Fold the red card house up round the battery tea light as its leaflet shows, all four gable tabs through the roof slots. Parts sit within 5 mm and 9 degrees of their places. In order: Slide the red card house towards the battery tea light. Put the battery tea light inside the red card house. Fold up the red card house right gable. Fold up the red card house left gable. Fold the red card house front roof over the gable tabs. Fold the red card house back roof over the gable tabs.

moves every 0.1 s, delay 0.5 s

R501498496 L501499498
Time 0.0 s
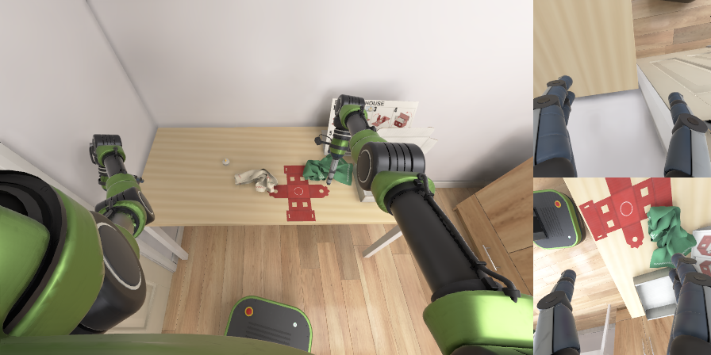C557 R563685384500600500524500597126t500425646i512574647m488574647e562598319 L362707364500600500476500403126t500575645i512426647m488426647e414634311

L501499498
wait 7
R501499495t500501500i500499500m500499500 L502498500501500501500t500499500i500501500m500501500
R507504496502504500500t500509500i500491500m500491500e505513496 L508497510504498502500t500491500i500509500m500509500
R515511497504509501500t500512500i500488500m500488500e510524489 L516496522507496504500t500488500i500512500m500512500
R524518497506514501500t500511499i500489499m500489499 L526495536511493507500t500489500i500511500m500511500
R530521495508517502500t500510499i500490499m500490499 L534494545514492509500t500489500i500511500m500511500
R533522493509519502500t500511500i500489500m500489500 L539493549517490509500t500489500i500511500m500511500
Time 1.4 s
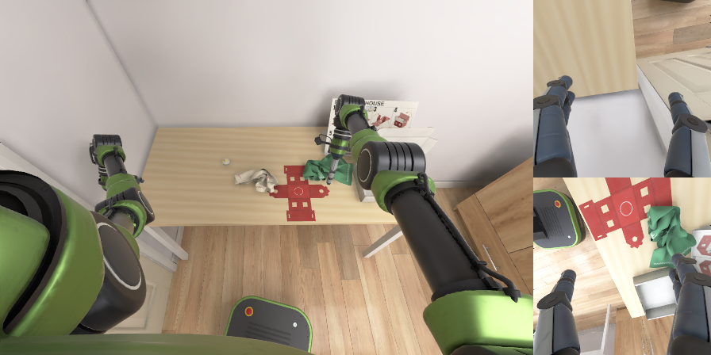C557 R563684384500600500524500597126t500425646i512574647m488574647e562598320 L362708364500600500476500403126t500575645i512426647m488426647e414634311

R533522490509520502500t500512500i500488500m500488500 L541491549517489508500t500489500i500511500m500511500
R532519488509520502500i500495500m500495500 L543490546517489506500t500497500i500502500m500502500
R530518485509520502500t500508500i500494500m500494500 L545489544517488505500t500488500i500509500m500509500
R529515482508520502500t500503500i500497500m500497500 L548488541517488503500t500499500i500501500m500501500
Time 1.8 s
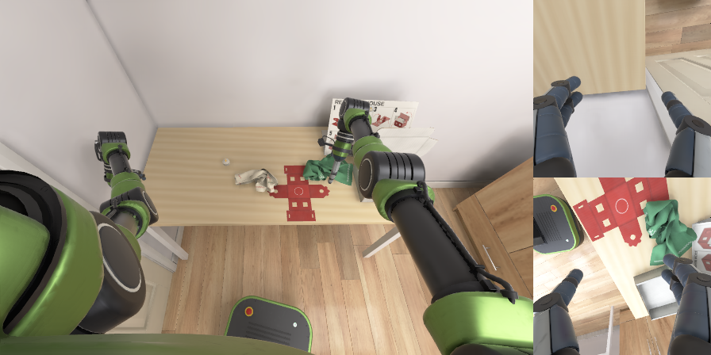C557 R567688384500600503532497595108t500437646i512561647m488561647e566605316 L367707371496600506480505402109t500564646i512438647m488438647e418635311

R529514480508520502500t500507500i500494500m500494500 L551487539517487502500t500488500i500510500m500510500
R528511477508520503500t500517498i500486499m500486499 L554486535516487500500t500502500i500499500m500499500
R527509474508520503500t500504500i500497500m500497500 L557486532516487499500
R525506471508520504500t500495500i500502500m500502500 L558486528515487498500t500505499
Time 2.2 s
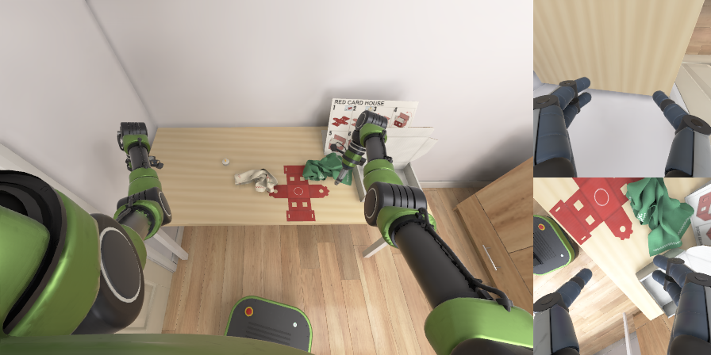C557 R578696382500599513553489584082t500450645i512549647m488549647e571620306 L379704388484596524491523403086t500552646i512449647m488449647e425636313

R523504469507520504500 L560486524514486497500
R520501465507520504500 L561486520513486495500
R517498463507520504500 L562486516512486494500
R514495461508520505500 L563486512512486493500
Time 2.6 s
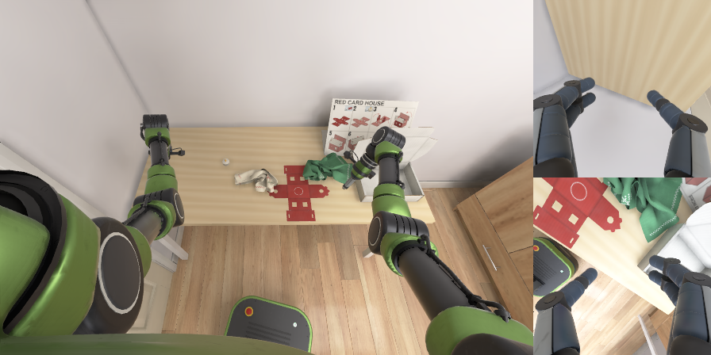C557 R588701376501597523572483567065t500460645i512542646m488542646e575633293 L396700403476589539504541409071t500544646i512455647m488455647e433638314

R512492459508520505500 L563486508511486492500
R509489457508520506500 L564487504509486490500
R506486455507519506500 L564487500508486489500
R502482454507519507500 L565488497507486489500
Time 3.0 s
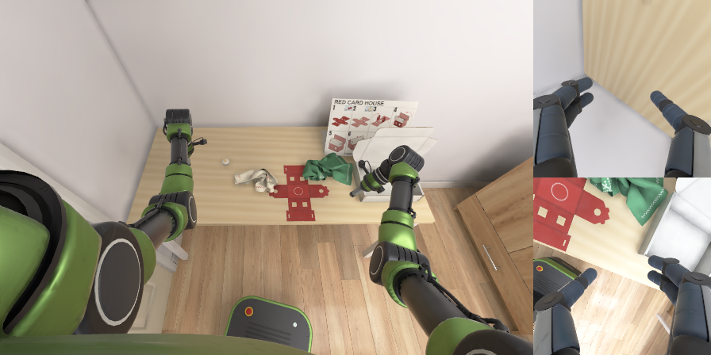C557 R596702365504595531588482544071t500455645i512543646m488543646e575646273 L419695414470581550522557421080t500549645i512452647m488452647e443640313

R500479454507519507500 L565488494506486489500
R497478458507517506500 L564489490504487488500
R496481464506513505500 L563490486502488487500
R497487477504508503500 L562491483501488487500
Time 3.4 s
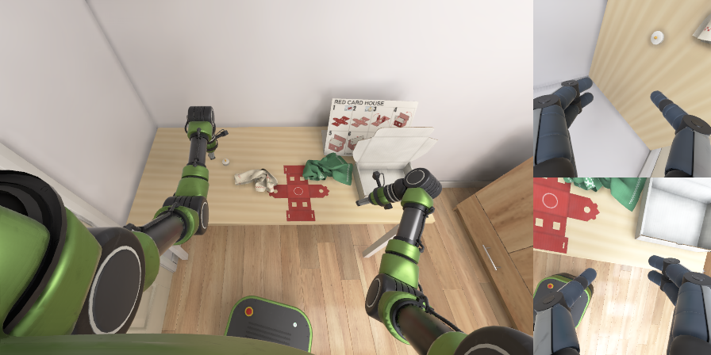C557 R600700353506592538596484523072t500455645i512544646m488544646e572652260 L438691417469578554538562432080t500549645i512452647m488452647e449641312

L561491480500488487500
R500498497 L560491478499489487500
L559491475498489486500
L558492472497490486500
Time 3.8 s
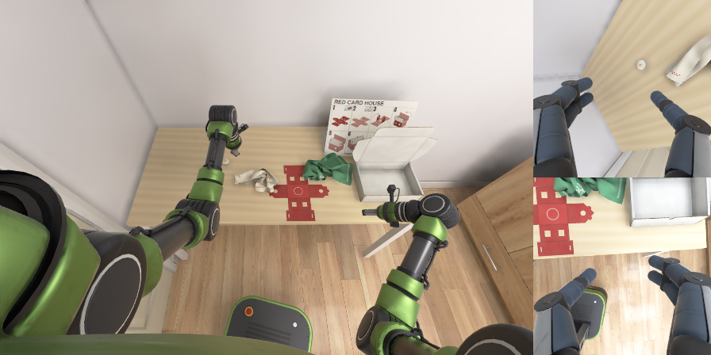C557 R600693338508589544600491499072t500455645i512544646m488544646e564657244 L461687416469578554557561444080t500549645i512452647m488452647e456643310

L557492469496490487500
L555491466494491487500
L554491465493491487500
R499499499 L552491463492492487500
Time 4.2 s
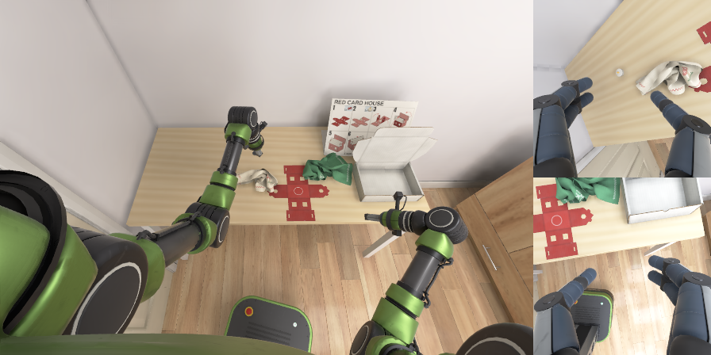C557 R600690333509588547600494492072t500455645i512544646m488544646e561658238 L482684409474582550573551454080t500549645i512452647m488452647e462644307

L551492462492492488500
L549491460491492489500
L548490458490493489500
L546489456489494489500
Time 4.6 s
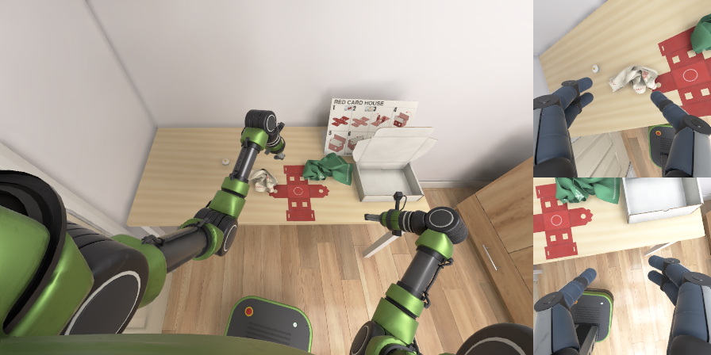C557 R600690333509588547600494492072t500455645i512544646m488544646e561658238 L502682399481588544585537462080t500549645i512452647m488452647e466645303

L544489455489494489500
L538490460490495490500
L531492467491496492500
L519495479494497495500
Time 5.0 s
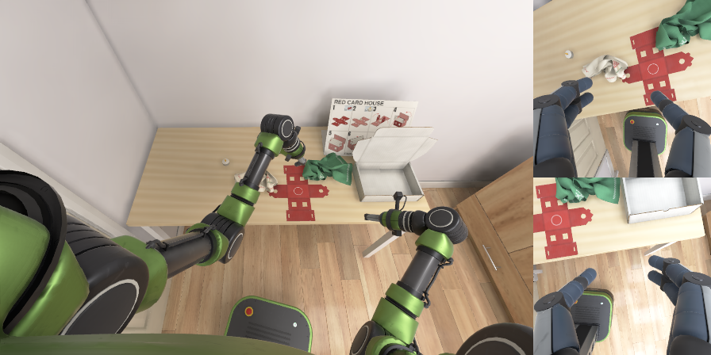C557 R600690333509588547600494492072t500455645i512544646m488544646e561658238 L521679386490594534593521468080t500549645i512452647m488452647e470646299

L508498489
hold
hold
hold
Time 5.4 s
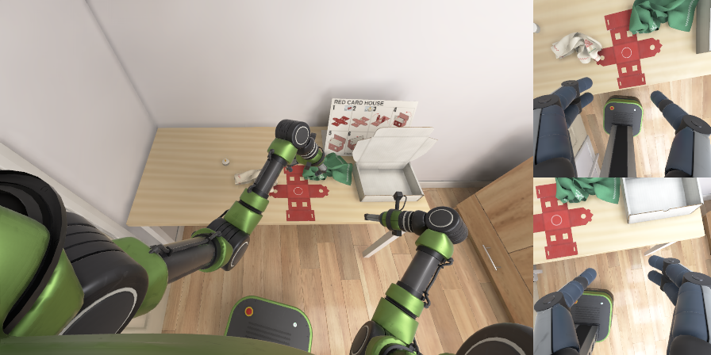C557 R600690333509588547600494492072t500455645i512544646m488544646e560658238 L536676371500598521596505474080t500549645i512452647m488452647e473647296

hold
hold
L498499499
R499499498 L498498499
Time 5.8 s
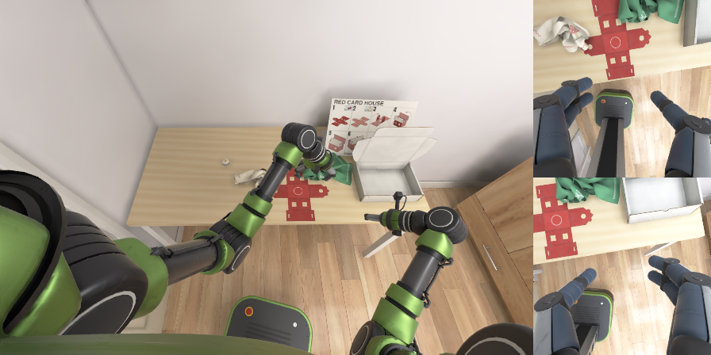C557 R600690333509588547600494492072t500455645i512544646m488544646e561658238 L542675366504599516597500476080t500549645i512452647m488452647e474647294

hold
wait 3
B505506505
B513516513
L497500501 B522528522
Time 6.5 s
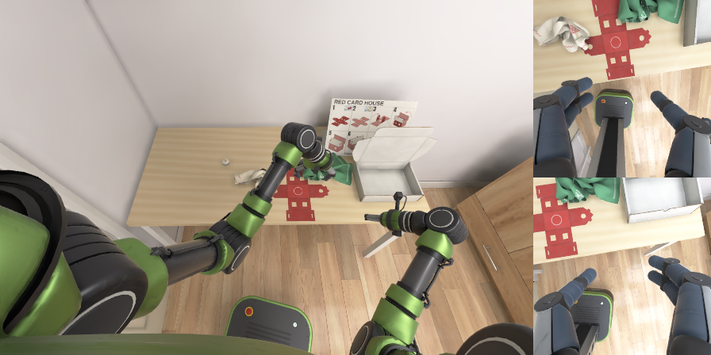C557 R600690333509588547600494492072t500455645i512544646m488544646e560658238 L541674366504599516597500476080t500549645i512452647m488452647e474647294

B529538529
B534545535
B537549539
B538550540
B536547537
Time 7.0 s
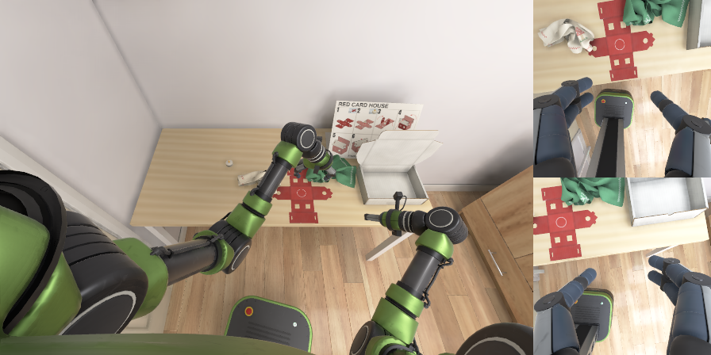C556 R598690334508588547600495492072t500455645i512544646m488544646e559658239 L540674367503599517597501476080t500549645i512452647m488452647e473647296

B531541532
B524532525
R501499496 B516521517
B507510508
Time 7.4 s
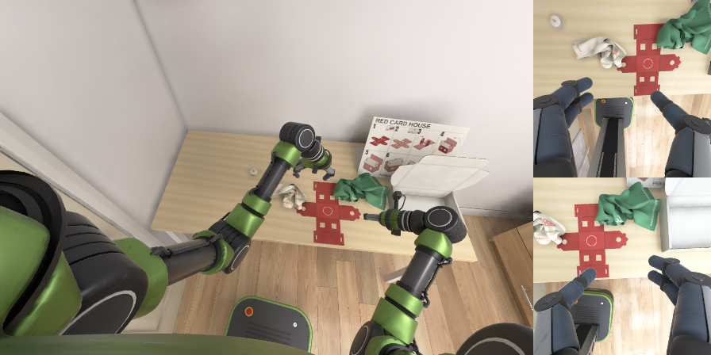C557 R599690333509588546600494492072t500455645i512544646m488544646e563658233 L541675366504599516597500476080t500549645i512452647m488452647e477647291

hold
hold
hold
hold
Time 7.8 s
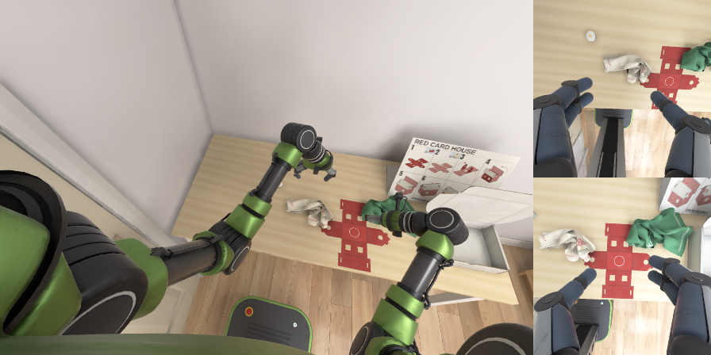C557 R600690331509588546599494492072t500455645i512544646m488544646e563658234 L542674364504599516597499476080t500549645i512452647m488452647e477648291

hold
hold
hold
hold
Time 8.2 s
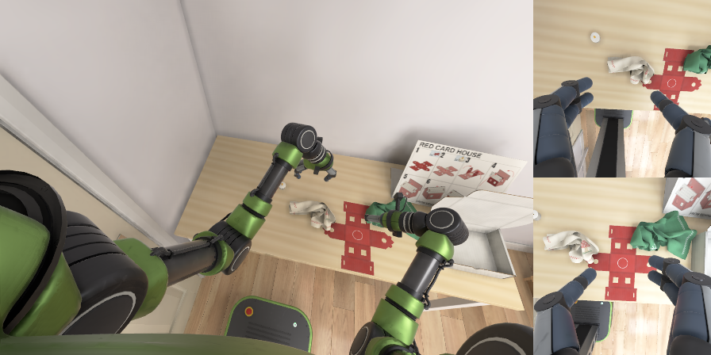C557 R600690333509588547600494492072t500455645i512544646m488544646e560658238 L541674366504599516597500476080t500549645i512452647m488452647e474648295

hold
hold
hold
hold
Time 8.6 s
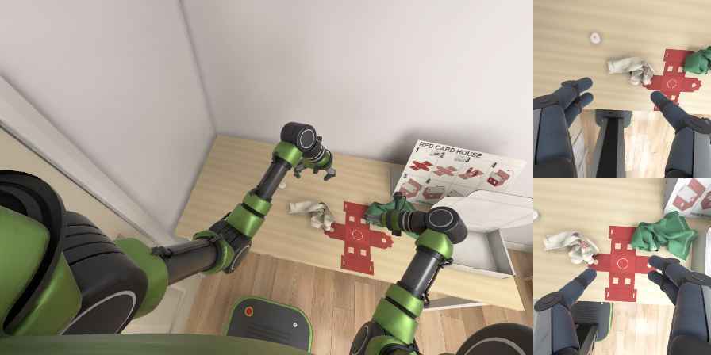C557 R600690333509588546600494492072t500455645i512544646m488544646e561658238 L541674366504599516597500476080t500549645i512452647m488452647e474647294

R498500500 L498500500
R499503499e501504501 L498504499e500504501
R499509498e501510501 L499509498e500510501
R499516498e501517501 L499516498e501517501
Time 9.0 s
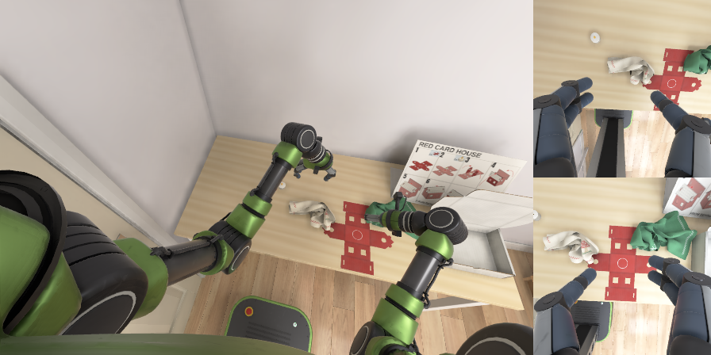C557 R600690333509588547600494492072t500455645i512544646m488544646e560658238 L541674366504599516597500476080t500549645i512452647m488452647e474647295

R499521499e501522501 L500521499e501522501
R499527500e500525501 L499527500e500525501
R499532500e500526500 L499532500e500527500
R499531499e500526500 L499530499e500527500
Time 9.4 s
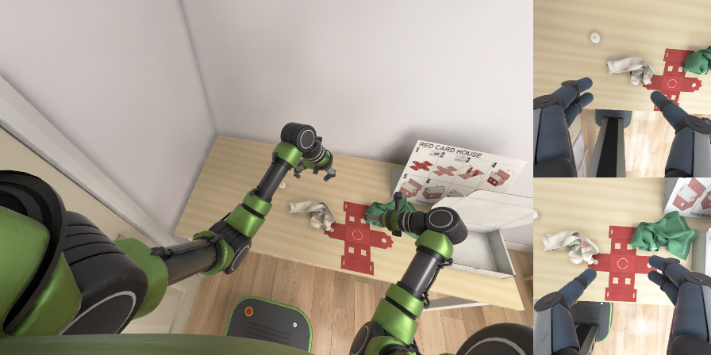C557 R600690333509588547600494492072t500455645i512544646m488544646e560657238 L541675366504599516597500476080t500549645i512452647m488452647e474647294

R499528499e500526500 L499528499e500526500
R499525499e501526501 L499525499e500525501
R499525499e501526501 L499525499e500525501
R499524499e501526501 L499524499e500525501
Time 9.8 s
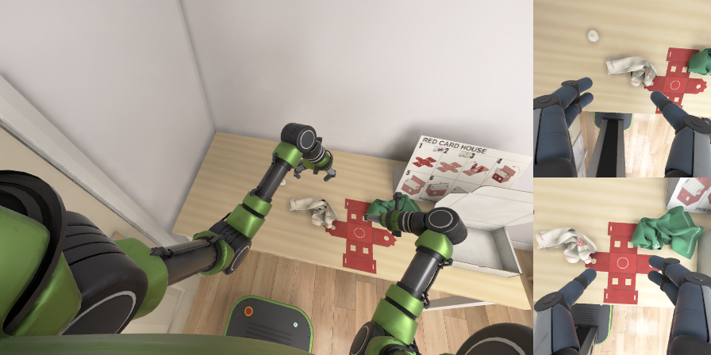C557 R600691333509588547600494492072t500455645i512544646m488544646e560657238 L541675366504599516597500476080t500549645i512452647m488452647e474646294

R499525499e501526501 L499525499e500525501
R499524499e501526501 L499524499e500525501
R499525499e501526501 L499525499e500526501
R499525499e501526501 L499526499e500526501
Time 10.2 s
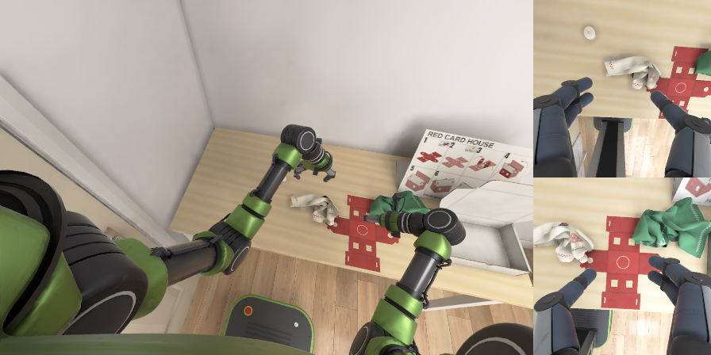C557 R600692333509588547600494492072t500455645i512544646m488544646e560657238 L541676366504599516597500476080t500549645i512452647m488452647e474647294

R499524499e501526501 L499525499e500526501
R499524499e501526501 L499524499e500525501
R499524499e501526501 L499524499e501525501
R499525499e501526501 L499525499e500525501
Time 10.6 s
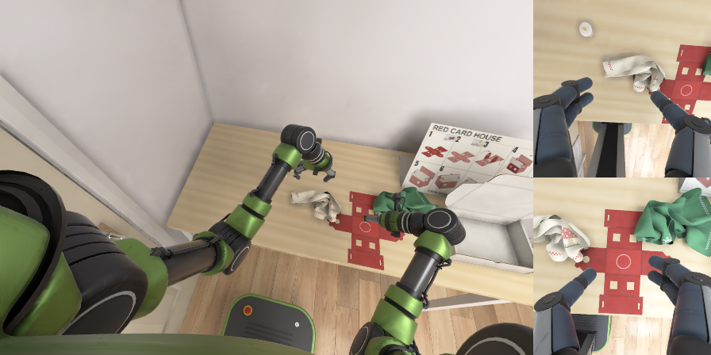C557 R600692333509588547600494492072t500455645i512544646m488544646e560657238 L541676366504599516597500476080t500549645i512452647m488452647e474647294

R499526499e501526501 L499526499e500525501
R499525499e501526501 L499525499e500525501
R499525500e501526501 L499525499e500525501
R499524500e501526501 L499524500e501525501
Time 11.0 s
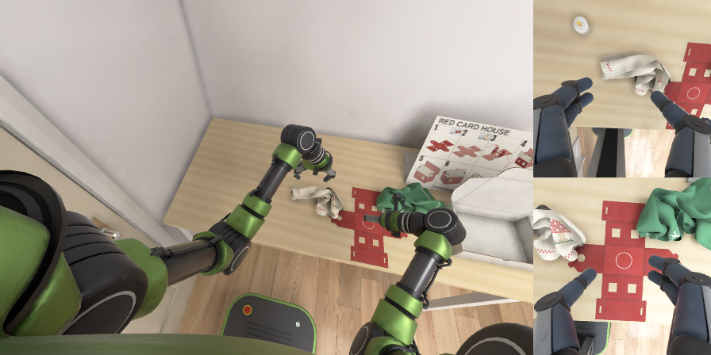C557 R600692333509588547600494492072t500455645i512544646m488544646e560657238 L541676366504599516597500476080t500549645i512452647m488452647e474647294

R499522500e501526502 L499522500e501525502
R500517499e501524502 L499517500e502523503
R500510499e501517502 L499511499e501516502
hold
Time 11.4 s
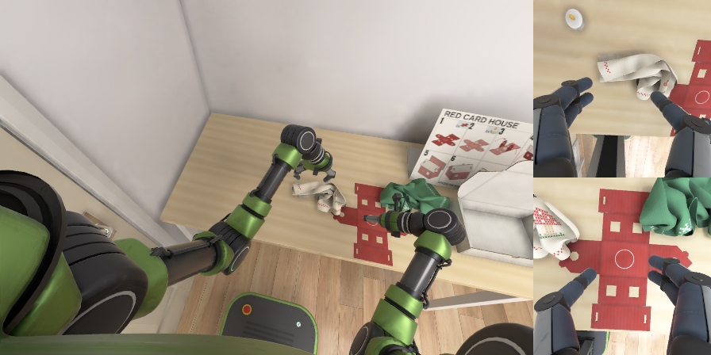C557 R600692333509588547600494492072t500455645i512544646m488544646e560657238 L541676366504599516597500476080t500549645i512452647m488452647e474647294

hold
R499500499
L499500499
hold
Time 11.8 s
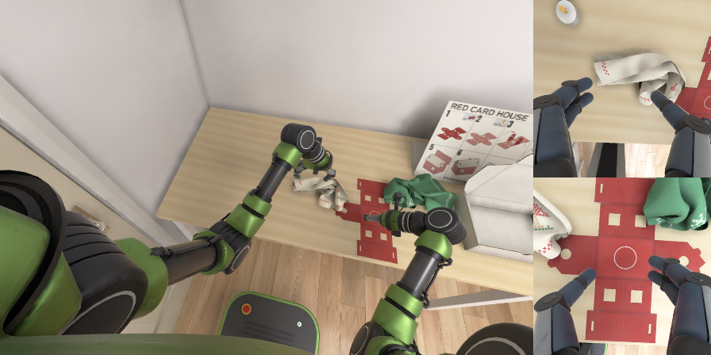C557 R600691333509588547600494492072t500455645i512544646m488544646e560657238 L541675366504599516597500476080t500549645i512452647m488452647e474647294

hold
R502504503 L504502500499496500500t500507501i500493500m500493500
R504508505500499500500 L509504501498492500500t500510501i500490500m500490500
R504513505 L516506501496486500500t500509500
R502515503 L519508502495483499500
R500511501 L522509502495481499500
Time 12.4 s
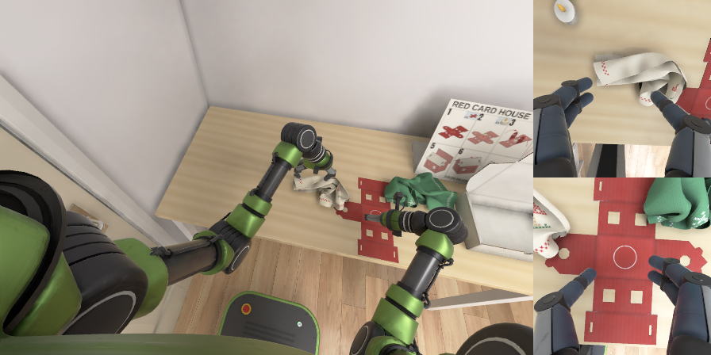C557 R600690333509588547600494492072t500455645i512544646m488544646e560658238 L541674366504599516597500476080t500549645i512452647m488452647e474647294

L522510502495481499500
R499501499 L522510502495481499500
L522509503496481499500
L522509503496481500500
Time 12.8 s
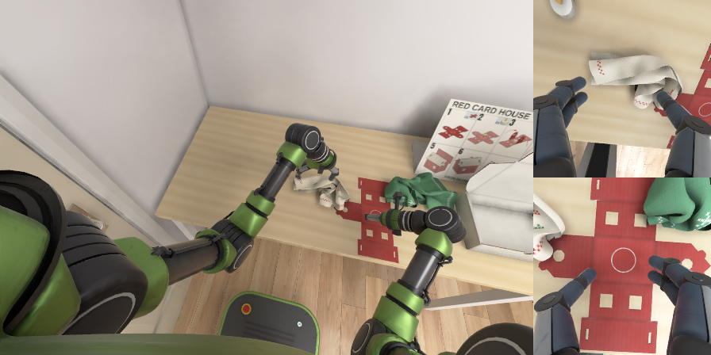C557 R601693334508588547600494493072t500455645i512544646m488544646e561658239 L545676366502599513599500487098t500558646i512443647m488443647e476647295

L521509503495481500500
L519508502496483499500
L515507501497486499500
L509504500498491499500
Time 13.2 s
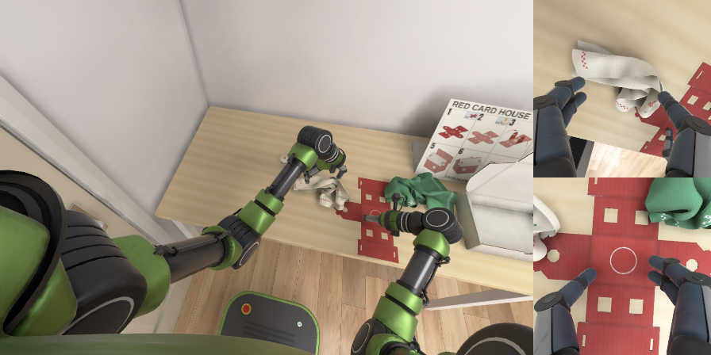C557 R601695334508588547600494493072t500455645i512544646m488544646e561658239 L553680367500600507600499510100t500559646i512442647m488442647e480644297

hold
hold
hold
R499500499
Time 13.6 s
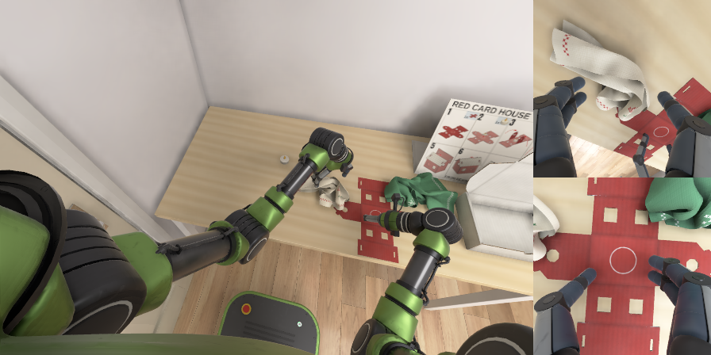C557 R601696334508588547600494493072t500455645i512544646m488544646e561658239 L561683368500600501594500533100t500559646i512442647m488442647e486641299

R499506500
R499513500500501500500
R499514500
R499512499
R499511499
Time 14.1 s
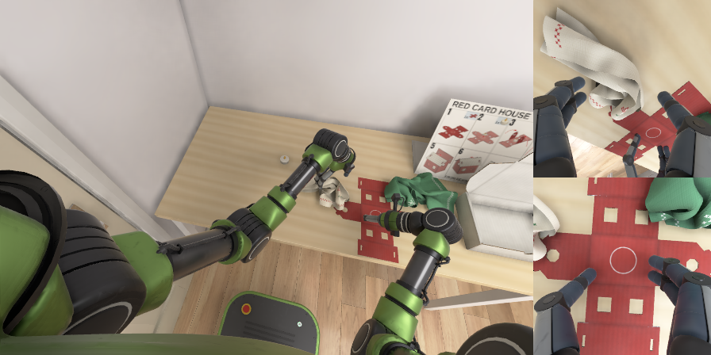C557 R601696334508588547600494493072t500455645i512544646m488544646e561658239 L562684368500600500593500537100t500559646i512442647m488442647e487640299

R500510499m500500501 L500500500
R500509499t500499501
R500508499
hold
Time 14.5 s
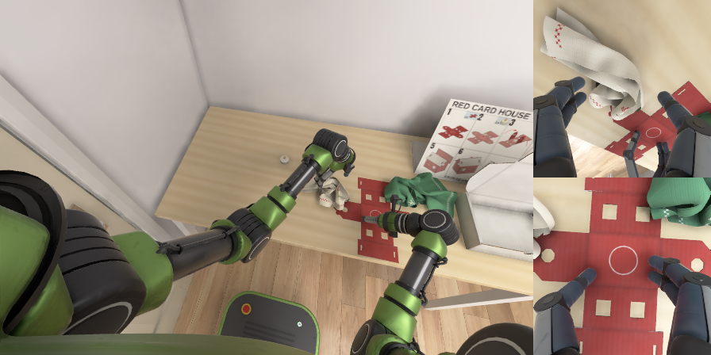C557 R601698335509588547600494493072t500455645i512544646m488544646e561658239 L562684368500600500593500537100t500559646i512442647m488442647e487640300

Rt500499501
hold
hold
R499508499m500501502 L499509500
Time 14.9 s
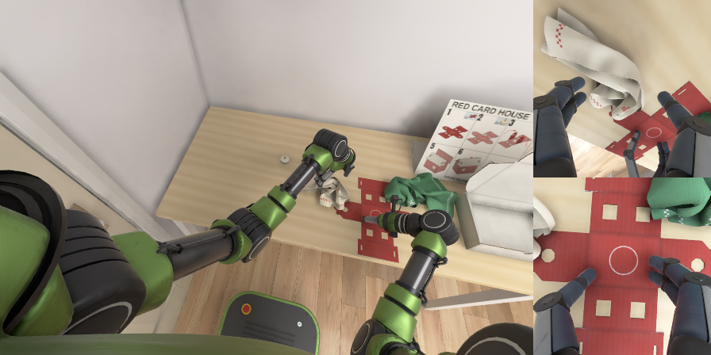C557 R602698335509588547600494493072t500455645i512544646m488544646e562658240 L562684369500600500593500537100t500559646i512442647m488442647e487640300

Rt500499501 L498519499
R499507499 L496527499
L496528498
L496528498
L497527498
L498519499
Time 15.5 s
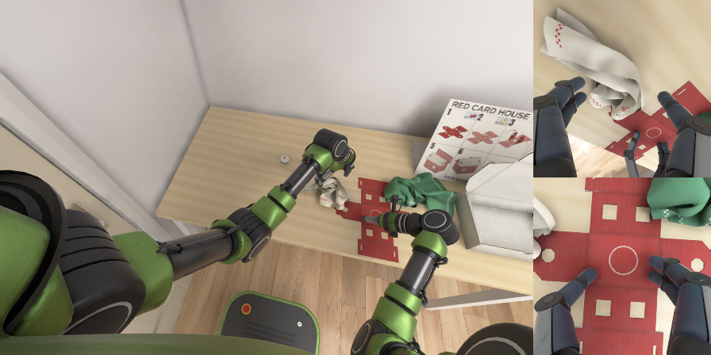C557 R602698335509588547600494493072t500455645i512544646m488544646e562658240 L562684369500600500593500536100t500559646i512442647m488442647e487640300

hold
hold
hold
Rm500502500
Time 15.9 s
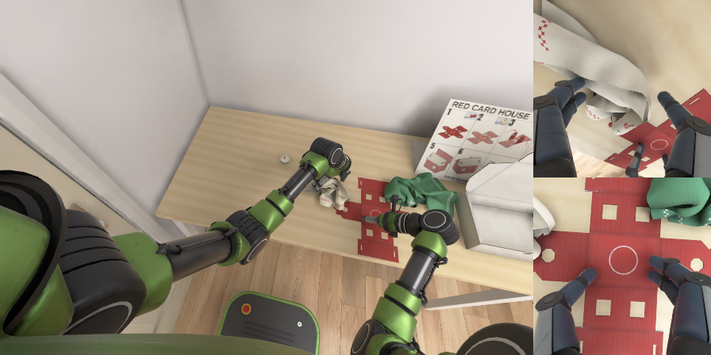C557 R601698335509588547600494492071t500455646i512544646m488544647e562658240 L561694368500600500593500536100t500559646i512442647m488442647e486641299

hold
hold
L500500500
Rt500498500
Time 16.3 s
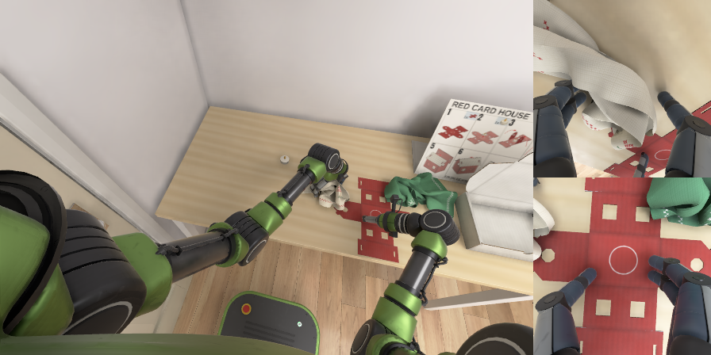C557 R601698335509588547600494492071t500455646i512544646m488544647e562658240 L560698368500600500593500537100t500559646i512442647m488442647e485642299

L501500500
hold
hold
hold
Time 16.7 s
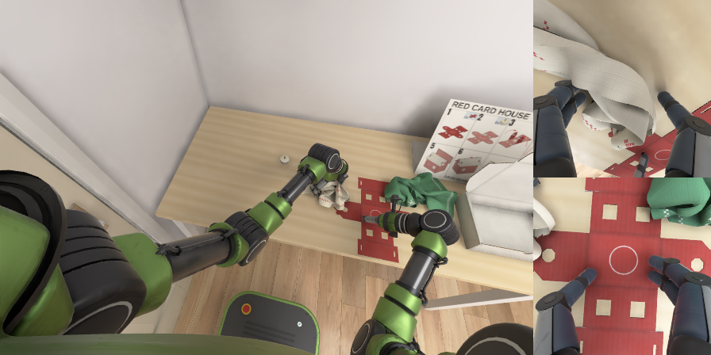C557 R601698335508588547600494493071t500455646i512544646m488544646e562658240 L560698368500600500593500537100t500559646i512442647m488442647e485642299

hold
L499500500
Rt500498500
L499501500
Rm500502501 L500502500
L500503500
Lt500496500i500503500m500503500
R499508499 L500502500t500488500i500511500m500511500
Rm500503501 Lt500488500
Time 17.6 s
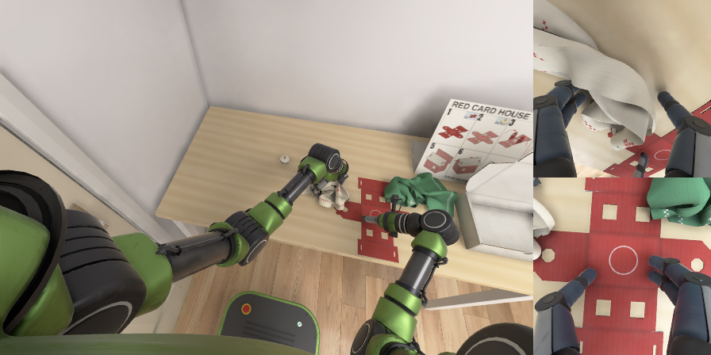C557 R601698335509588547600494493072t500455645i512544646m488544646e562658240 L561699368500600500593500536100t500559646i512442647m488442647e485642299

Lt500488500i500512500m500511500
Lt500488500i500512500m500511500
Lt500489500i500513500m500511500
Lt500495500i500513501m500504500
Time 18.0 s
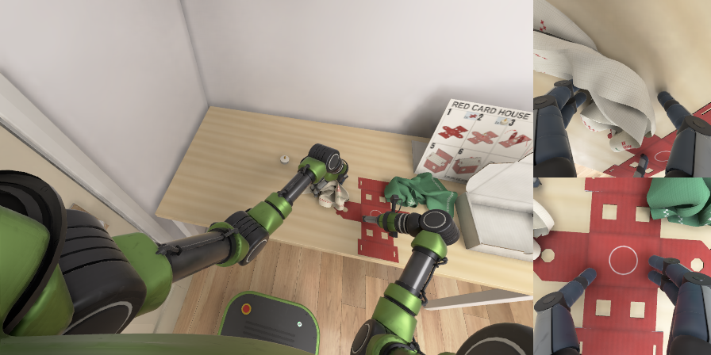C557 R601698335509588547600494492072t500455645i512544646m488544646e562658240 L561699368500600500593500537099t500558646i512442647m488443647e486642299

Rt500497501 L500502499t500497500i500505501m500505500
Li500505500
Li500505500
hold
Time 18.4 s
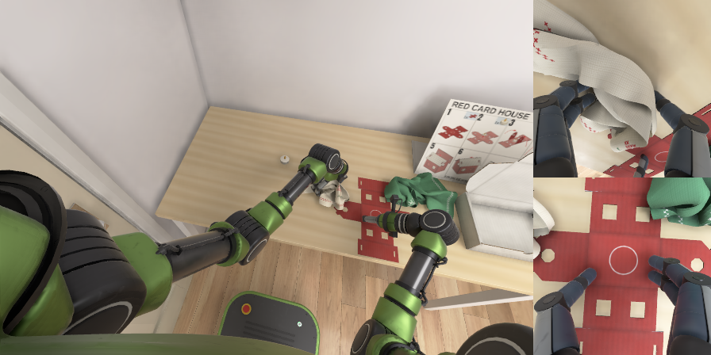C557 R602698335509588547600494492072t500455645i512544646m488544646e562658240 L561699369500600500593500537072t500543646i512452646m488456647e486641299

Lt500495499i500503500m500504499
Lt500486497i500510499m500511498
Lt500480495i500515498m500515497
Lt500482495i500517498m500515497
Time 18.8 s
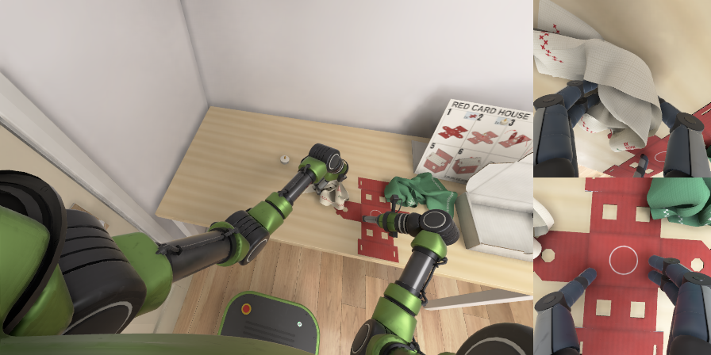C557 R602698335509588547600494492072t500455645i512544646m488544647e562658240 L561699369500600500593500537058t500537646i512459647m488463647e486641299

L500502500t500480493i500520496m500518495
L500502500t500483494i500518496m500517496
Lt500486495i500515496m500514496
L499501500t500491498i500511498m500510498
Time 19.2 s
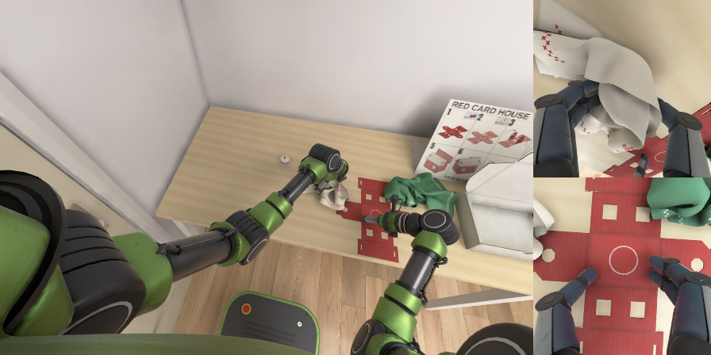C557 R602698335509588547600494493072t500455646i512544646m488544647e562658240 L561699369500600500593500537048t500531645i512463646m488468646e486641299

L499501500t500492498i500509498m500509498
Rt500496500 L500502500t500492498i500508498m500510497
L500503500t500492498m500510497
Rm500504500 Lt500495499i500505499m500508498
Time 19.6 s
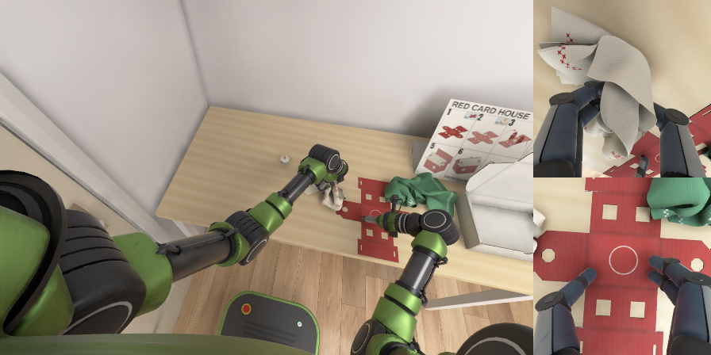C557 R601698335509588547600494493072t500455646i512544646m488544647e562658240 L561700368500600500593500536003t500506637i512485642m488489642e486642299

R499507499 Lt500498501i500503500m500506499
R499508499 L499502499t500497500i500504500
Lt500489495i500511497m500513495
Lt500487493i500513495m500515493
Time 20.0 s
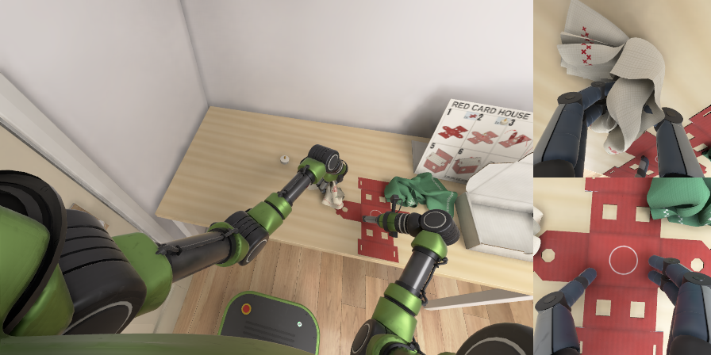C557 R601698335509588547600494492072t500455646i512544646m488544647e562658240 L561700368500600500593500537000t500503638i512490642m488492643e486642299

Rm500504501 Lt500486493
Li500513495m500515493
hold
L499502499m500516493
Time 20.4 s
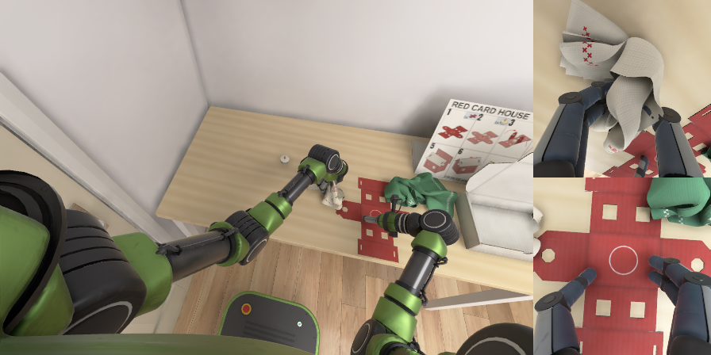C557 R601698335509588547600494493072t500455645i512544646m488544646e562658240 L561700369500600500593500537000t500503640i512490644m488492644e486642299

Lt500486492
hold
Li500514494
hold
Lt500485492
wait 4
L499494499502500500500
L499489499504501500500
Rm500505501 L500483499506501499500
L500481499506500499500m500517492
L499480498506500499500
L499479498506500499500
Rt500495500 L499480498506500498500
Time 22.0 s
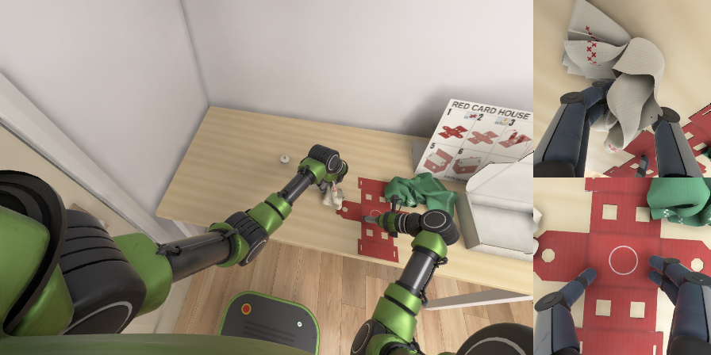C557 R601698335509588547600494492072t500455645i512544646m488544646e562658240 L560698368500600502593499536000t500503641i512490644m488492645e485642298

L499480499507500498500
L500479499506500499500
L500477499506500499500
Rm500505501 L500473499506500499500
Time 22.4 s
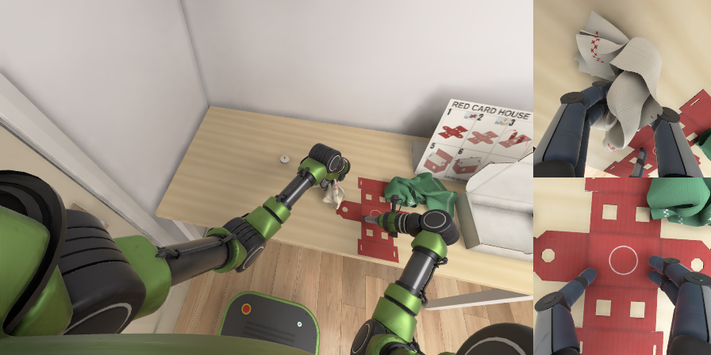C557 R601698335509588547600494492072t500455645i512544646m488544646e562658240 L560692368501600509593496536000t500503641i512490644m488492645e484644296

L499469499507500498500
L499465500508500498500
Rm500506501 L500463499508500498500
L500463499508500498500
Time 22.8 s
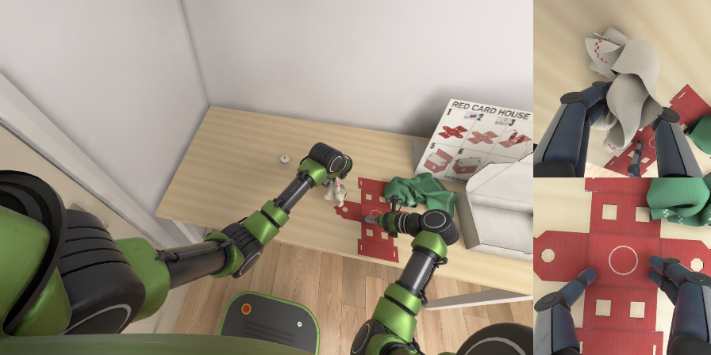C557 R602698335509588547600494492072t500455645i512544646m488544646e562658240 L560685368503599516593491535000t500503641i512490644m488492645e482646293

L500463499508500498500
L499464499509500498500
L499464499509500499500
Rt500496501 L500464499509500498500
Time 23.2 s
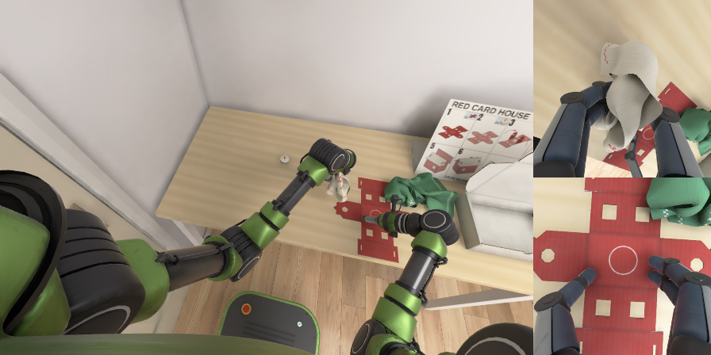C557 R602698335509588547600494492072t500455645i512544646m488544647e562658240 L560673368506596526593485534000t500503641i512490644m488492645e481647291

L500464499509500498500
L500468499508500498500
Rm500506501 L500474499506500499500
Rt500495500 L500484500
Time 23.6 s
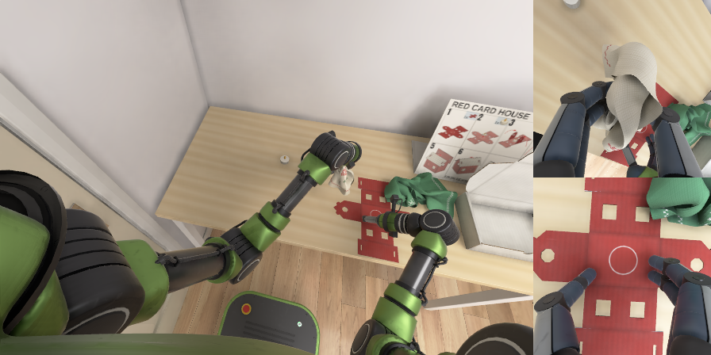C557 R602698335509588547600494492072t500455645i512544646m488544647e562658240 L560661368508594534592480532000t500503641i512490644m488492645e481647290

L500492500502500500500
hold
hold
hold
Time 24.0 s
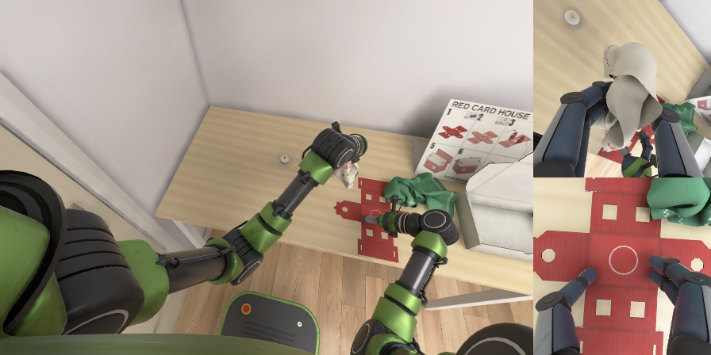C557 R601698335509588547600494492072t500455646i512544646m488544647e562658240 L560650368510589544592475530000t500503641i512490644m488492645e482647289

hold
Rm500507500
hold
hold
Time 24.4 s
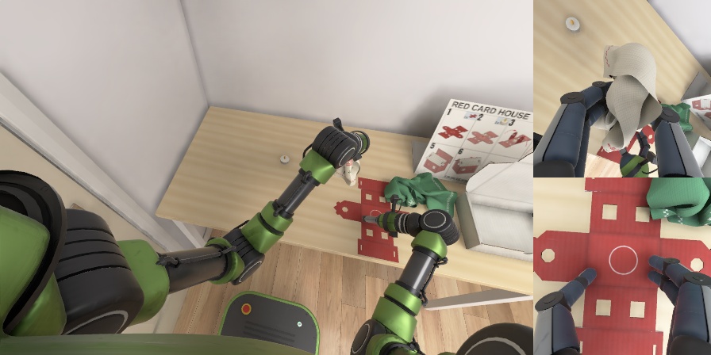C557 R602698335509588547600494492072t500455646i512544646m488544647e562658240 L560647368510588546592474530000t500503641i512490644m488492645e483647289

hold
hold
hold
hold
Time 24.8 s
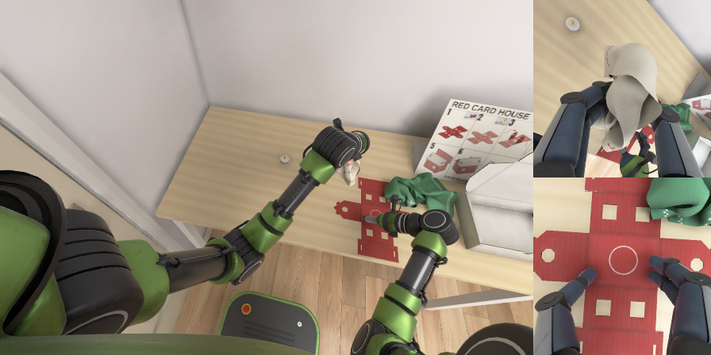C557 R601698335509588547600494492072t500455646i512544646m488544647e562658240 L560647368510588546592474530000t500503641i512490644m488492645e483647289

L489499503
L478498506501500499500
L464497510
R499507499t500495500 L457497512502500499500
L452496514
Rm500507501 L451496515502500500500
L450496515503499500500
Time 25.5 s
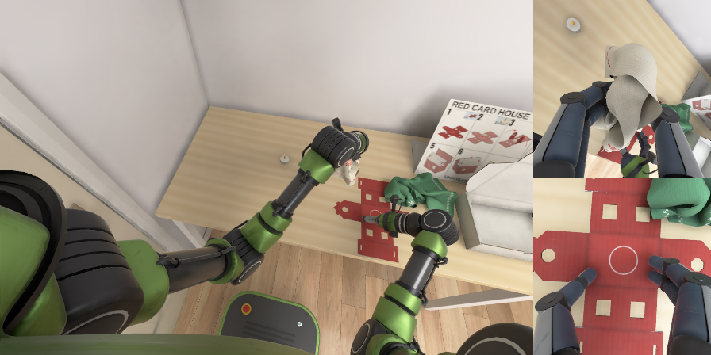C557 R601698335509588547600494492072t500455646i512544646m488544646e562658240 L559646368511588546592474529000t500503641i512490644m488492645e482647289

Rt500494500 L451496515
L451497514502500499500
L452496514502500499500
L457497513
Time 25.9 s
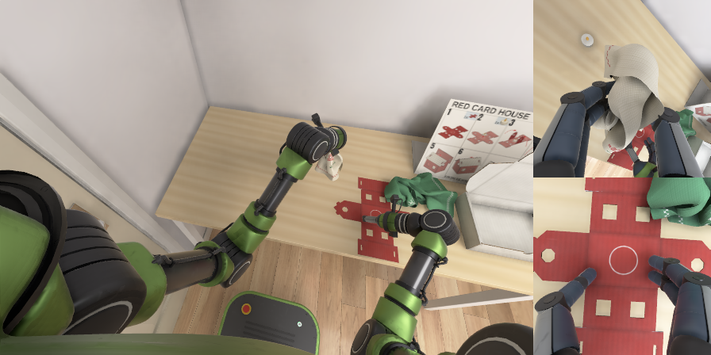C557 R602698335509588547600494492072t500455645i512544646m488544646e562658240 L544645373512587547592472529000t500503641i512490644m488492645e475650288

R499508499 L465497511502500500500
Rt500495500 L478499506
hold
hold
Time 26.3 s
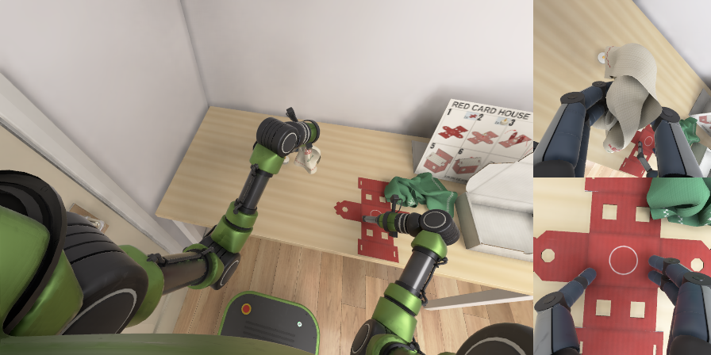C557 R602698335509588547600494492072t500455645i512544646m488544647e562658240 L527644378512586550591470528000t500503641i512490644m488492645e468652287

R500508499
hold
hold
Rm500507500 L500499500
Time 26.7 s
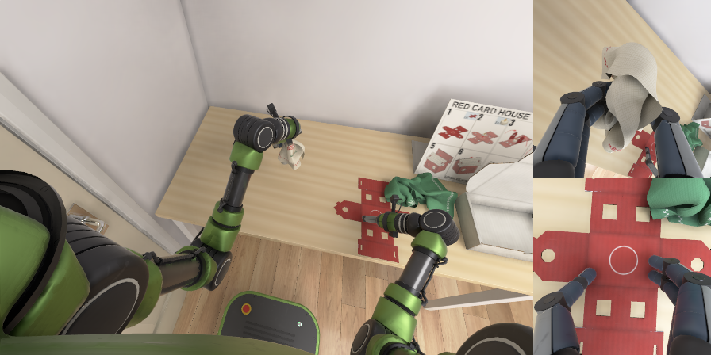C557 R602698335509588547600494492072t500455645i512544646m488544647e562658240 L516643382513585551591469528000t500503641i512490644m488492645e463653286

hold
hold
hold
R498508499
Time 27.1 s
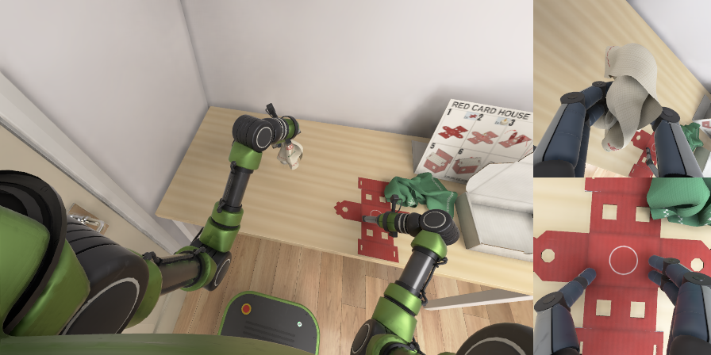C557 R602698335509588547600494492072t500455645i512544646m488544647e562658240 L516643382513585552591469528000t500503641i512490644m488492645e463653286

R493508499
R488508499
R485508499
R483508499
R483508499t500498500i500499500m500499500
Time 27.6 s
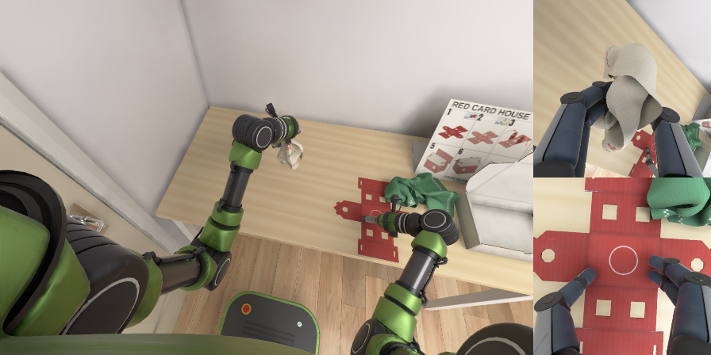C557 R602698335509588547600494492072t500455645i512544646m488544646e562658240 L516643382513585552591469528000t500503641i512490644m488492645e463653286

R482508499t500505500i500495500m500493501
R483508499t500509499i500491500m500488501
R484507499t500510498i500490499m500483500
Ri500492499m500482500
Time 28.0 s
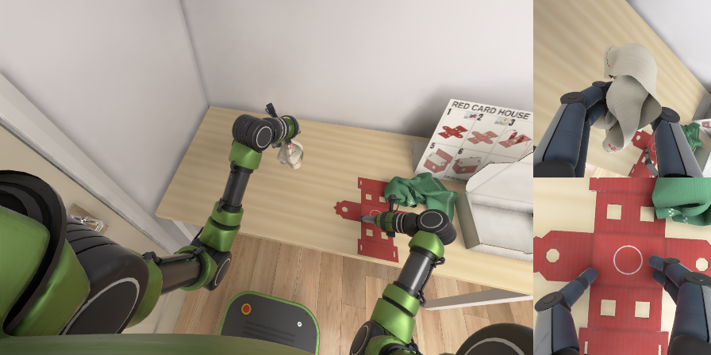C557 R598698335509588547600494492074t500457645i512544646m488551646e560658238 L516643382513585552591470528000t500503641i512490644m488492645e462653286

Rt500502500i500496500
Rt500499500i500500499m500485501
Rt500496501i500503500m500488501
Rt500494501i500505500m500490501
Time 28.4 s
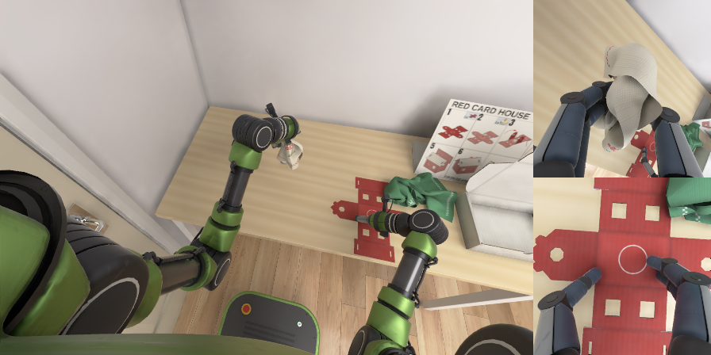C557 R594699336510588547599493492063t500466644i512538646m488555646e558658236 L516643382513585552591470528000t500503641i512490644m488492645e462653286

R497507498t500492501i500505500m500492501
Rt500491501i500504500m500493501
R497508498t500490501i500504500m500494501
Rt500489501m500495501
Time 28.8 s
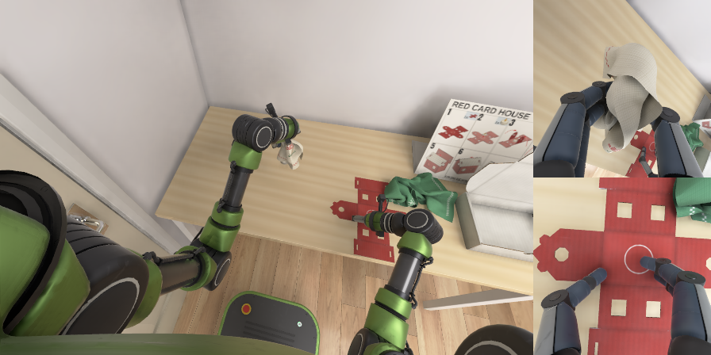C557 R592699336511588547599492492055t500470643i512532646m488552645e558658235 L516643381513585551591470528000t500503641i512490644m488492645e462653286

Ri500503500
Rt500489502 L500500500
Rt500488502m500496501
Ri500502500m500497501
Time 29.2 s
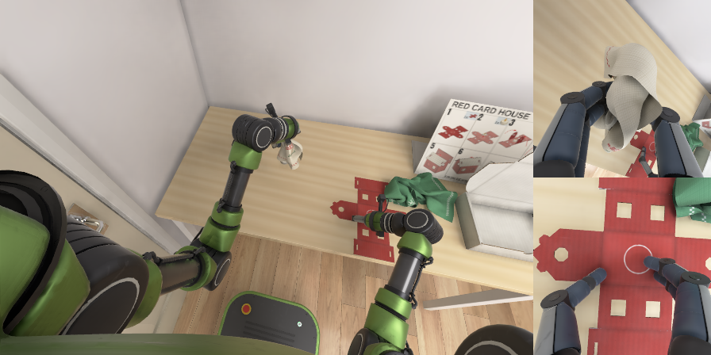C557 R592699336511588547599492492058t500470643i512537645m488551645e558658236 L516643382513585552591470528000t500503641i512490644m488492645e462653286

R496509498
hold
Rt500487502
hold
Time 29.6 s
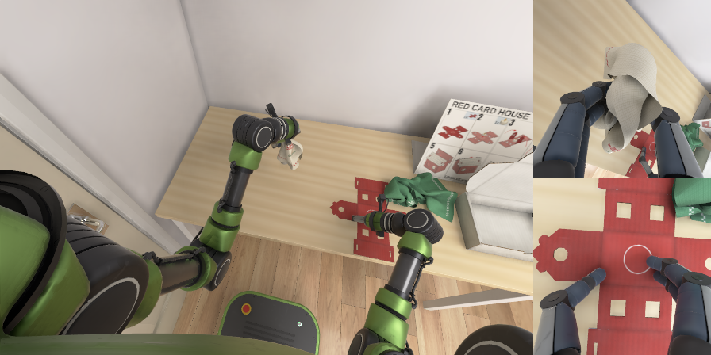C557 R592699336511588547599492492060t500469643i512541645m488551645e558658236 L516643382513585552591470528000t500503641i512490644m488492645e462653286

hold
hold
hold
R496508498
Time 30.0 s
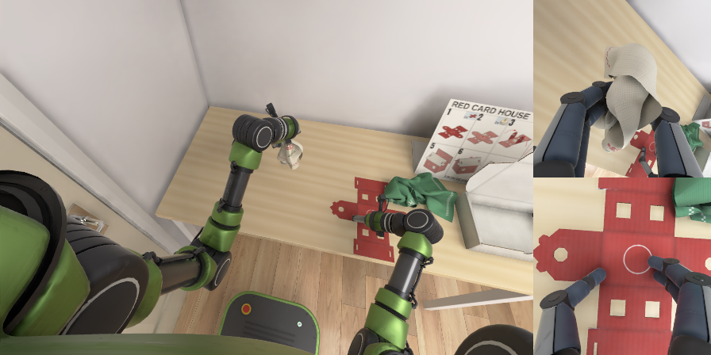C557 R592699336511587547599492492061t500469643i512542645m488551645e558658236 L516643382513585552591470528000t500503641i512490644m488492645e462653286

hold
hold
hold
hold
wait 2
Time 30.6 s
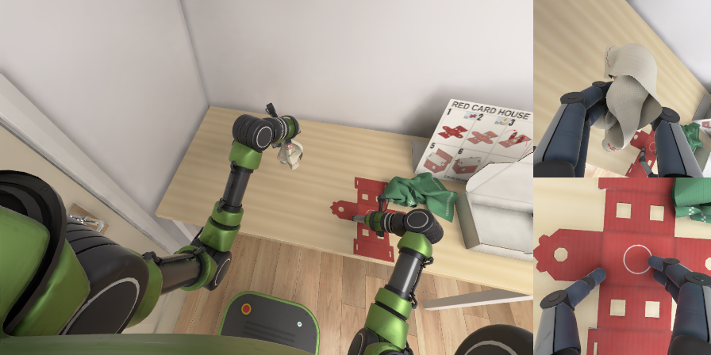C557 R592699336511588547599492492061t500469643i512542645m488551645e558658236 L516643382513585552591470528000t500503641i512490644m488492645e462653286

hold
hold
hold
hold
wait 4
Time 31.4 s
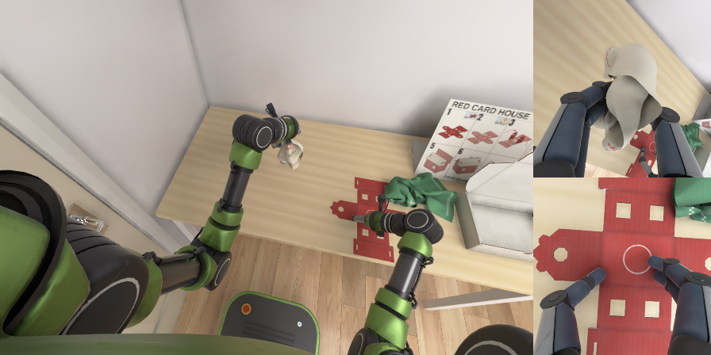C557 R592699336511588547599492492061t500469643i512542645m488551645e558658236 L516643382513585552591470528000t500503641i512490644m488492645e462653286

hold
hold
hold
hold
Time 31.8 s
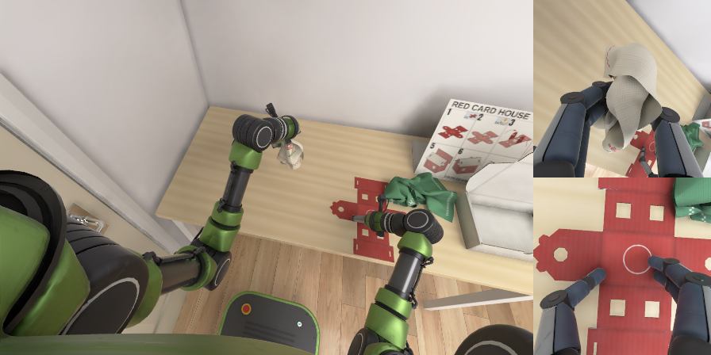C557 R592699336511588547599492492061t500469643i512542645m488551645e558658236 L516643382513585552591470528000t500503641i512490644m488492645e462653286

hold
hold
hold
hold
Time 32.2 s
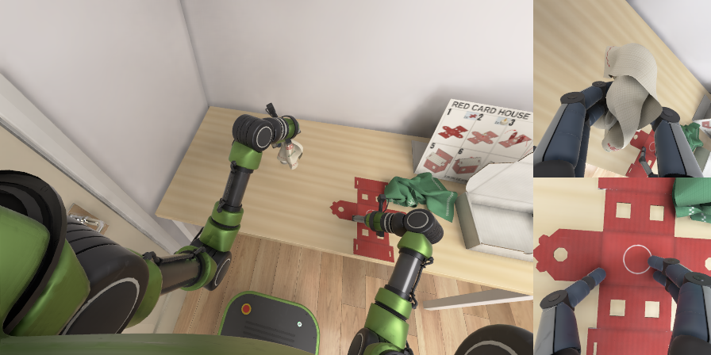C557 R592699336511588547599492492061t500469643i512542645m488551645e558658236 L516643382513585552591470528000t500503641i512490644m488492645e462653286

hold
hold
hold
hold
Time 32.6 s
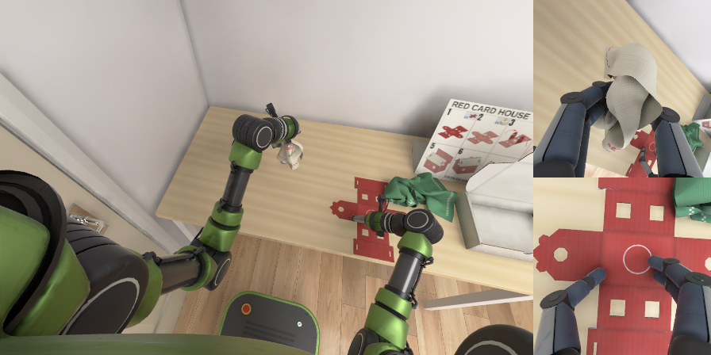C557 R592699336511588547599492492061t500469643i512542645m488551645e558658236 L516643382513585552591470528000t500503641i512490644m488492645e462653286

hold
hold
hold
hold
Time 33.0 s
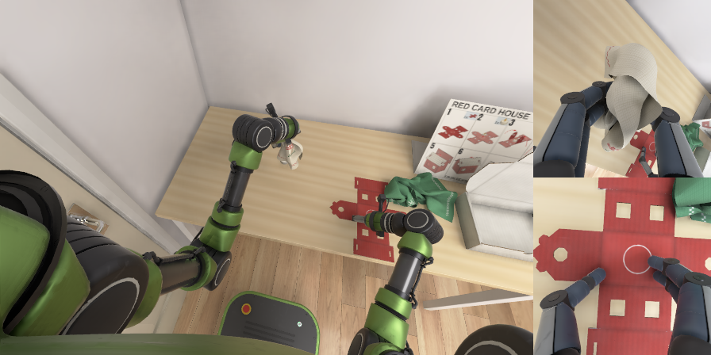C557 R592699336511588547599492492061t500469643i512542645m488551645e558658236 L516643382513585552591470528000t500503641i512490644m488492645e462653286

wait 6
R492509498
R488509498
R484509498
R482508498
R482508499
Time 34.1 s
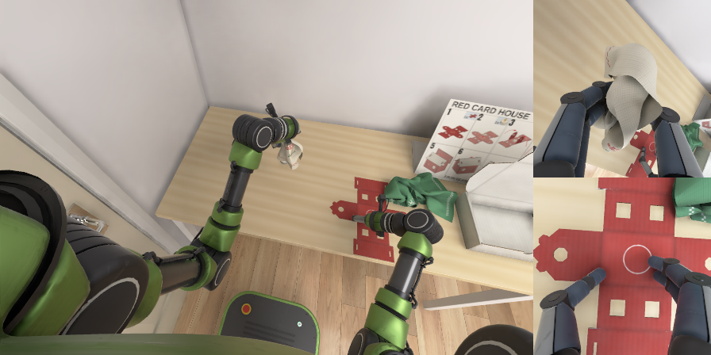C557 R592699336511588547599492492061t500469643i512542645m488551645e558658236 L516643382513585552591470528000t500503641i512490644m488492645e462653286

R482509499
R482509499
R482508498
R481508498
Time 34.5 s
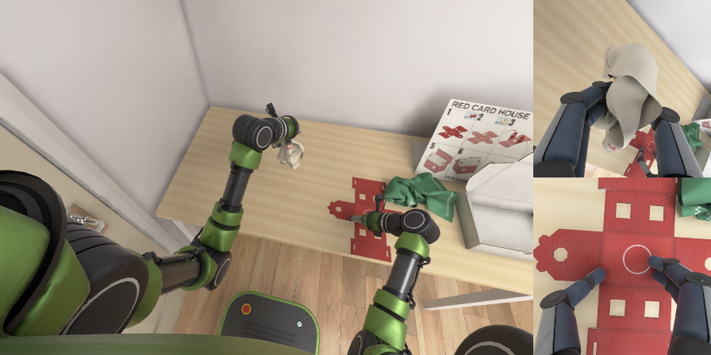C557 R589699336510587547599492492061t500469643i512542645m488550645e557658235 L516643382513585552591470528000t500503641i512490644m488492645e462653286

R482508498
R486508498
R491508498
hold
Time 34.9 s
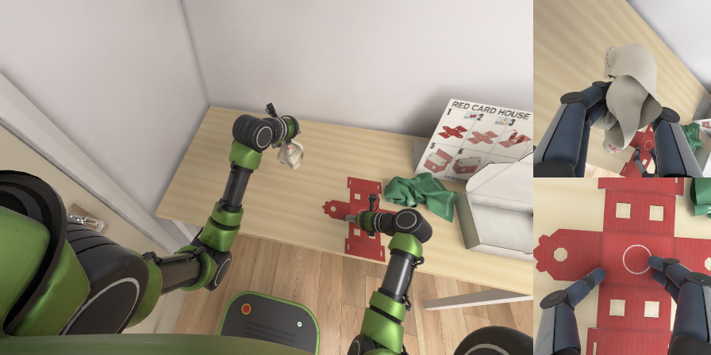C557 R584699336510588547599492492061t500468643i512542645m488550645e556658233 L516643382513585552591470528000t500503641i512490644m488492645e462653286

hold
hold
hold
hold
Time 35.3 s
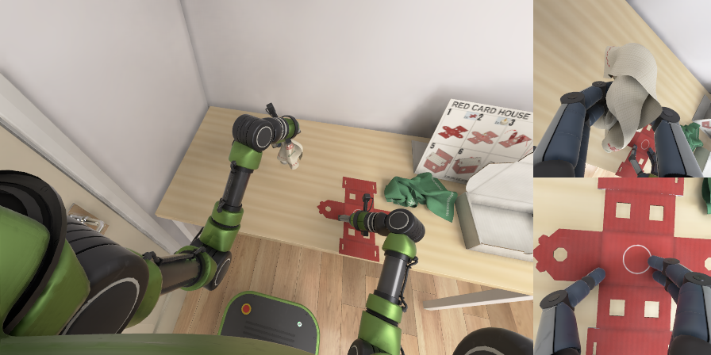C557 R580699336510588547599492492061t500468643i512542645m488550645e555658231 L516643382513585552591470528000t500503641i512490644m488492645e462653286

hold
hold
hold
hold
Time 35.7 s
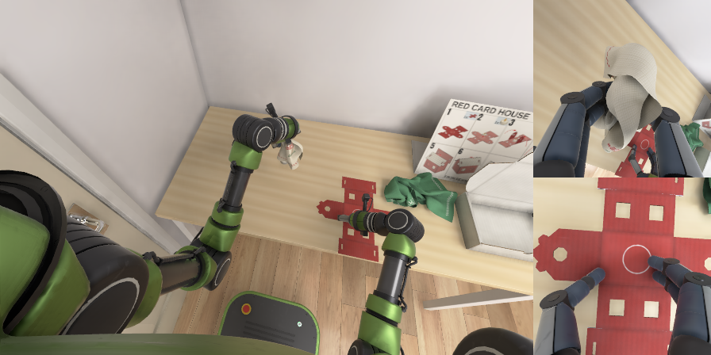C557 R580699336510588547599493492061t500468643i512542645m488550645e555658231 L516643382513585552591470528000t500503641i512490644m488492645e462653286

hold
hold
hold
hold
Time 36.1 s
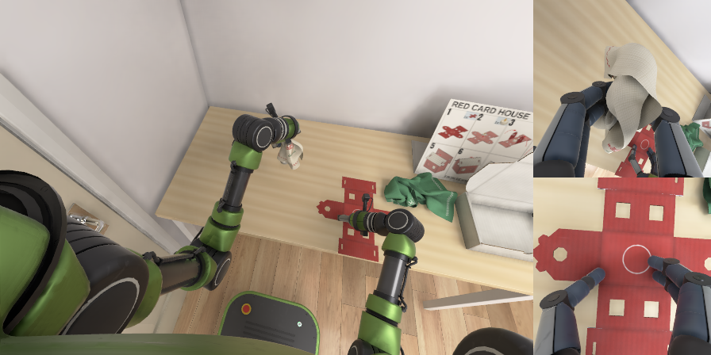C557 R580699336510588547599493492061t500468643i512542645m488550645e555658231 L516643382513585552591470528000t500503641i512490644m488492645e462653286

hold
hold
hold
hold
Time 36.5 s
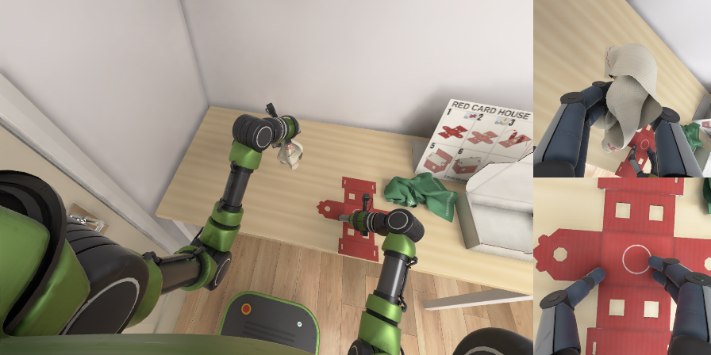C557 R580699336510588547599493492061t500468643i512542645m488550645e555658231 L516643382513585552591470528000t500503641i512490644m488492645e462653286

hold
hold
hold
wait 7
R494508498
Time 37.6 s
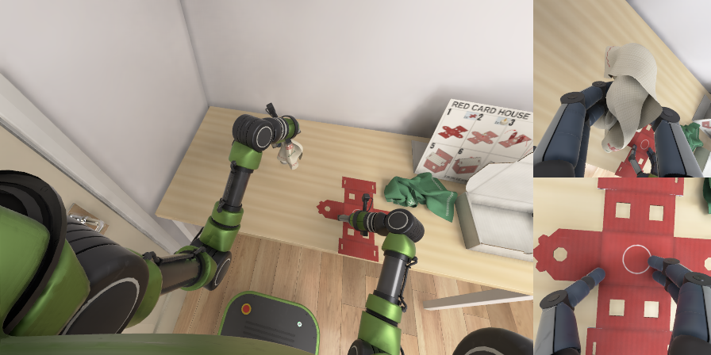C557 R580699336510588547599493492061t500468643i512542645m488550645e555658231 L516643382513585552591470528000t500503641i512490644m488492645e462653286

R485508499
R474509499
R462509499
R454508499
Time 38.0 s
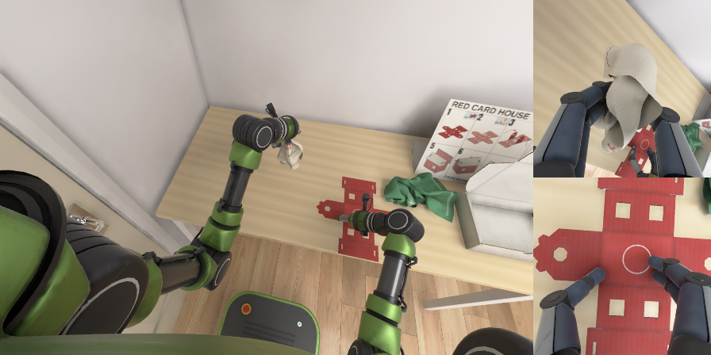C557 R580699336510588547599493492061t500468643i512542645m488550645e555658231 L516643382513585552591470528000t500503641i512490644m488492645e462653286

R449508499
R447508499
R447508500
R448508500
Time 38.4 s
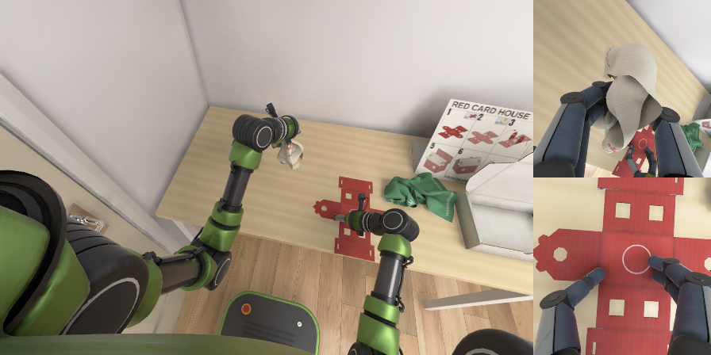C557 R575699337510588547599493492061t500468643i512542645m488550645e555658230 L516643382513585552591470528000t500503641i512490644m488492645e462653286

R448508500
R448509499499499502500
R447508499
R448508499
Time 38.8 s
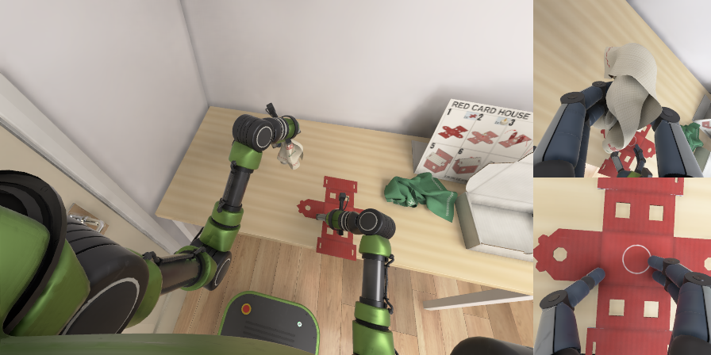C557 R559699337510588547599493492061t500468643i512542645m488550645e555658226 L516643382513585552591470528000t500503641i512490644m488492645e462653286

R448508500
R448509500
R448509500
R448508499
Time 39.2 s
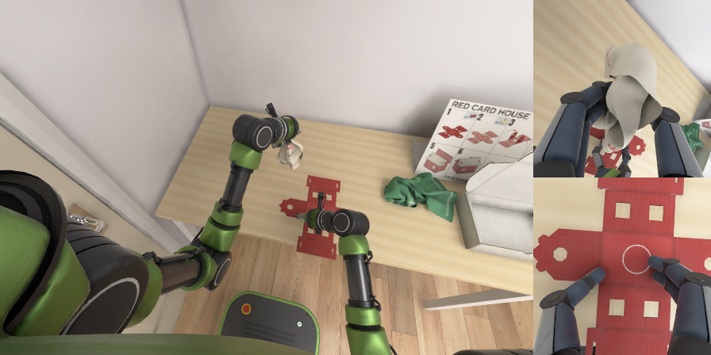C557 R542699338510588547599493492061t500468643i512542645m488550645e556658225 L516643382513585552591470528000t500503641i512490644m488492645e462653286

R448508499
R448508499
R448508500
R449508500
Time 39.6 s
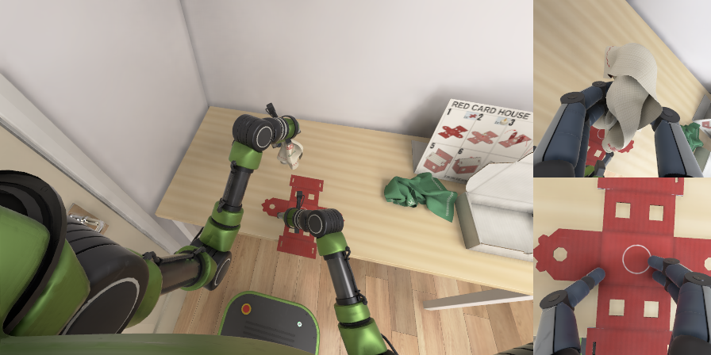C557 R525699339510588547599493492061t500468643i512542645m488550645e558658228 L516643382513585552591470528000t500503641i512490644m488492645e462653286

R454508499
R463508499
R477508498
hold
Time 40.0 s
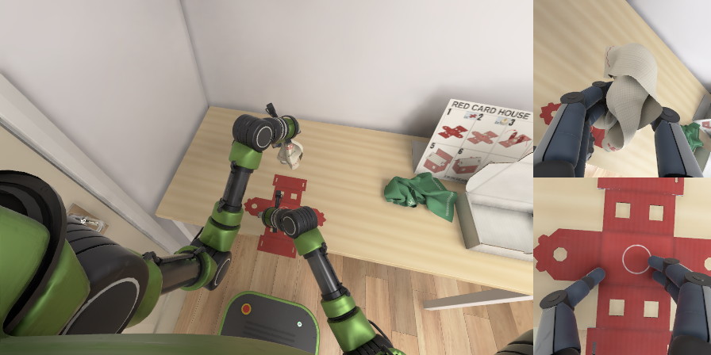C557 R508699340510588547599493492061t500468643i512542645m488550645e556658233 L516643382513585552591470528000t500503641i512490644m488492645e462653286

hold
R498508498
Rt500490500i500500499
R499507498
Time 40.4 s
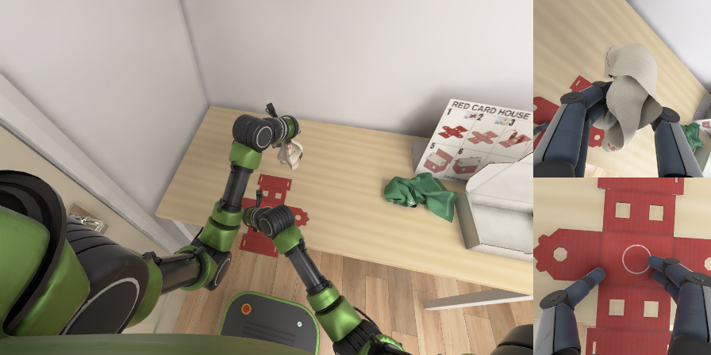C557 R493699340510588547599493493061t500468643i512542645m488550645e552658241 L516643382513585552591470528000t500503641i512490644m488492645e462653286

R500500498
R504493497t500493500i500498500m500496502 L501501499
R517491494t500504497i500490497m500489501 L510505497497500501500
R532491491t500518494i500483496m500482499 L522511494494500501500
R548492487t500523492i500481495m500479497 L535517491491500502500
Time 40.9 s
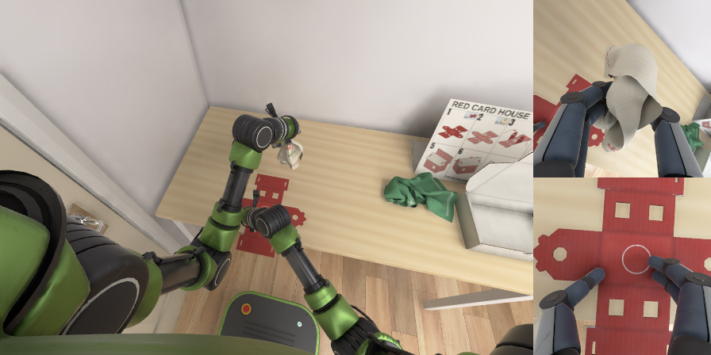C557 R492699340510588547599493493062t500467643i512542645m488549645e551657241 L516643382513585552591470528000t500503641i512490644m488492645e462653286

R556493485t500493495i500504495m500501494 L540521490490500503500
R542495488t500487495i500508494m500500485 L530515492492500502500
Rt500491493i500508494m500501487 L515508495
R505499498t500498494i500501493m500502493
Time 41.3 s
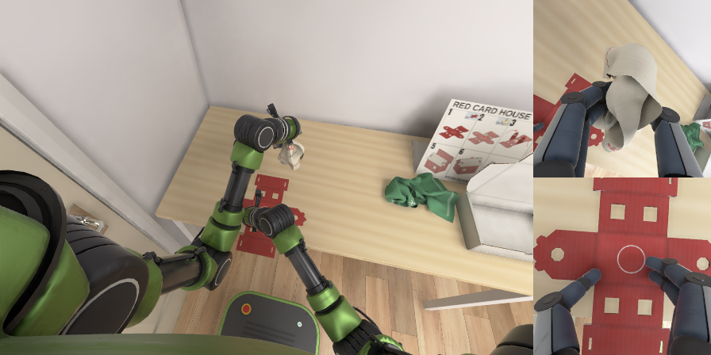C557 R496697338509588546600494493056t500466641i512536643m488542647e553658239 L518644381512586550591470528000t500503641i512490644m488492645e463653286

Rt500501497i500498496m500500498
Rt500506498i500495499m500496498
Rt500501500i500499499m500499499
hold
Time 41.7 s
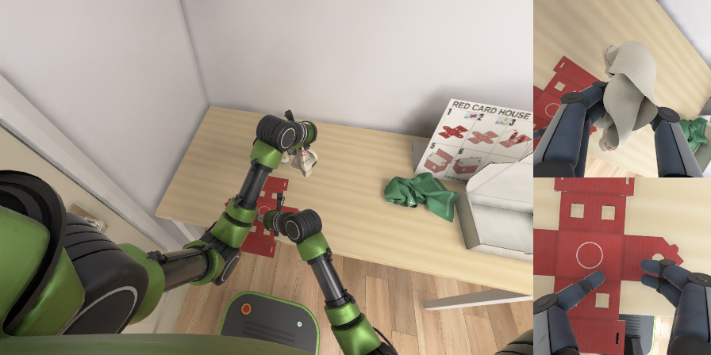C557 R511695334508588546600495493048t500467634i512532636m488531636e558658230 L529650378510591541592476531000t500503641i512490644m488492645e467651289

Ri500501499
hold
hold
hold
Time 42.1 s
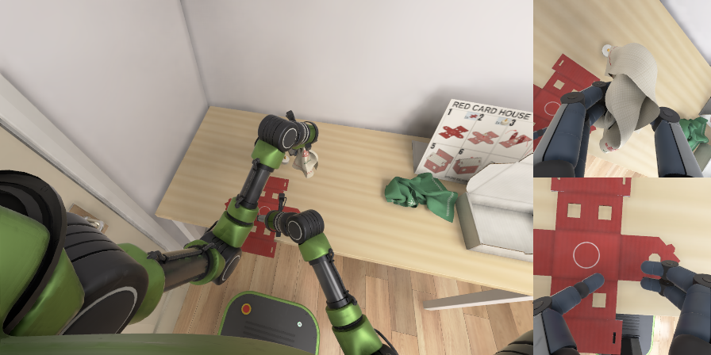C557 R512695334508588546600494493042t500471629i512530632m488529631e559658229 L529651378510591540592476531000t500503641i512490644m488492645e469651289

R511496496 L516507495496500501500
R522492493499501501500 L532515492492500502500
R531490491498501501500 L545522489488500503500
R535490490497502502500 L548525489487500504500
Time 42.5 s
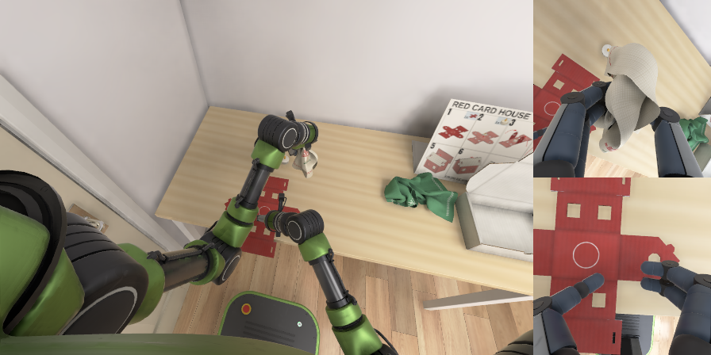C557 R512695334508588546600494493045t500469630i512531631m488530631e558658229 L529651378510591540592476531000t500503641i512490644m488492645e468651289

R544490487495503504500 L546528489486500504500
R554490482491505507500 L542532489486500503500
R561490479489506509500 L537536490487500503500
R563490478489506509500 L532541490488500502500
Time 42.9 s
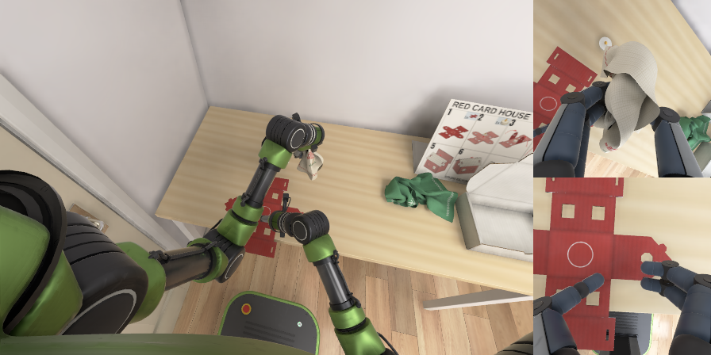C557 R517693333508589546600495492045t500469630i512531631m488530631e559658227 L535654377509593535592479533000t500503641i512490644m488492645e471650290

R556491480490506507500 L526545492488500502500
R546493483492505506500 L521547493488500502500
R529495489494503503500 L513544495491500502500
L507537497494500501500
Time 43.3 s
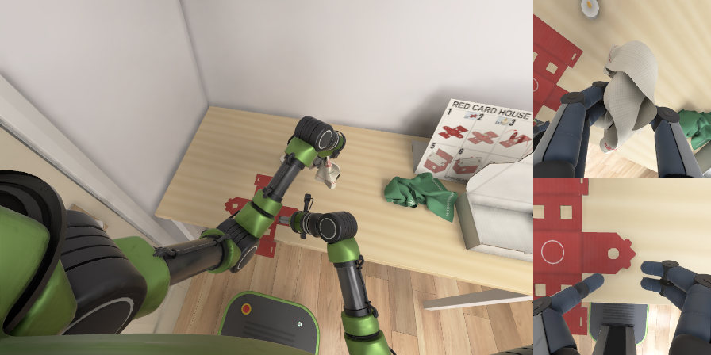C557 R535689327503593537599502488045t500469630i512531631m488530631e557657220 L552666372503599517593491536000t500503641i512490644m488492645e481645296

L501530498
L499523499
L499520499
L499518499
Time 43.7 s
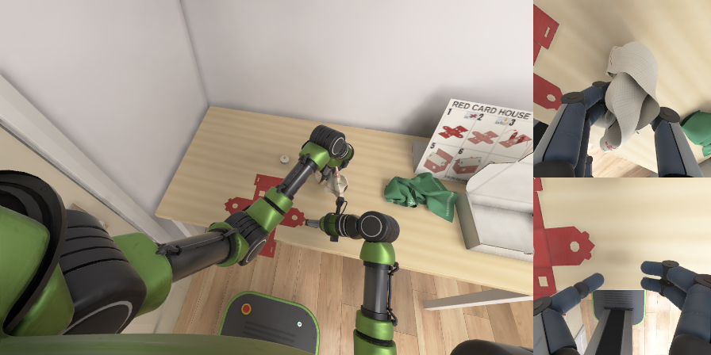C557 R550687321497596529598509482045t500469630i512531631m488530631e554657220 L560680370500600504593498537000t500503641i512490644m488492645e485642298

L499512499
L499506500
hold
hold
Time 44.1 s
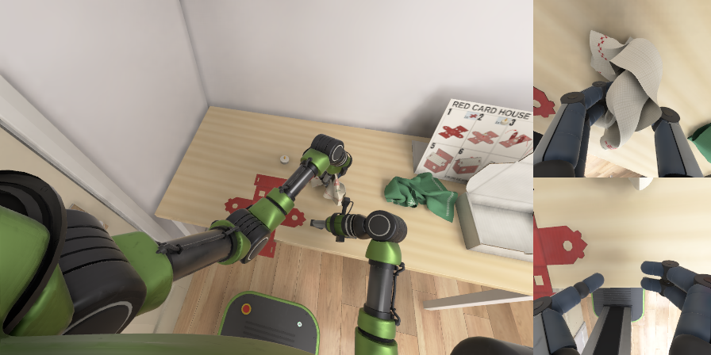C557 R552687321497596527598508481045t500469630i512531631m488530631e554657221 L561691369500600500593500537000t500503641i512490644m488492645e486641299

hold
hold
hold
L499499498
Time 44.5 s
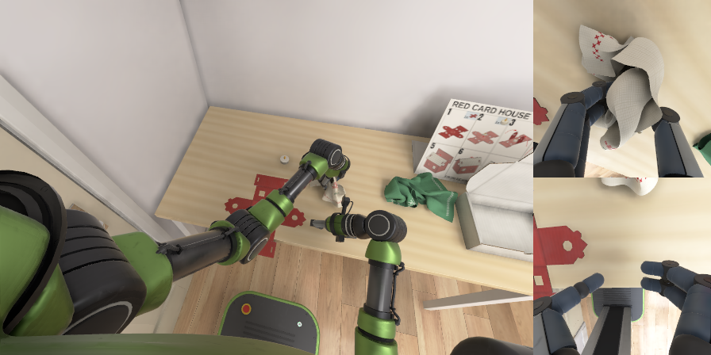C557 R552687321497596527598508481045t500469630i512531631m488530631e554657221 L561695369500600500593500537000t500503641i512490644m488492645e486641299

hold
hold
hold
hold
hold
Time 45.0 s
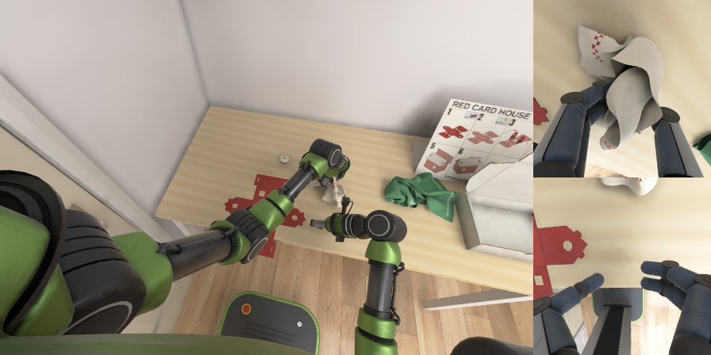C557 R552687321497596527598508481045t500469630i512531631m488530631e554657221 L561695369500600500593500537000t500503641i512490644m488492645e486641299

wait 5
L499499499
L497500498
L494501497499500500500
L492503496
L492503496m500516492
Lt500495497i500505497m500507496
Lt500515503i500489501m500489500
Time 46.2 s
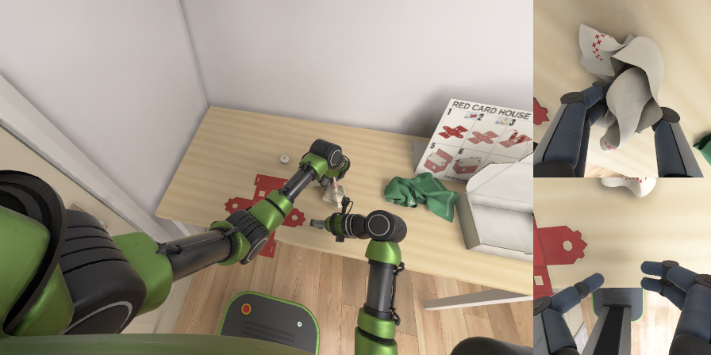C557 R552687321497596527598508481045t500469630i512531631m488530631e554657221 L561695369500600500593500537000t500503641i512490644m488492645e486641299

L499499499t500528504i500478502m500477501
Lt500531504i500477502m500474502
Lt500519502i500485501m500483501
Lt500507501
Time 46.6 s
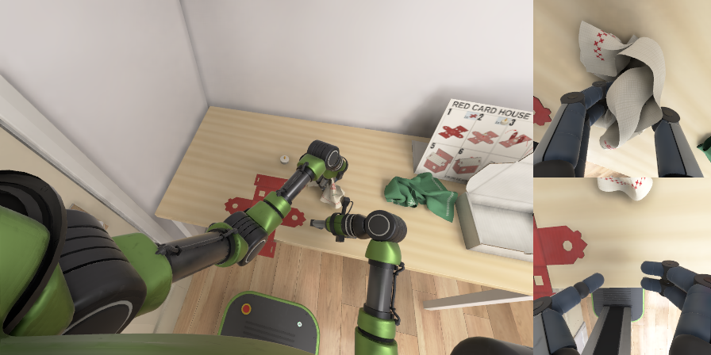C557 R552687321497596527598508481045t500469630i512531631m488530631e554657221 L559696368500600500593500537000t500503641i512490644m488492645e484642298

Lm500498500
Lt500504500i500495500m500496500
L499495499t500512500i500488501m500488501
L499490499t500514499i500486500m500486500
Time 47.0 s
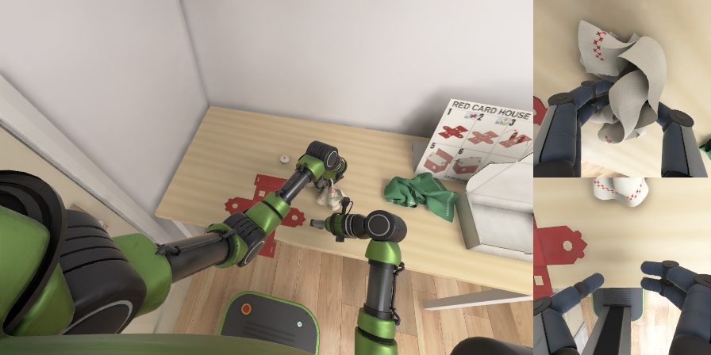C557 R552687321497596527598508481045t500469630i512531631m488530631e554657221 L558696368500600500593500537036t500527645i512473646m488474646e484642298

L499483499t500511500
L499480499
L500477499t500502500
L500477499
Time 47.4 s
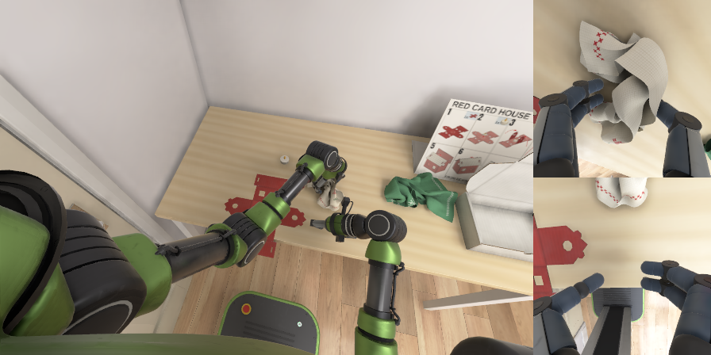C557 R552687321497596527598508481045t500469630i512531631m488530631e554657221 L558696368500600500593500537051t500535646i512466646m488466646e484643298

L500476499
L499477499
L499477500
L499477500
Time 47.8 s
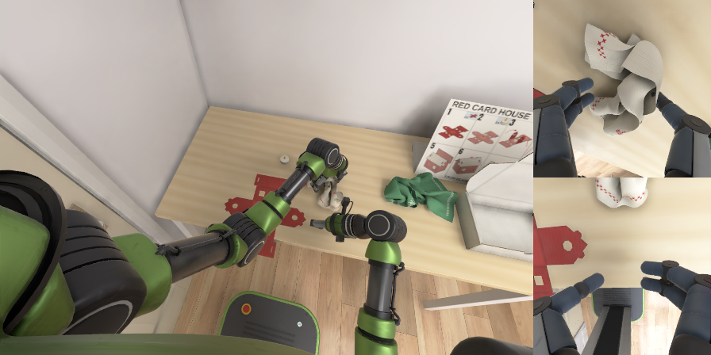C557 R552687321497596527598508481045t500469630i512531631m488530631e554657221 L558691368500600500593500537079t500549646i512453646m488453646e484642298

L499477500
L499477499
L499480499
L499483499
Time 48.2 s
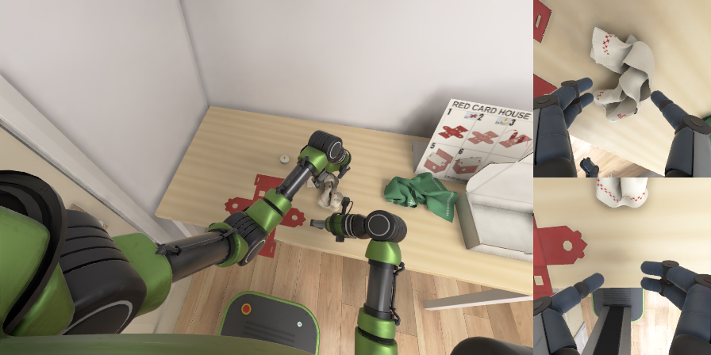C557 R552687321497596527598508481045t500469630i512531631m488530631e554657221 L558684368500600500593500537079t500549645i512452646m488453646e484642298

L499489499
hold
hold
hold
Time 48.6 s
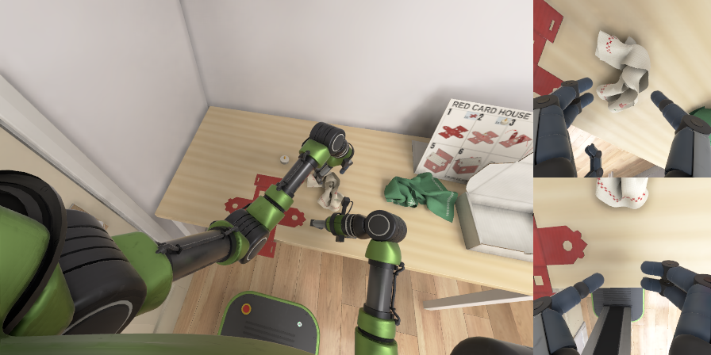C557 R552687321497596527598508481045t500469630i512531631m488530631e554657221 L558676368500600500593500537079t500549645i512452646m488453646e485641299

hold
hold
hold
hold
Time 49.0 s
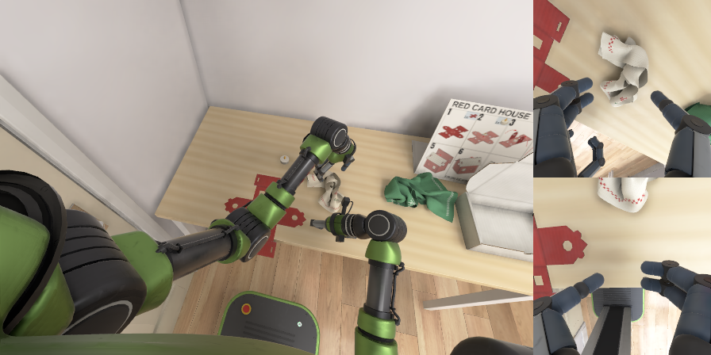C557 R552687321497596527598508481045t500469630i512531631m488530631e554657221 L558672368500600500593500537079t500549645i512452646m488453646e486640300

hold
hold
hold
hold
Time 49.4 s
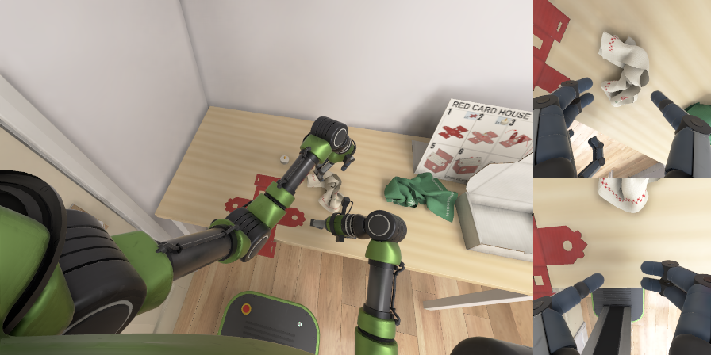C557 R552687321497596527598508481045t500469630i512531631m488530631e554657221 L558672368500600500593500537079t500549645i512452646m488453646e486640300

hold
hold
hold
hold
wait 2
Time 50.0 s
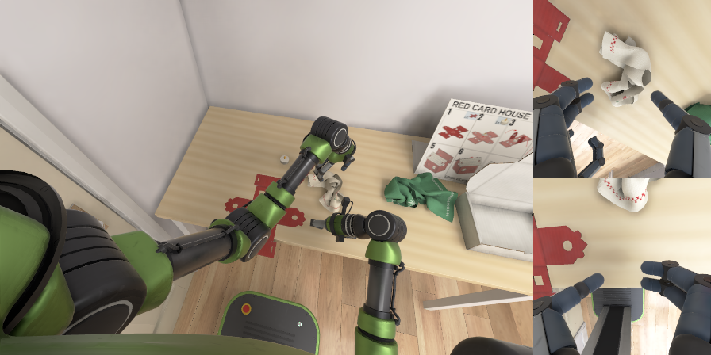C557 R552687321497596527598508481045t500469630i512531631m488530631e554657221 L558672368500600500593500537079t500549645i512452646m488453646e486640300

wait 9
Lt500503501i500496501m500496501
Lt500512502i500488502m500488502
Lt500518501i500482501m500480501
Lt500518500i500483500m500481499
Lt500515498i500487499m500486498
Li500491499
hold
Lt500501500m500499500
L499499500t500496500i500503500m500504500
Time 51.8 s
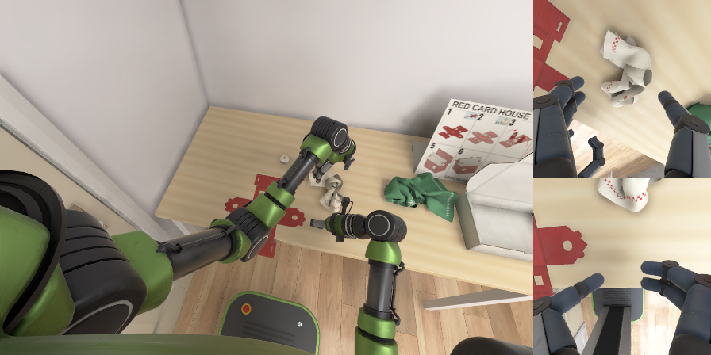C557 R552687321497596527598508481045t500469630i512531631m488530631e554657221 L558672368500600500593500537110t500564647i512438648m488436648e486640300

L495500504500502500500t500488500i500512500m500513500
L491501508500505500500t500488500m500512500
L484502514500507499500t500489500i500510500m500511500
L480503518500509499500t500489500i500510500m500512500
L477503521500509500500t500489500i500511500m500512500
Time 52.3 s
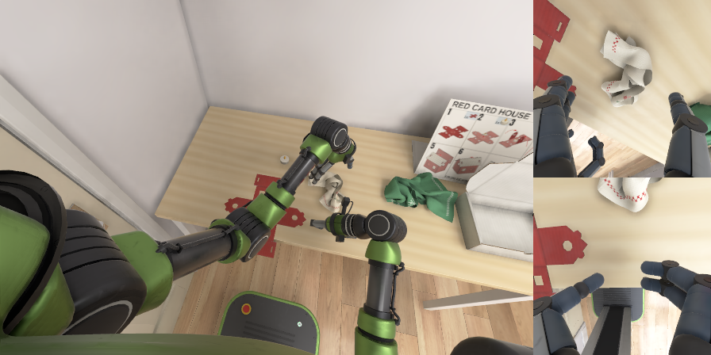C557 R552687321497596527598508481045t500469630i512531631m488530631e554657221 L558672368500600500593500537126t500575645i512426647m488426646e486640300

L477503521500510500500t500489500i500510500m500511500
L477503521500510500500t500489498i500510499m500512495
L477504521500510500500t500489494i500511496m500512491
L476503521500510500500t500488488i500511491m500507493
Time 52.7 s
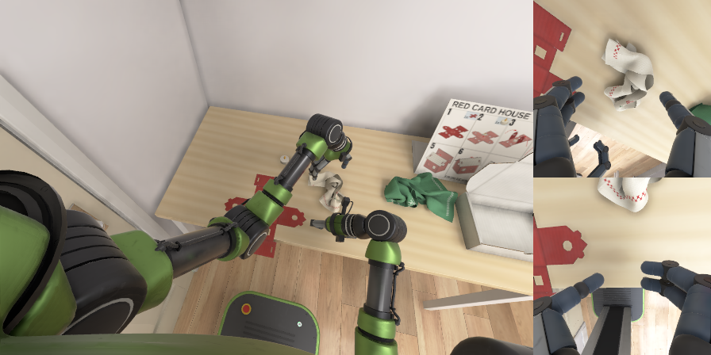C557 R552687321497596527598508481045t500469630i512531631m488530631e554657221 L555673371500600500595500531103t500561646i512440647m488441647e485640302

L476503521500510500500t500494493i500506493m500504493
L477503521500510500500t500496493i500504493m500503494
L477503521501510500500t500499498i500502497m500500499
L477503521501510499500t500494498i500504499m500503500
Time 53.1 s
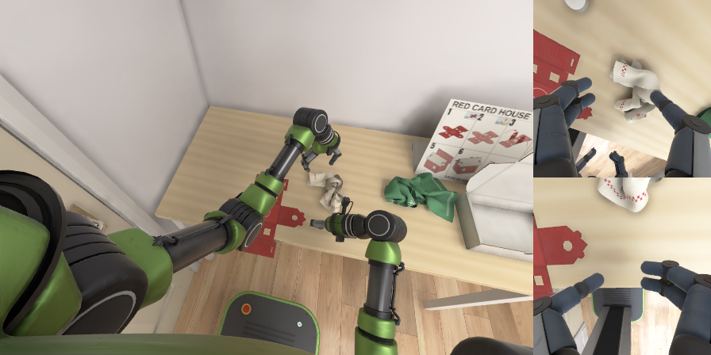C557 R552687321497596527598508481045t500469630i512531631m488530631e554657221 L547674379500600499598500520074t500546645i512453646m488458644e482639306

L477504520500510499500t500499498i500502497m500501498
L476503521500510500500t500496499i500503500m500504499
L477503521500510500500t500492497i500506498m500506498
L479503519500510500500t500501499i500500498m500499499
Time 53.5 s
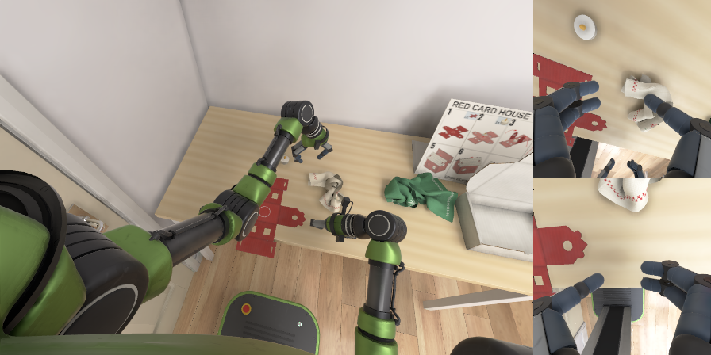C557 R552687321497596527598508481045t500469630i512531631m488530631e554657221 L540675386500600499600500508056t500537634i512463637m488465635e480636311

L482503517500511500500t500504500
L485503513500511500500
L487503512500510500500
L486507512500507500500
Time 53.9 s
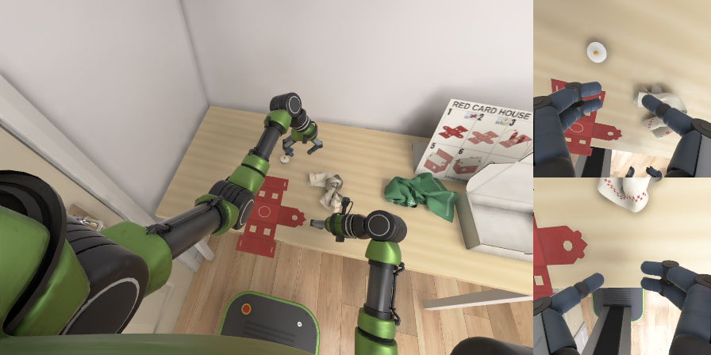C557 R552687321497596527598508481045t500469630i512531631m488530631e554657221 L531677395500600500600500494046t500531632i512468636m488469634e477632318

L485512513
L486520511
L491525507
L496525502501500500500
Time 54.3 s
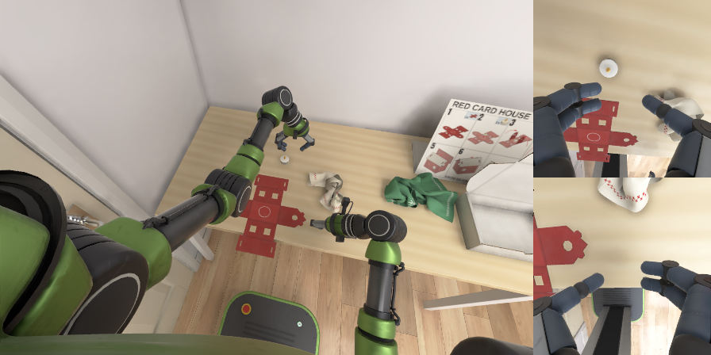C557 R552687321497596527598508481045t500469630i512531631m488530631e554657220 L526678399500600499598500483051t500535632i512467633m488466633e476628322

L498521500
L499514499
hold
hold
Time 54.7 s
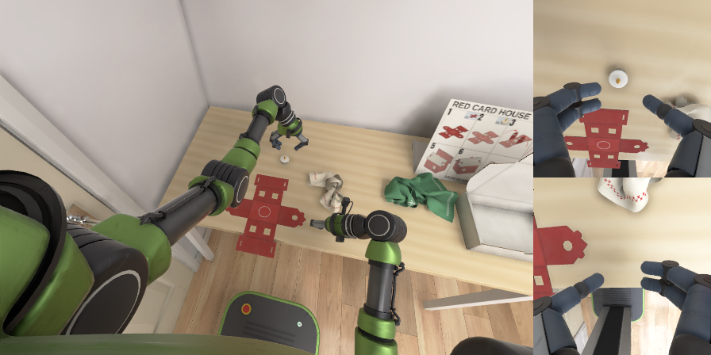C557 R552687321497596527598508481045t500469630i512531631m488530631e554657220 L521683404500600499598499478052t500535632i512466633m488466633e474625327

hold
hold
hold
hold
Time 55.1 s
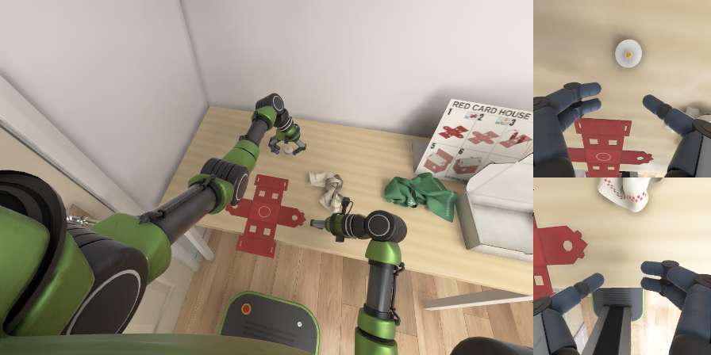C557 R552687321497596527598508481045t500469630i512531631m488530631e554657220 L521690404500600500598500478052t500535632i512466633m488466633e474624328

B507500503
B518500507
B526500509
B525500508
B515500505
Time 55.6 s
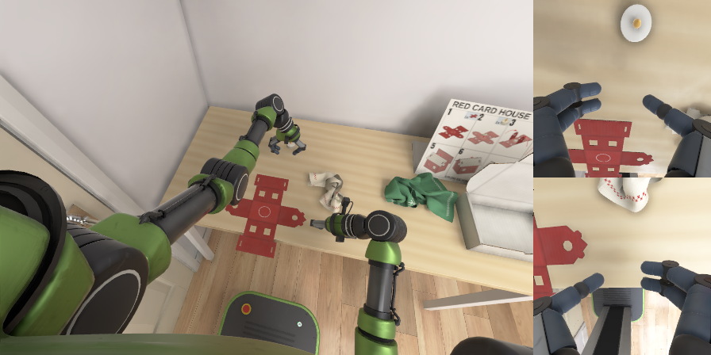C557 R552687321497596527598508481045t500469630i512531631m488530631e554657220 L521691405500600500598500478052t500535632i512466633m488466633e474624328

hold
hold
hold
hold
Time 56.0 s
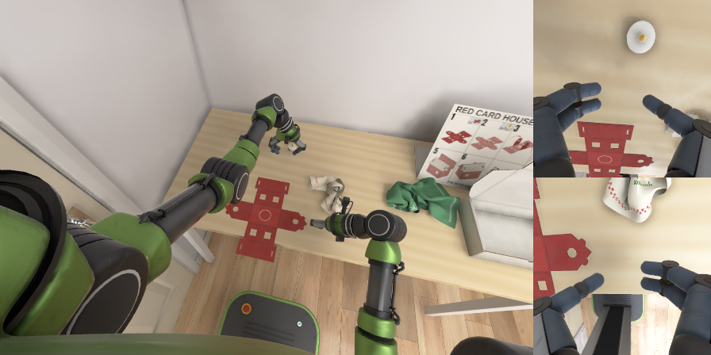C557 R553687321497596527598508481045t500469630i512531631m488530631e554657223 L521691405500600500598500478052t500535632i512466633m488466633e474623330

hold
hold
hold
hold
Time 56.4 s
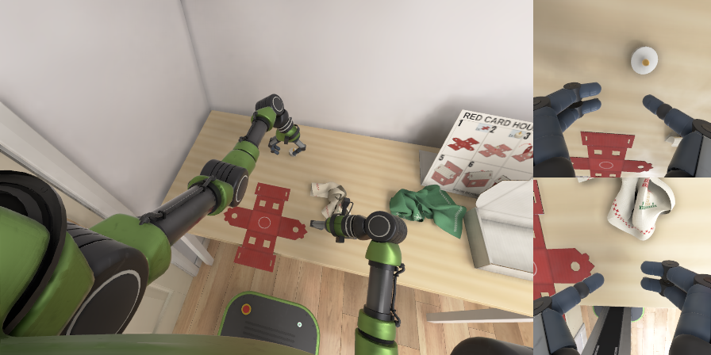C557 R552687319497596527598508481045t500469630i512531631m488530631e554657219 L520691404500600500598500478052t500535632i512466633m488466633e474624326

hold
hold
hold
hold
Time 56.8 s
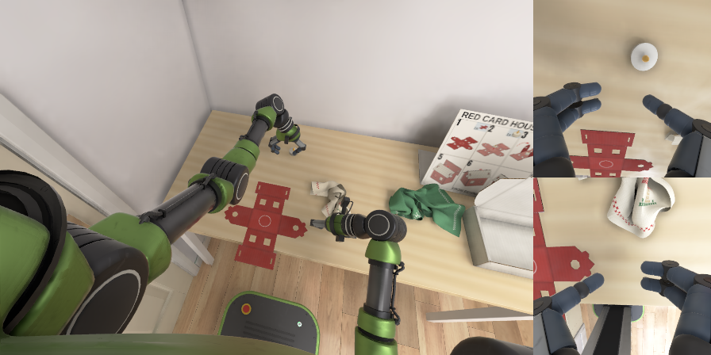C557 R552687321497596527598508481045t500469630i512531631m488530631e554657220 L521691405500600500598500478052t500535632i512466633m488466633e474623327

L501499501500496500500
L503499503500491500500
L506499505500486500500
L508499507500482500500
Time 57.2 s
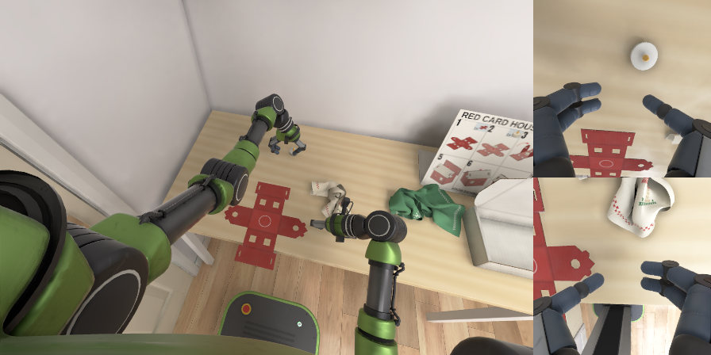C557 R552687321497596527598508481045t500469630i512531631m488530631e554657221 L521691405500600500598500478052t500535632i512466633m488466633e474624328

L509499508500481500500
L509499508501480500500
L509499508501480500500
L509499508501480500500
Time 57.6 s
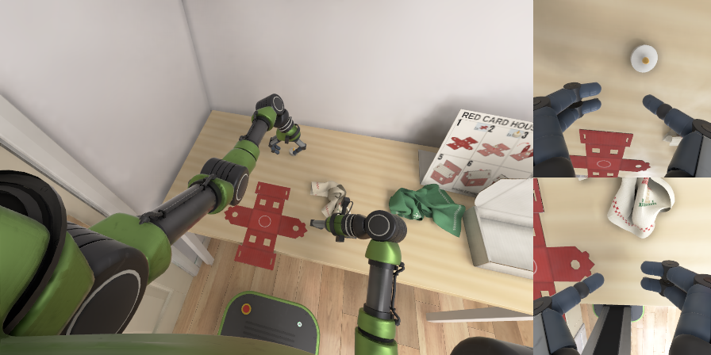C557 R552687321497596527598508481045t500469630i512531631m488530631e554657220 L521691405500600500598500482052t500535632i512466633m488466633e474624327

L508499508500480500500
L508499508500479500500
L508499508500479500500
L509499508501480500500
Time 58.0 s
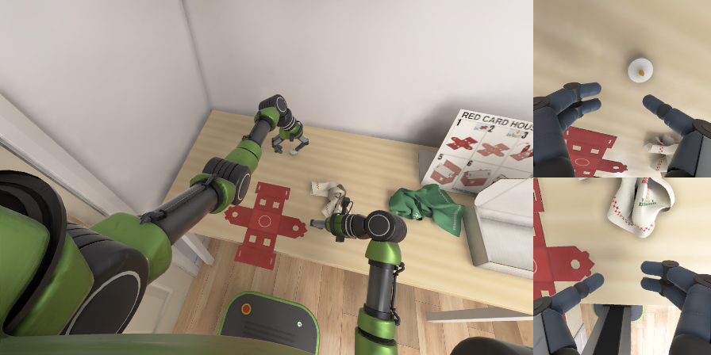C557 R552687321497596527598508481045t500469630i512531631m488530631e554657220 L524691408500600499600500504052t500535632i512466633m488466633e475623327

L508499508501483500500
L506499506501486500500
L503499503500491500500
hold
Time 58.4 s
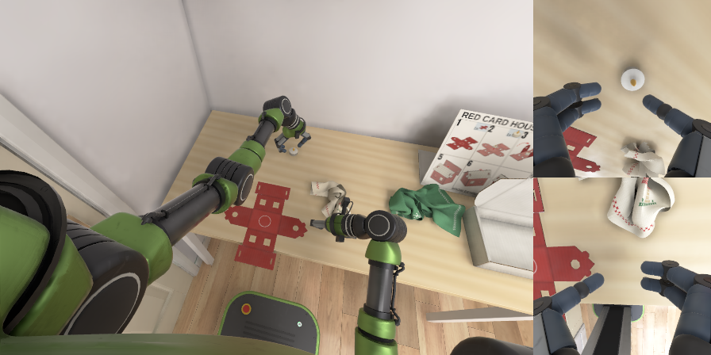C557 R552687321497596527598508481045t500469630i512531631m488530631e554657221 L527691411500600499596500528052t500535632i512466633m488466633e477622327

hold
hold
L500507499501500500500
L500515499
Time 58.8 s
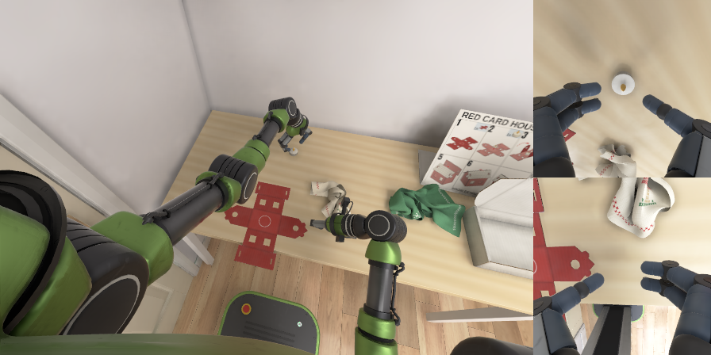C557 R552687321497596527598508481045t500469630i512531631m488530631e554657220 L530691414500600500588500548052t500535632i512466633m488466633e480621328

L500521498
L500521499
L499520499
L499518499
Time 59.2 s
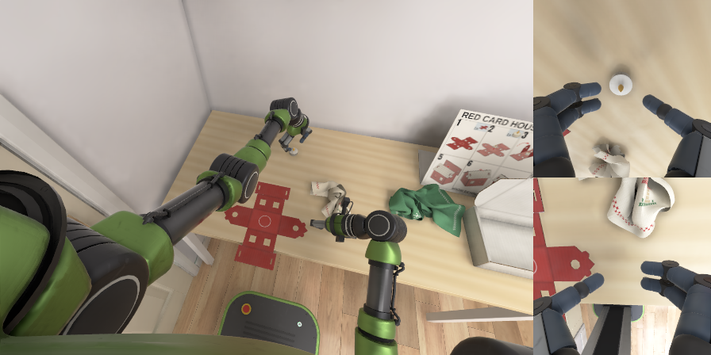C557 R552687321497596527598508481045t500469630i512531631m488530631e554657220 L530691415500600500586500551052t500535632i512466633m488466633e480620328

L499512499
L499505498
hold
hold
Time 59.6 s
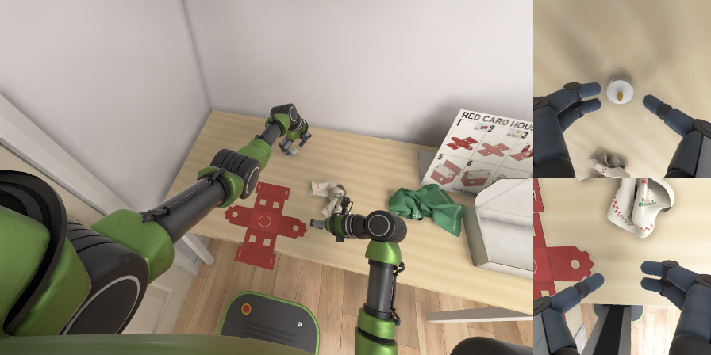C557 R552687321497596527598508481045t500469630i512531631m488530631e554657220 L531698415500600500586500551052t500535632i512466633m488466633e481618329

hold
hold
Lt500492497i500508497m500509497
Lt500488497i500512497m500512497
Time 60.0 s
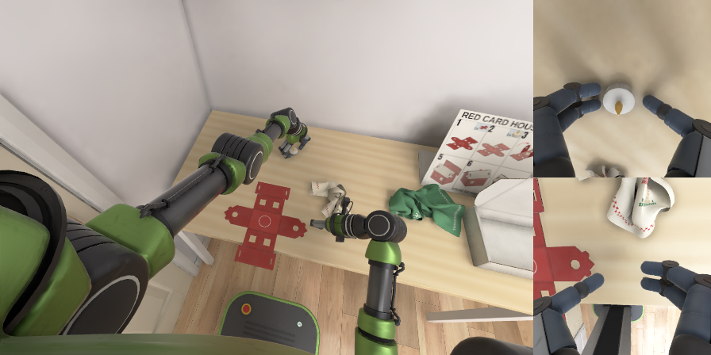C557 R552687321497596527598508481045t500469630i512531631m488530631e554657220 L531702415500600500586500551052t500535632i512466633m488466633e483609334

Lm500511498
hold
Lt500499500i500501500m500501500
Lt500497499i500502499m500501499
Lt500495497i500503498m500503498
Lt500493497i500504498m500504498
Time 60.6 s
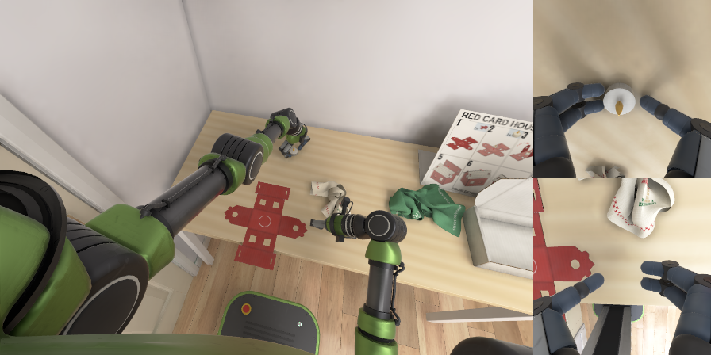C557 R552687321497596527598508481045t500469630i512531631m488530631e554657220 L530703415500600500586500551035t500526630i512475631m488475631e483610334

Lt500494497
Li500504499m500504499
Lt500495498
hold
hold
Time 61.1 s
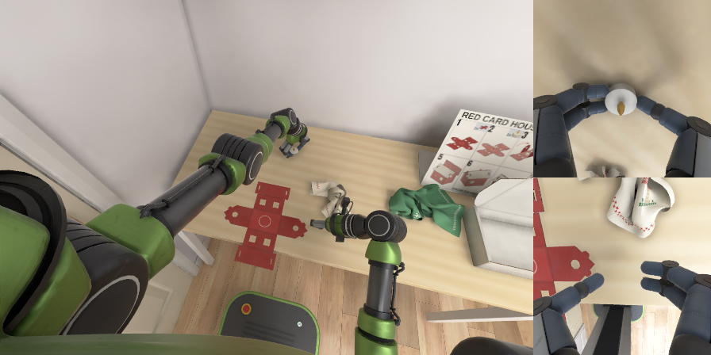C557 R552687321497596527598508481045t500469630i512531631m488530631e554657220 L530703415500600500586500551031t500524629i512476630m488476630e483610334

hold
L500495498
L500489498
L499484498
L498481497
L498478498
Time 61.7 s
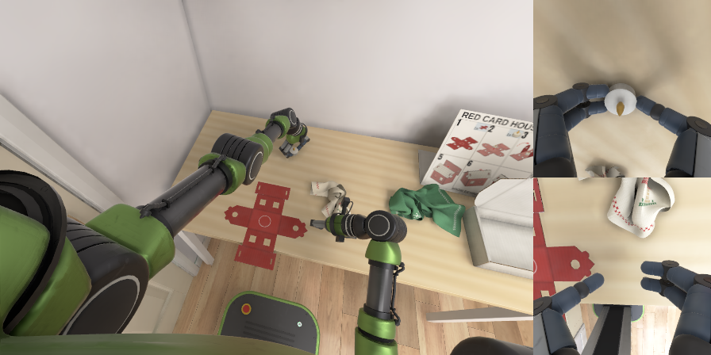C557 R552687321497596527598508481045t500469630i512531631m488530631e554657220 L530702415500600500586500551030t500524629i512476631m488476631e483610334

L499474498
L499470498
L499468498
L499468498
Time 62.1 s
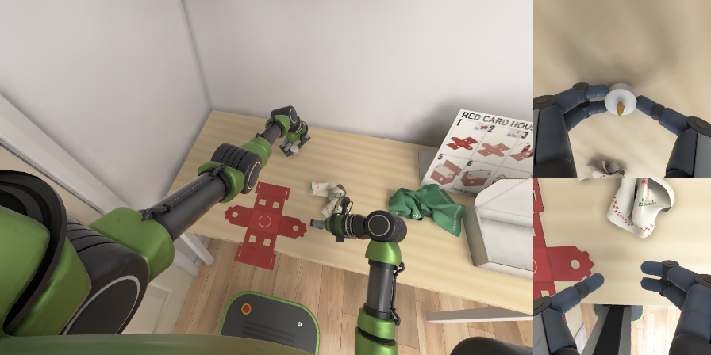C557 R552687321497596527598508481045t500469630i512531631m488530631e554657220 L531699415500600500586500551030t500524629i512476631m488476631e482615331

L500468499
L500473499
hold
hold
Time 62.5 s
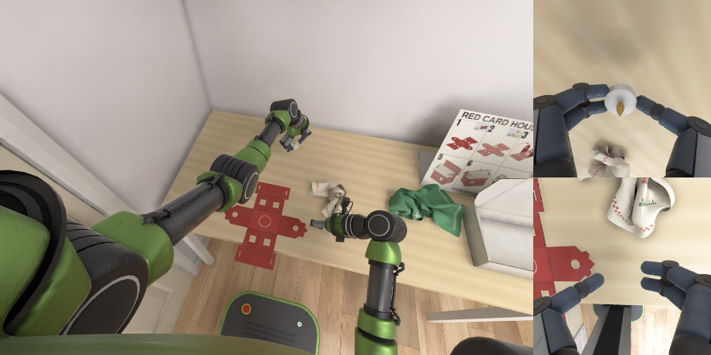C557 R552687321497596527598508481045t500469630i512531631m488530631e554657220 L530690415500600500586500551030t500524629i512476631m488476631e480621328

L499498499
hold
hold
B497502500
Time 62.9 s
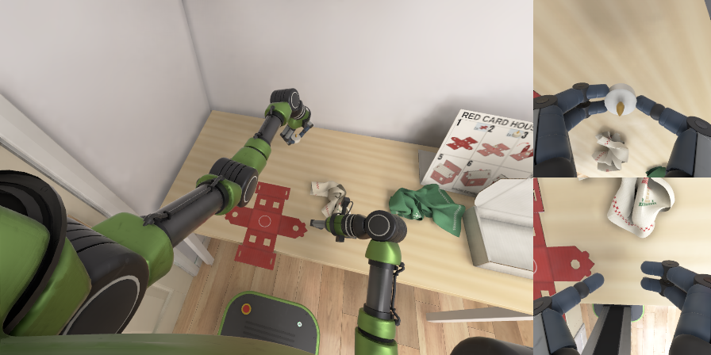C557 R552687321497596527598508481045t500469630i512531631m488530631e554657221 L530680415500600500586500551030t500524629i512476631m488476631e480622326

Li500505498m500505498 B488509500
B476518500
B465527500
B457532500
B453535500
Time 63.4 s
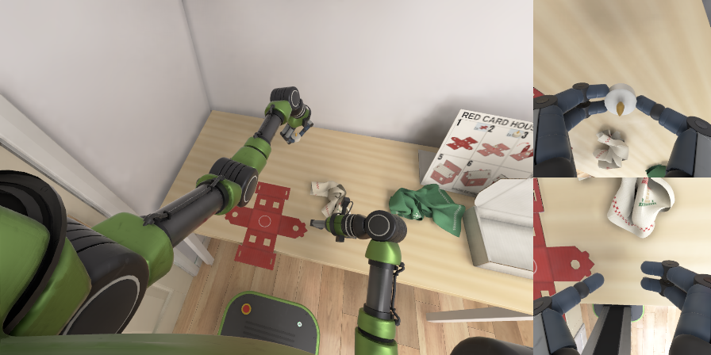C557 R552687321497596527598508481045t500469630i512531631m488530631e554657220 L530680415500600500586500551030t500524629i512476631m488476631e480622326

B454534500
B459531500
B469524500
B481515500
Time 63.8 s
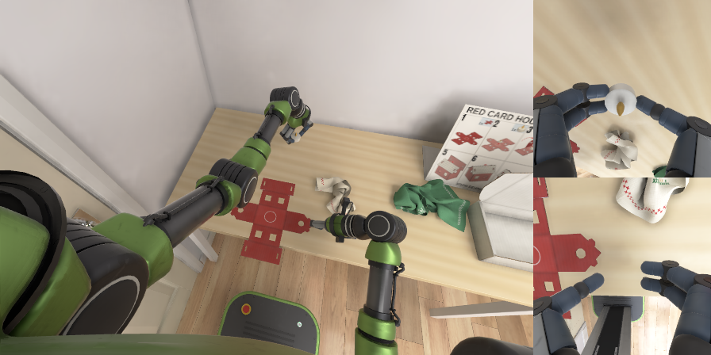C557 R551687319497596527598508481045t500469630i512531631m488530631e552657218 L529680414499600500586500552030t500524629i512476630m488476630e477623324

hold
hold
hold
hold
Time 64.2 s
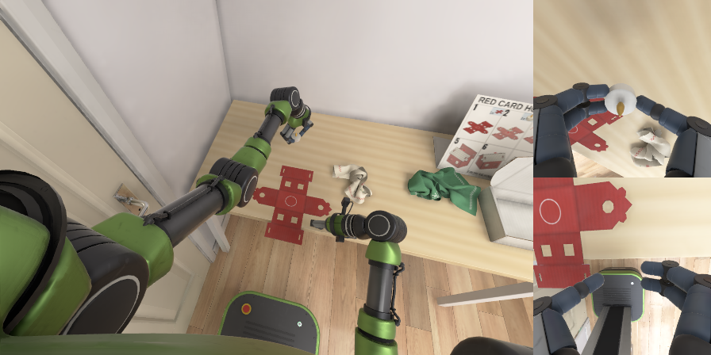C557 R553687321497596527598508481045t500469630i512531631m488530631e555657222 L531679415500600500586500551030t500524629i512476630m488476630e481622328

hold
hold
hold
hold
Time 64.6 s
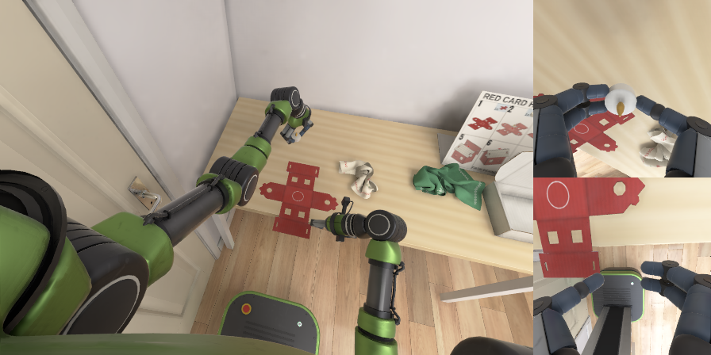C557 R553687321497596527598508481045t500469630i512531631m488530631e555657221 L531680415500600500586500551030t500524629i512476630m488476630e481622327

hold
hold
hold
hold
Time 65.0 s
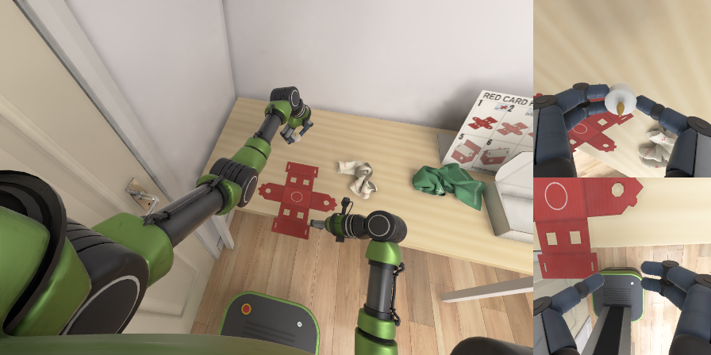C557 R553687321497596527598508481045t500469630i512531631m488530631e554657221 L530679415500600500586500551030t500524629i512476630m488476630e480622327

R506501510497500501500 L499501487500501500500
R514503523494501501500 L500504476500504500500
R524505538491501502500 L500507466500510500500
R529507546489501502500 L500508463500517500500t500496499
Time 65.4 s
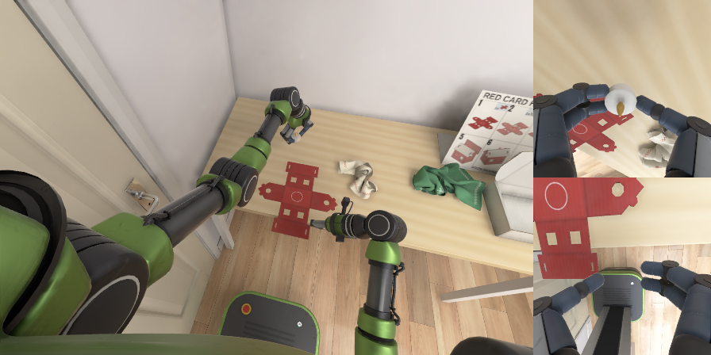C557 R552687321497596527598508481045t500469630i512531631m488530631e554657220 L530680415500600500586500551030t500524629i512476630m488476630e479622326

R532507550488502503500 L499509455500521500500
R532507550488502503500 L499510447499523500500
R529506545489502502500 L499511442499524500500
R524504537491501502500 L500511442499524500500
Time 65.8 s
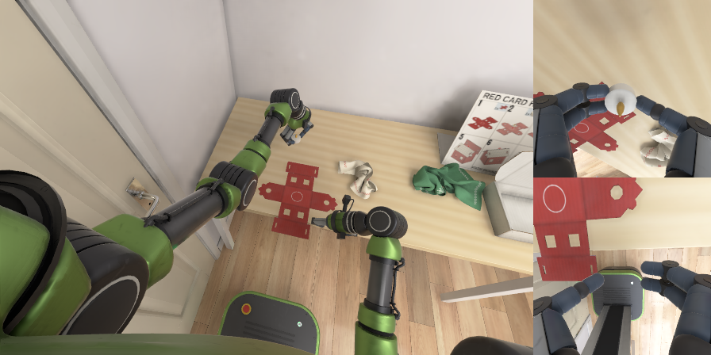C557 R554687324496597524598508481045t500469630i512531631m488530631e555658226 L530680412500600500586500550030t500524629i512476630m488476630e479626324

R515502523 L500511447500524500500
L500511452499523500500
L500514451499521500500
L500518447499520500500
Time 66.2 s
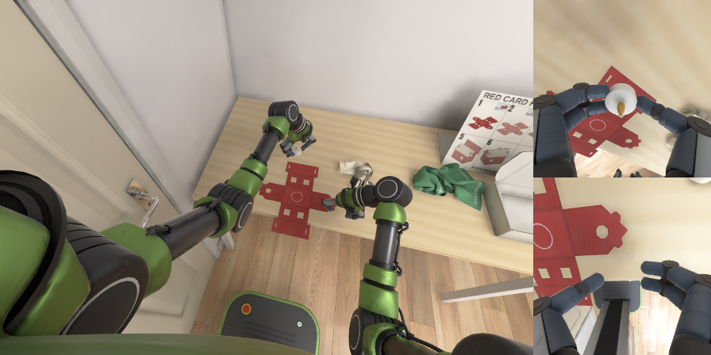C557 R565690340493599511597509478045t500469630i512531631m488531631e561656249 L530683397500600501595500530031t500524629i512477630m488477630e476636313

L499520450499518500500
L499518460499515500500
L499511477499510500500
L499506489
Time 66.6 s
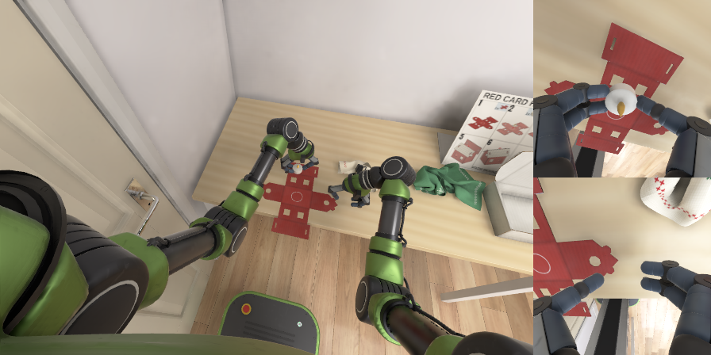C557 R571692349491600502597509476045t500469630i512531631m488531631e566652263 L530687378500600501600500502031t500524629i512477630m488477630e472644302

R499500499499500500500 L500501497
hold
R499499499
hold
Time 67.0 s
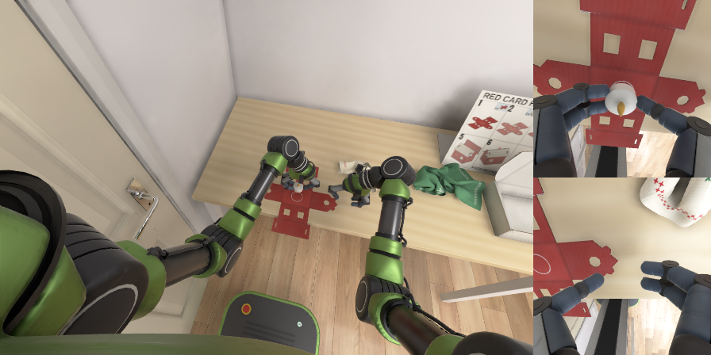C557 R571692350491600503597509476045t500469630i512531631m488530631e566652263 L530694361500600500598500478031t500524629i512477630m488477630e468650291

L500504500
L500510500
L500514500
L499515500
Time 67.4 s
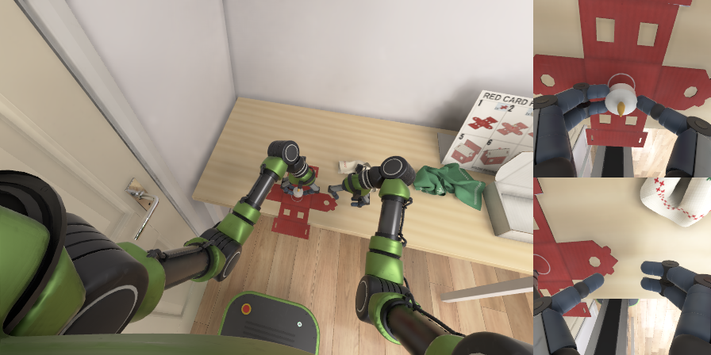C557 R571692349491600502597509476045t500469630i512531631m488531631e566652263 L530695359500600500597500476031t500524629i512477630m488477630e468650290

L499513500
L499511499t500496499i500503499m500504498
L500506499t500499500i500501500m500501500
L500503499t500501500i500499500m500499500
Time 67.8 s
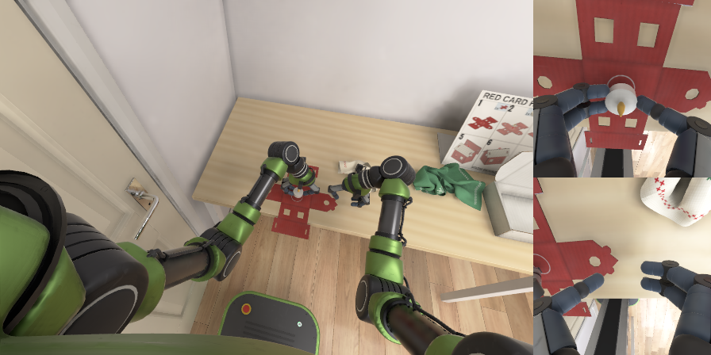C557 R571692350491600502597509476045t500469630i512531631m488531631e566652263 L530698360500600500597500476031t500524629i512477630m488477630e468650291

Lt500502500i500498500m500498500
Lt500503500i500497500m500496500
Lt500504500i500496500m500495500
Lt500507501i500492501m500493501
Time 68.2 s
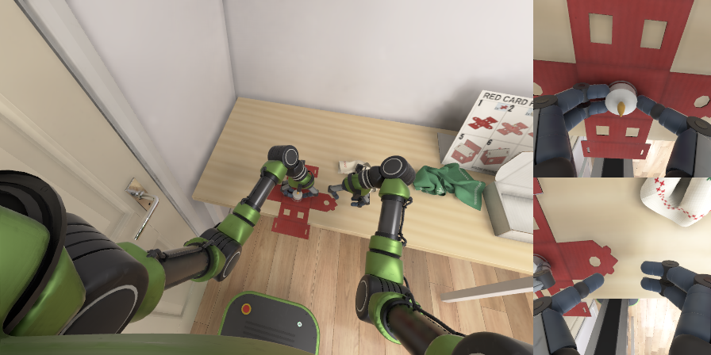C557 R571692350491600502597509476045t500469630i512531631m488531631e566652263 L530702360500600500597500476031t500525629i512477630m488477630e468650290

Lt500508501
Lt500507501m500496501
Lt500505502
Lt500504501
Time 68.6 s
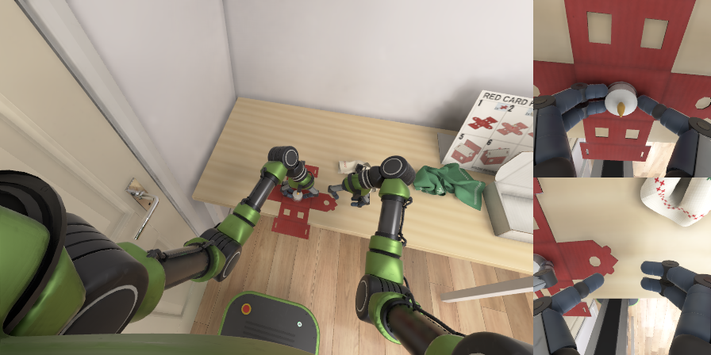C557 R571692350491600502597509476045t500469630i512531631m488531631e566652263 L530703360500600500597500476036t500527630i512474631m488474630e468650290

hold
Lt500502501
Lt500501501
hold
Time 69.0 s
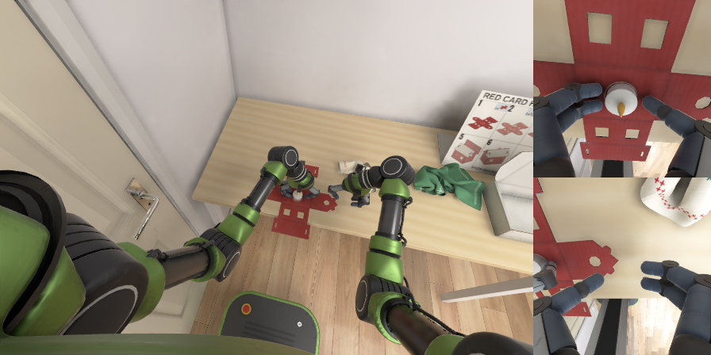C557 R571692350491600502597509476045t500469630i512531631m488531631e566652263 L531702360500600500597500476050t500535630i512467631m488467632e468651290

Lt500500501
R499500500 L499498499
R495502501 L499486499
R490505502 L498472499501500500500t500504506i500496506m500496506
R484509503 L493461497503500500500t500508513i500488515m500488515
R481511503 L485460494507499500500t500515512i500482513m500481513
R481511503 L481470492513499500500t500516507m500487507
R484509503 L480482491518498500500i500490502m500490502
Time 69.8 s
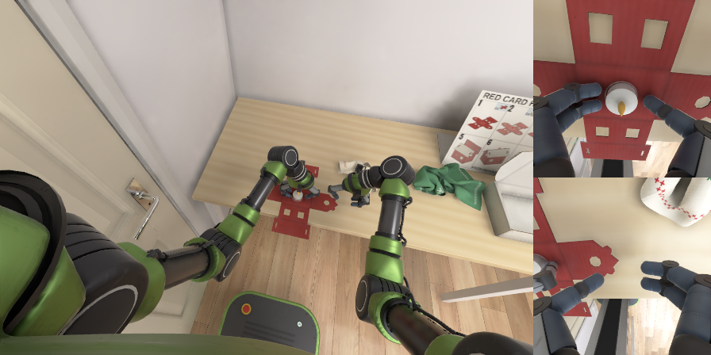C557 R571692350491600502597509476045t500469630i512531631m488531631e566652263 L530702360500600500597500476052t500536632i512467631m488467632e468651290

R490505502 L480492490521498500500i500495501
L479496490523498500500m500497500
L477499490524498500500
L476500490524498500500
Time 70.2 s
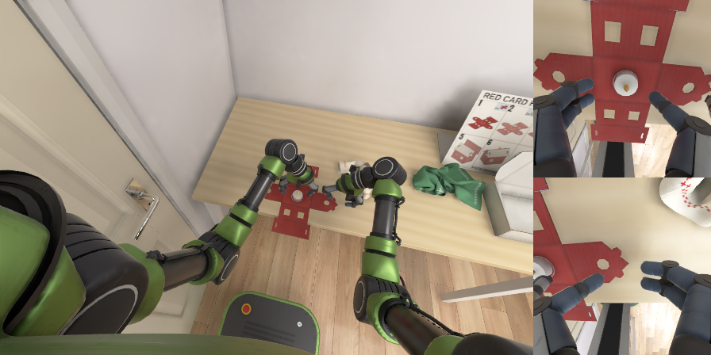C557 R566695351491600501597509476045t500469630i512531631m488530631e565652263 L528690359501600505597501476080t500548644i512451645m488451646e467651289

L477502490524498500500
L479502491524498500500
L480504492524498500500
L482506494522498500500
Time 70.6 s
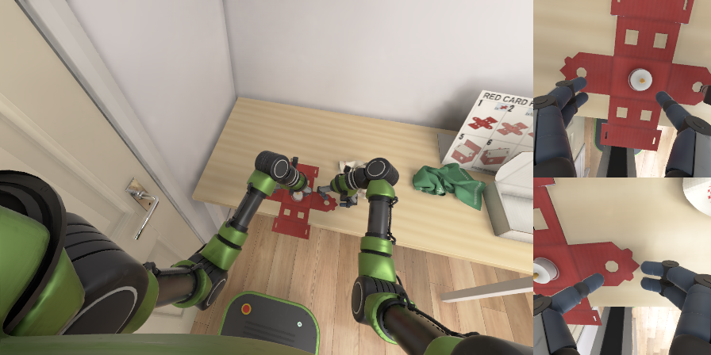C557 R563697352491600502597509476045t500469630i512531631m488531631e564652263 L521687357501596529598506480094t500556645i512445647m488445647e460656276

L489516498515499500500
L496523503
L500521505
L501512503
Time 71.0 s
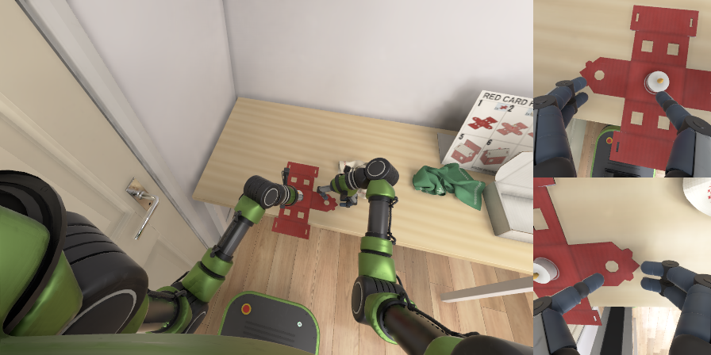C557 R563697352491600502597509476045t500469630i512531631m488531631e564652263 L512687354499582558598511485095t500556645i512444647m488445646e447658256

hold
hold
hold
L500500499
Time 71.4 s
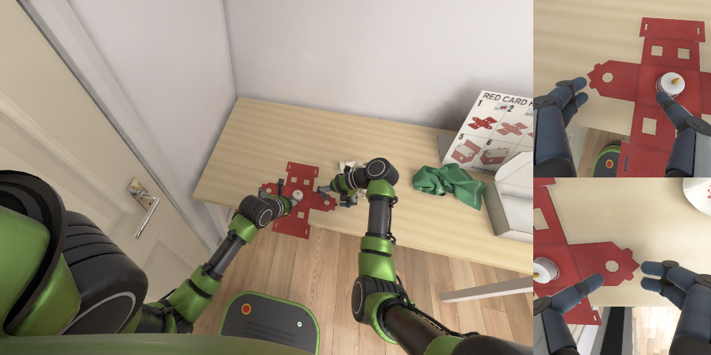C557 R563697352491600502597509476045t500469630i512531631m488531631e564652264 L510693355499573568598513488095t500556645i512444647m488445646e442657250

L501506498501500499500
L501511498
L500513497
L500511498
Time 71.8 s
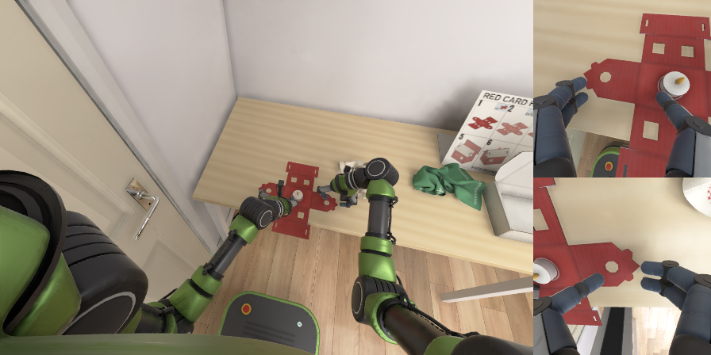C557 R563697352491600502597509476045t500469630i512531631m488531631e564652263 L510694355499573568598513488095t500556645i512444647m488445646e442657250

L500509499
L500510499
L499509499t500502500
L499508499t500503501
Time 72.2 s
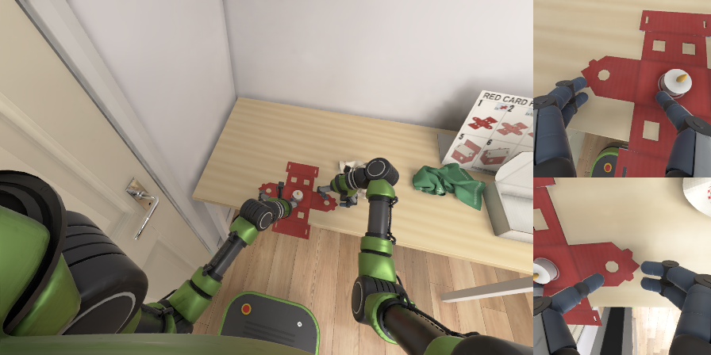C557 R563697352491600502597509476045t500469630i512531631m488530631e564652263 L510697355499573568598512488095t500556645i512444647m488445646e442657249

R500500500 L498507499t500504501
hold
Lt500505500
hold
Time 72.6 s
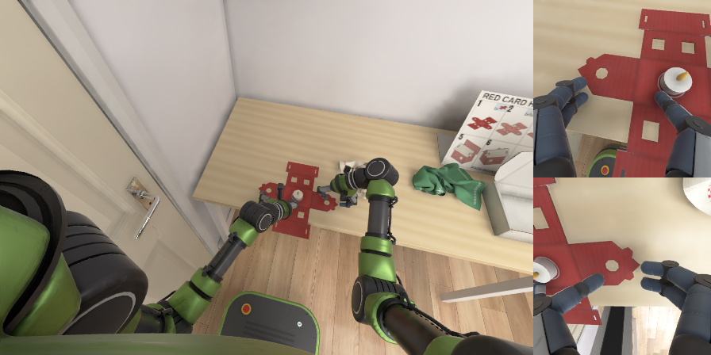C557 R563697353491600502597509476045t500469630i512531631m488531631e564653264 L511698356501572569599510488093t500554645i512444647m488445646e442657250

Lt500505500
hold
Lt500506499
R500501500
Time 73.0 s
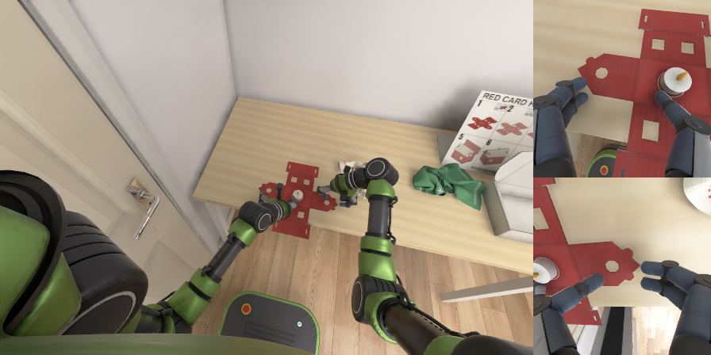C557 R563697353491600502597509476045t500469630i512531631m488531631e564652264 L511698355502572569599509488093t500555646i512444647m488445646e442657249

R499509500 Lt500506499
R498516500501500500500 Lt500506499
R498517500 L500507499
R498513500 Lt500507499
R496506501
R493503501
R494501501
hold
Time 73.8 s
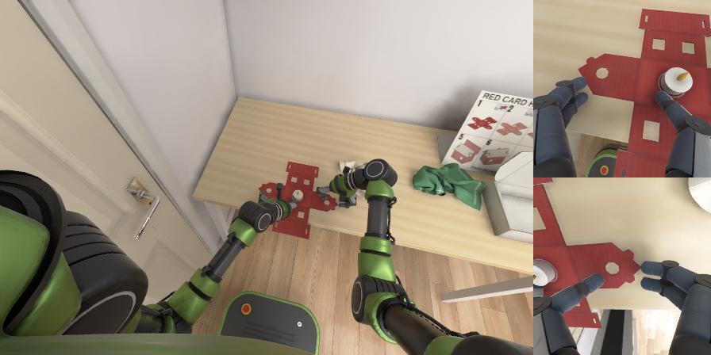C557 R562701353491600502597509476045t500469630i512531631m488530631e564653264 L511698355502572569599509488094t500556645i512444647m488445646e442657249

Lt500508499
R499501500500500500500
hold
hold
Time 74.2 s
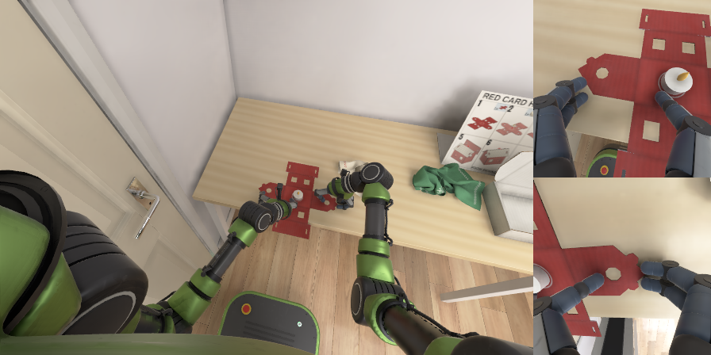C557 R561703353492600503597509476045t500469630i512531630m488531630e564653264 L511698355502572569599509488094t500555645i512444647m488445646e442657249

R499500500m500499501 Lt500509499
R499499500
R499498500i500499501m500498501
R499496500i500498500
R498494500
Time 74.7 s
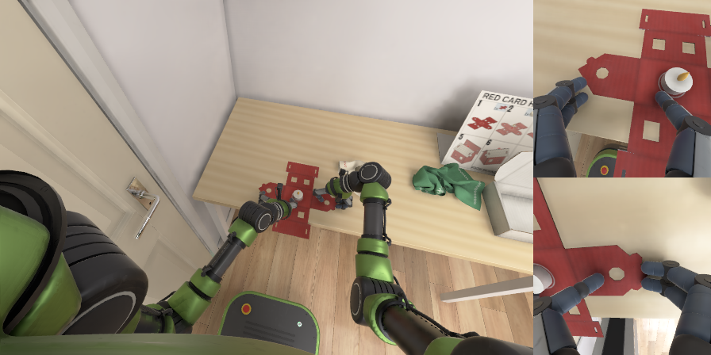C557 R560703353492600503597508476046t500469630i512531630m488531630e563653264 L511698356502572569599509488094t500556645i512444647m488445646e442657249

R498492500m500497499 Lt500509499
R497489501i500497499
R495487501
R494485501 Lt500509499
R493483501i500496499m500496499
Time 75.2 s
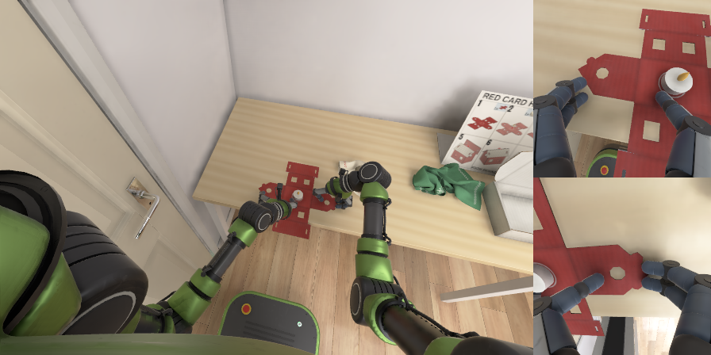C557 R560702353492600502597508476046t500469630i512532631m488532632e563653264 L511698355502572569599509488094t500556645i512444647m488445646e442657249

R491482502i500495498m500495498
R490481502i500494498
R489481502m500494498
R489482502499500501500i500493498m500493498
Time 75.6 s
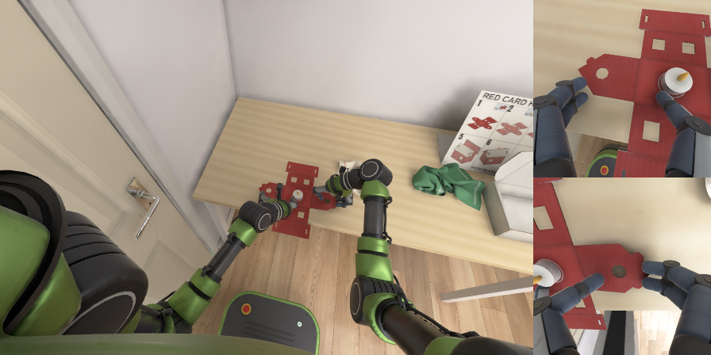C557 R559698354492600503597508476047t500469630i512533631m488533631e563653264 L511698356502572569599509488095t500557646i512444647m488445646e442657249

R488483502
R489485502i500494499m500494499
R492490501 Lt500507499
hold
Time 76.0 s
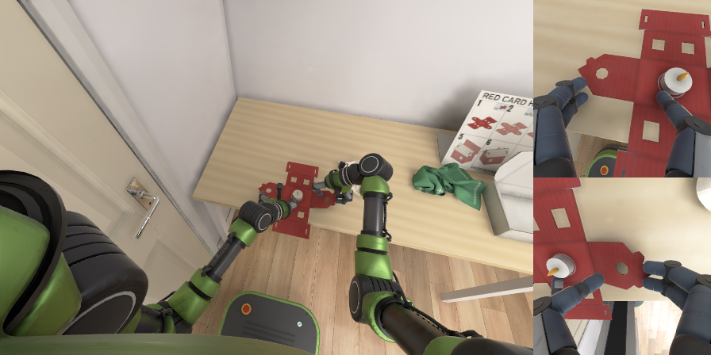C557 R557692354492600503597508476047t500469630i512533631m488533631e563652265 L510698356502572569599509488096t500557646i512444647m488445646e442657249

Rm500498500
Ri500499501m500500501
Ri500500501
R502500499i500501501m500501501 Lt500506499
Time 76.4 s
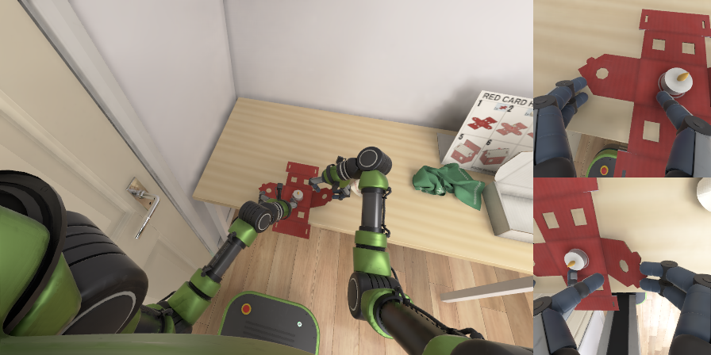C557 R554686355492600502597508476043t500469630i512528629m488528630e562652267 L511698356502572569599509488096t500558646i512444647m488445646e442657249

R511502497
R521507494i500501501m500501500
R528520493i500502500m500502500
R529533493501499500500m500502500 Lt500505499
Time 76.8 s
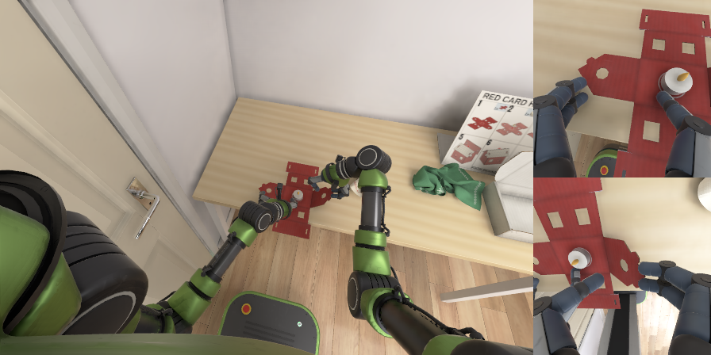C557 R553685355492600502597509476042t500469630i512528630m488528630e562652267 L511698356502572569599509488096t500558646i512444647m488445646e442657249

R521540494
R511537496i500501500
R498525499 Lt500505499
R488512503
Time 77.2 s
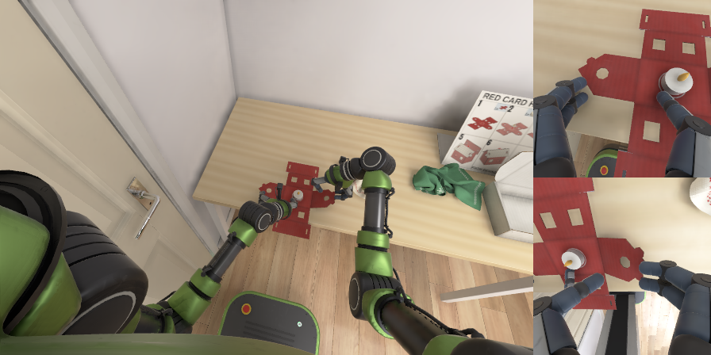C557 R558687354491600502597509476043t500469630i512529631m488528631e563652266 L511698355502572569599509488096t500558646i512444647m488445646e442657249

R482502504t500499500
R481497504
R485492503 Lt500504500
R489488502
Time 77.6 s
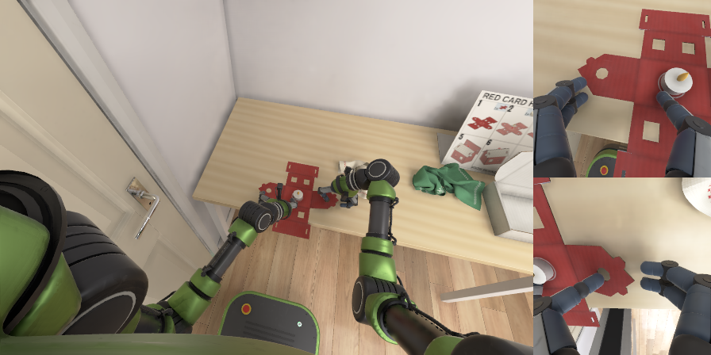C557 R564699352491600502597509477044t500469630i512530630m488530631e564653264 L511698356502572569599509488096t500557645i512444647m488445646e442657249

R493485502
R493484501 L499508498499500504500
R492483501
R490483502 Lt500504500
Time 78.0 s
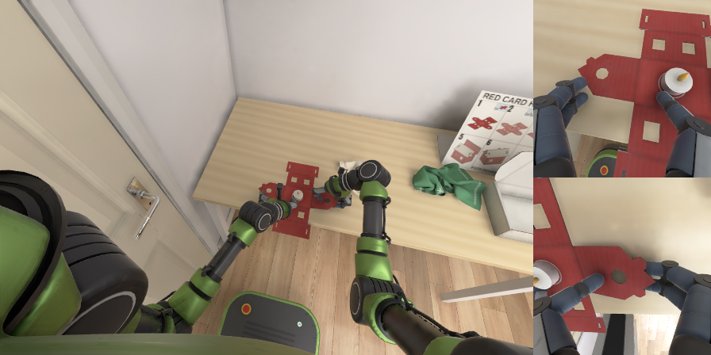C557 R558701354492600502597509477045t500468630i512530630m488530631e563653264 L511698356502572569599509488096t500558645i512444647m488445646e442657249

R488483502
R486482503
R484483503 Lt500503500
R482484504
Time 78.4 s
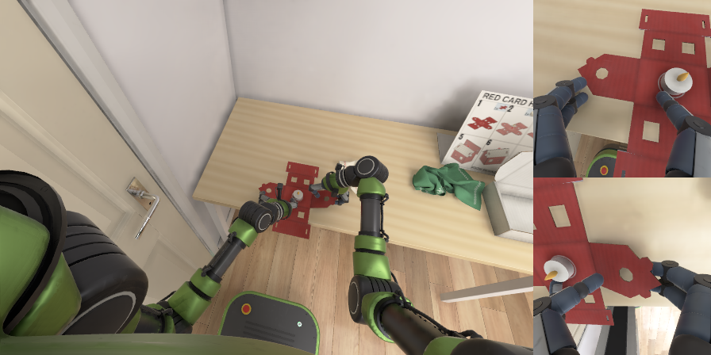C557 R555696354492600503597509477045t500468630i512530630m488530631e562652265 L511698356502572569599509488096t500557645i512444647m488445646e442657249

R481486504
R479488505
R479490505
R478493505
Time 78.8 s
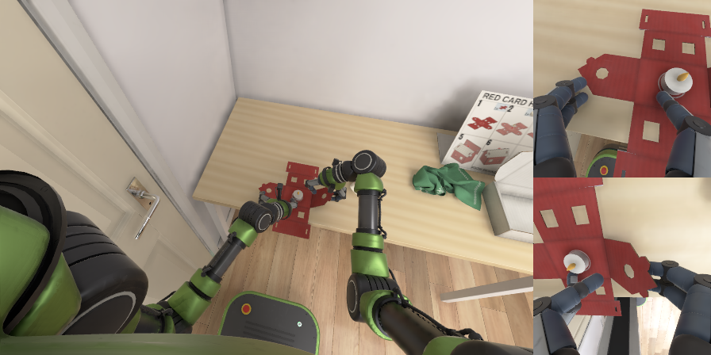C557 R551690355492600503597509477045t500468630i512530631m488530631e561652266 L511698356502572569599509488096t500557645i512444647m488445646e442657249

R478495505
R477497505
R478499505 Lt500502500
R479501504
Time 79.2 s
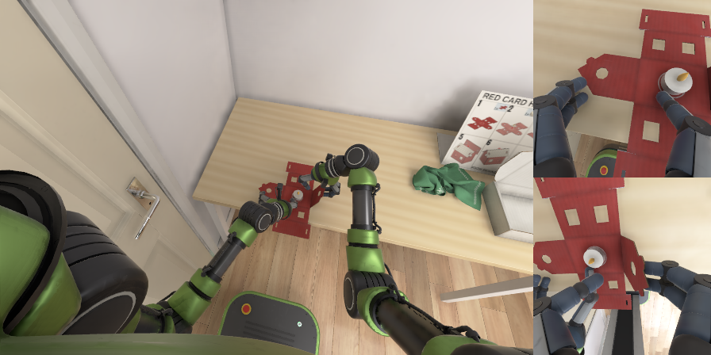C557 R544685357492600502597509477045t500468630i512530631m488530631e560651268 L511698356502572569599509488096t500557645i512444647m488445646e442657249

R481503504
R482504503
R485505503
R487505502
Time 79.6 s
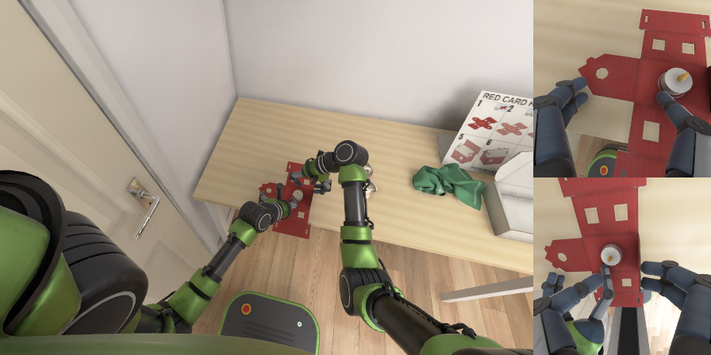C557 R537684359492600502597509477045t500468630i512530631m488530631e558651270 L511698355502572569599509488096t500557645i512444647m488445646e442657249

hold
hold
R499500500
R500500500
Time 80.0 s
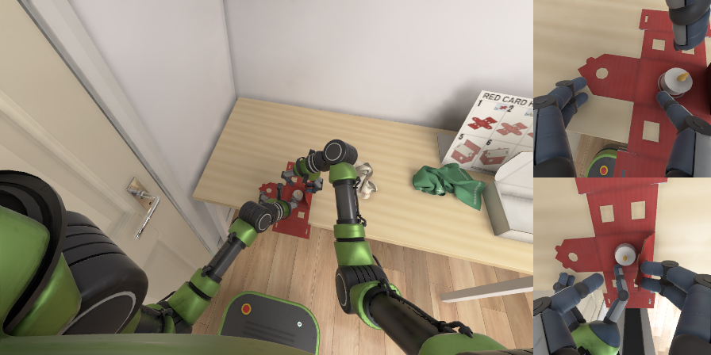C557 R530685360492600502597509477045t500468630i512530631m488530631e555650271 L511698355502572569599509488096t500557645i512444647m488445646e442657249

Lt500501500
hold
hold
hold
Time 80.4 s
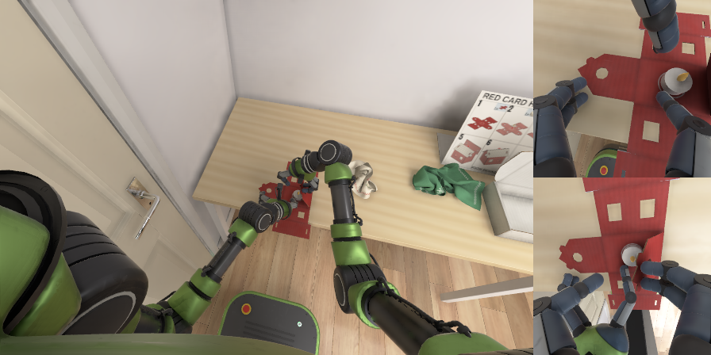C557 R527686361492600502597509477045t500468630i512530631m488530631e554650271 L511698355502572569599509488096t500557645i512444647m488445646e442657249

hold
R501500500 Lt500501501
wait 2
L499508499
Lt500501500
hold
R502499499
R512494497
R524488494
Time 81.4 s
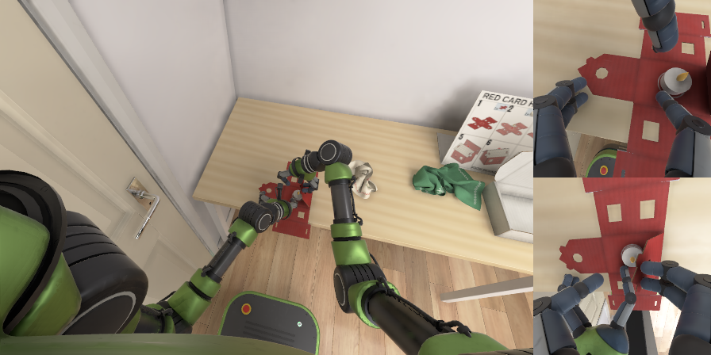C557 R527686361491600502597509477045t500468630i512530631m488530631e554650272 L511698355502572569599509488095t500557646i512444647m488445646e442657249

R535488491
R538492489t500496504i500504504m500504504 L499507499t500497500i500504500m500505500
R529496485503500497500t500488514i500513515m500513515 L499501499t500489500i500512500m500513499
R516497481508501494500t500484515i500518515m500518515 L499495499t500488499i500512498m500513497
R505497473513501491500t500483510i500519510m500519510 L498489499t500487497i500512493m500513491
R502496467517501490500t500487504i500512503m500512503 L498484499499500502500t500487490i500513487m500514486
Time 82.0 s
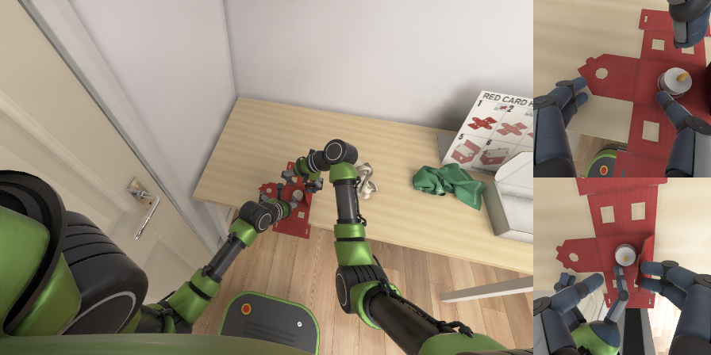C557 R532684360491600503597509477045t500468630i512530631m488530631e556650271 L511698355502572569599509488095t500557646i512444647m488445646e442657249

R502497465519501488500t500492501 L496485501496501501500t500487485i500511486m500510488
R503499469520502488500 L493491504491501501500t500490488i500503493m500503493
R505502476520502488500 L489495508486502501500t500496493i500502496m500501497
R507505482520503488500 L486498511482502501500t500500499
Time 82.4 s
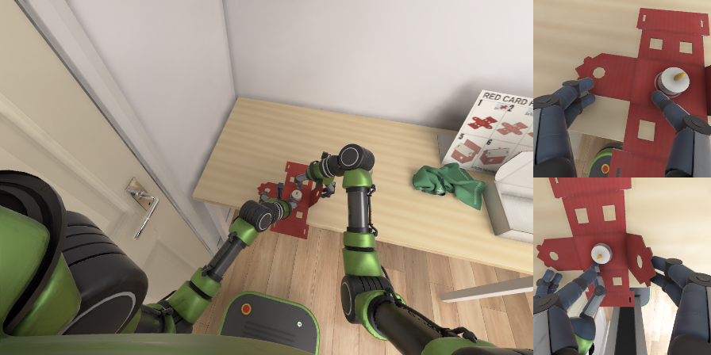C557 R541682355495600508597507477076t500454644i512547645m488547645e558652265 L510697355500573568599511488074t500547645i512456645m488457644e441657249

R508509489520504488500 L484498513480503501500t500497498i500505498m500503499
R508512495520504487500 L483498512479503501500t500499500i500501500m500500501
R507515500519504488500 L484497512479503500500
R506519504518504489500 L486498511479503500500
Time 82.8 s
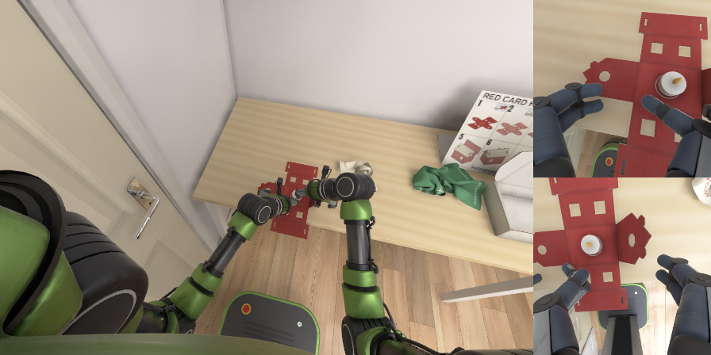C557 R542681345509595530597499476094t500444646i512555647m488555647e557657245 L509693356500577564598511486047t500532631i512468632m488469631e443657251

R503525509512503492500 L487500512479503500500
R499529513 L488502512479503500500
R498522512 L489507513479502499500
R498512506501500500500 L491511515479502498500
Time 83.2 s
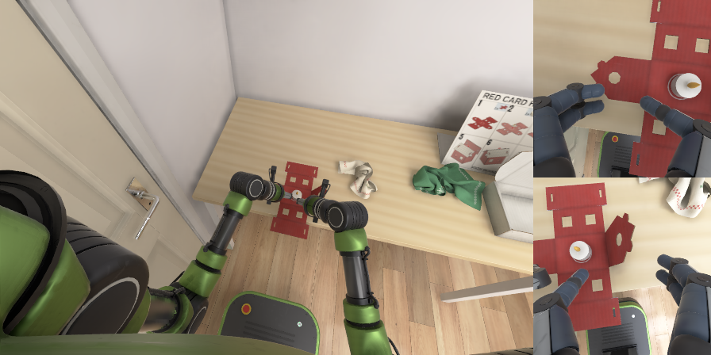C557 R546685342526581552595490469095t500444646i512555647m488555647e558657224 L503693360501591541598508480044t500531629i512470631m488470631e451658263

L494513513481501498500
L496511510485501498500
L499507505491500499500
hold
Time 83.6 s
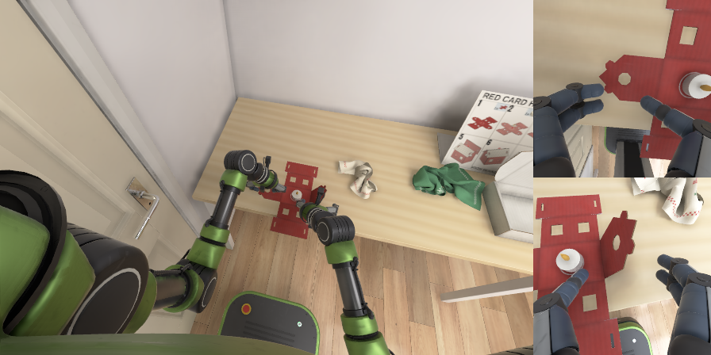C557 R547692346533574559593487466095t500444646i512555647m488555647e558657221 L499694363503598521597502475045t500531630i512470631m488469631e454657274

hold
L500499499500500500500
hold
R499501500
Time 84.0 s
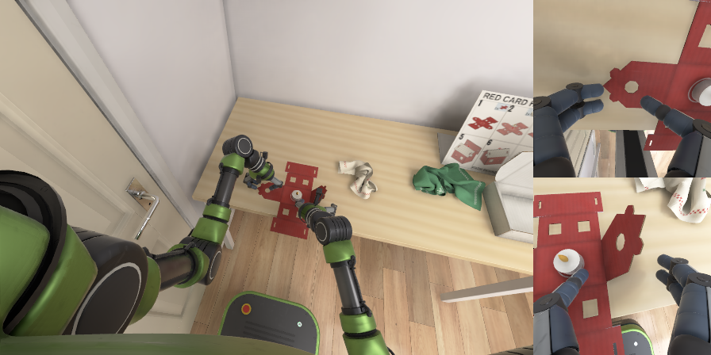C557 R546694346532573560593487466095t500444646i512555647m488555647e558657221 L497698367505600499596495474045t500531630i512470631m488469631e457653288

R498505500
R497509500
R496512499500501500500
R496512499
R497511499
R499512498
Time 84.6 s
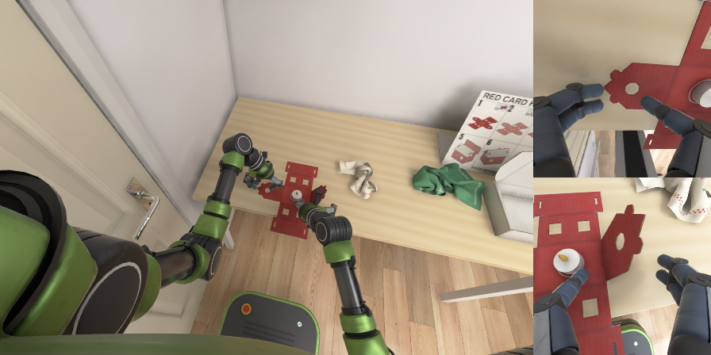C557 R546694346532573560593487466095t500444646i512555647m488555647e558657222 L497698367506600497597494475045t500531630i512470631m488469631e457653290

R500511498t500497500
R501509498
R501507498t500495500
hold
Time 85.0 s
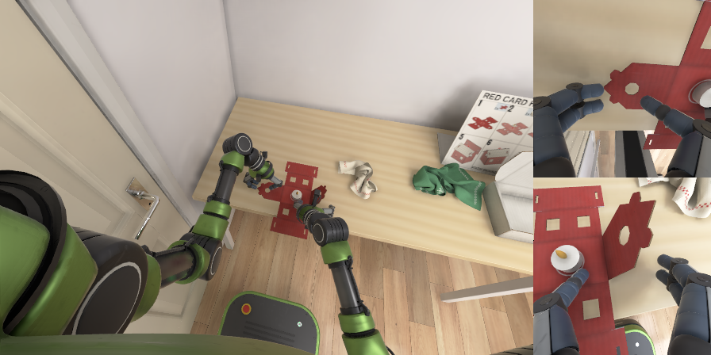C557 R545697347533573560593487465094t500445646i512555647m488555647e559657222 L497698367506600497597494475045t500531630i512470631m488469631e457653290

Rt500494500
R500508498t500494499
Rt500493499
hold
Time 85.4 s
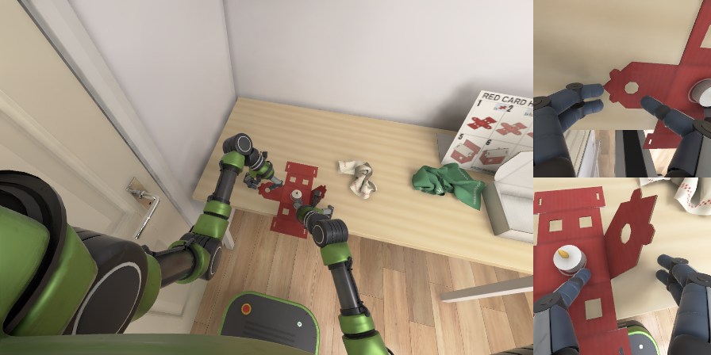C557 R545698347531573561593490464092t500447646i512555647m488555647e559657222 L497699368506600497597494475045t500531630i512470631m488469631e457653291

Rt500492499
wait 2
Rt500491499 L499507502500500498500
L499513504501499497500
Rt500490499 L500515504
R499507498 L502511502
L504506499500500499500
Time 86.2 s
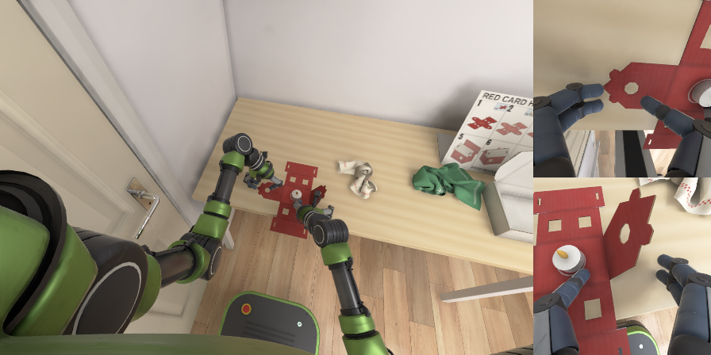C557 R545698347531573561593490464093t500446645i512555647m488555647e559657222 L497698368506600497597494475045t500531630i512470631m488469631e457652291

Rt500491499 L507502498
Rt500491499
Lm500501500
Lm500503500
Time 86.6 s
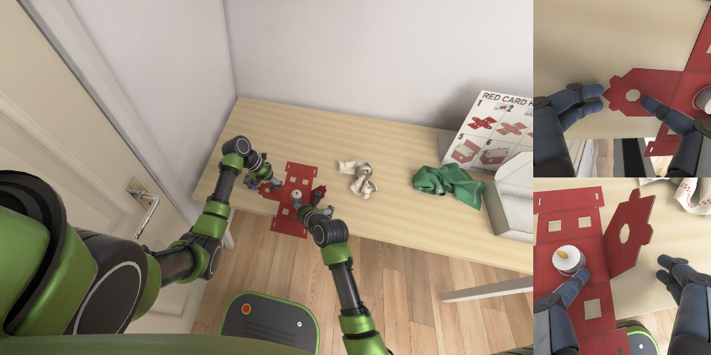C557 R545698347531573561593490464094t500444645i512555647m488555647e559657222 L498703369508600498597492475045t500531630i512470631m488469631e456653291

L502502499
Lm500504500
Lm500505500
L501501499i500501500m500506500
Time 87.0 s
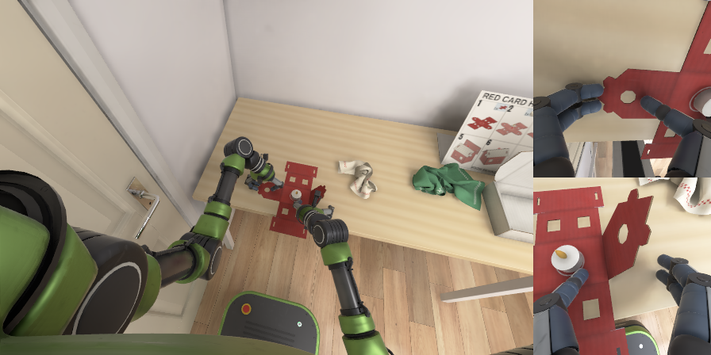C557 R545698347532573561593490464095t500444646i512555647m488555647e559657222 L499703369508600498597492475046t500531630i512469631m488467631e457652291

L501500499500501499500
L501499499m500507500
Rt500491499 L501497499
L502495499
Rt500491498 L502492499i500501499m500506499
L504489499
L505487499i500502499m500507499
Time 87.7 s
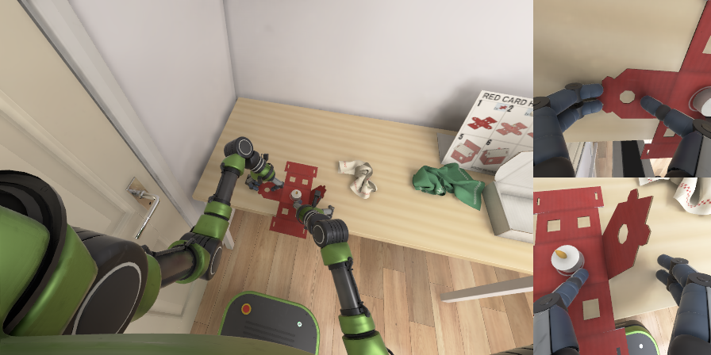C557 R545698347532573561593490464095t500443646i512555647m488555647e559657222 L499703369508600498596491475046t500531630i512469631m488468631e457652291

L506485498
L507483498m500508499
L509481497i500503498m500508498
Rt500490499 L510480497
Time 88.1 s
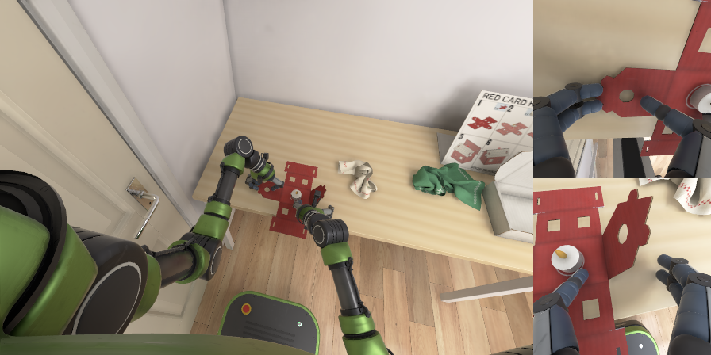C557 R545698347531573561593490464095t500443646i512555647m488555647e559657222 L499701368509600498596491475046t500531630i512469631m488468631e457652291

L511481496i500504498
L512482496i500504498m500509498
L511483497i500504498
L510485497
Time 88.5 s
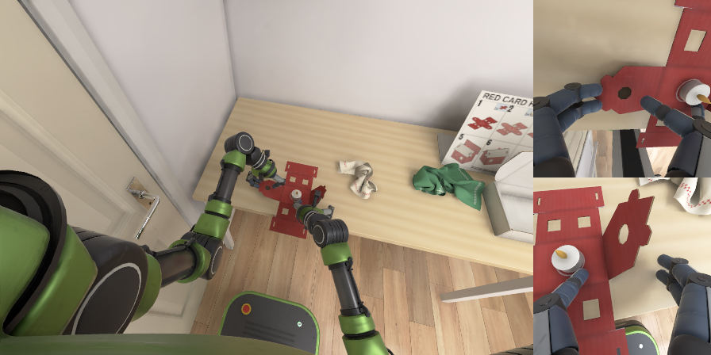C557 R545698347532573561593490464095t500444645i512555647m488555647e559657222 L501696368509600498596491475047t500531630i512468632m488467631e458652291

Rt500492498 L507490498m500507499
Li500501500
Li500499501m500503500
Rt500493499 Li500498502m500501501
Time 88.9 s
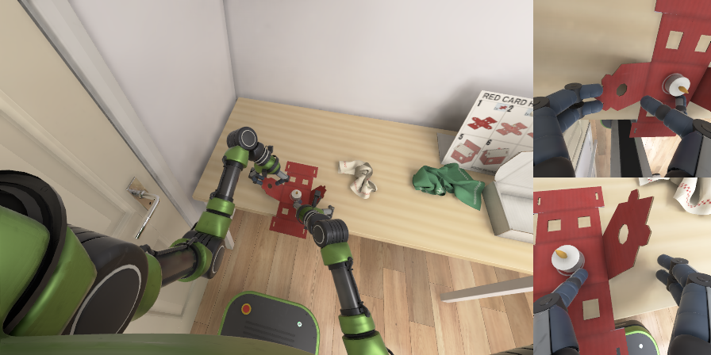C557 R545698347532573561593490464096t500442646i512555647m488555647e559657222 L504689368508600498596491475045t500531630i512469630m488469630e459652292

Lm500500501
Rt500494499 L498500500i500498501m500499501
L489502503m500498501
L479506505
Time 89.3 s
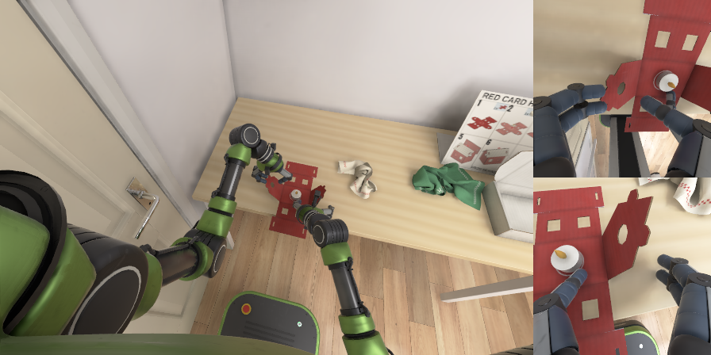C557 R545698347532573561593490464097t500442645i512555647m488555647e559657222 L506686367509600498596491475041t500531630i512472629m488474629e459652292

L473520507m500498500
Rt500495500 L473533507m500497500
L480540505
L490537503
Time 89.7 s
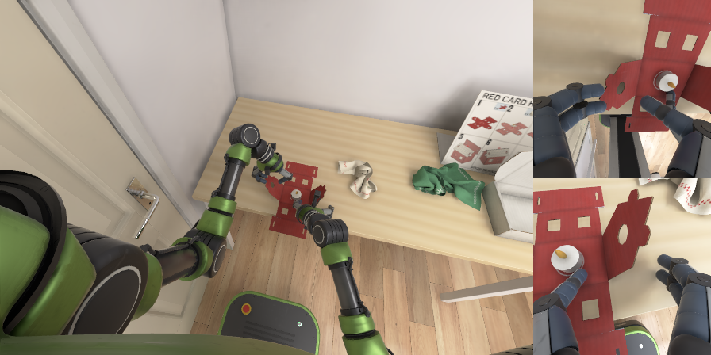C557 R545698347532573561593490464096t500442645i512555647m488555647e559657222 L506686367509600498596491475043t500531630i512470631m488473630e459652292

L502525499
Rt500495499 L512512496
L518502495
L518497495
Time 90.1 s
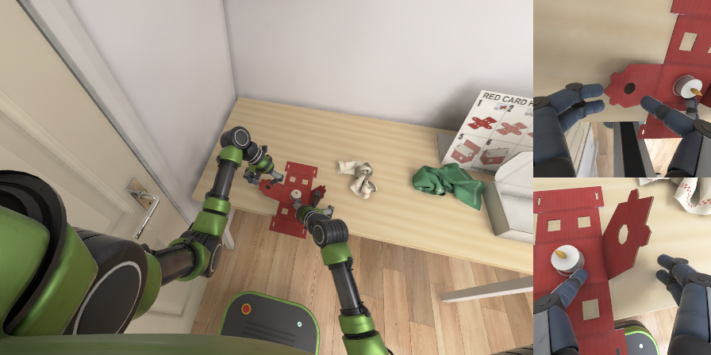C557 R545698347531573561593490464096t500442645i512555647m488555647e559657222 L497693369509600498596491475044t500531630i512470631m488471631e457652292

L514492496
L510488497500500500500
L507485497
Rt500496500 L507484498t500499500i500501500m500501500
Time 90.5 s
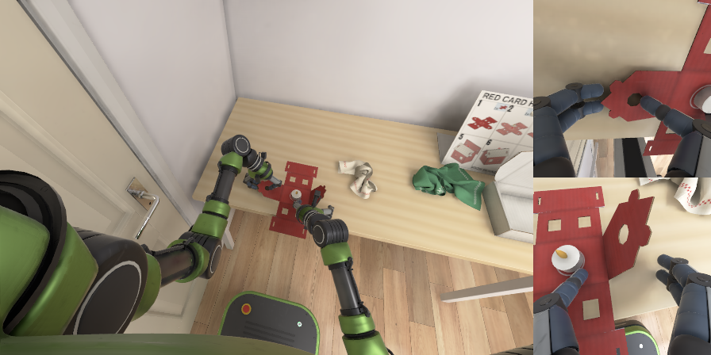C557 R545698347531573561593490464096t500443646i512555647m488555647e559657222 L498701369509600498596491475045t500531630i512470631m488470631e456652291

L507485498499500501500
L508485499497500501500t500497500i500503500m500503500
L509486499495500503500t500496498i500503499m500503499
L510487500494500503500t500491496i500507498m500507498
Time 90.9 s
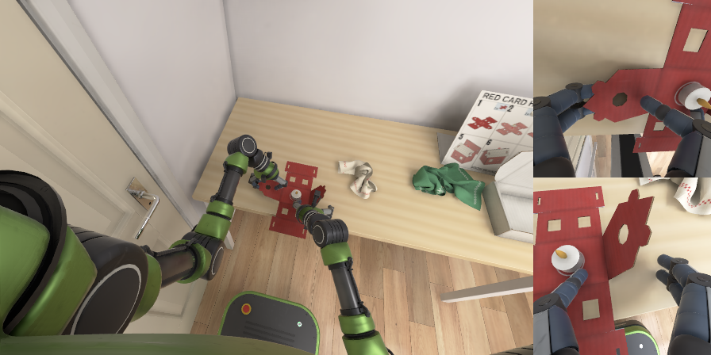C557 R545698347531573561593490464096t500443645i512555647m488555647e559657222 L503699368509600498596491474045t500531630i512470631m488470631e458652291

L510488500493501504500t500486493i500510496m500510496
L510489500493501504500t500486494i500511496m500511496
Rt500496500 L511490500493500504500t500489496i500510497m500510497
L512492500493500504500t500494499i500507499m500507499
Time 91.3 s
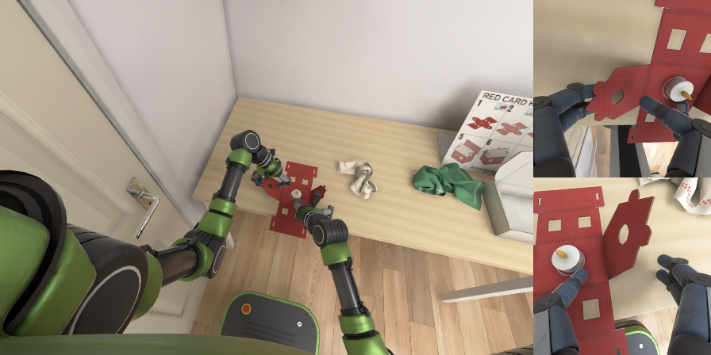C557 R545698347531573561593490464096t500443646i512555647m488555647e559657222 L506693367507600495596492475040t500529629i512472631m488472630e460651293

Rt500497499 L512493500493500504500t500496501i500505500m500506500
L511494500493500504500t500499502i500503501m500504501
L511496500493500504500t500497501i500504500m500505500
R500507498 L510497501493501504500t500498501i500503501m500503500
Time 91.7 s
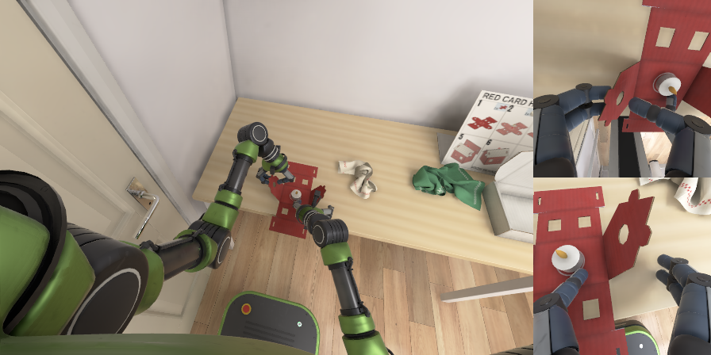C557 R544698347531573561593490464096t500443646i512555647m488555647e559657222 L509690367503599488597494474016t500515623i512482627m488481627e462649297

Rt500497500 L508498500495501503500t500494498i500506499m500506498
L505499500498501503500t500492497i500508498m500508498
L503500500t500492496i500508497m500508497
Lt500492496i500508497m500508497
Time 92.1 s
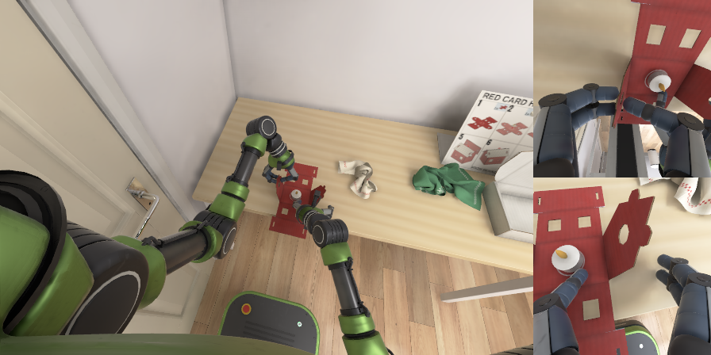C557 R544698347531573561593490464096t500443645i512555647m488555647e559657222 L513687367498598480597497475005t500510624i512488627m488488627e466646302

Lt500491496m500508497
Li500509496
Rt500498501 L500501500t500491495m500509496
Lt500491494i500510495m500510495
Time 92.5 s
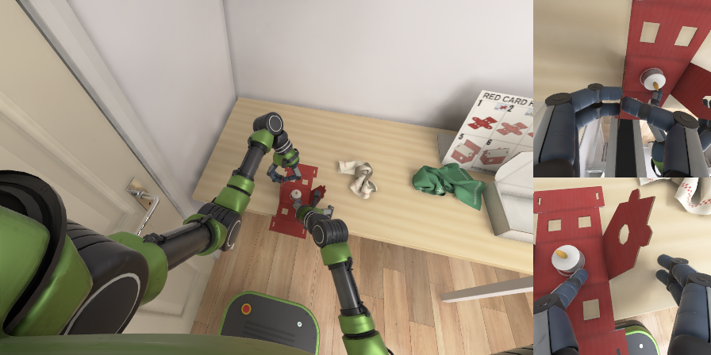C557 R544698347531573561593490464095t500443645i512555647m488555647e559657222 L515687367494597475597500474000t500506624i512492627m488492627e469643306

Lt500490494
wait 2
L500502500
L500504500
hold
Rt500497499 L500505500
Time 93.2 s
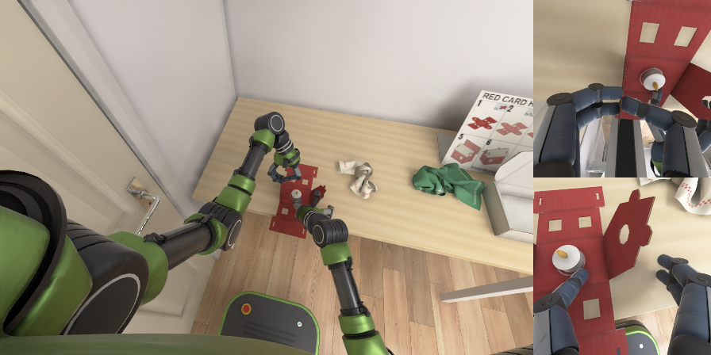C557 R544698347531573561593490464095t500443646i512555647m488555647e559657222 L516687367493597475597500474000t500505625i512492628m488492628e469643307

hold
hold
Rt500498500
hold
R501508498
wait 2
R500500498
R500492498498499497500t500504500i500496500m500496500 L500505500
R498489494501497495500t500504500i500499500m500499500
R496488490506495493500t500509501i500494501m500494501 L500505499
R493490482510492491500t500519500i500486500m500486500
R491491474513490489500t500503500i500498500m500498500
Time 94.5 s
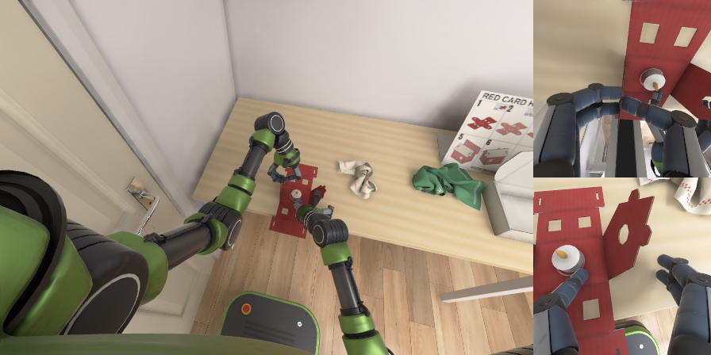C557 R545698347531573561593490464096t500443645i512555647m488555647e559657222 L516687368493597475597500474000t500505625i512492628m488492628e469643307

R490495465512491491500t500500499i500497499m500497499
R490500457509493493500
R491504451
R491507447
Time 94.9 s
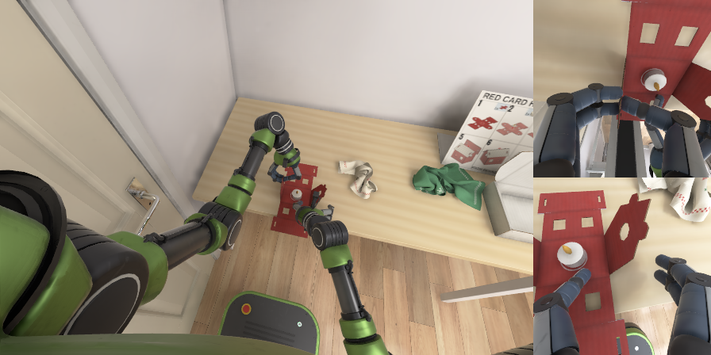C557 R544694344533568566594485468078t500453646i512548647m488548647e560657217 L516687367493597475597500474000t500505625i512492628m488492628e469643307

R491509445
R491513448
R494525463
R497536482
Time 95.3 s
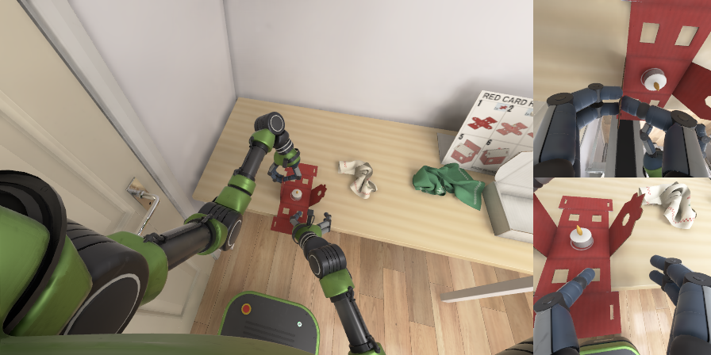C557 R540693333533557575595480474075t500453645i512546646m488545646e565654207 L516687367493597475597500474000t500505625i512492628m488492628e469643307

R502534504
R504521518 L499506499
R504503518
R502492510 L499505499
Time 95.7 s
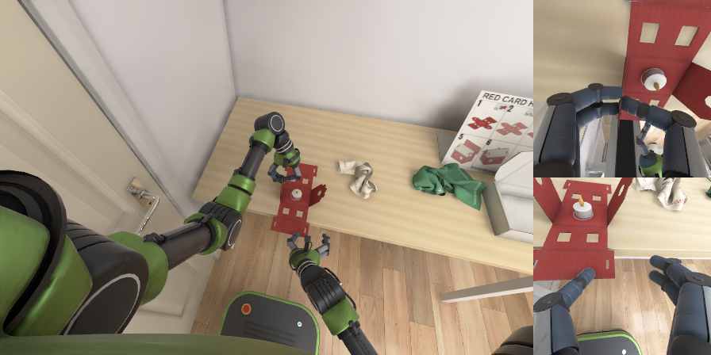C557 R537696315533556576595479475075t500453645i512545646m488545646e578647196 L516687368493597475597500474000t500505625i512492628m488492628e469643307

R501486502500500500500
R500483500
R501482501501500501500 L500505498
R501481503501499501500
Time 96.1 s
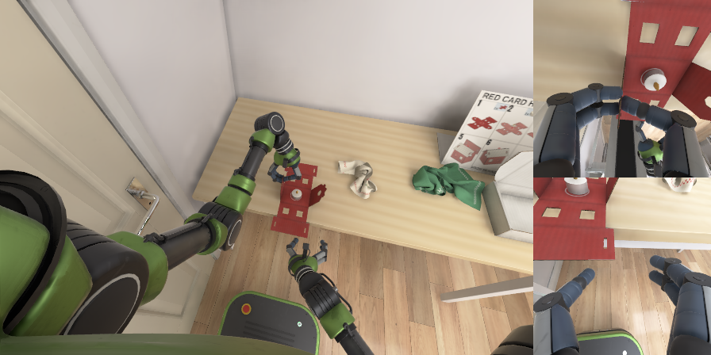C557 R538706317533556576595480475075t500453645i512545646m488545646e577648197 L516687368493597475597500474000t500505625i512492628m488492628e469643307

R502481504502498502500
R502481506502497503500
R503481508502496504500
R504481511501495506500
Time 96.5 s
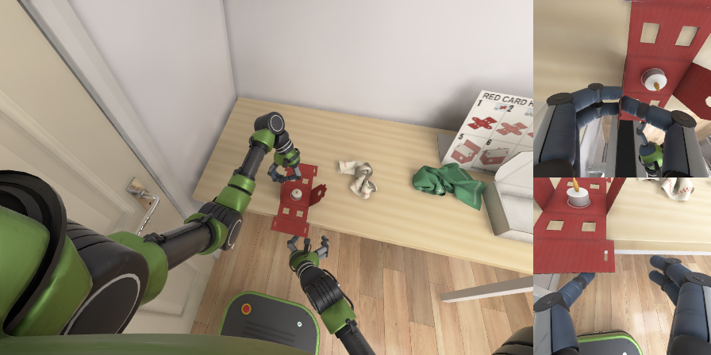C557 R538702317532556576595480475075t500453645i512545646m488545646e576648196 L516687368493597475597500474000t500505625i512492628m488492628e469643307

R506481515501493507500
R506482518501492508500t500501500
R507483520502492509500t500501501
R506486520502492509500
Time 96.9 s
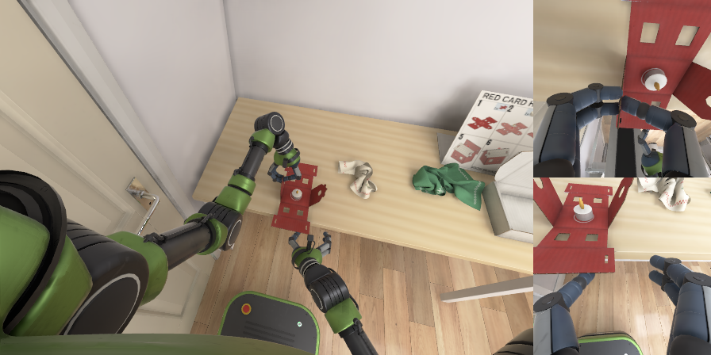C557 R539695319529555578596483477075t500453645i512545646m488545646e575647194 L516687368493597475597500474000t500505625i512492628m488492628e469643307

R507488521501492510500
R507491522501491510500
R507493522501492510500
R506496520501492509500
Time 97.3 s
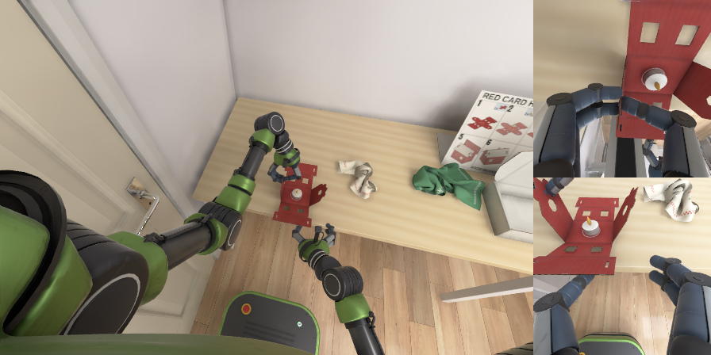C557 R541689324518557580598491484075t500453645i512545646m488545646e566648192 L516687368493597475597500474000t500505625i512492628m488492628e469643307

R505498519501493508500
R505499518501493508500
R505501517501494507500
R504502515500494507500t500500499
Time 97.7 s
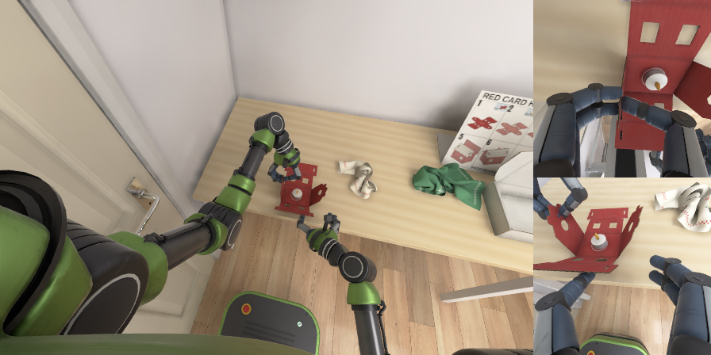C557 R543685331503557582600503494075t500454646i512545646m488545646e556651197 L516687368493597475597500474000t500505625i512492628m488492628e469643307

R503503513500495507500
R502503513500496506500
R496502512500497504500
R490500512
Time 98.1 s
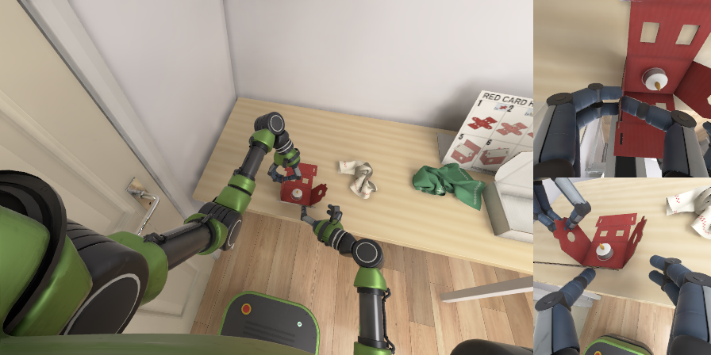C557 R544685338490555583599513503075t500454646i512545646m488545646e552654206 L516687368493597475597500474000t500505625i512492628m488492628e469643307

R484497509
R482495507
R482494505
R482493505
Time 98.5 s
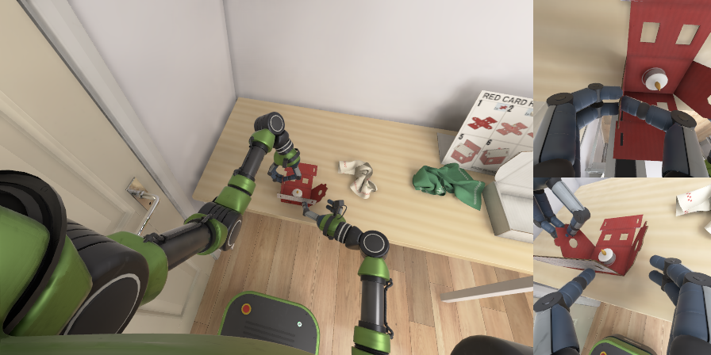C557 R545686343481554582597521509075t500454645i512545646m488545646e552656215 L516687367493597475597500474000t500505625i512492628m488492628e469643307

R484496504
R487499503t500499501
R488501503
R490502503
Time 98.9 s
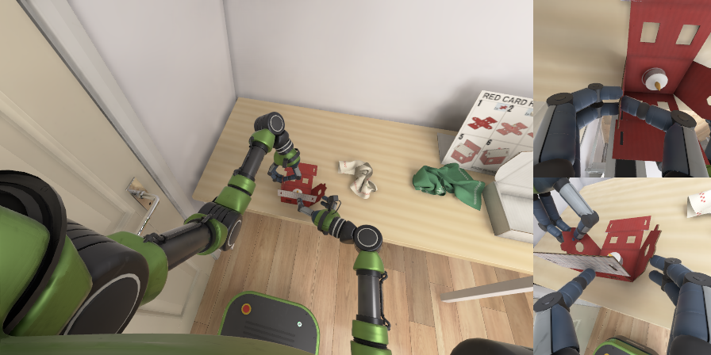C557 R539684346480554582597521510075t500454645i512545646m488545646e554657217 L516687367493597476597500474000t500505625i512492628m488492628e469643307

hold
R497501501
Rt500501500
hold
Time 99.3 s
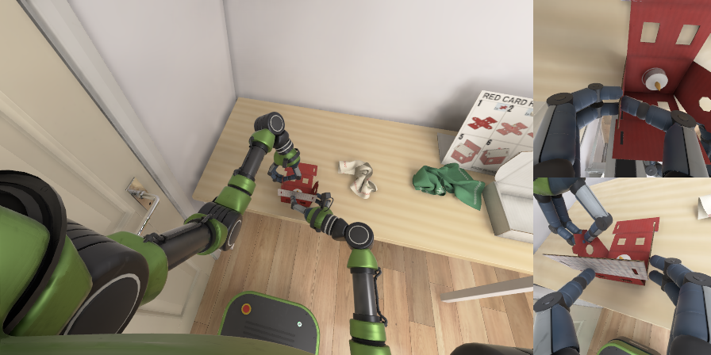C557 R534684348480554582597521510076t500453646i512545646m488545646e555657218 L516687367493597475597500474000t500505625i512492628m488492628e469643307

hold
L501505498
R501500499 L502505498
L503505497
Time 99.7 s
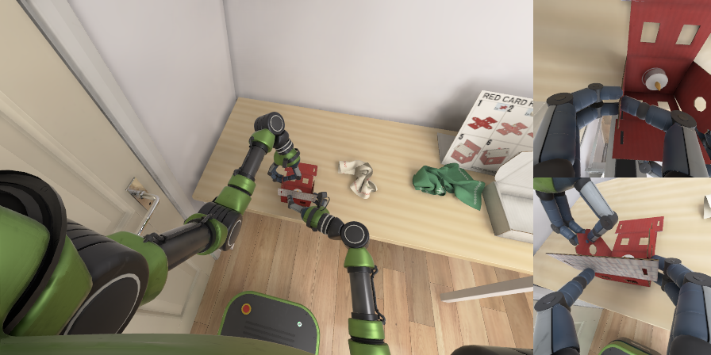C557 R533684348480554582597521510076t500453646i512545646m488545646e556657218 L516687367493597475597500474000t500505625i512492628m488492628e469643307

Rt500501499 L503505497t500492495i500511494
hold
hold
hold
L501505498
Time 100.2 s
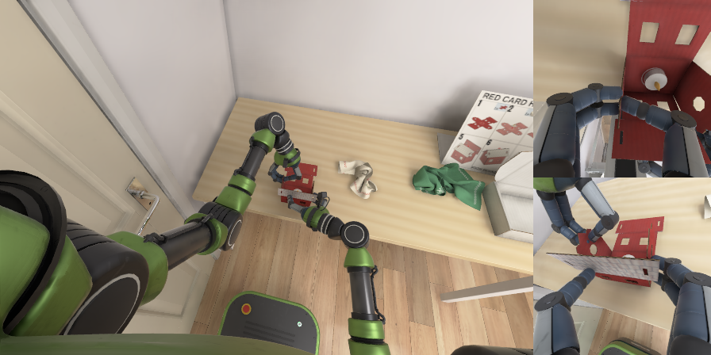C557 R533684348480554582597521510075t500453646i512545646m488545646e556657218 L516687367493597475597500474000t500505625i512492628m488492628e469643307

R501499500
hold
hold
Rt500500501
hold
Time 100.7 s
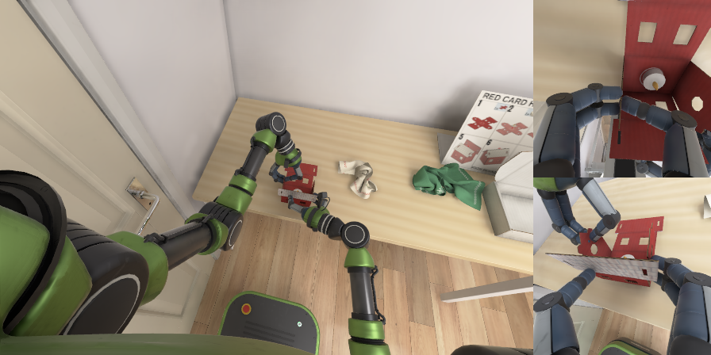C557 R533684348480554582597521510075t500454645i512545646m488545646e556657218 L517687367493597476597501474000t500505625i512492628m488492628e470643307

hold
hold
L499505498
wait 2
L499505498
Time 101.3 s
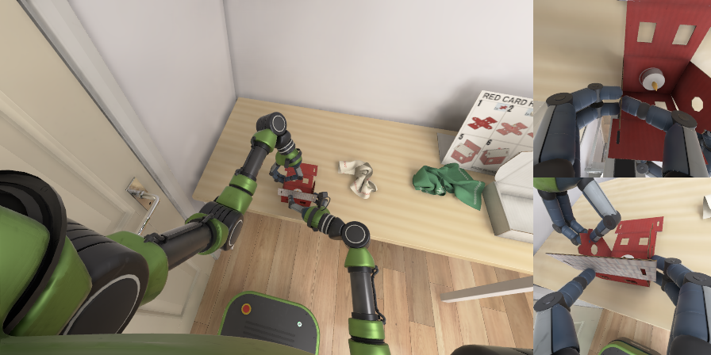C557 R533684348480554582597521510075t500454646i512545646m488545646e556657218 L517687367493597476597501474000t500505625i512492628m488492628e470643307

R499500499
Rt500499499 L498505498
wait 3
R500500500
hold
R500499503501500501500t500501500
R501498505501499501500t500501501
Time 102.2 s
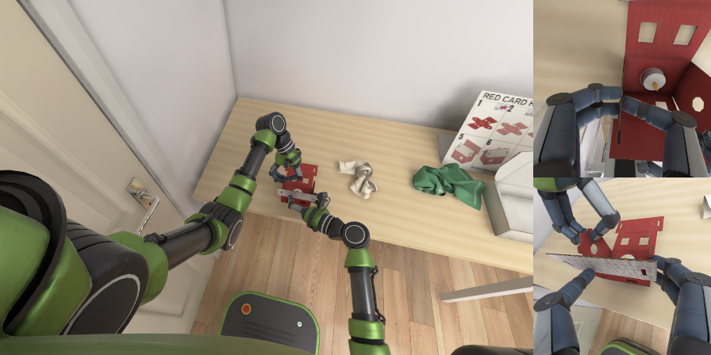C557 R533684348480554582597521510075t500453645i512545646m488545646e556657218 L517687367493597476597500474000t500505625i512492628m488492628e470643307

R502497507
R502496507501498501500
R502496507
R502497507500499502500
R502497507500499502500
R502497506
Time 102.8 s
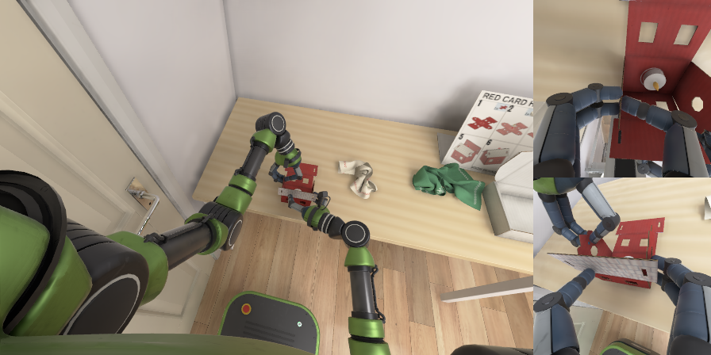C557 R533684349479553582597522511075t500453646i512545646m488545646e556657219 L517687367493597475597500474000t500505625i512492628m488492628e470643307

R502498506
R502499506
R501501506
R501501505500500500500
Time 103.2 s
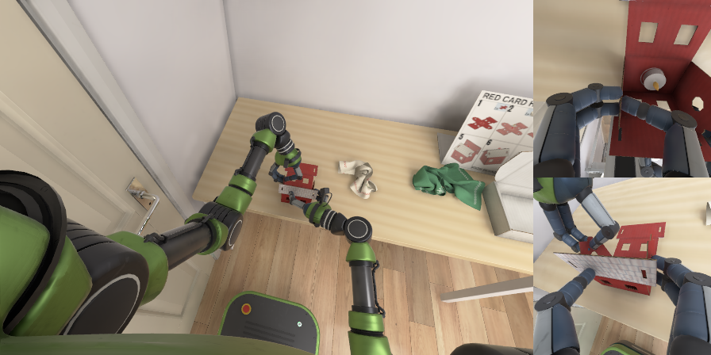C557 R534683352477552582596524512075t500453646i512545646m488545646e556657222 L517687367493597475597500474000t500505625i512492628m488492628e470643307

R501501504
hold
Rt500501499
hold
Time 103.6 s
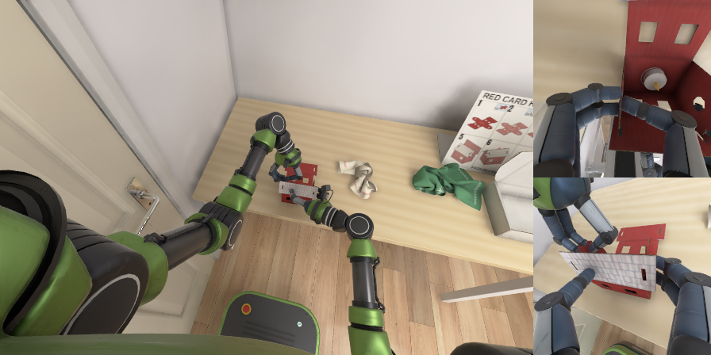C557 R534682354476552582596524513075t500453646i512545646m488545646e556658224 L517687367493597475597500474000t500505625i512492628m488493628e470643307

hold
Rt500501500
R500501502
R501503505
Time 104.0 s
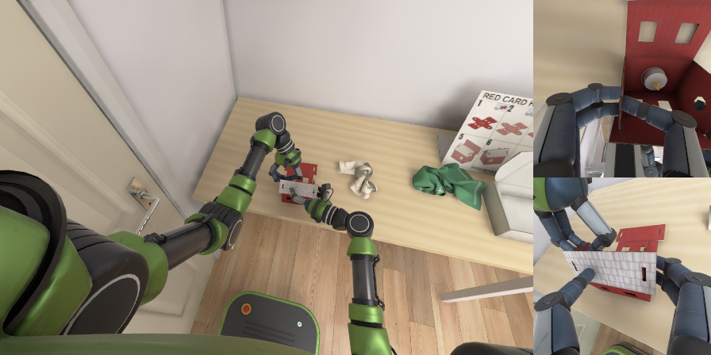C557 R535682355475552582596524514075t500453646i512545646m488545646e556658226 L517687367493597475597500474000t500505625i512492628m488493628e470643307

R501504507
R501504508
R501506507t500502501m500500501
R501508507
R501506505 Lt500492496i500512493m500509496
R500505504
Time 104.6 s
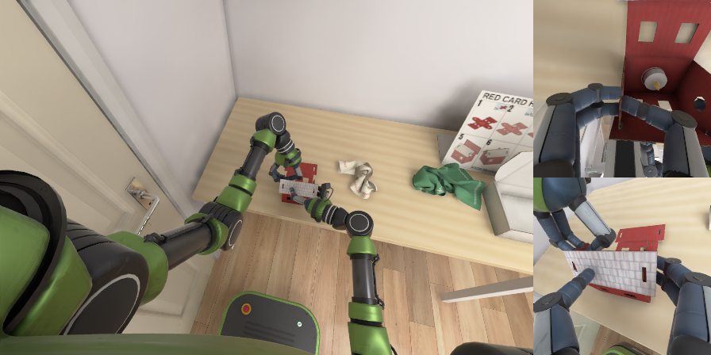C557 R535683356475552582596524514076t500453645i512545646m488545646e556658226 L517687367493597476597500474000t500505625i512492628m488493628e470643307

R499503504t500505501
hold
R499504504500502498500t500506501m500500499
hold
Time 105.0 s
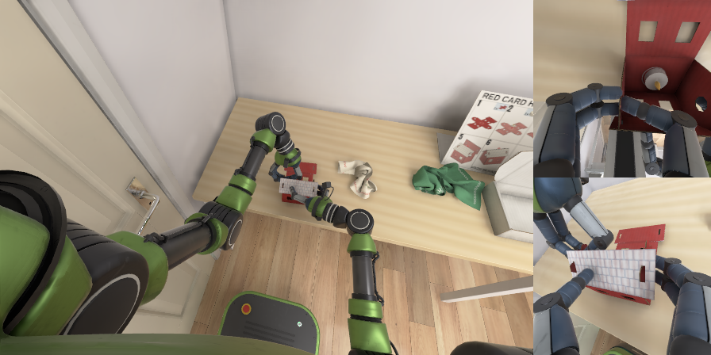C557 R535684357474551582596525515077t500451645i512545646m488546647e556658229 L517687368493597476597500474000t500505625i512491628m488493628e470643308

hold
Rt500506501
hold
Rt500507501
hold
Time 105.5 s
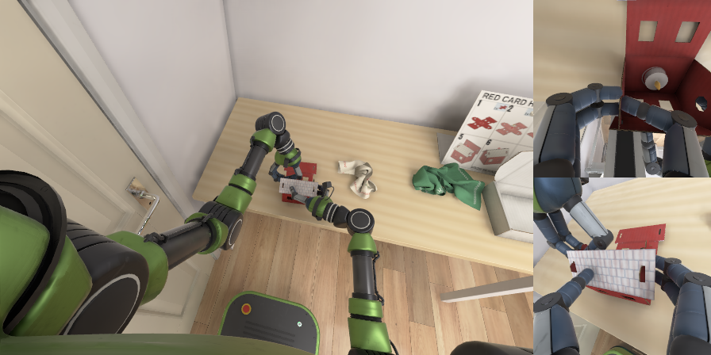C557 R535684357473551582595526515077t500452645i512545646m488546647e556658229 L517687368493597476597500474000t500505625i512492628m488493628e470643308

hold
R502499498
R504495493t500503502i500504501m500503501 Lt500494497i500510495m500507497
R503494490500503497500t500492502i500513500m500512500 L499503496t500498499i500504498m500502499
R500496487501504496500t500483501i500519500m500518500 L499502496t500501500i500499500m500499500
R497498485501505495500t500472498i500520500m500520500 Lt500502500i500498500m500498500
R495499483502506494500t500479498 Lt500503500i500497500m500497500
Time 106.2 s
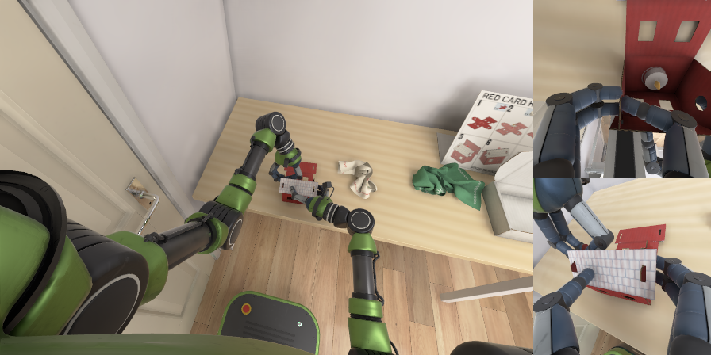C557 R535684357473551582595526516077t500452645i512545646m488546646e556658229 L517687368493597476597500474000t500505625i512492628m488493628e470643308

R494500482502506494500i500510500m500510500 L499501498t500504500i500496500m500496500
R494502483502506494500 Lt500515502i500488501m500488501
R494504486502506494500 Lt500514504i500489502m500488502
R493504489503506494500 L500499501
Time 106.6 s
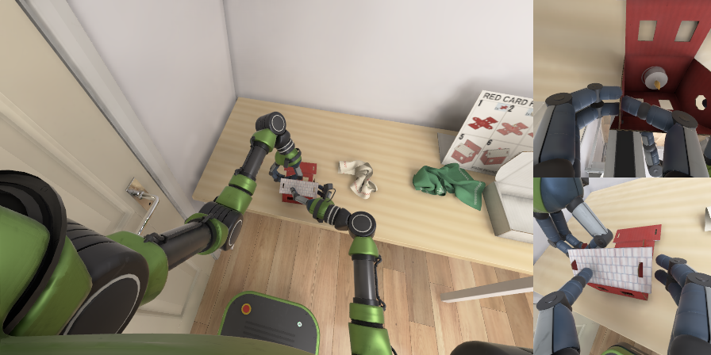C557 R536682354477552583597523512102t500442648i512561647m488560647e555657223 L517687367493597475597500474000t500506625i512491628m488492628e470643306

R493506492502507494500 L501498510
R493506494502507495500 L502497521t500502501m500498501
R492508497502508495500 L503498533
R492509498502508495500 L503500541501498499500
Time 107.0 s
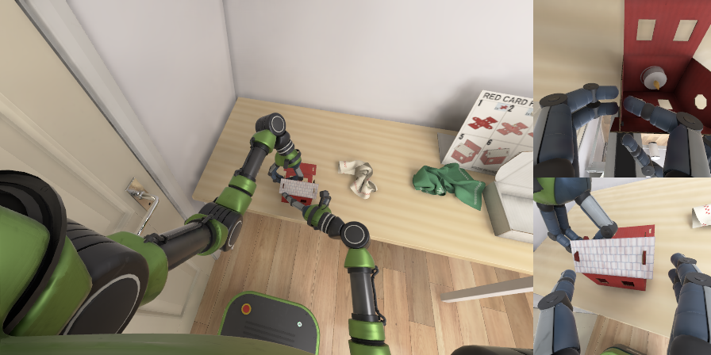C557 R535682349486551585598516506126t500425646i512574647m488574647e556656216 L517687366493597475597500474010t500513626i512485629m488487628e469643306

R492510499502508495500 L502503539504493497500
R492510499501507496500 L501504533507488494500
R491510499501507496500 L500506528509485493500
R491509500502507496500 L500508527510483492500
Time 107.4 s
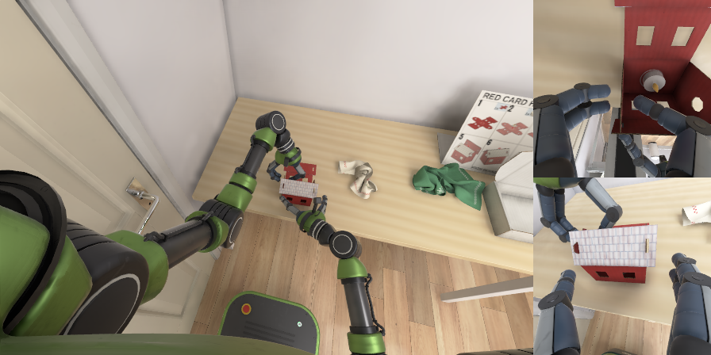C557 R533685346498550587600509498126t500425646i512574647m488574647e559655211 L517687371493596475597500474028t500523629i512478630m488478630e471639312

R492508500502507496500 L500510530510483492500
R493507500502505497500 L500511532510482492500
R495503500501503498500 L501512534509482492500
L501511533509483492500
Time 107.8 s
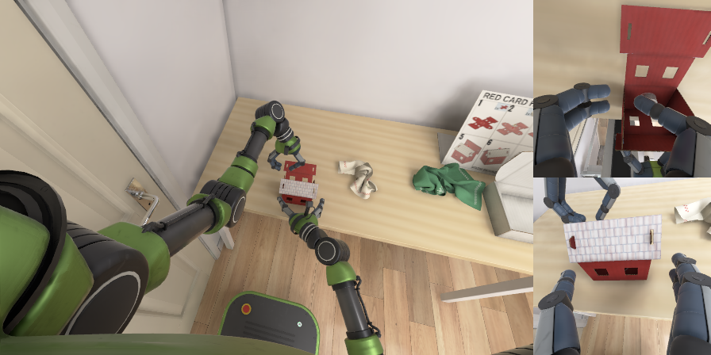C557 R530688345508548587599504489126t500425646i512574647m488574647e561655210 L518688383497597477598498480029t500523629i512478630m488478630e471634318

L500510529509485493500
L500507523508487494500
L500505514
R500500499
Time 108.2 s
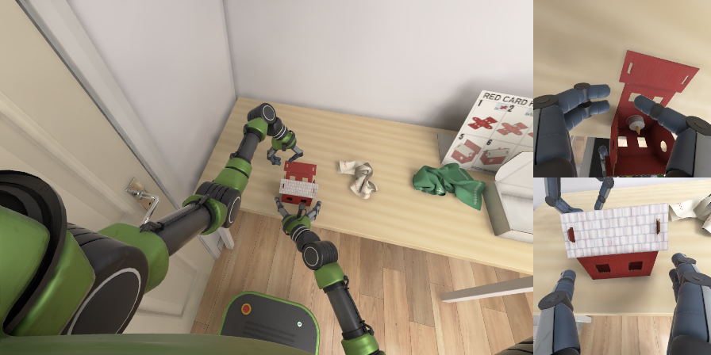C557 R528691346517546587598499481126t500425646i512574647m488574647e563655212 L519691394510599489599490500029t500523629i512478630m488478630e469635318

hold
hold
L500499499
hold
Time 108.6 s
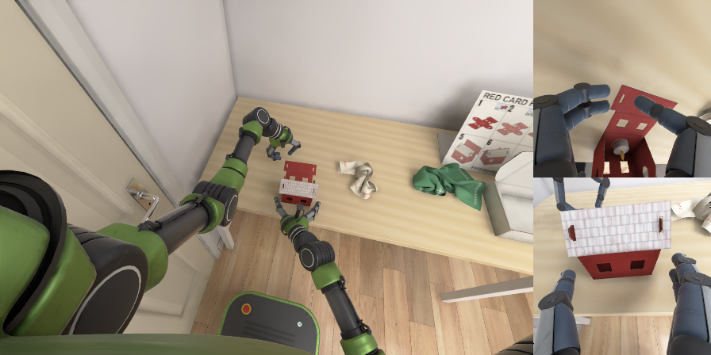C557 R528691346518546587598499480126t500425646i512574647m488574647e564656213 L519695405520598502596480518029t500523629i512478630m488478630e467635318

hold
L501499499
hold
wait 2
R500502506t500501500i500499500m500499500
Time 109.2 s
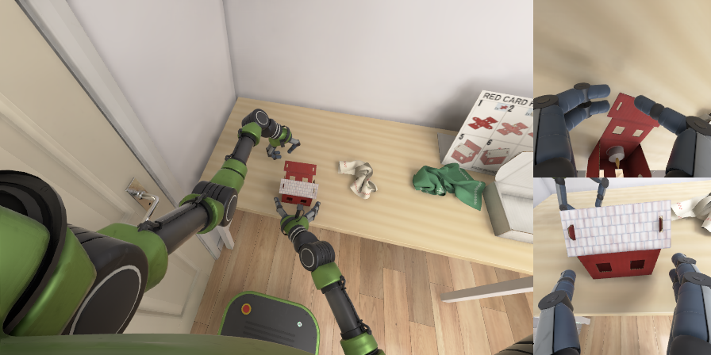C557 R528691346518546587598499480126t500425646i512574647m488574647e564656213 L519696406521598503596479520029t500523629i512478630m488478630e467635318

R501505512t500505502i500496501m500496501 L500499499
R501508517501499501500t500501500i500500499m500500499
R501509517t500503501i500498501m500498501
R501507516t500501499i500499499m500499499
R502506513t500509499i500490499m500490499
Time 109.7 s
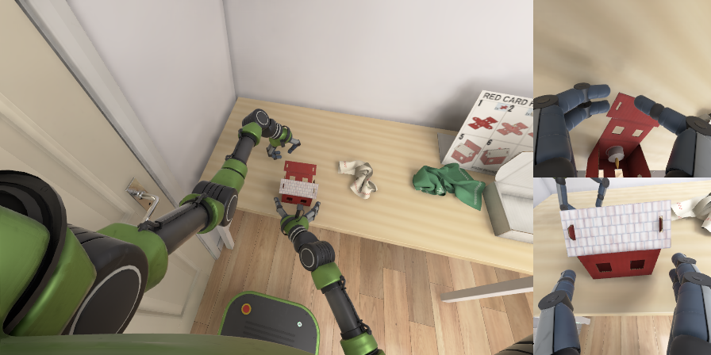C557 R528691346518546587598499480126t500425646i512574647m488574647e564656213 L520696406521598503596479520029t500523629i512478630m488478630e467635318

R502504508t500510499i500490499m500490499
R501502503t500510499i500490499m500490499
Rt500500501i500500501m500500501
Rt500502502i500498502m500497502
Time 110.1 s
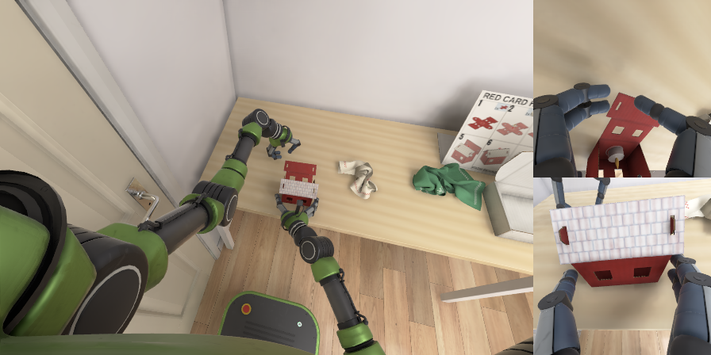C557 R528694352517545588598500481126t500428647i512572647m488572647e561656217 L520696406521598503596479520029t500523629i512478630m488478630e467635318

Rt500506502i500496502m500495502 L500499499
R500498499
R500492499t500507501i500494501m500493501
R500484499i500493501m500492501
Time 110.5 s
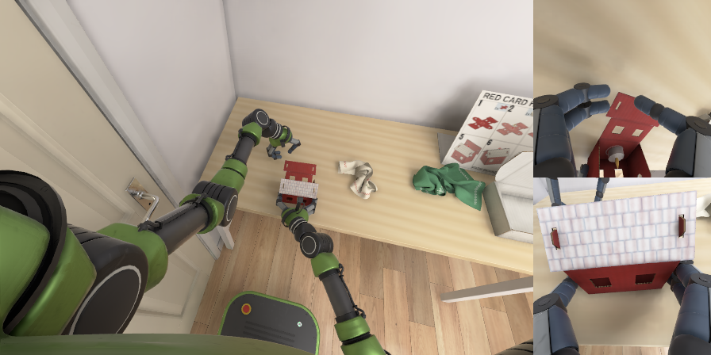C557 R529695355517545588598500481110t500436645i512563646m488563646e560657220 L520696406521598503596479520029t500523629i512478630m488478630e467635318

R500478499
R500477499
R500483499
hold
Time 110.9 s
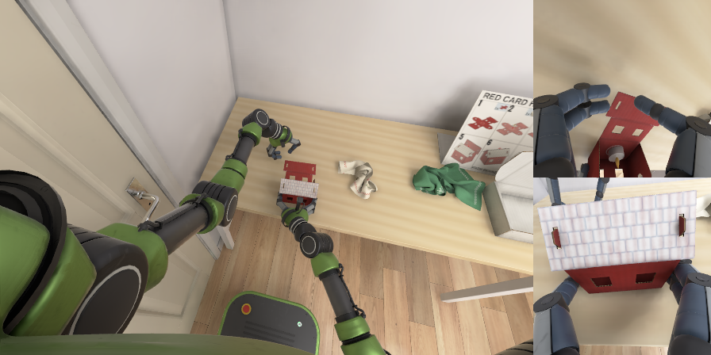C557 R529695355517545588598500481108t500438647i512563648m488563647e560657220 L520696406521598503596479520029t500523629i512478630m488478630e467635318

hold
hold
L503510499501499500500
L506520498501498500500
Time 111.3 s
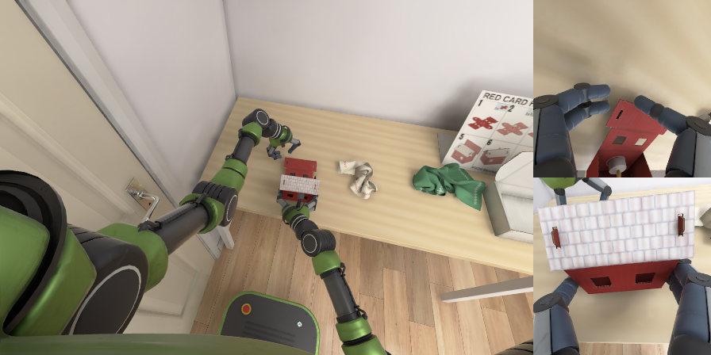C557 R529689355517545588598500481108t500437646i512562648m488562647e560657219 L520695406521598503596479520029t500523629i512478630m488478630e467635318

L512519497
L517510496
L520502496
R500500499 L519500495
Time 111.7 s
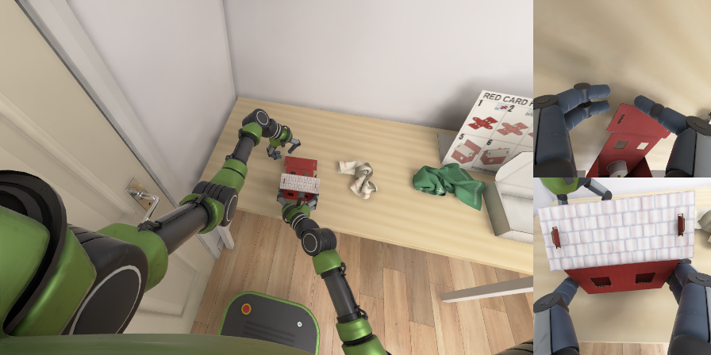C557 R529687355517545588598500481108t500437646i512562648m488562647e560657219 L520696406521598503596479520029t500523629i512478630m488478630e467635318

R499504499 L513499497
R499510499 L507497498
R499514499 L502495499
R500515500 L500492498
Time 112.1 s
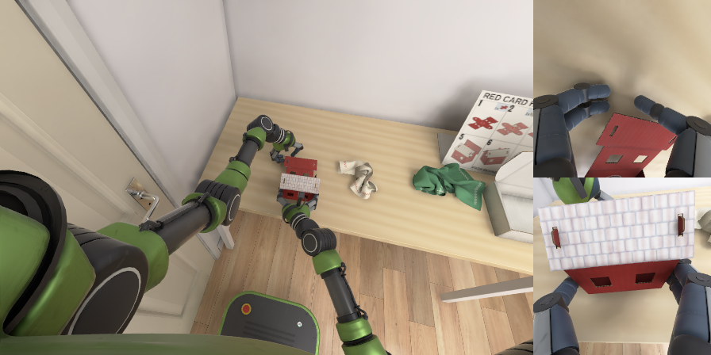C557 R529687355517545588598500481108t500437646i512562648m488562647e560657219 L524701406521598504595479521029t500523629i512478630m488478630e469634319

R500515499 L499490497
R500514499 L499489496
R500510499 L499487496
L499485495m500499500
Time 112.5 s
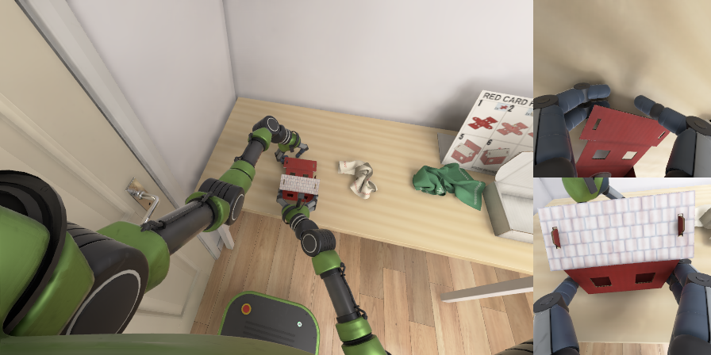C557 R528689355517545588598500481108t500437646i512562648m488562647e560657219 L528701405521598504595479521029t500523629i512478630m488478630e471633319

L499483494500501500500
L499481492
L499480490500501500500
L499480489500502500500
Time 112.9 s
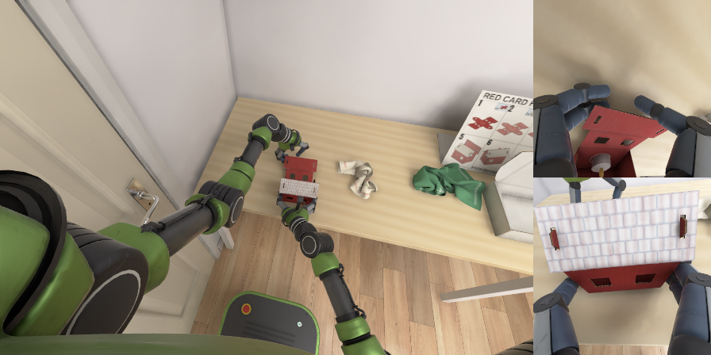C557 R529695355517545588598500481108t500437646i512562647m488562647e560657220 L528698404521598505595479521029t500523629i512478630m488478631e471634318

L500481487500503501500
L500482485500505502500
L501483482500507503500
L502484480499509504500
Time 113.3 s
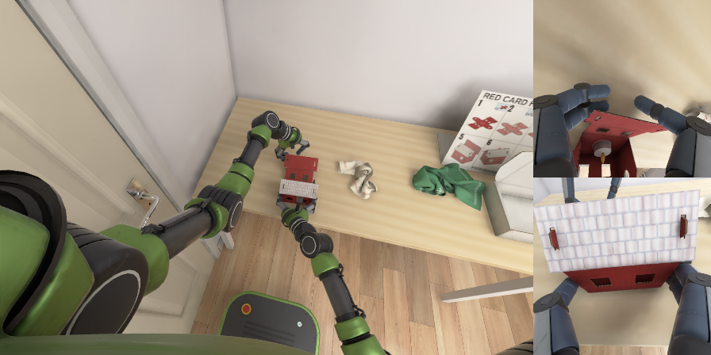C557 R529695355517545588598500481108t500437646i512562647m488562647e560657220 L528692402521598504596479520029t500523629i512478630m488477631e470636316

L502486479499510505500m500501500
L503487479499510505500
L503489478499509504500
L504491477499509504500
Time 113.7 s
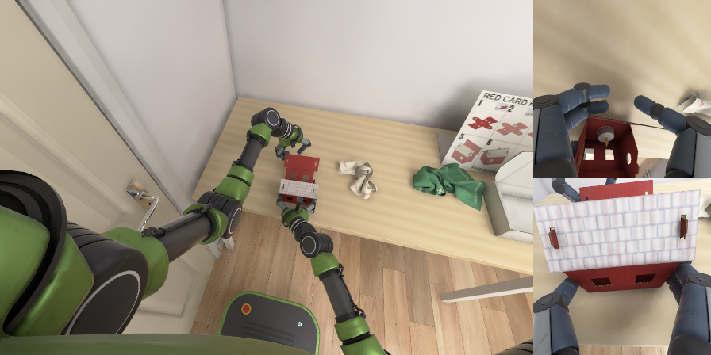C557 R529695355517545588598500481108t500437646i512562647m488562647e560657220 L528686398520598504597480516029t500523629i512478630m488476631e469639312

L504492476500508503500
L504494477500508503500
L505496478500508503500
L506497479500507503500m500501499
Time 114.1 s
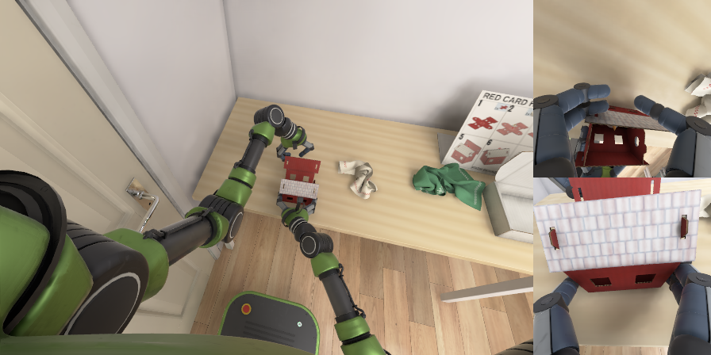C557 R529695355517545588598500481108t500437646i512562647m488562647e560657220 L529681390514599501599486504029t500523629i512478630m488476631e470641310

L506499480500506503500
L505500480500505503500
L505500482500505503500
L505500484500504503500
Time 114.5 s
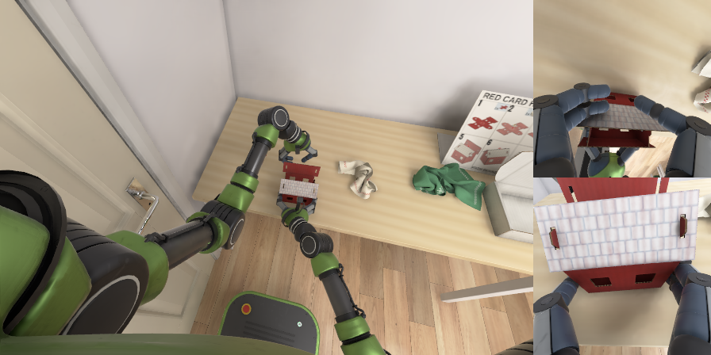C557 R529695355517545588598500481108t500437646i512562647m488562647e560657220 L530679383511599500599489495029t500523629i512478630m488477631e471642307

L504501488500503502500
L503502490500502502500m500500501
L502502492
L501502492500501501500
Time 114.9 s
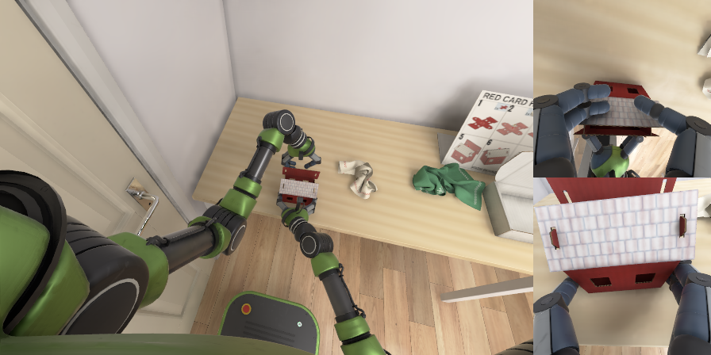C557 R529695355517545588598499481108t500437646i512562647m488562647e560657220 L532679377508600500599492488029t500523629i512478630m488478630e472644304

L501502491500501501500
L500502492
L500502494
hold
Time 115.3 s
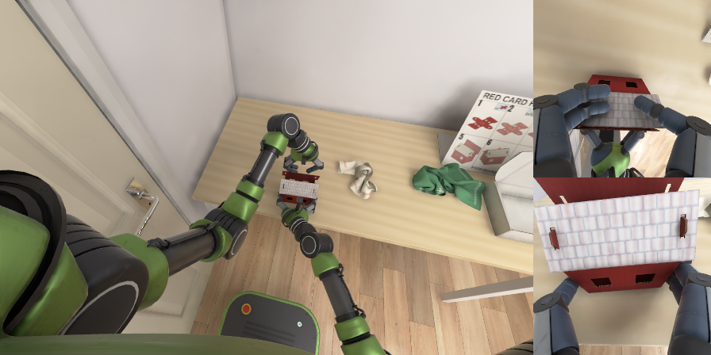C557 R529695355517545588598499481108t500437646i512562647m488562647e560657220 L533679373505600500599495484029t500523629i512478630m488477630e473644302

hold
L500500498
hold
L500501498
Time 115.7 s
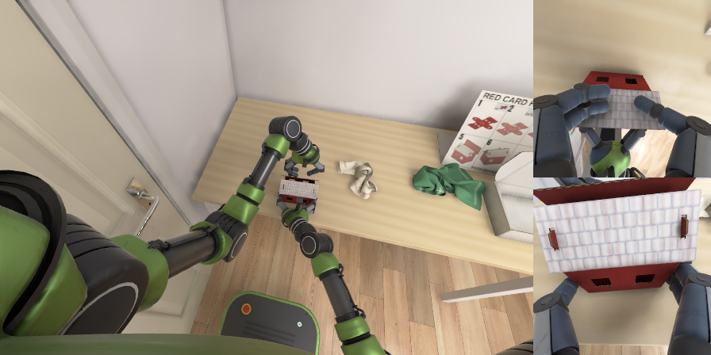C557 R529695355517545588598499481108t500437646i512562647m488562647e560657220 L533680370504600500599496483029t500523629i512478630m488477631e473645300

L500503497
L499505495
hold
L500502497
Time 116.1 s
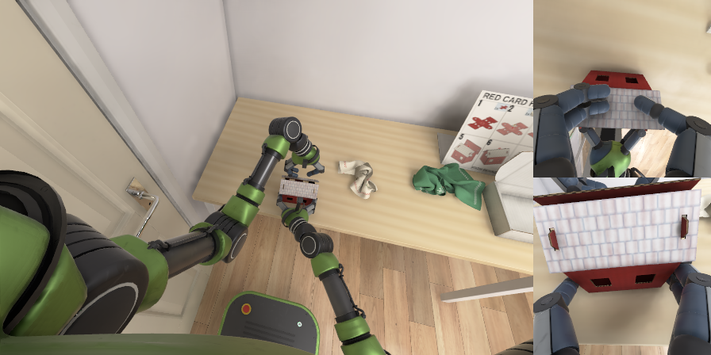C557 R529695355517545588598499481108t500437646i512562647m488562647e560657220 L533680370504600500598496483029t500523629i512478630m488477631e472645300

hold
L500502498m500499501
hold
L499503497
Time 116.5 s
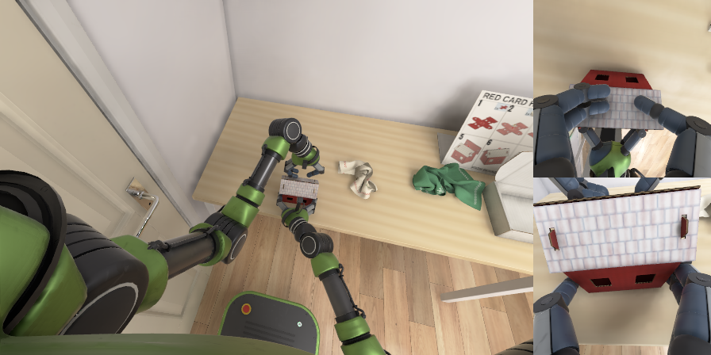C557 R529695355517545588598499481108t500437646i512562647m488562647e560657220 L533681370504600500598496483029t500523629i512478630m488477630e472646300

hold
Lm500499502
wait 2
L501495504
Rt500505501i500496501m500495501 L501487509501500500500m500499503
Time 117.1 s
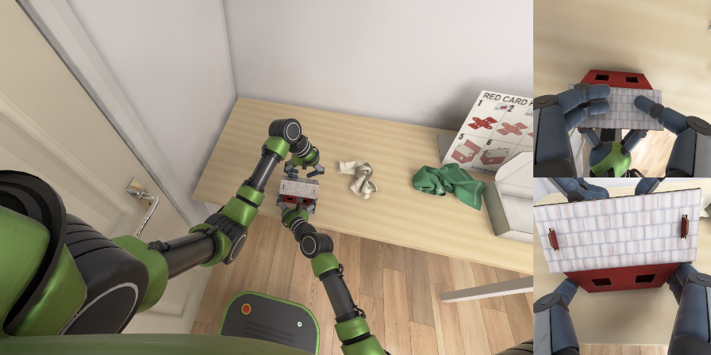C557 R529695355517545588598499481108t500437646i512562647m488562647e560657220 L533681369504600500598496483029t500523629i512478630m488478629e472646300

Rt500502500i500499500m500498500 L497479512504500500500
Rt500499500i500501500m500501500 L491474510509500500500m500500499
Rt500498500i500502500m500502500 L482470505513499500500
Rt500497500i500503500m500503500 L475468501517499500500
Rt500496500i500504500m500504500 L469467497519499499500
Rt500491500i500508500m500508500 L466470493519500498500
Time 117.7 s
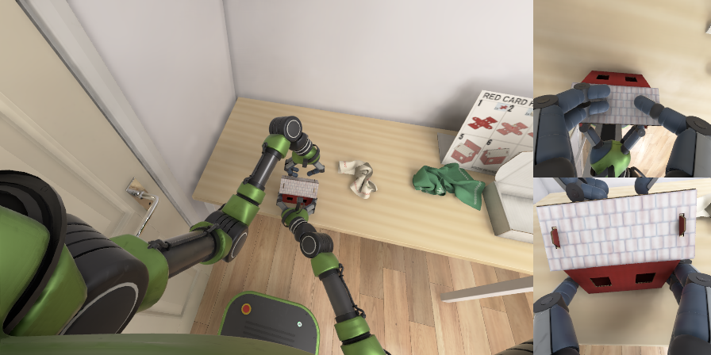C557 R529696355517545588598499481108t500437646i512562647m488562647e560657220 L533679371504600500598497483029t500523629i512478630m488476632e473645301

Ri500507500m500507500 L468474492517500498500
R499499498t500495500 L473480492514500498500
R498495491 L483487495509500499500
R496491483i500501500 L492494497
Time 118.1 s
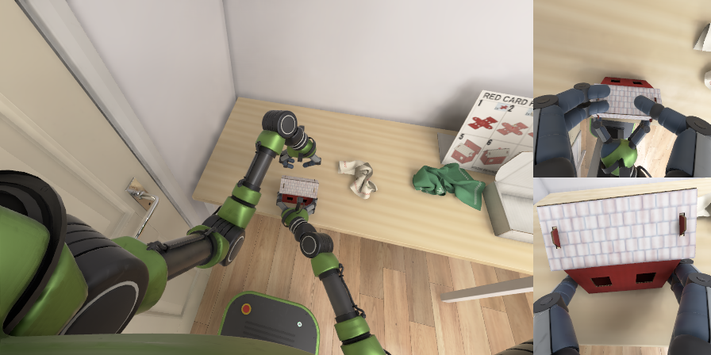C557 R529696355517545588598500481115t500434646i512565647m488566647e560657220 L527669374504599516599499483029t500524629i512478630m488477631e471647298

R495485473
R495480467
R497473466497499501500
R500468469495499502500
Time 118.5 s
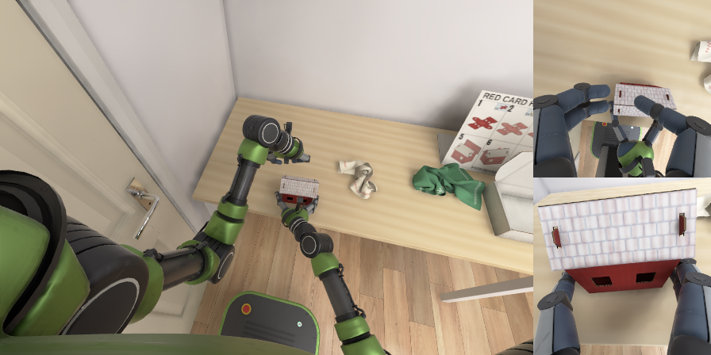C557 R529695355517545588598500481126t500425646i512573647m488574647e560657221 L517660372507593535599499483029t500523629i512478630m488477631e464652289

R502468475493499502500
R503472482494499501500
R502482489496499501500
hold
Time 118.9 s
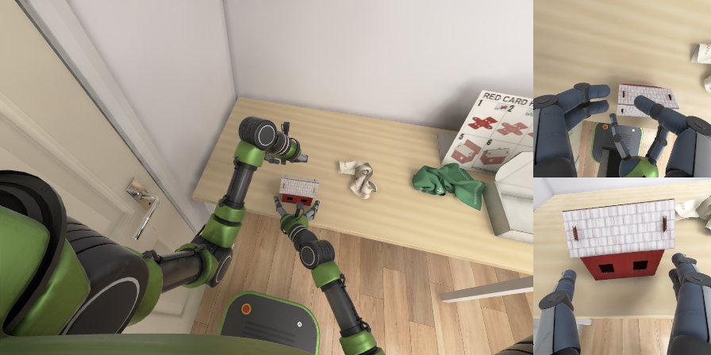C557 R527690346517545588598500481126t500425646i512574647m488574647e563656214 L516660372507593537599500483029t500524629i512478630m488477631e463653287

R500498498499500500500
hold
hold
hold
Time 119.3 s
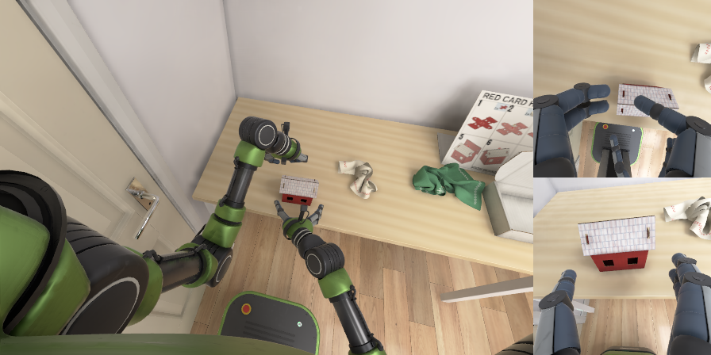C557 R527680338514552584599501483126t500425646i512574647m488574647e566654207 L516660372507593537599500483029t500523629i512478630m488477631e463653288

hold
hold
hold
hold
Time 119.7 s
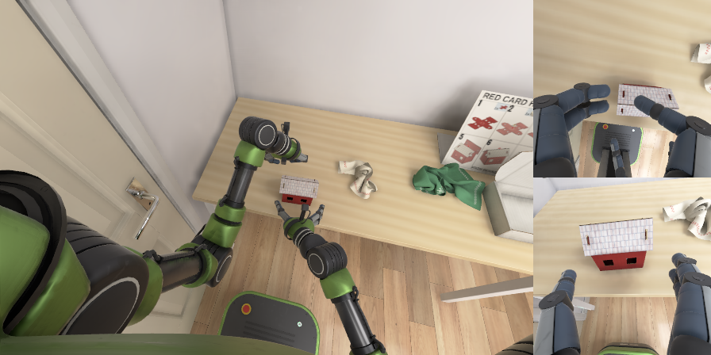C557 R528679337514553583599501483126t500425646i512574647m488574647e566654206 L516660372507593537599500483029t500524629i512478630m488477631e463653288

hold
hold
hold
hold
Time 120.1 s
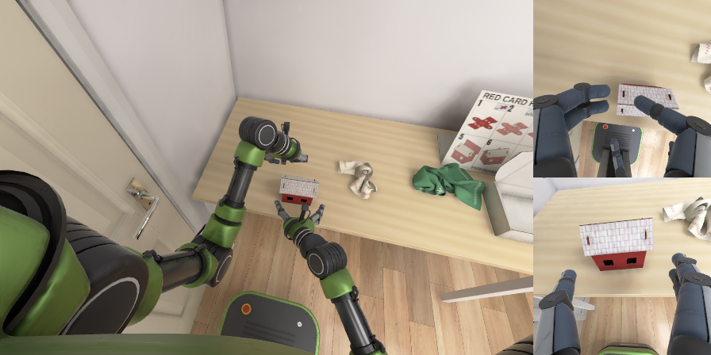C557 R528679337514553583599500483126t500425646i512574647m488574647e566654206 L516660372507593537599500483029t500524629i512478630m488477631e463653288

hold
hold
hold
hold
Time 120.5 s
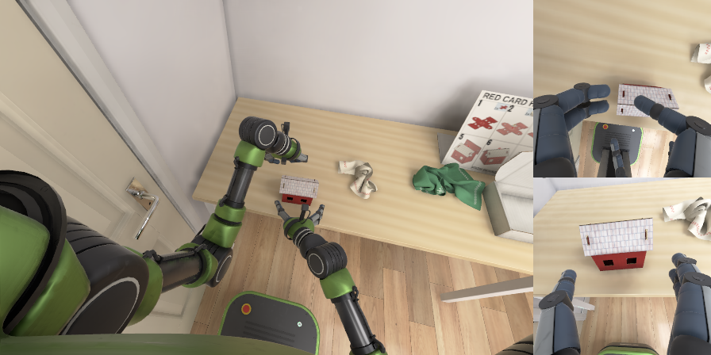C557 R528679337514553583599500483126t500425646i512574647m488574647e566654206 L516660372507593537599500483029t500523629i512478630m488477631e463653288

done
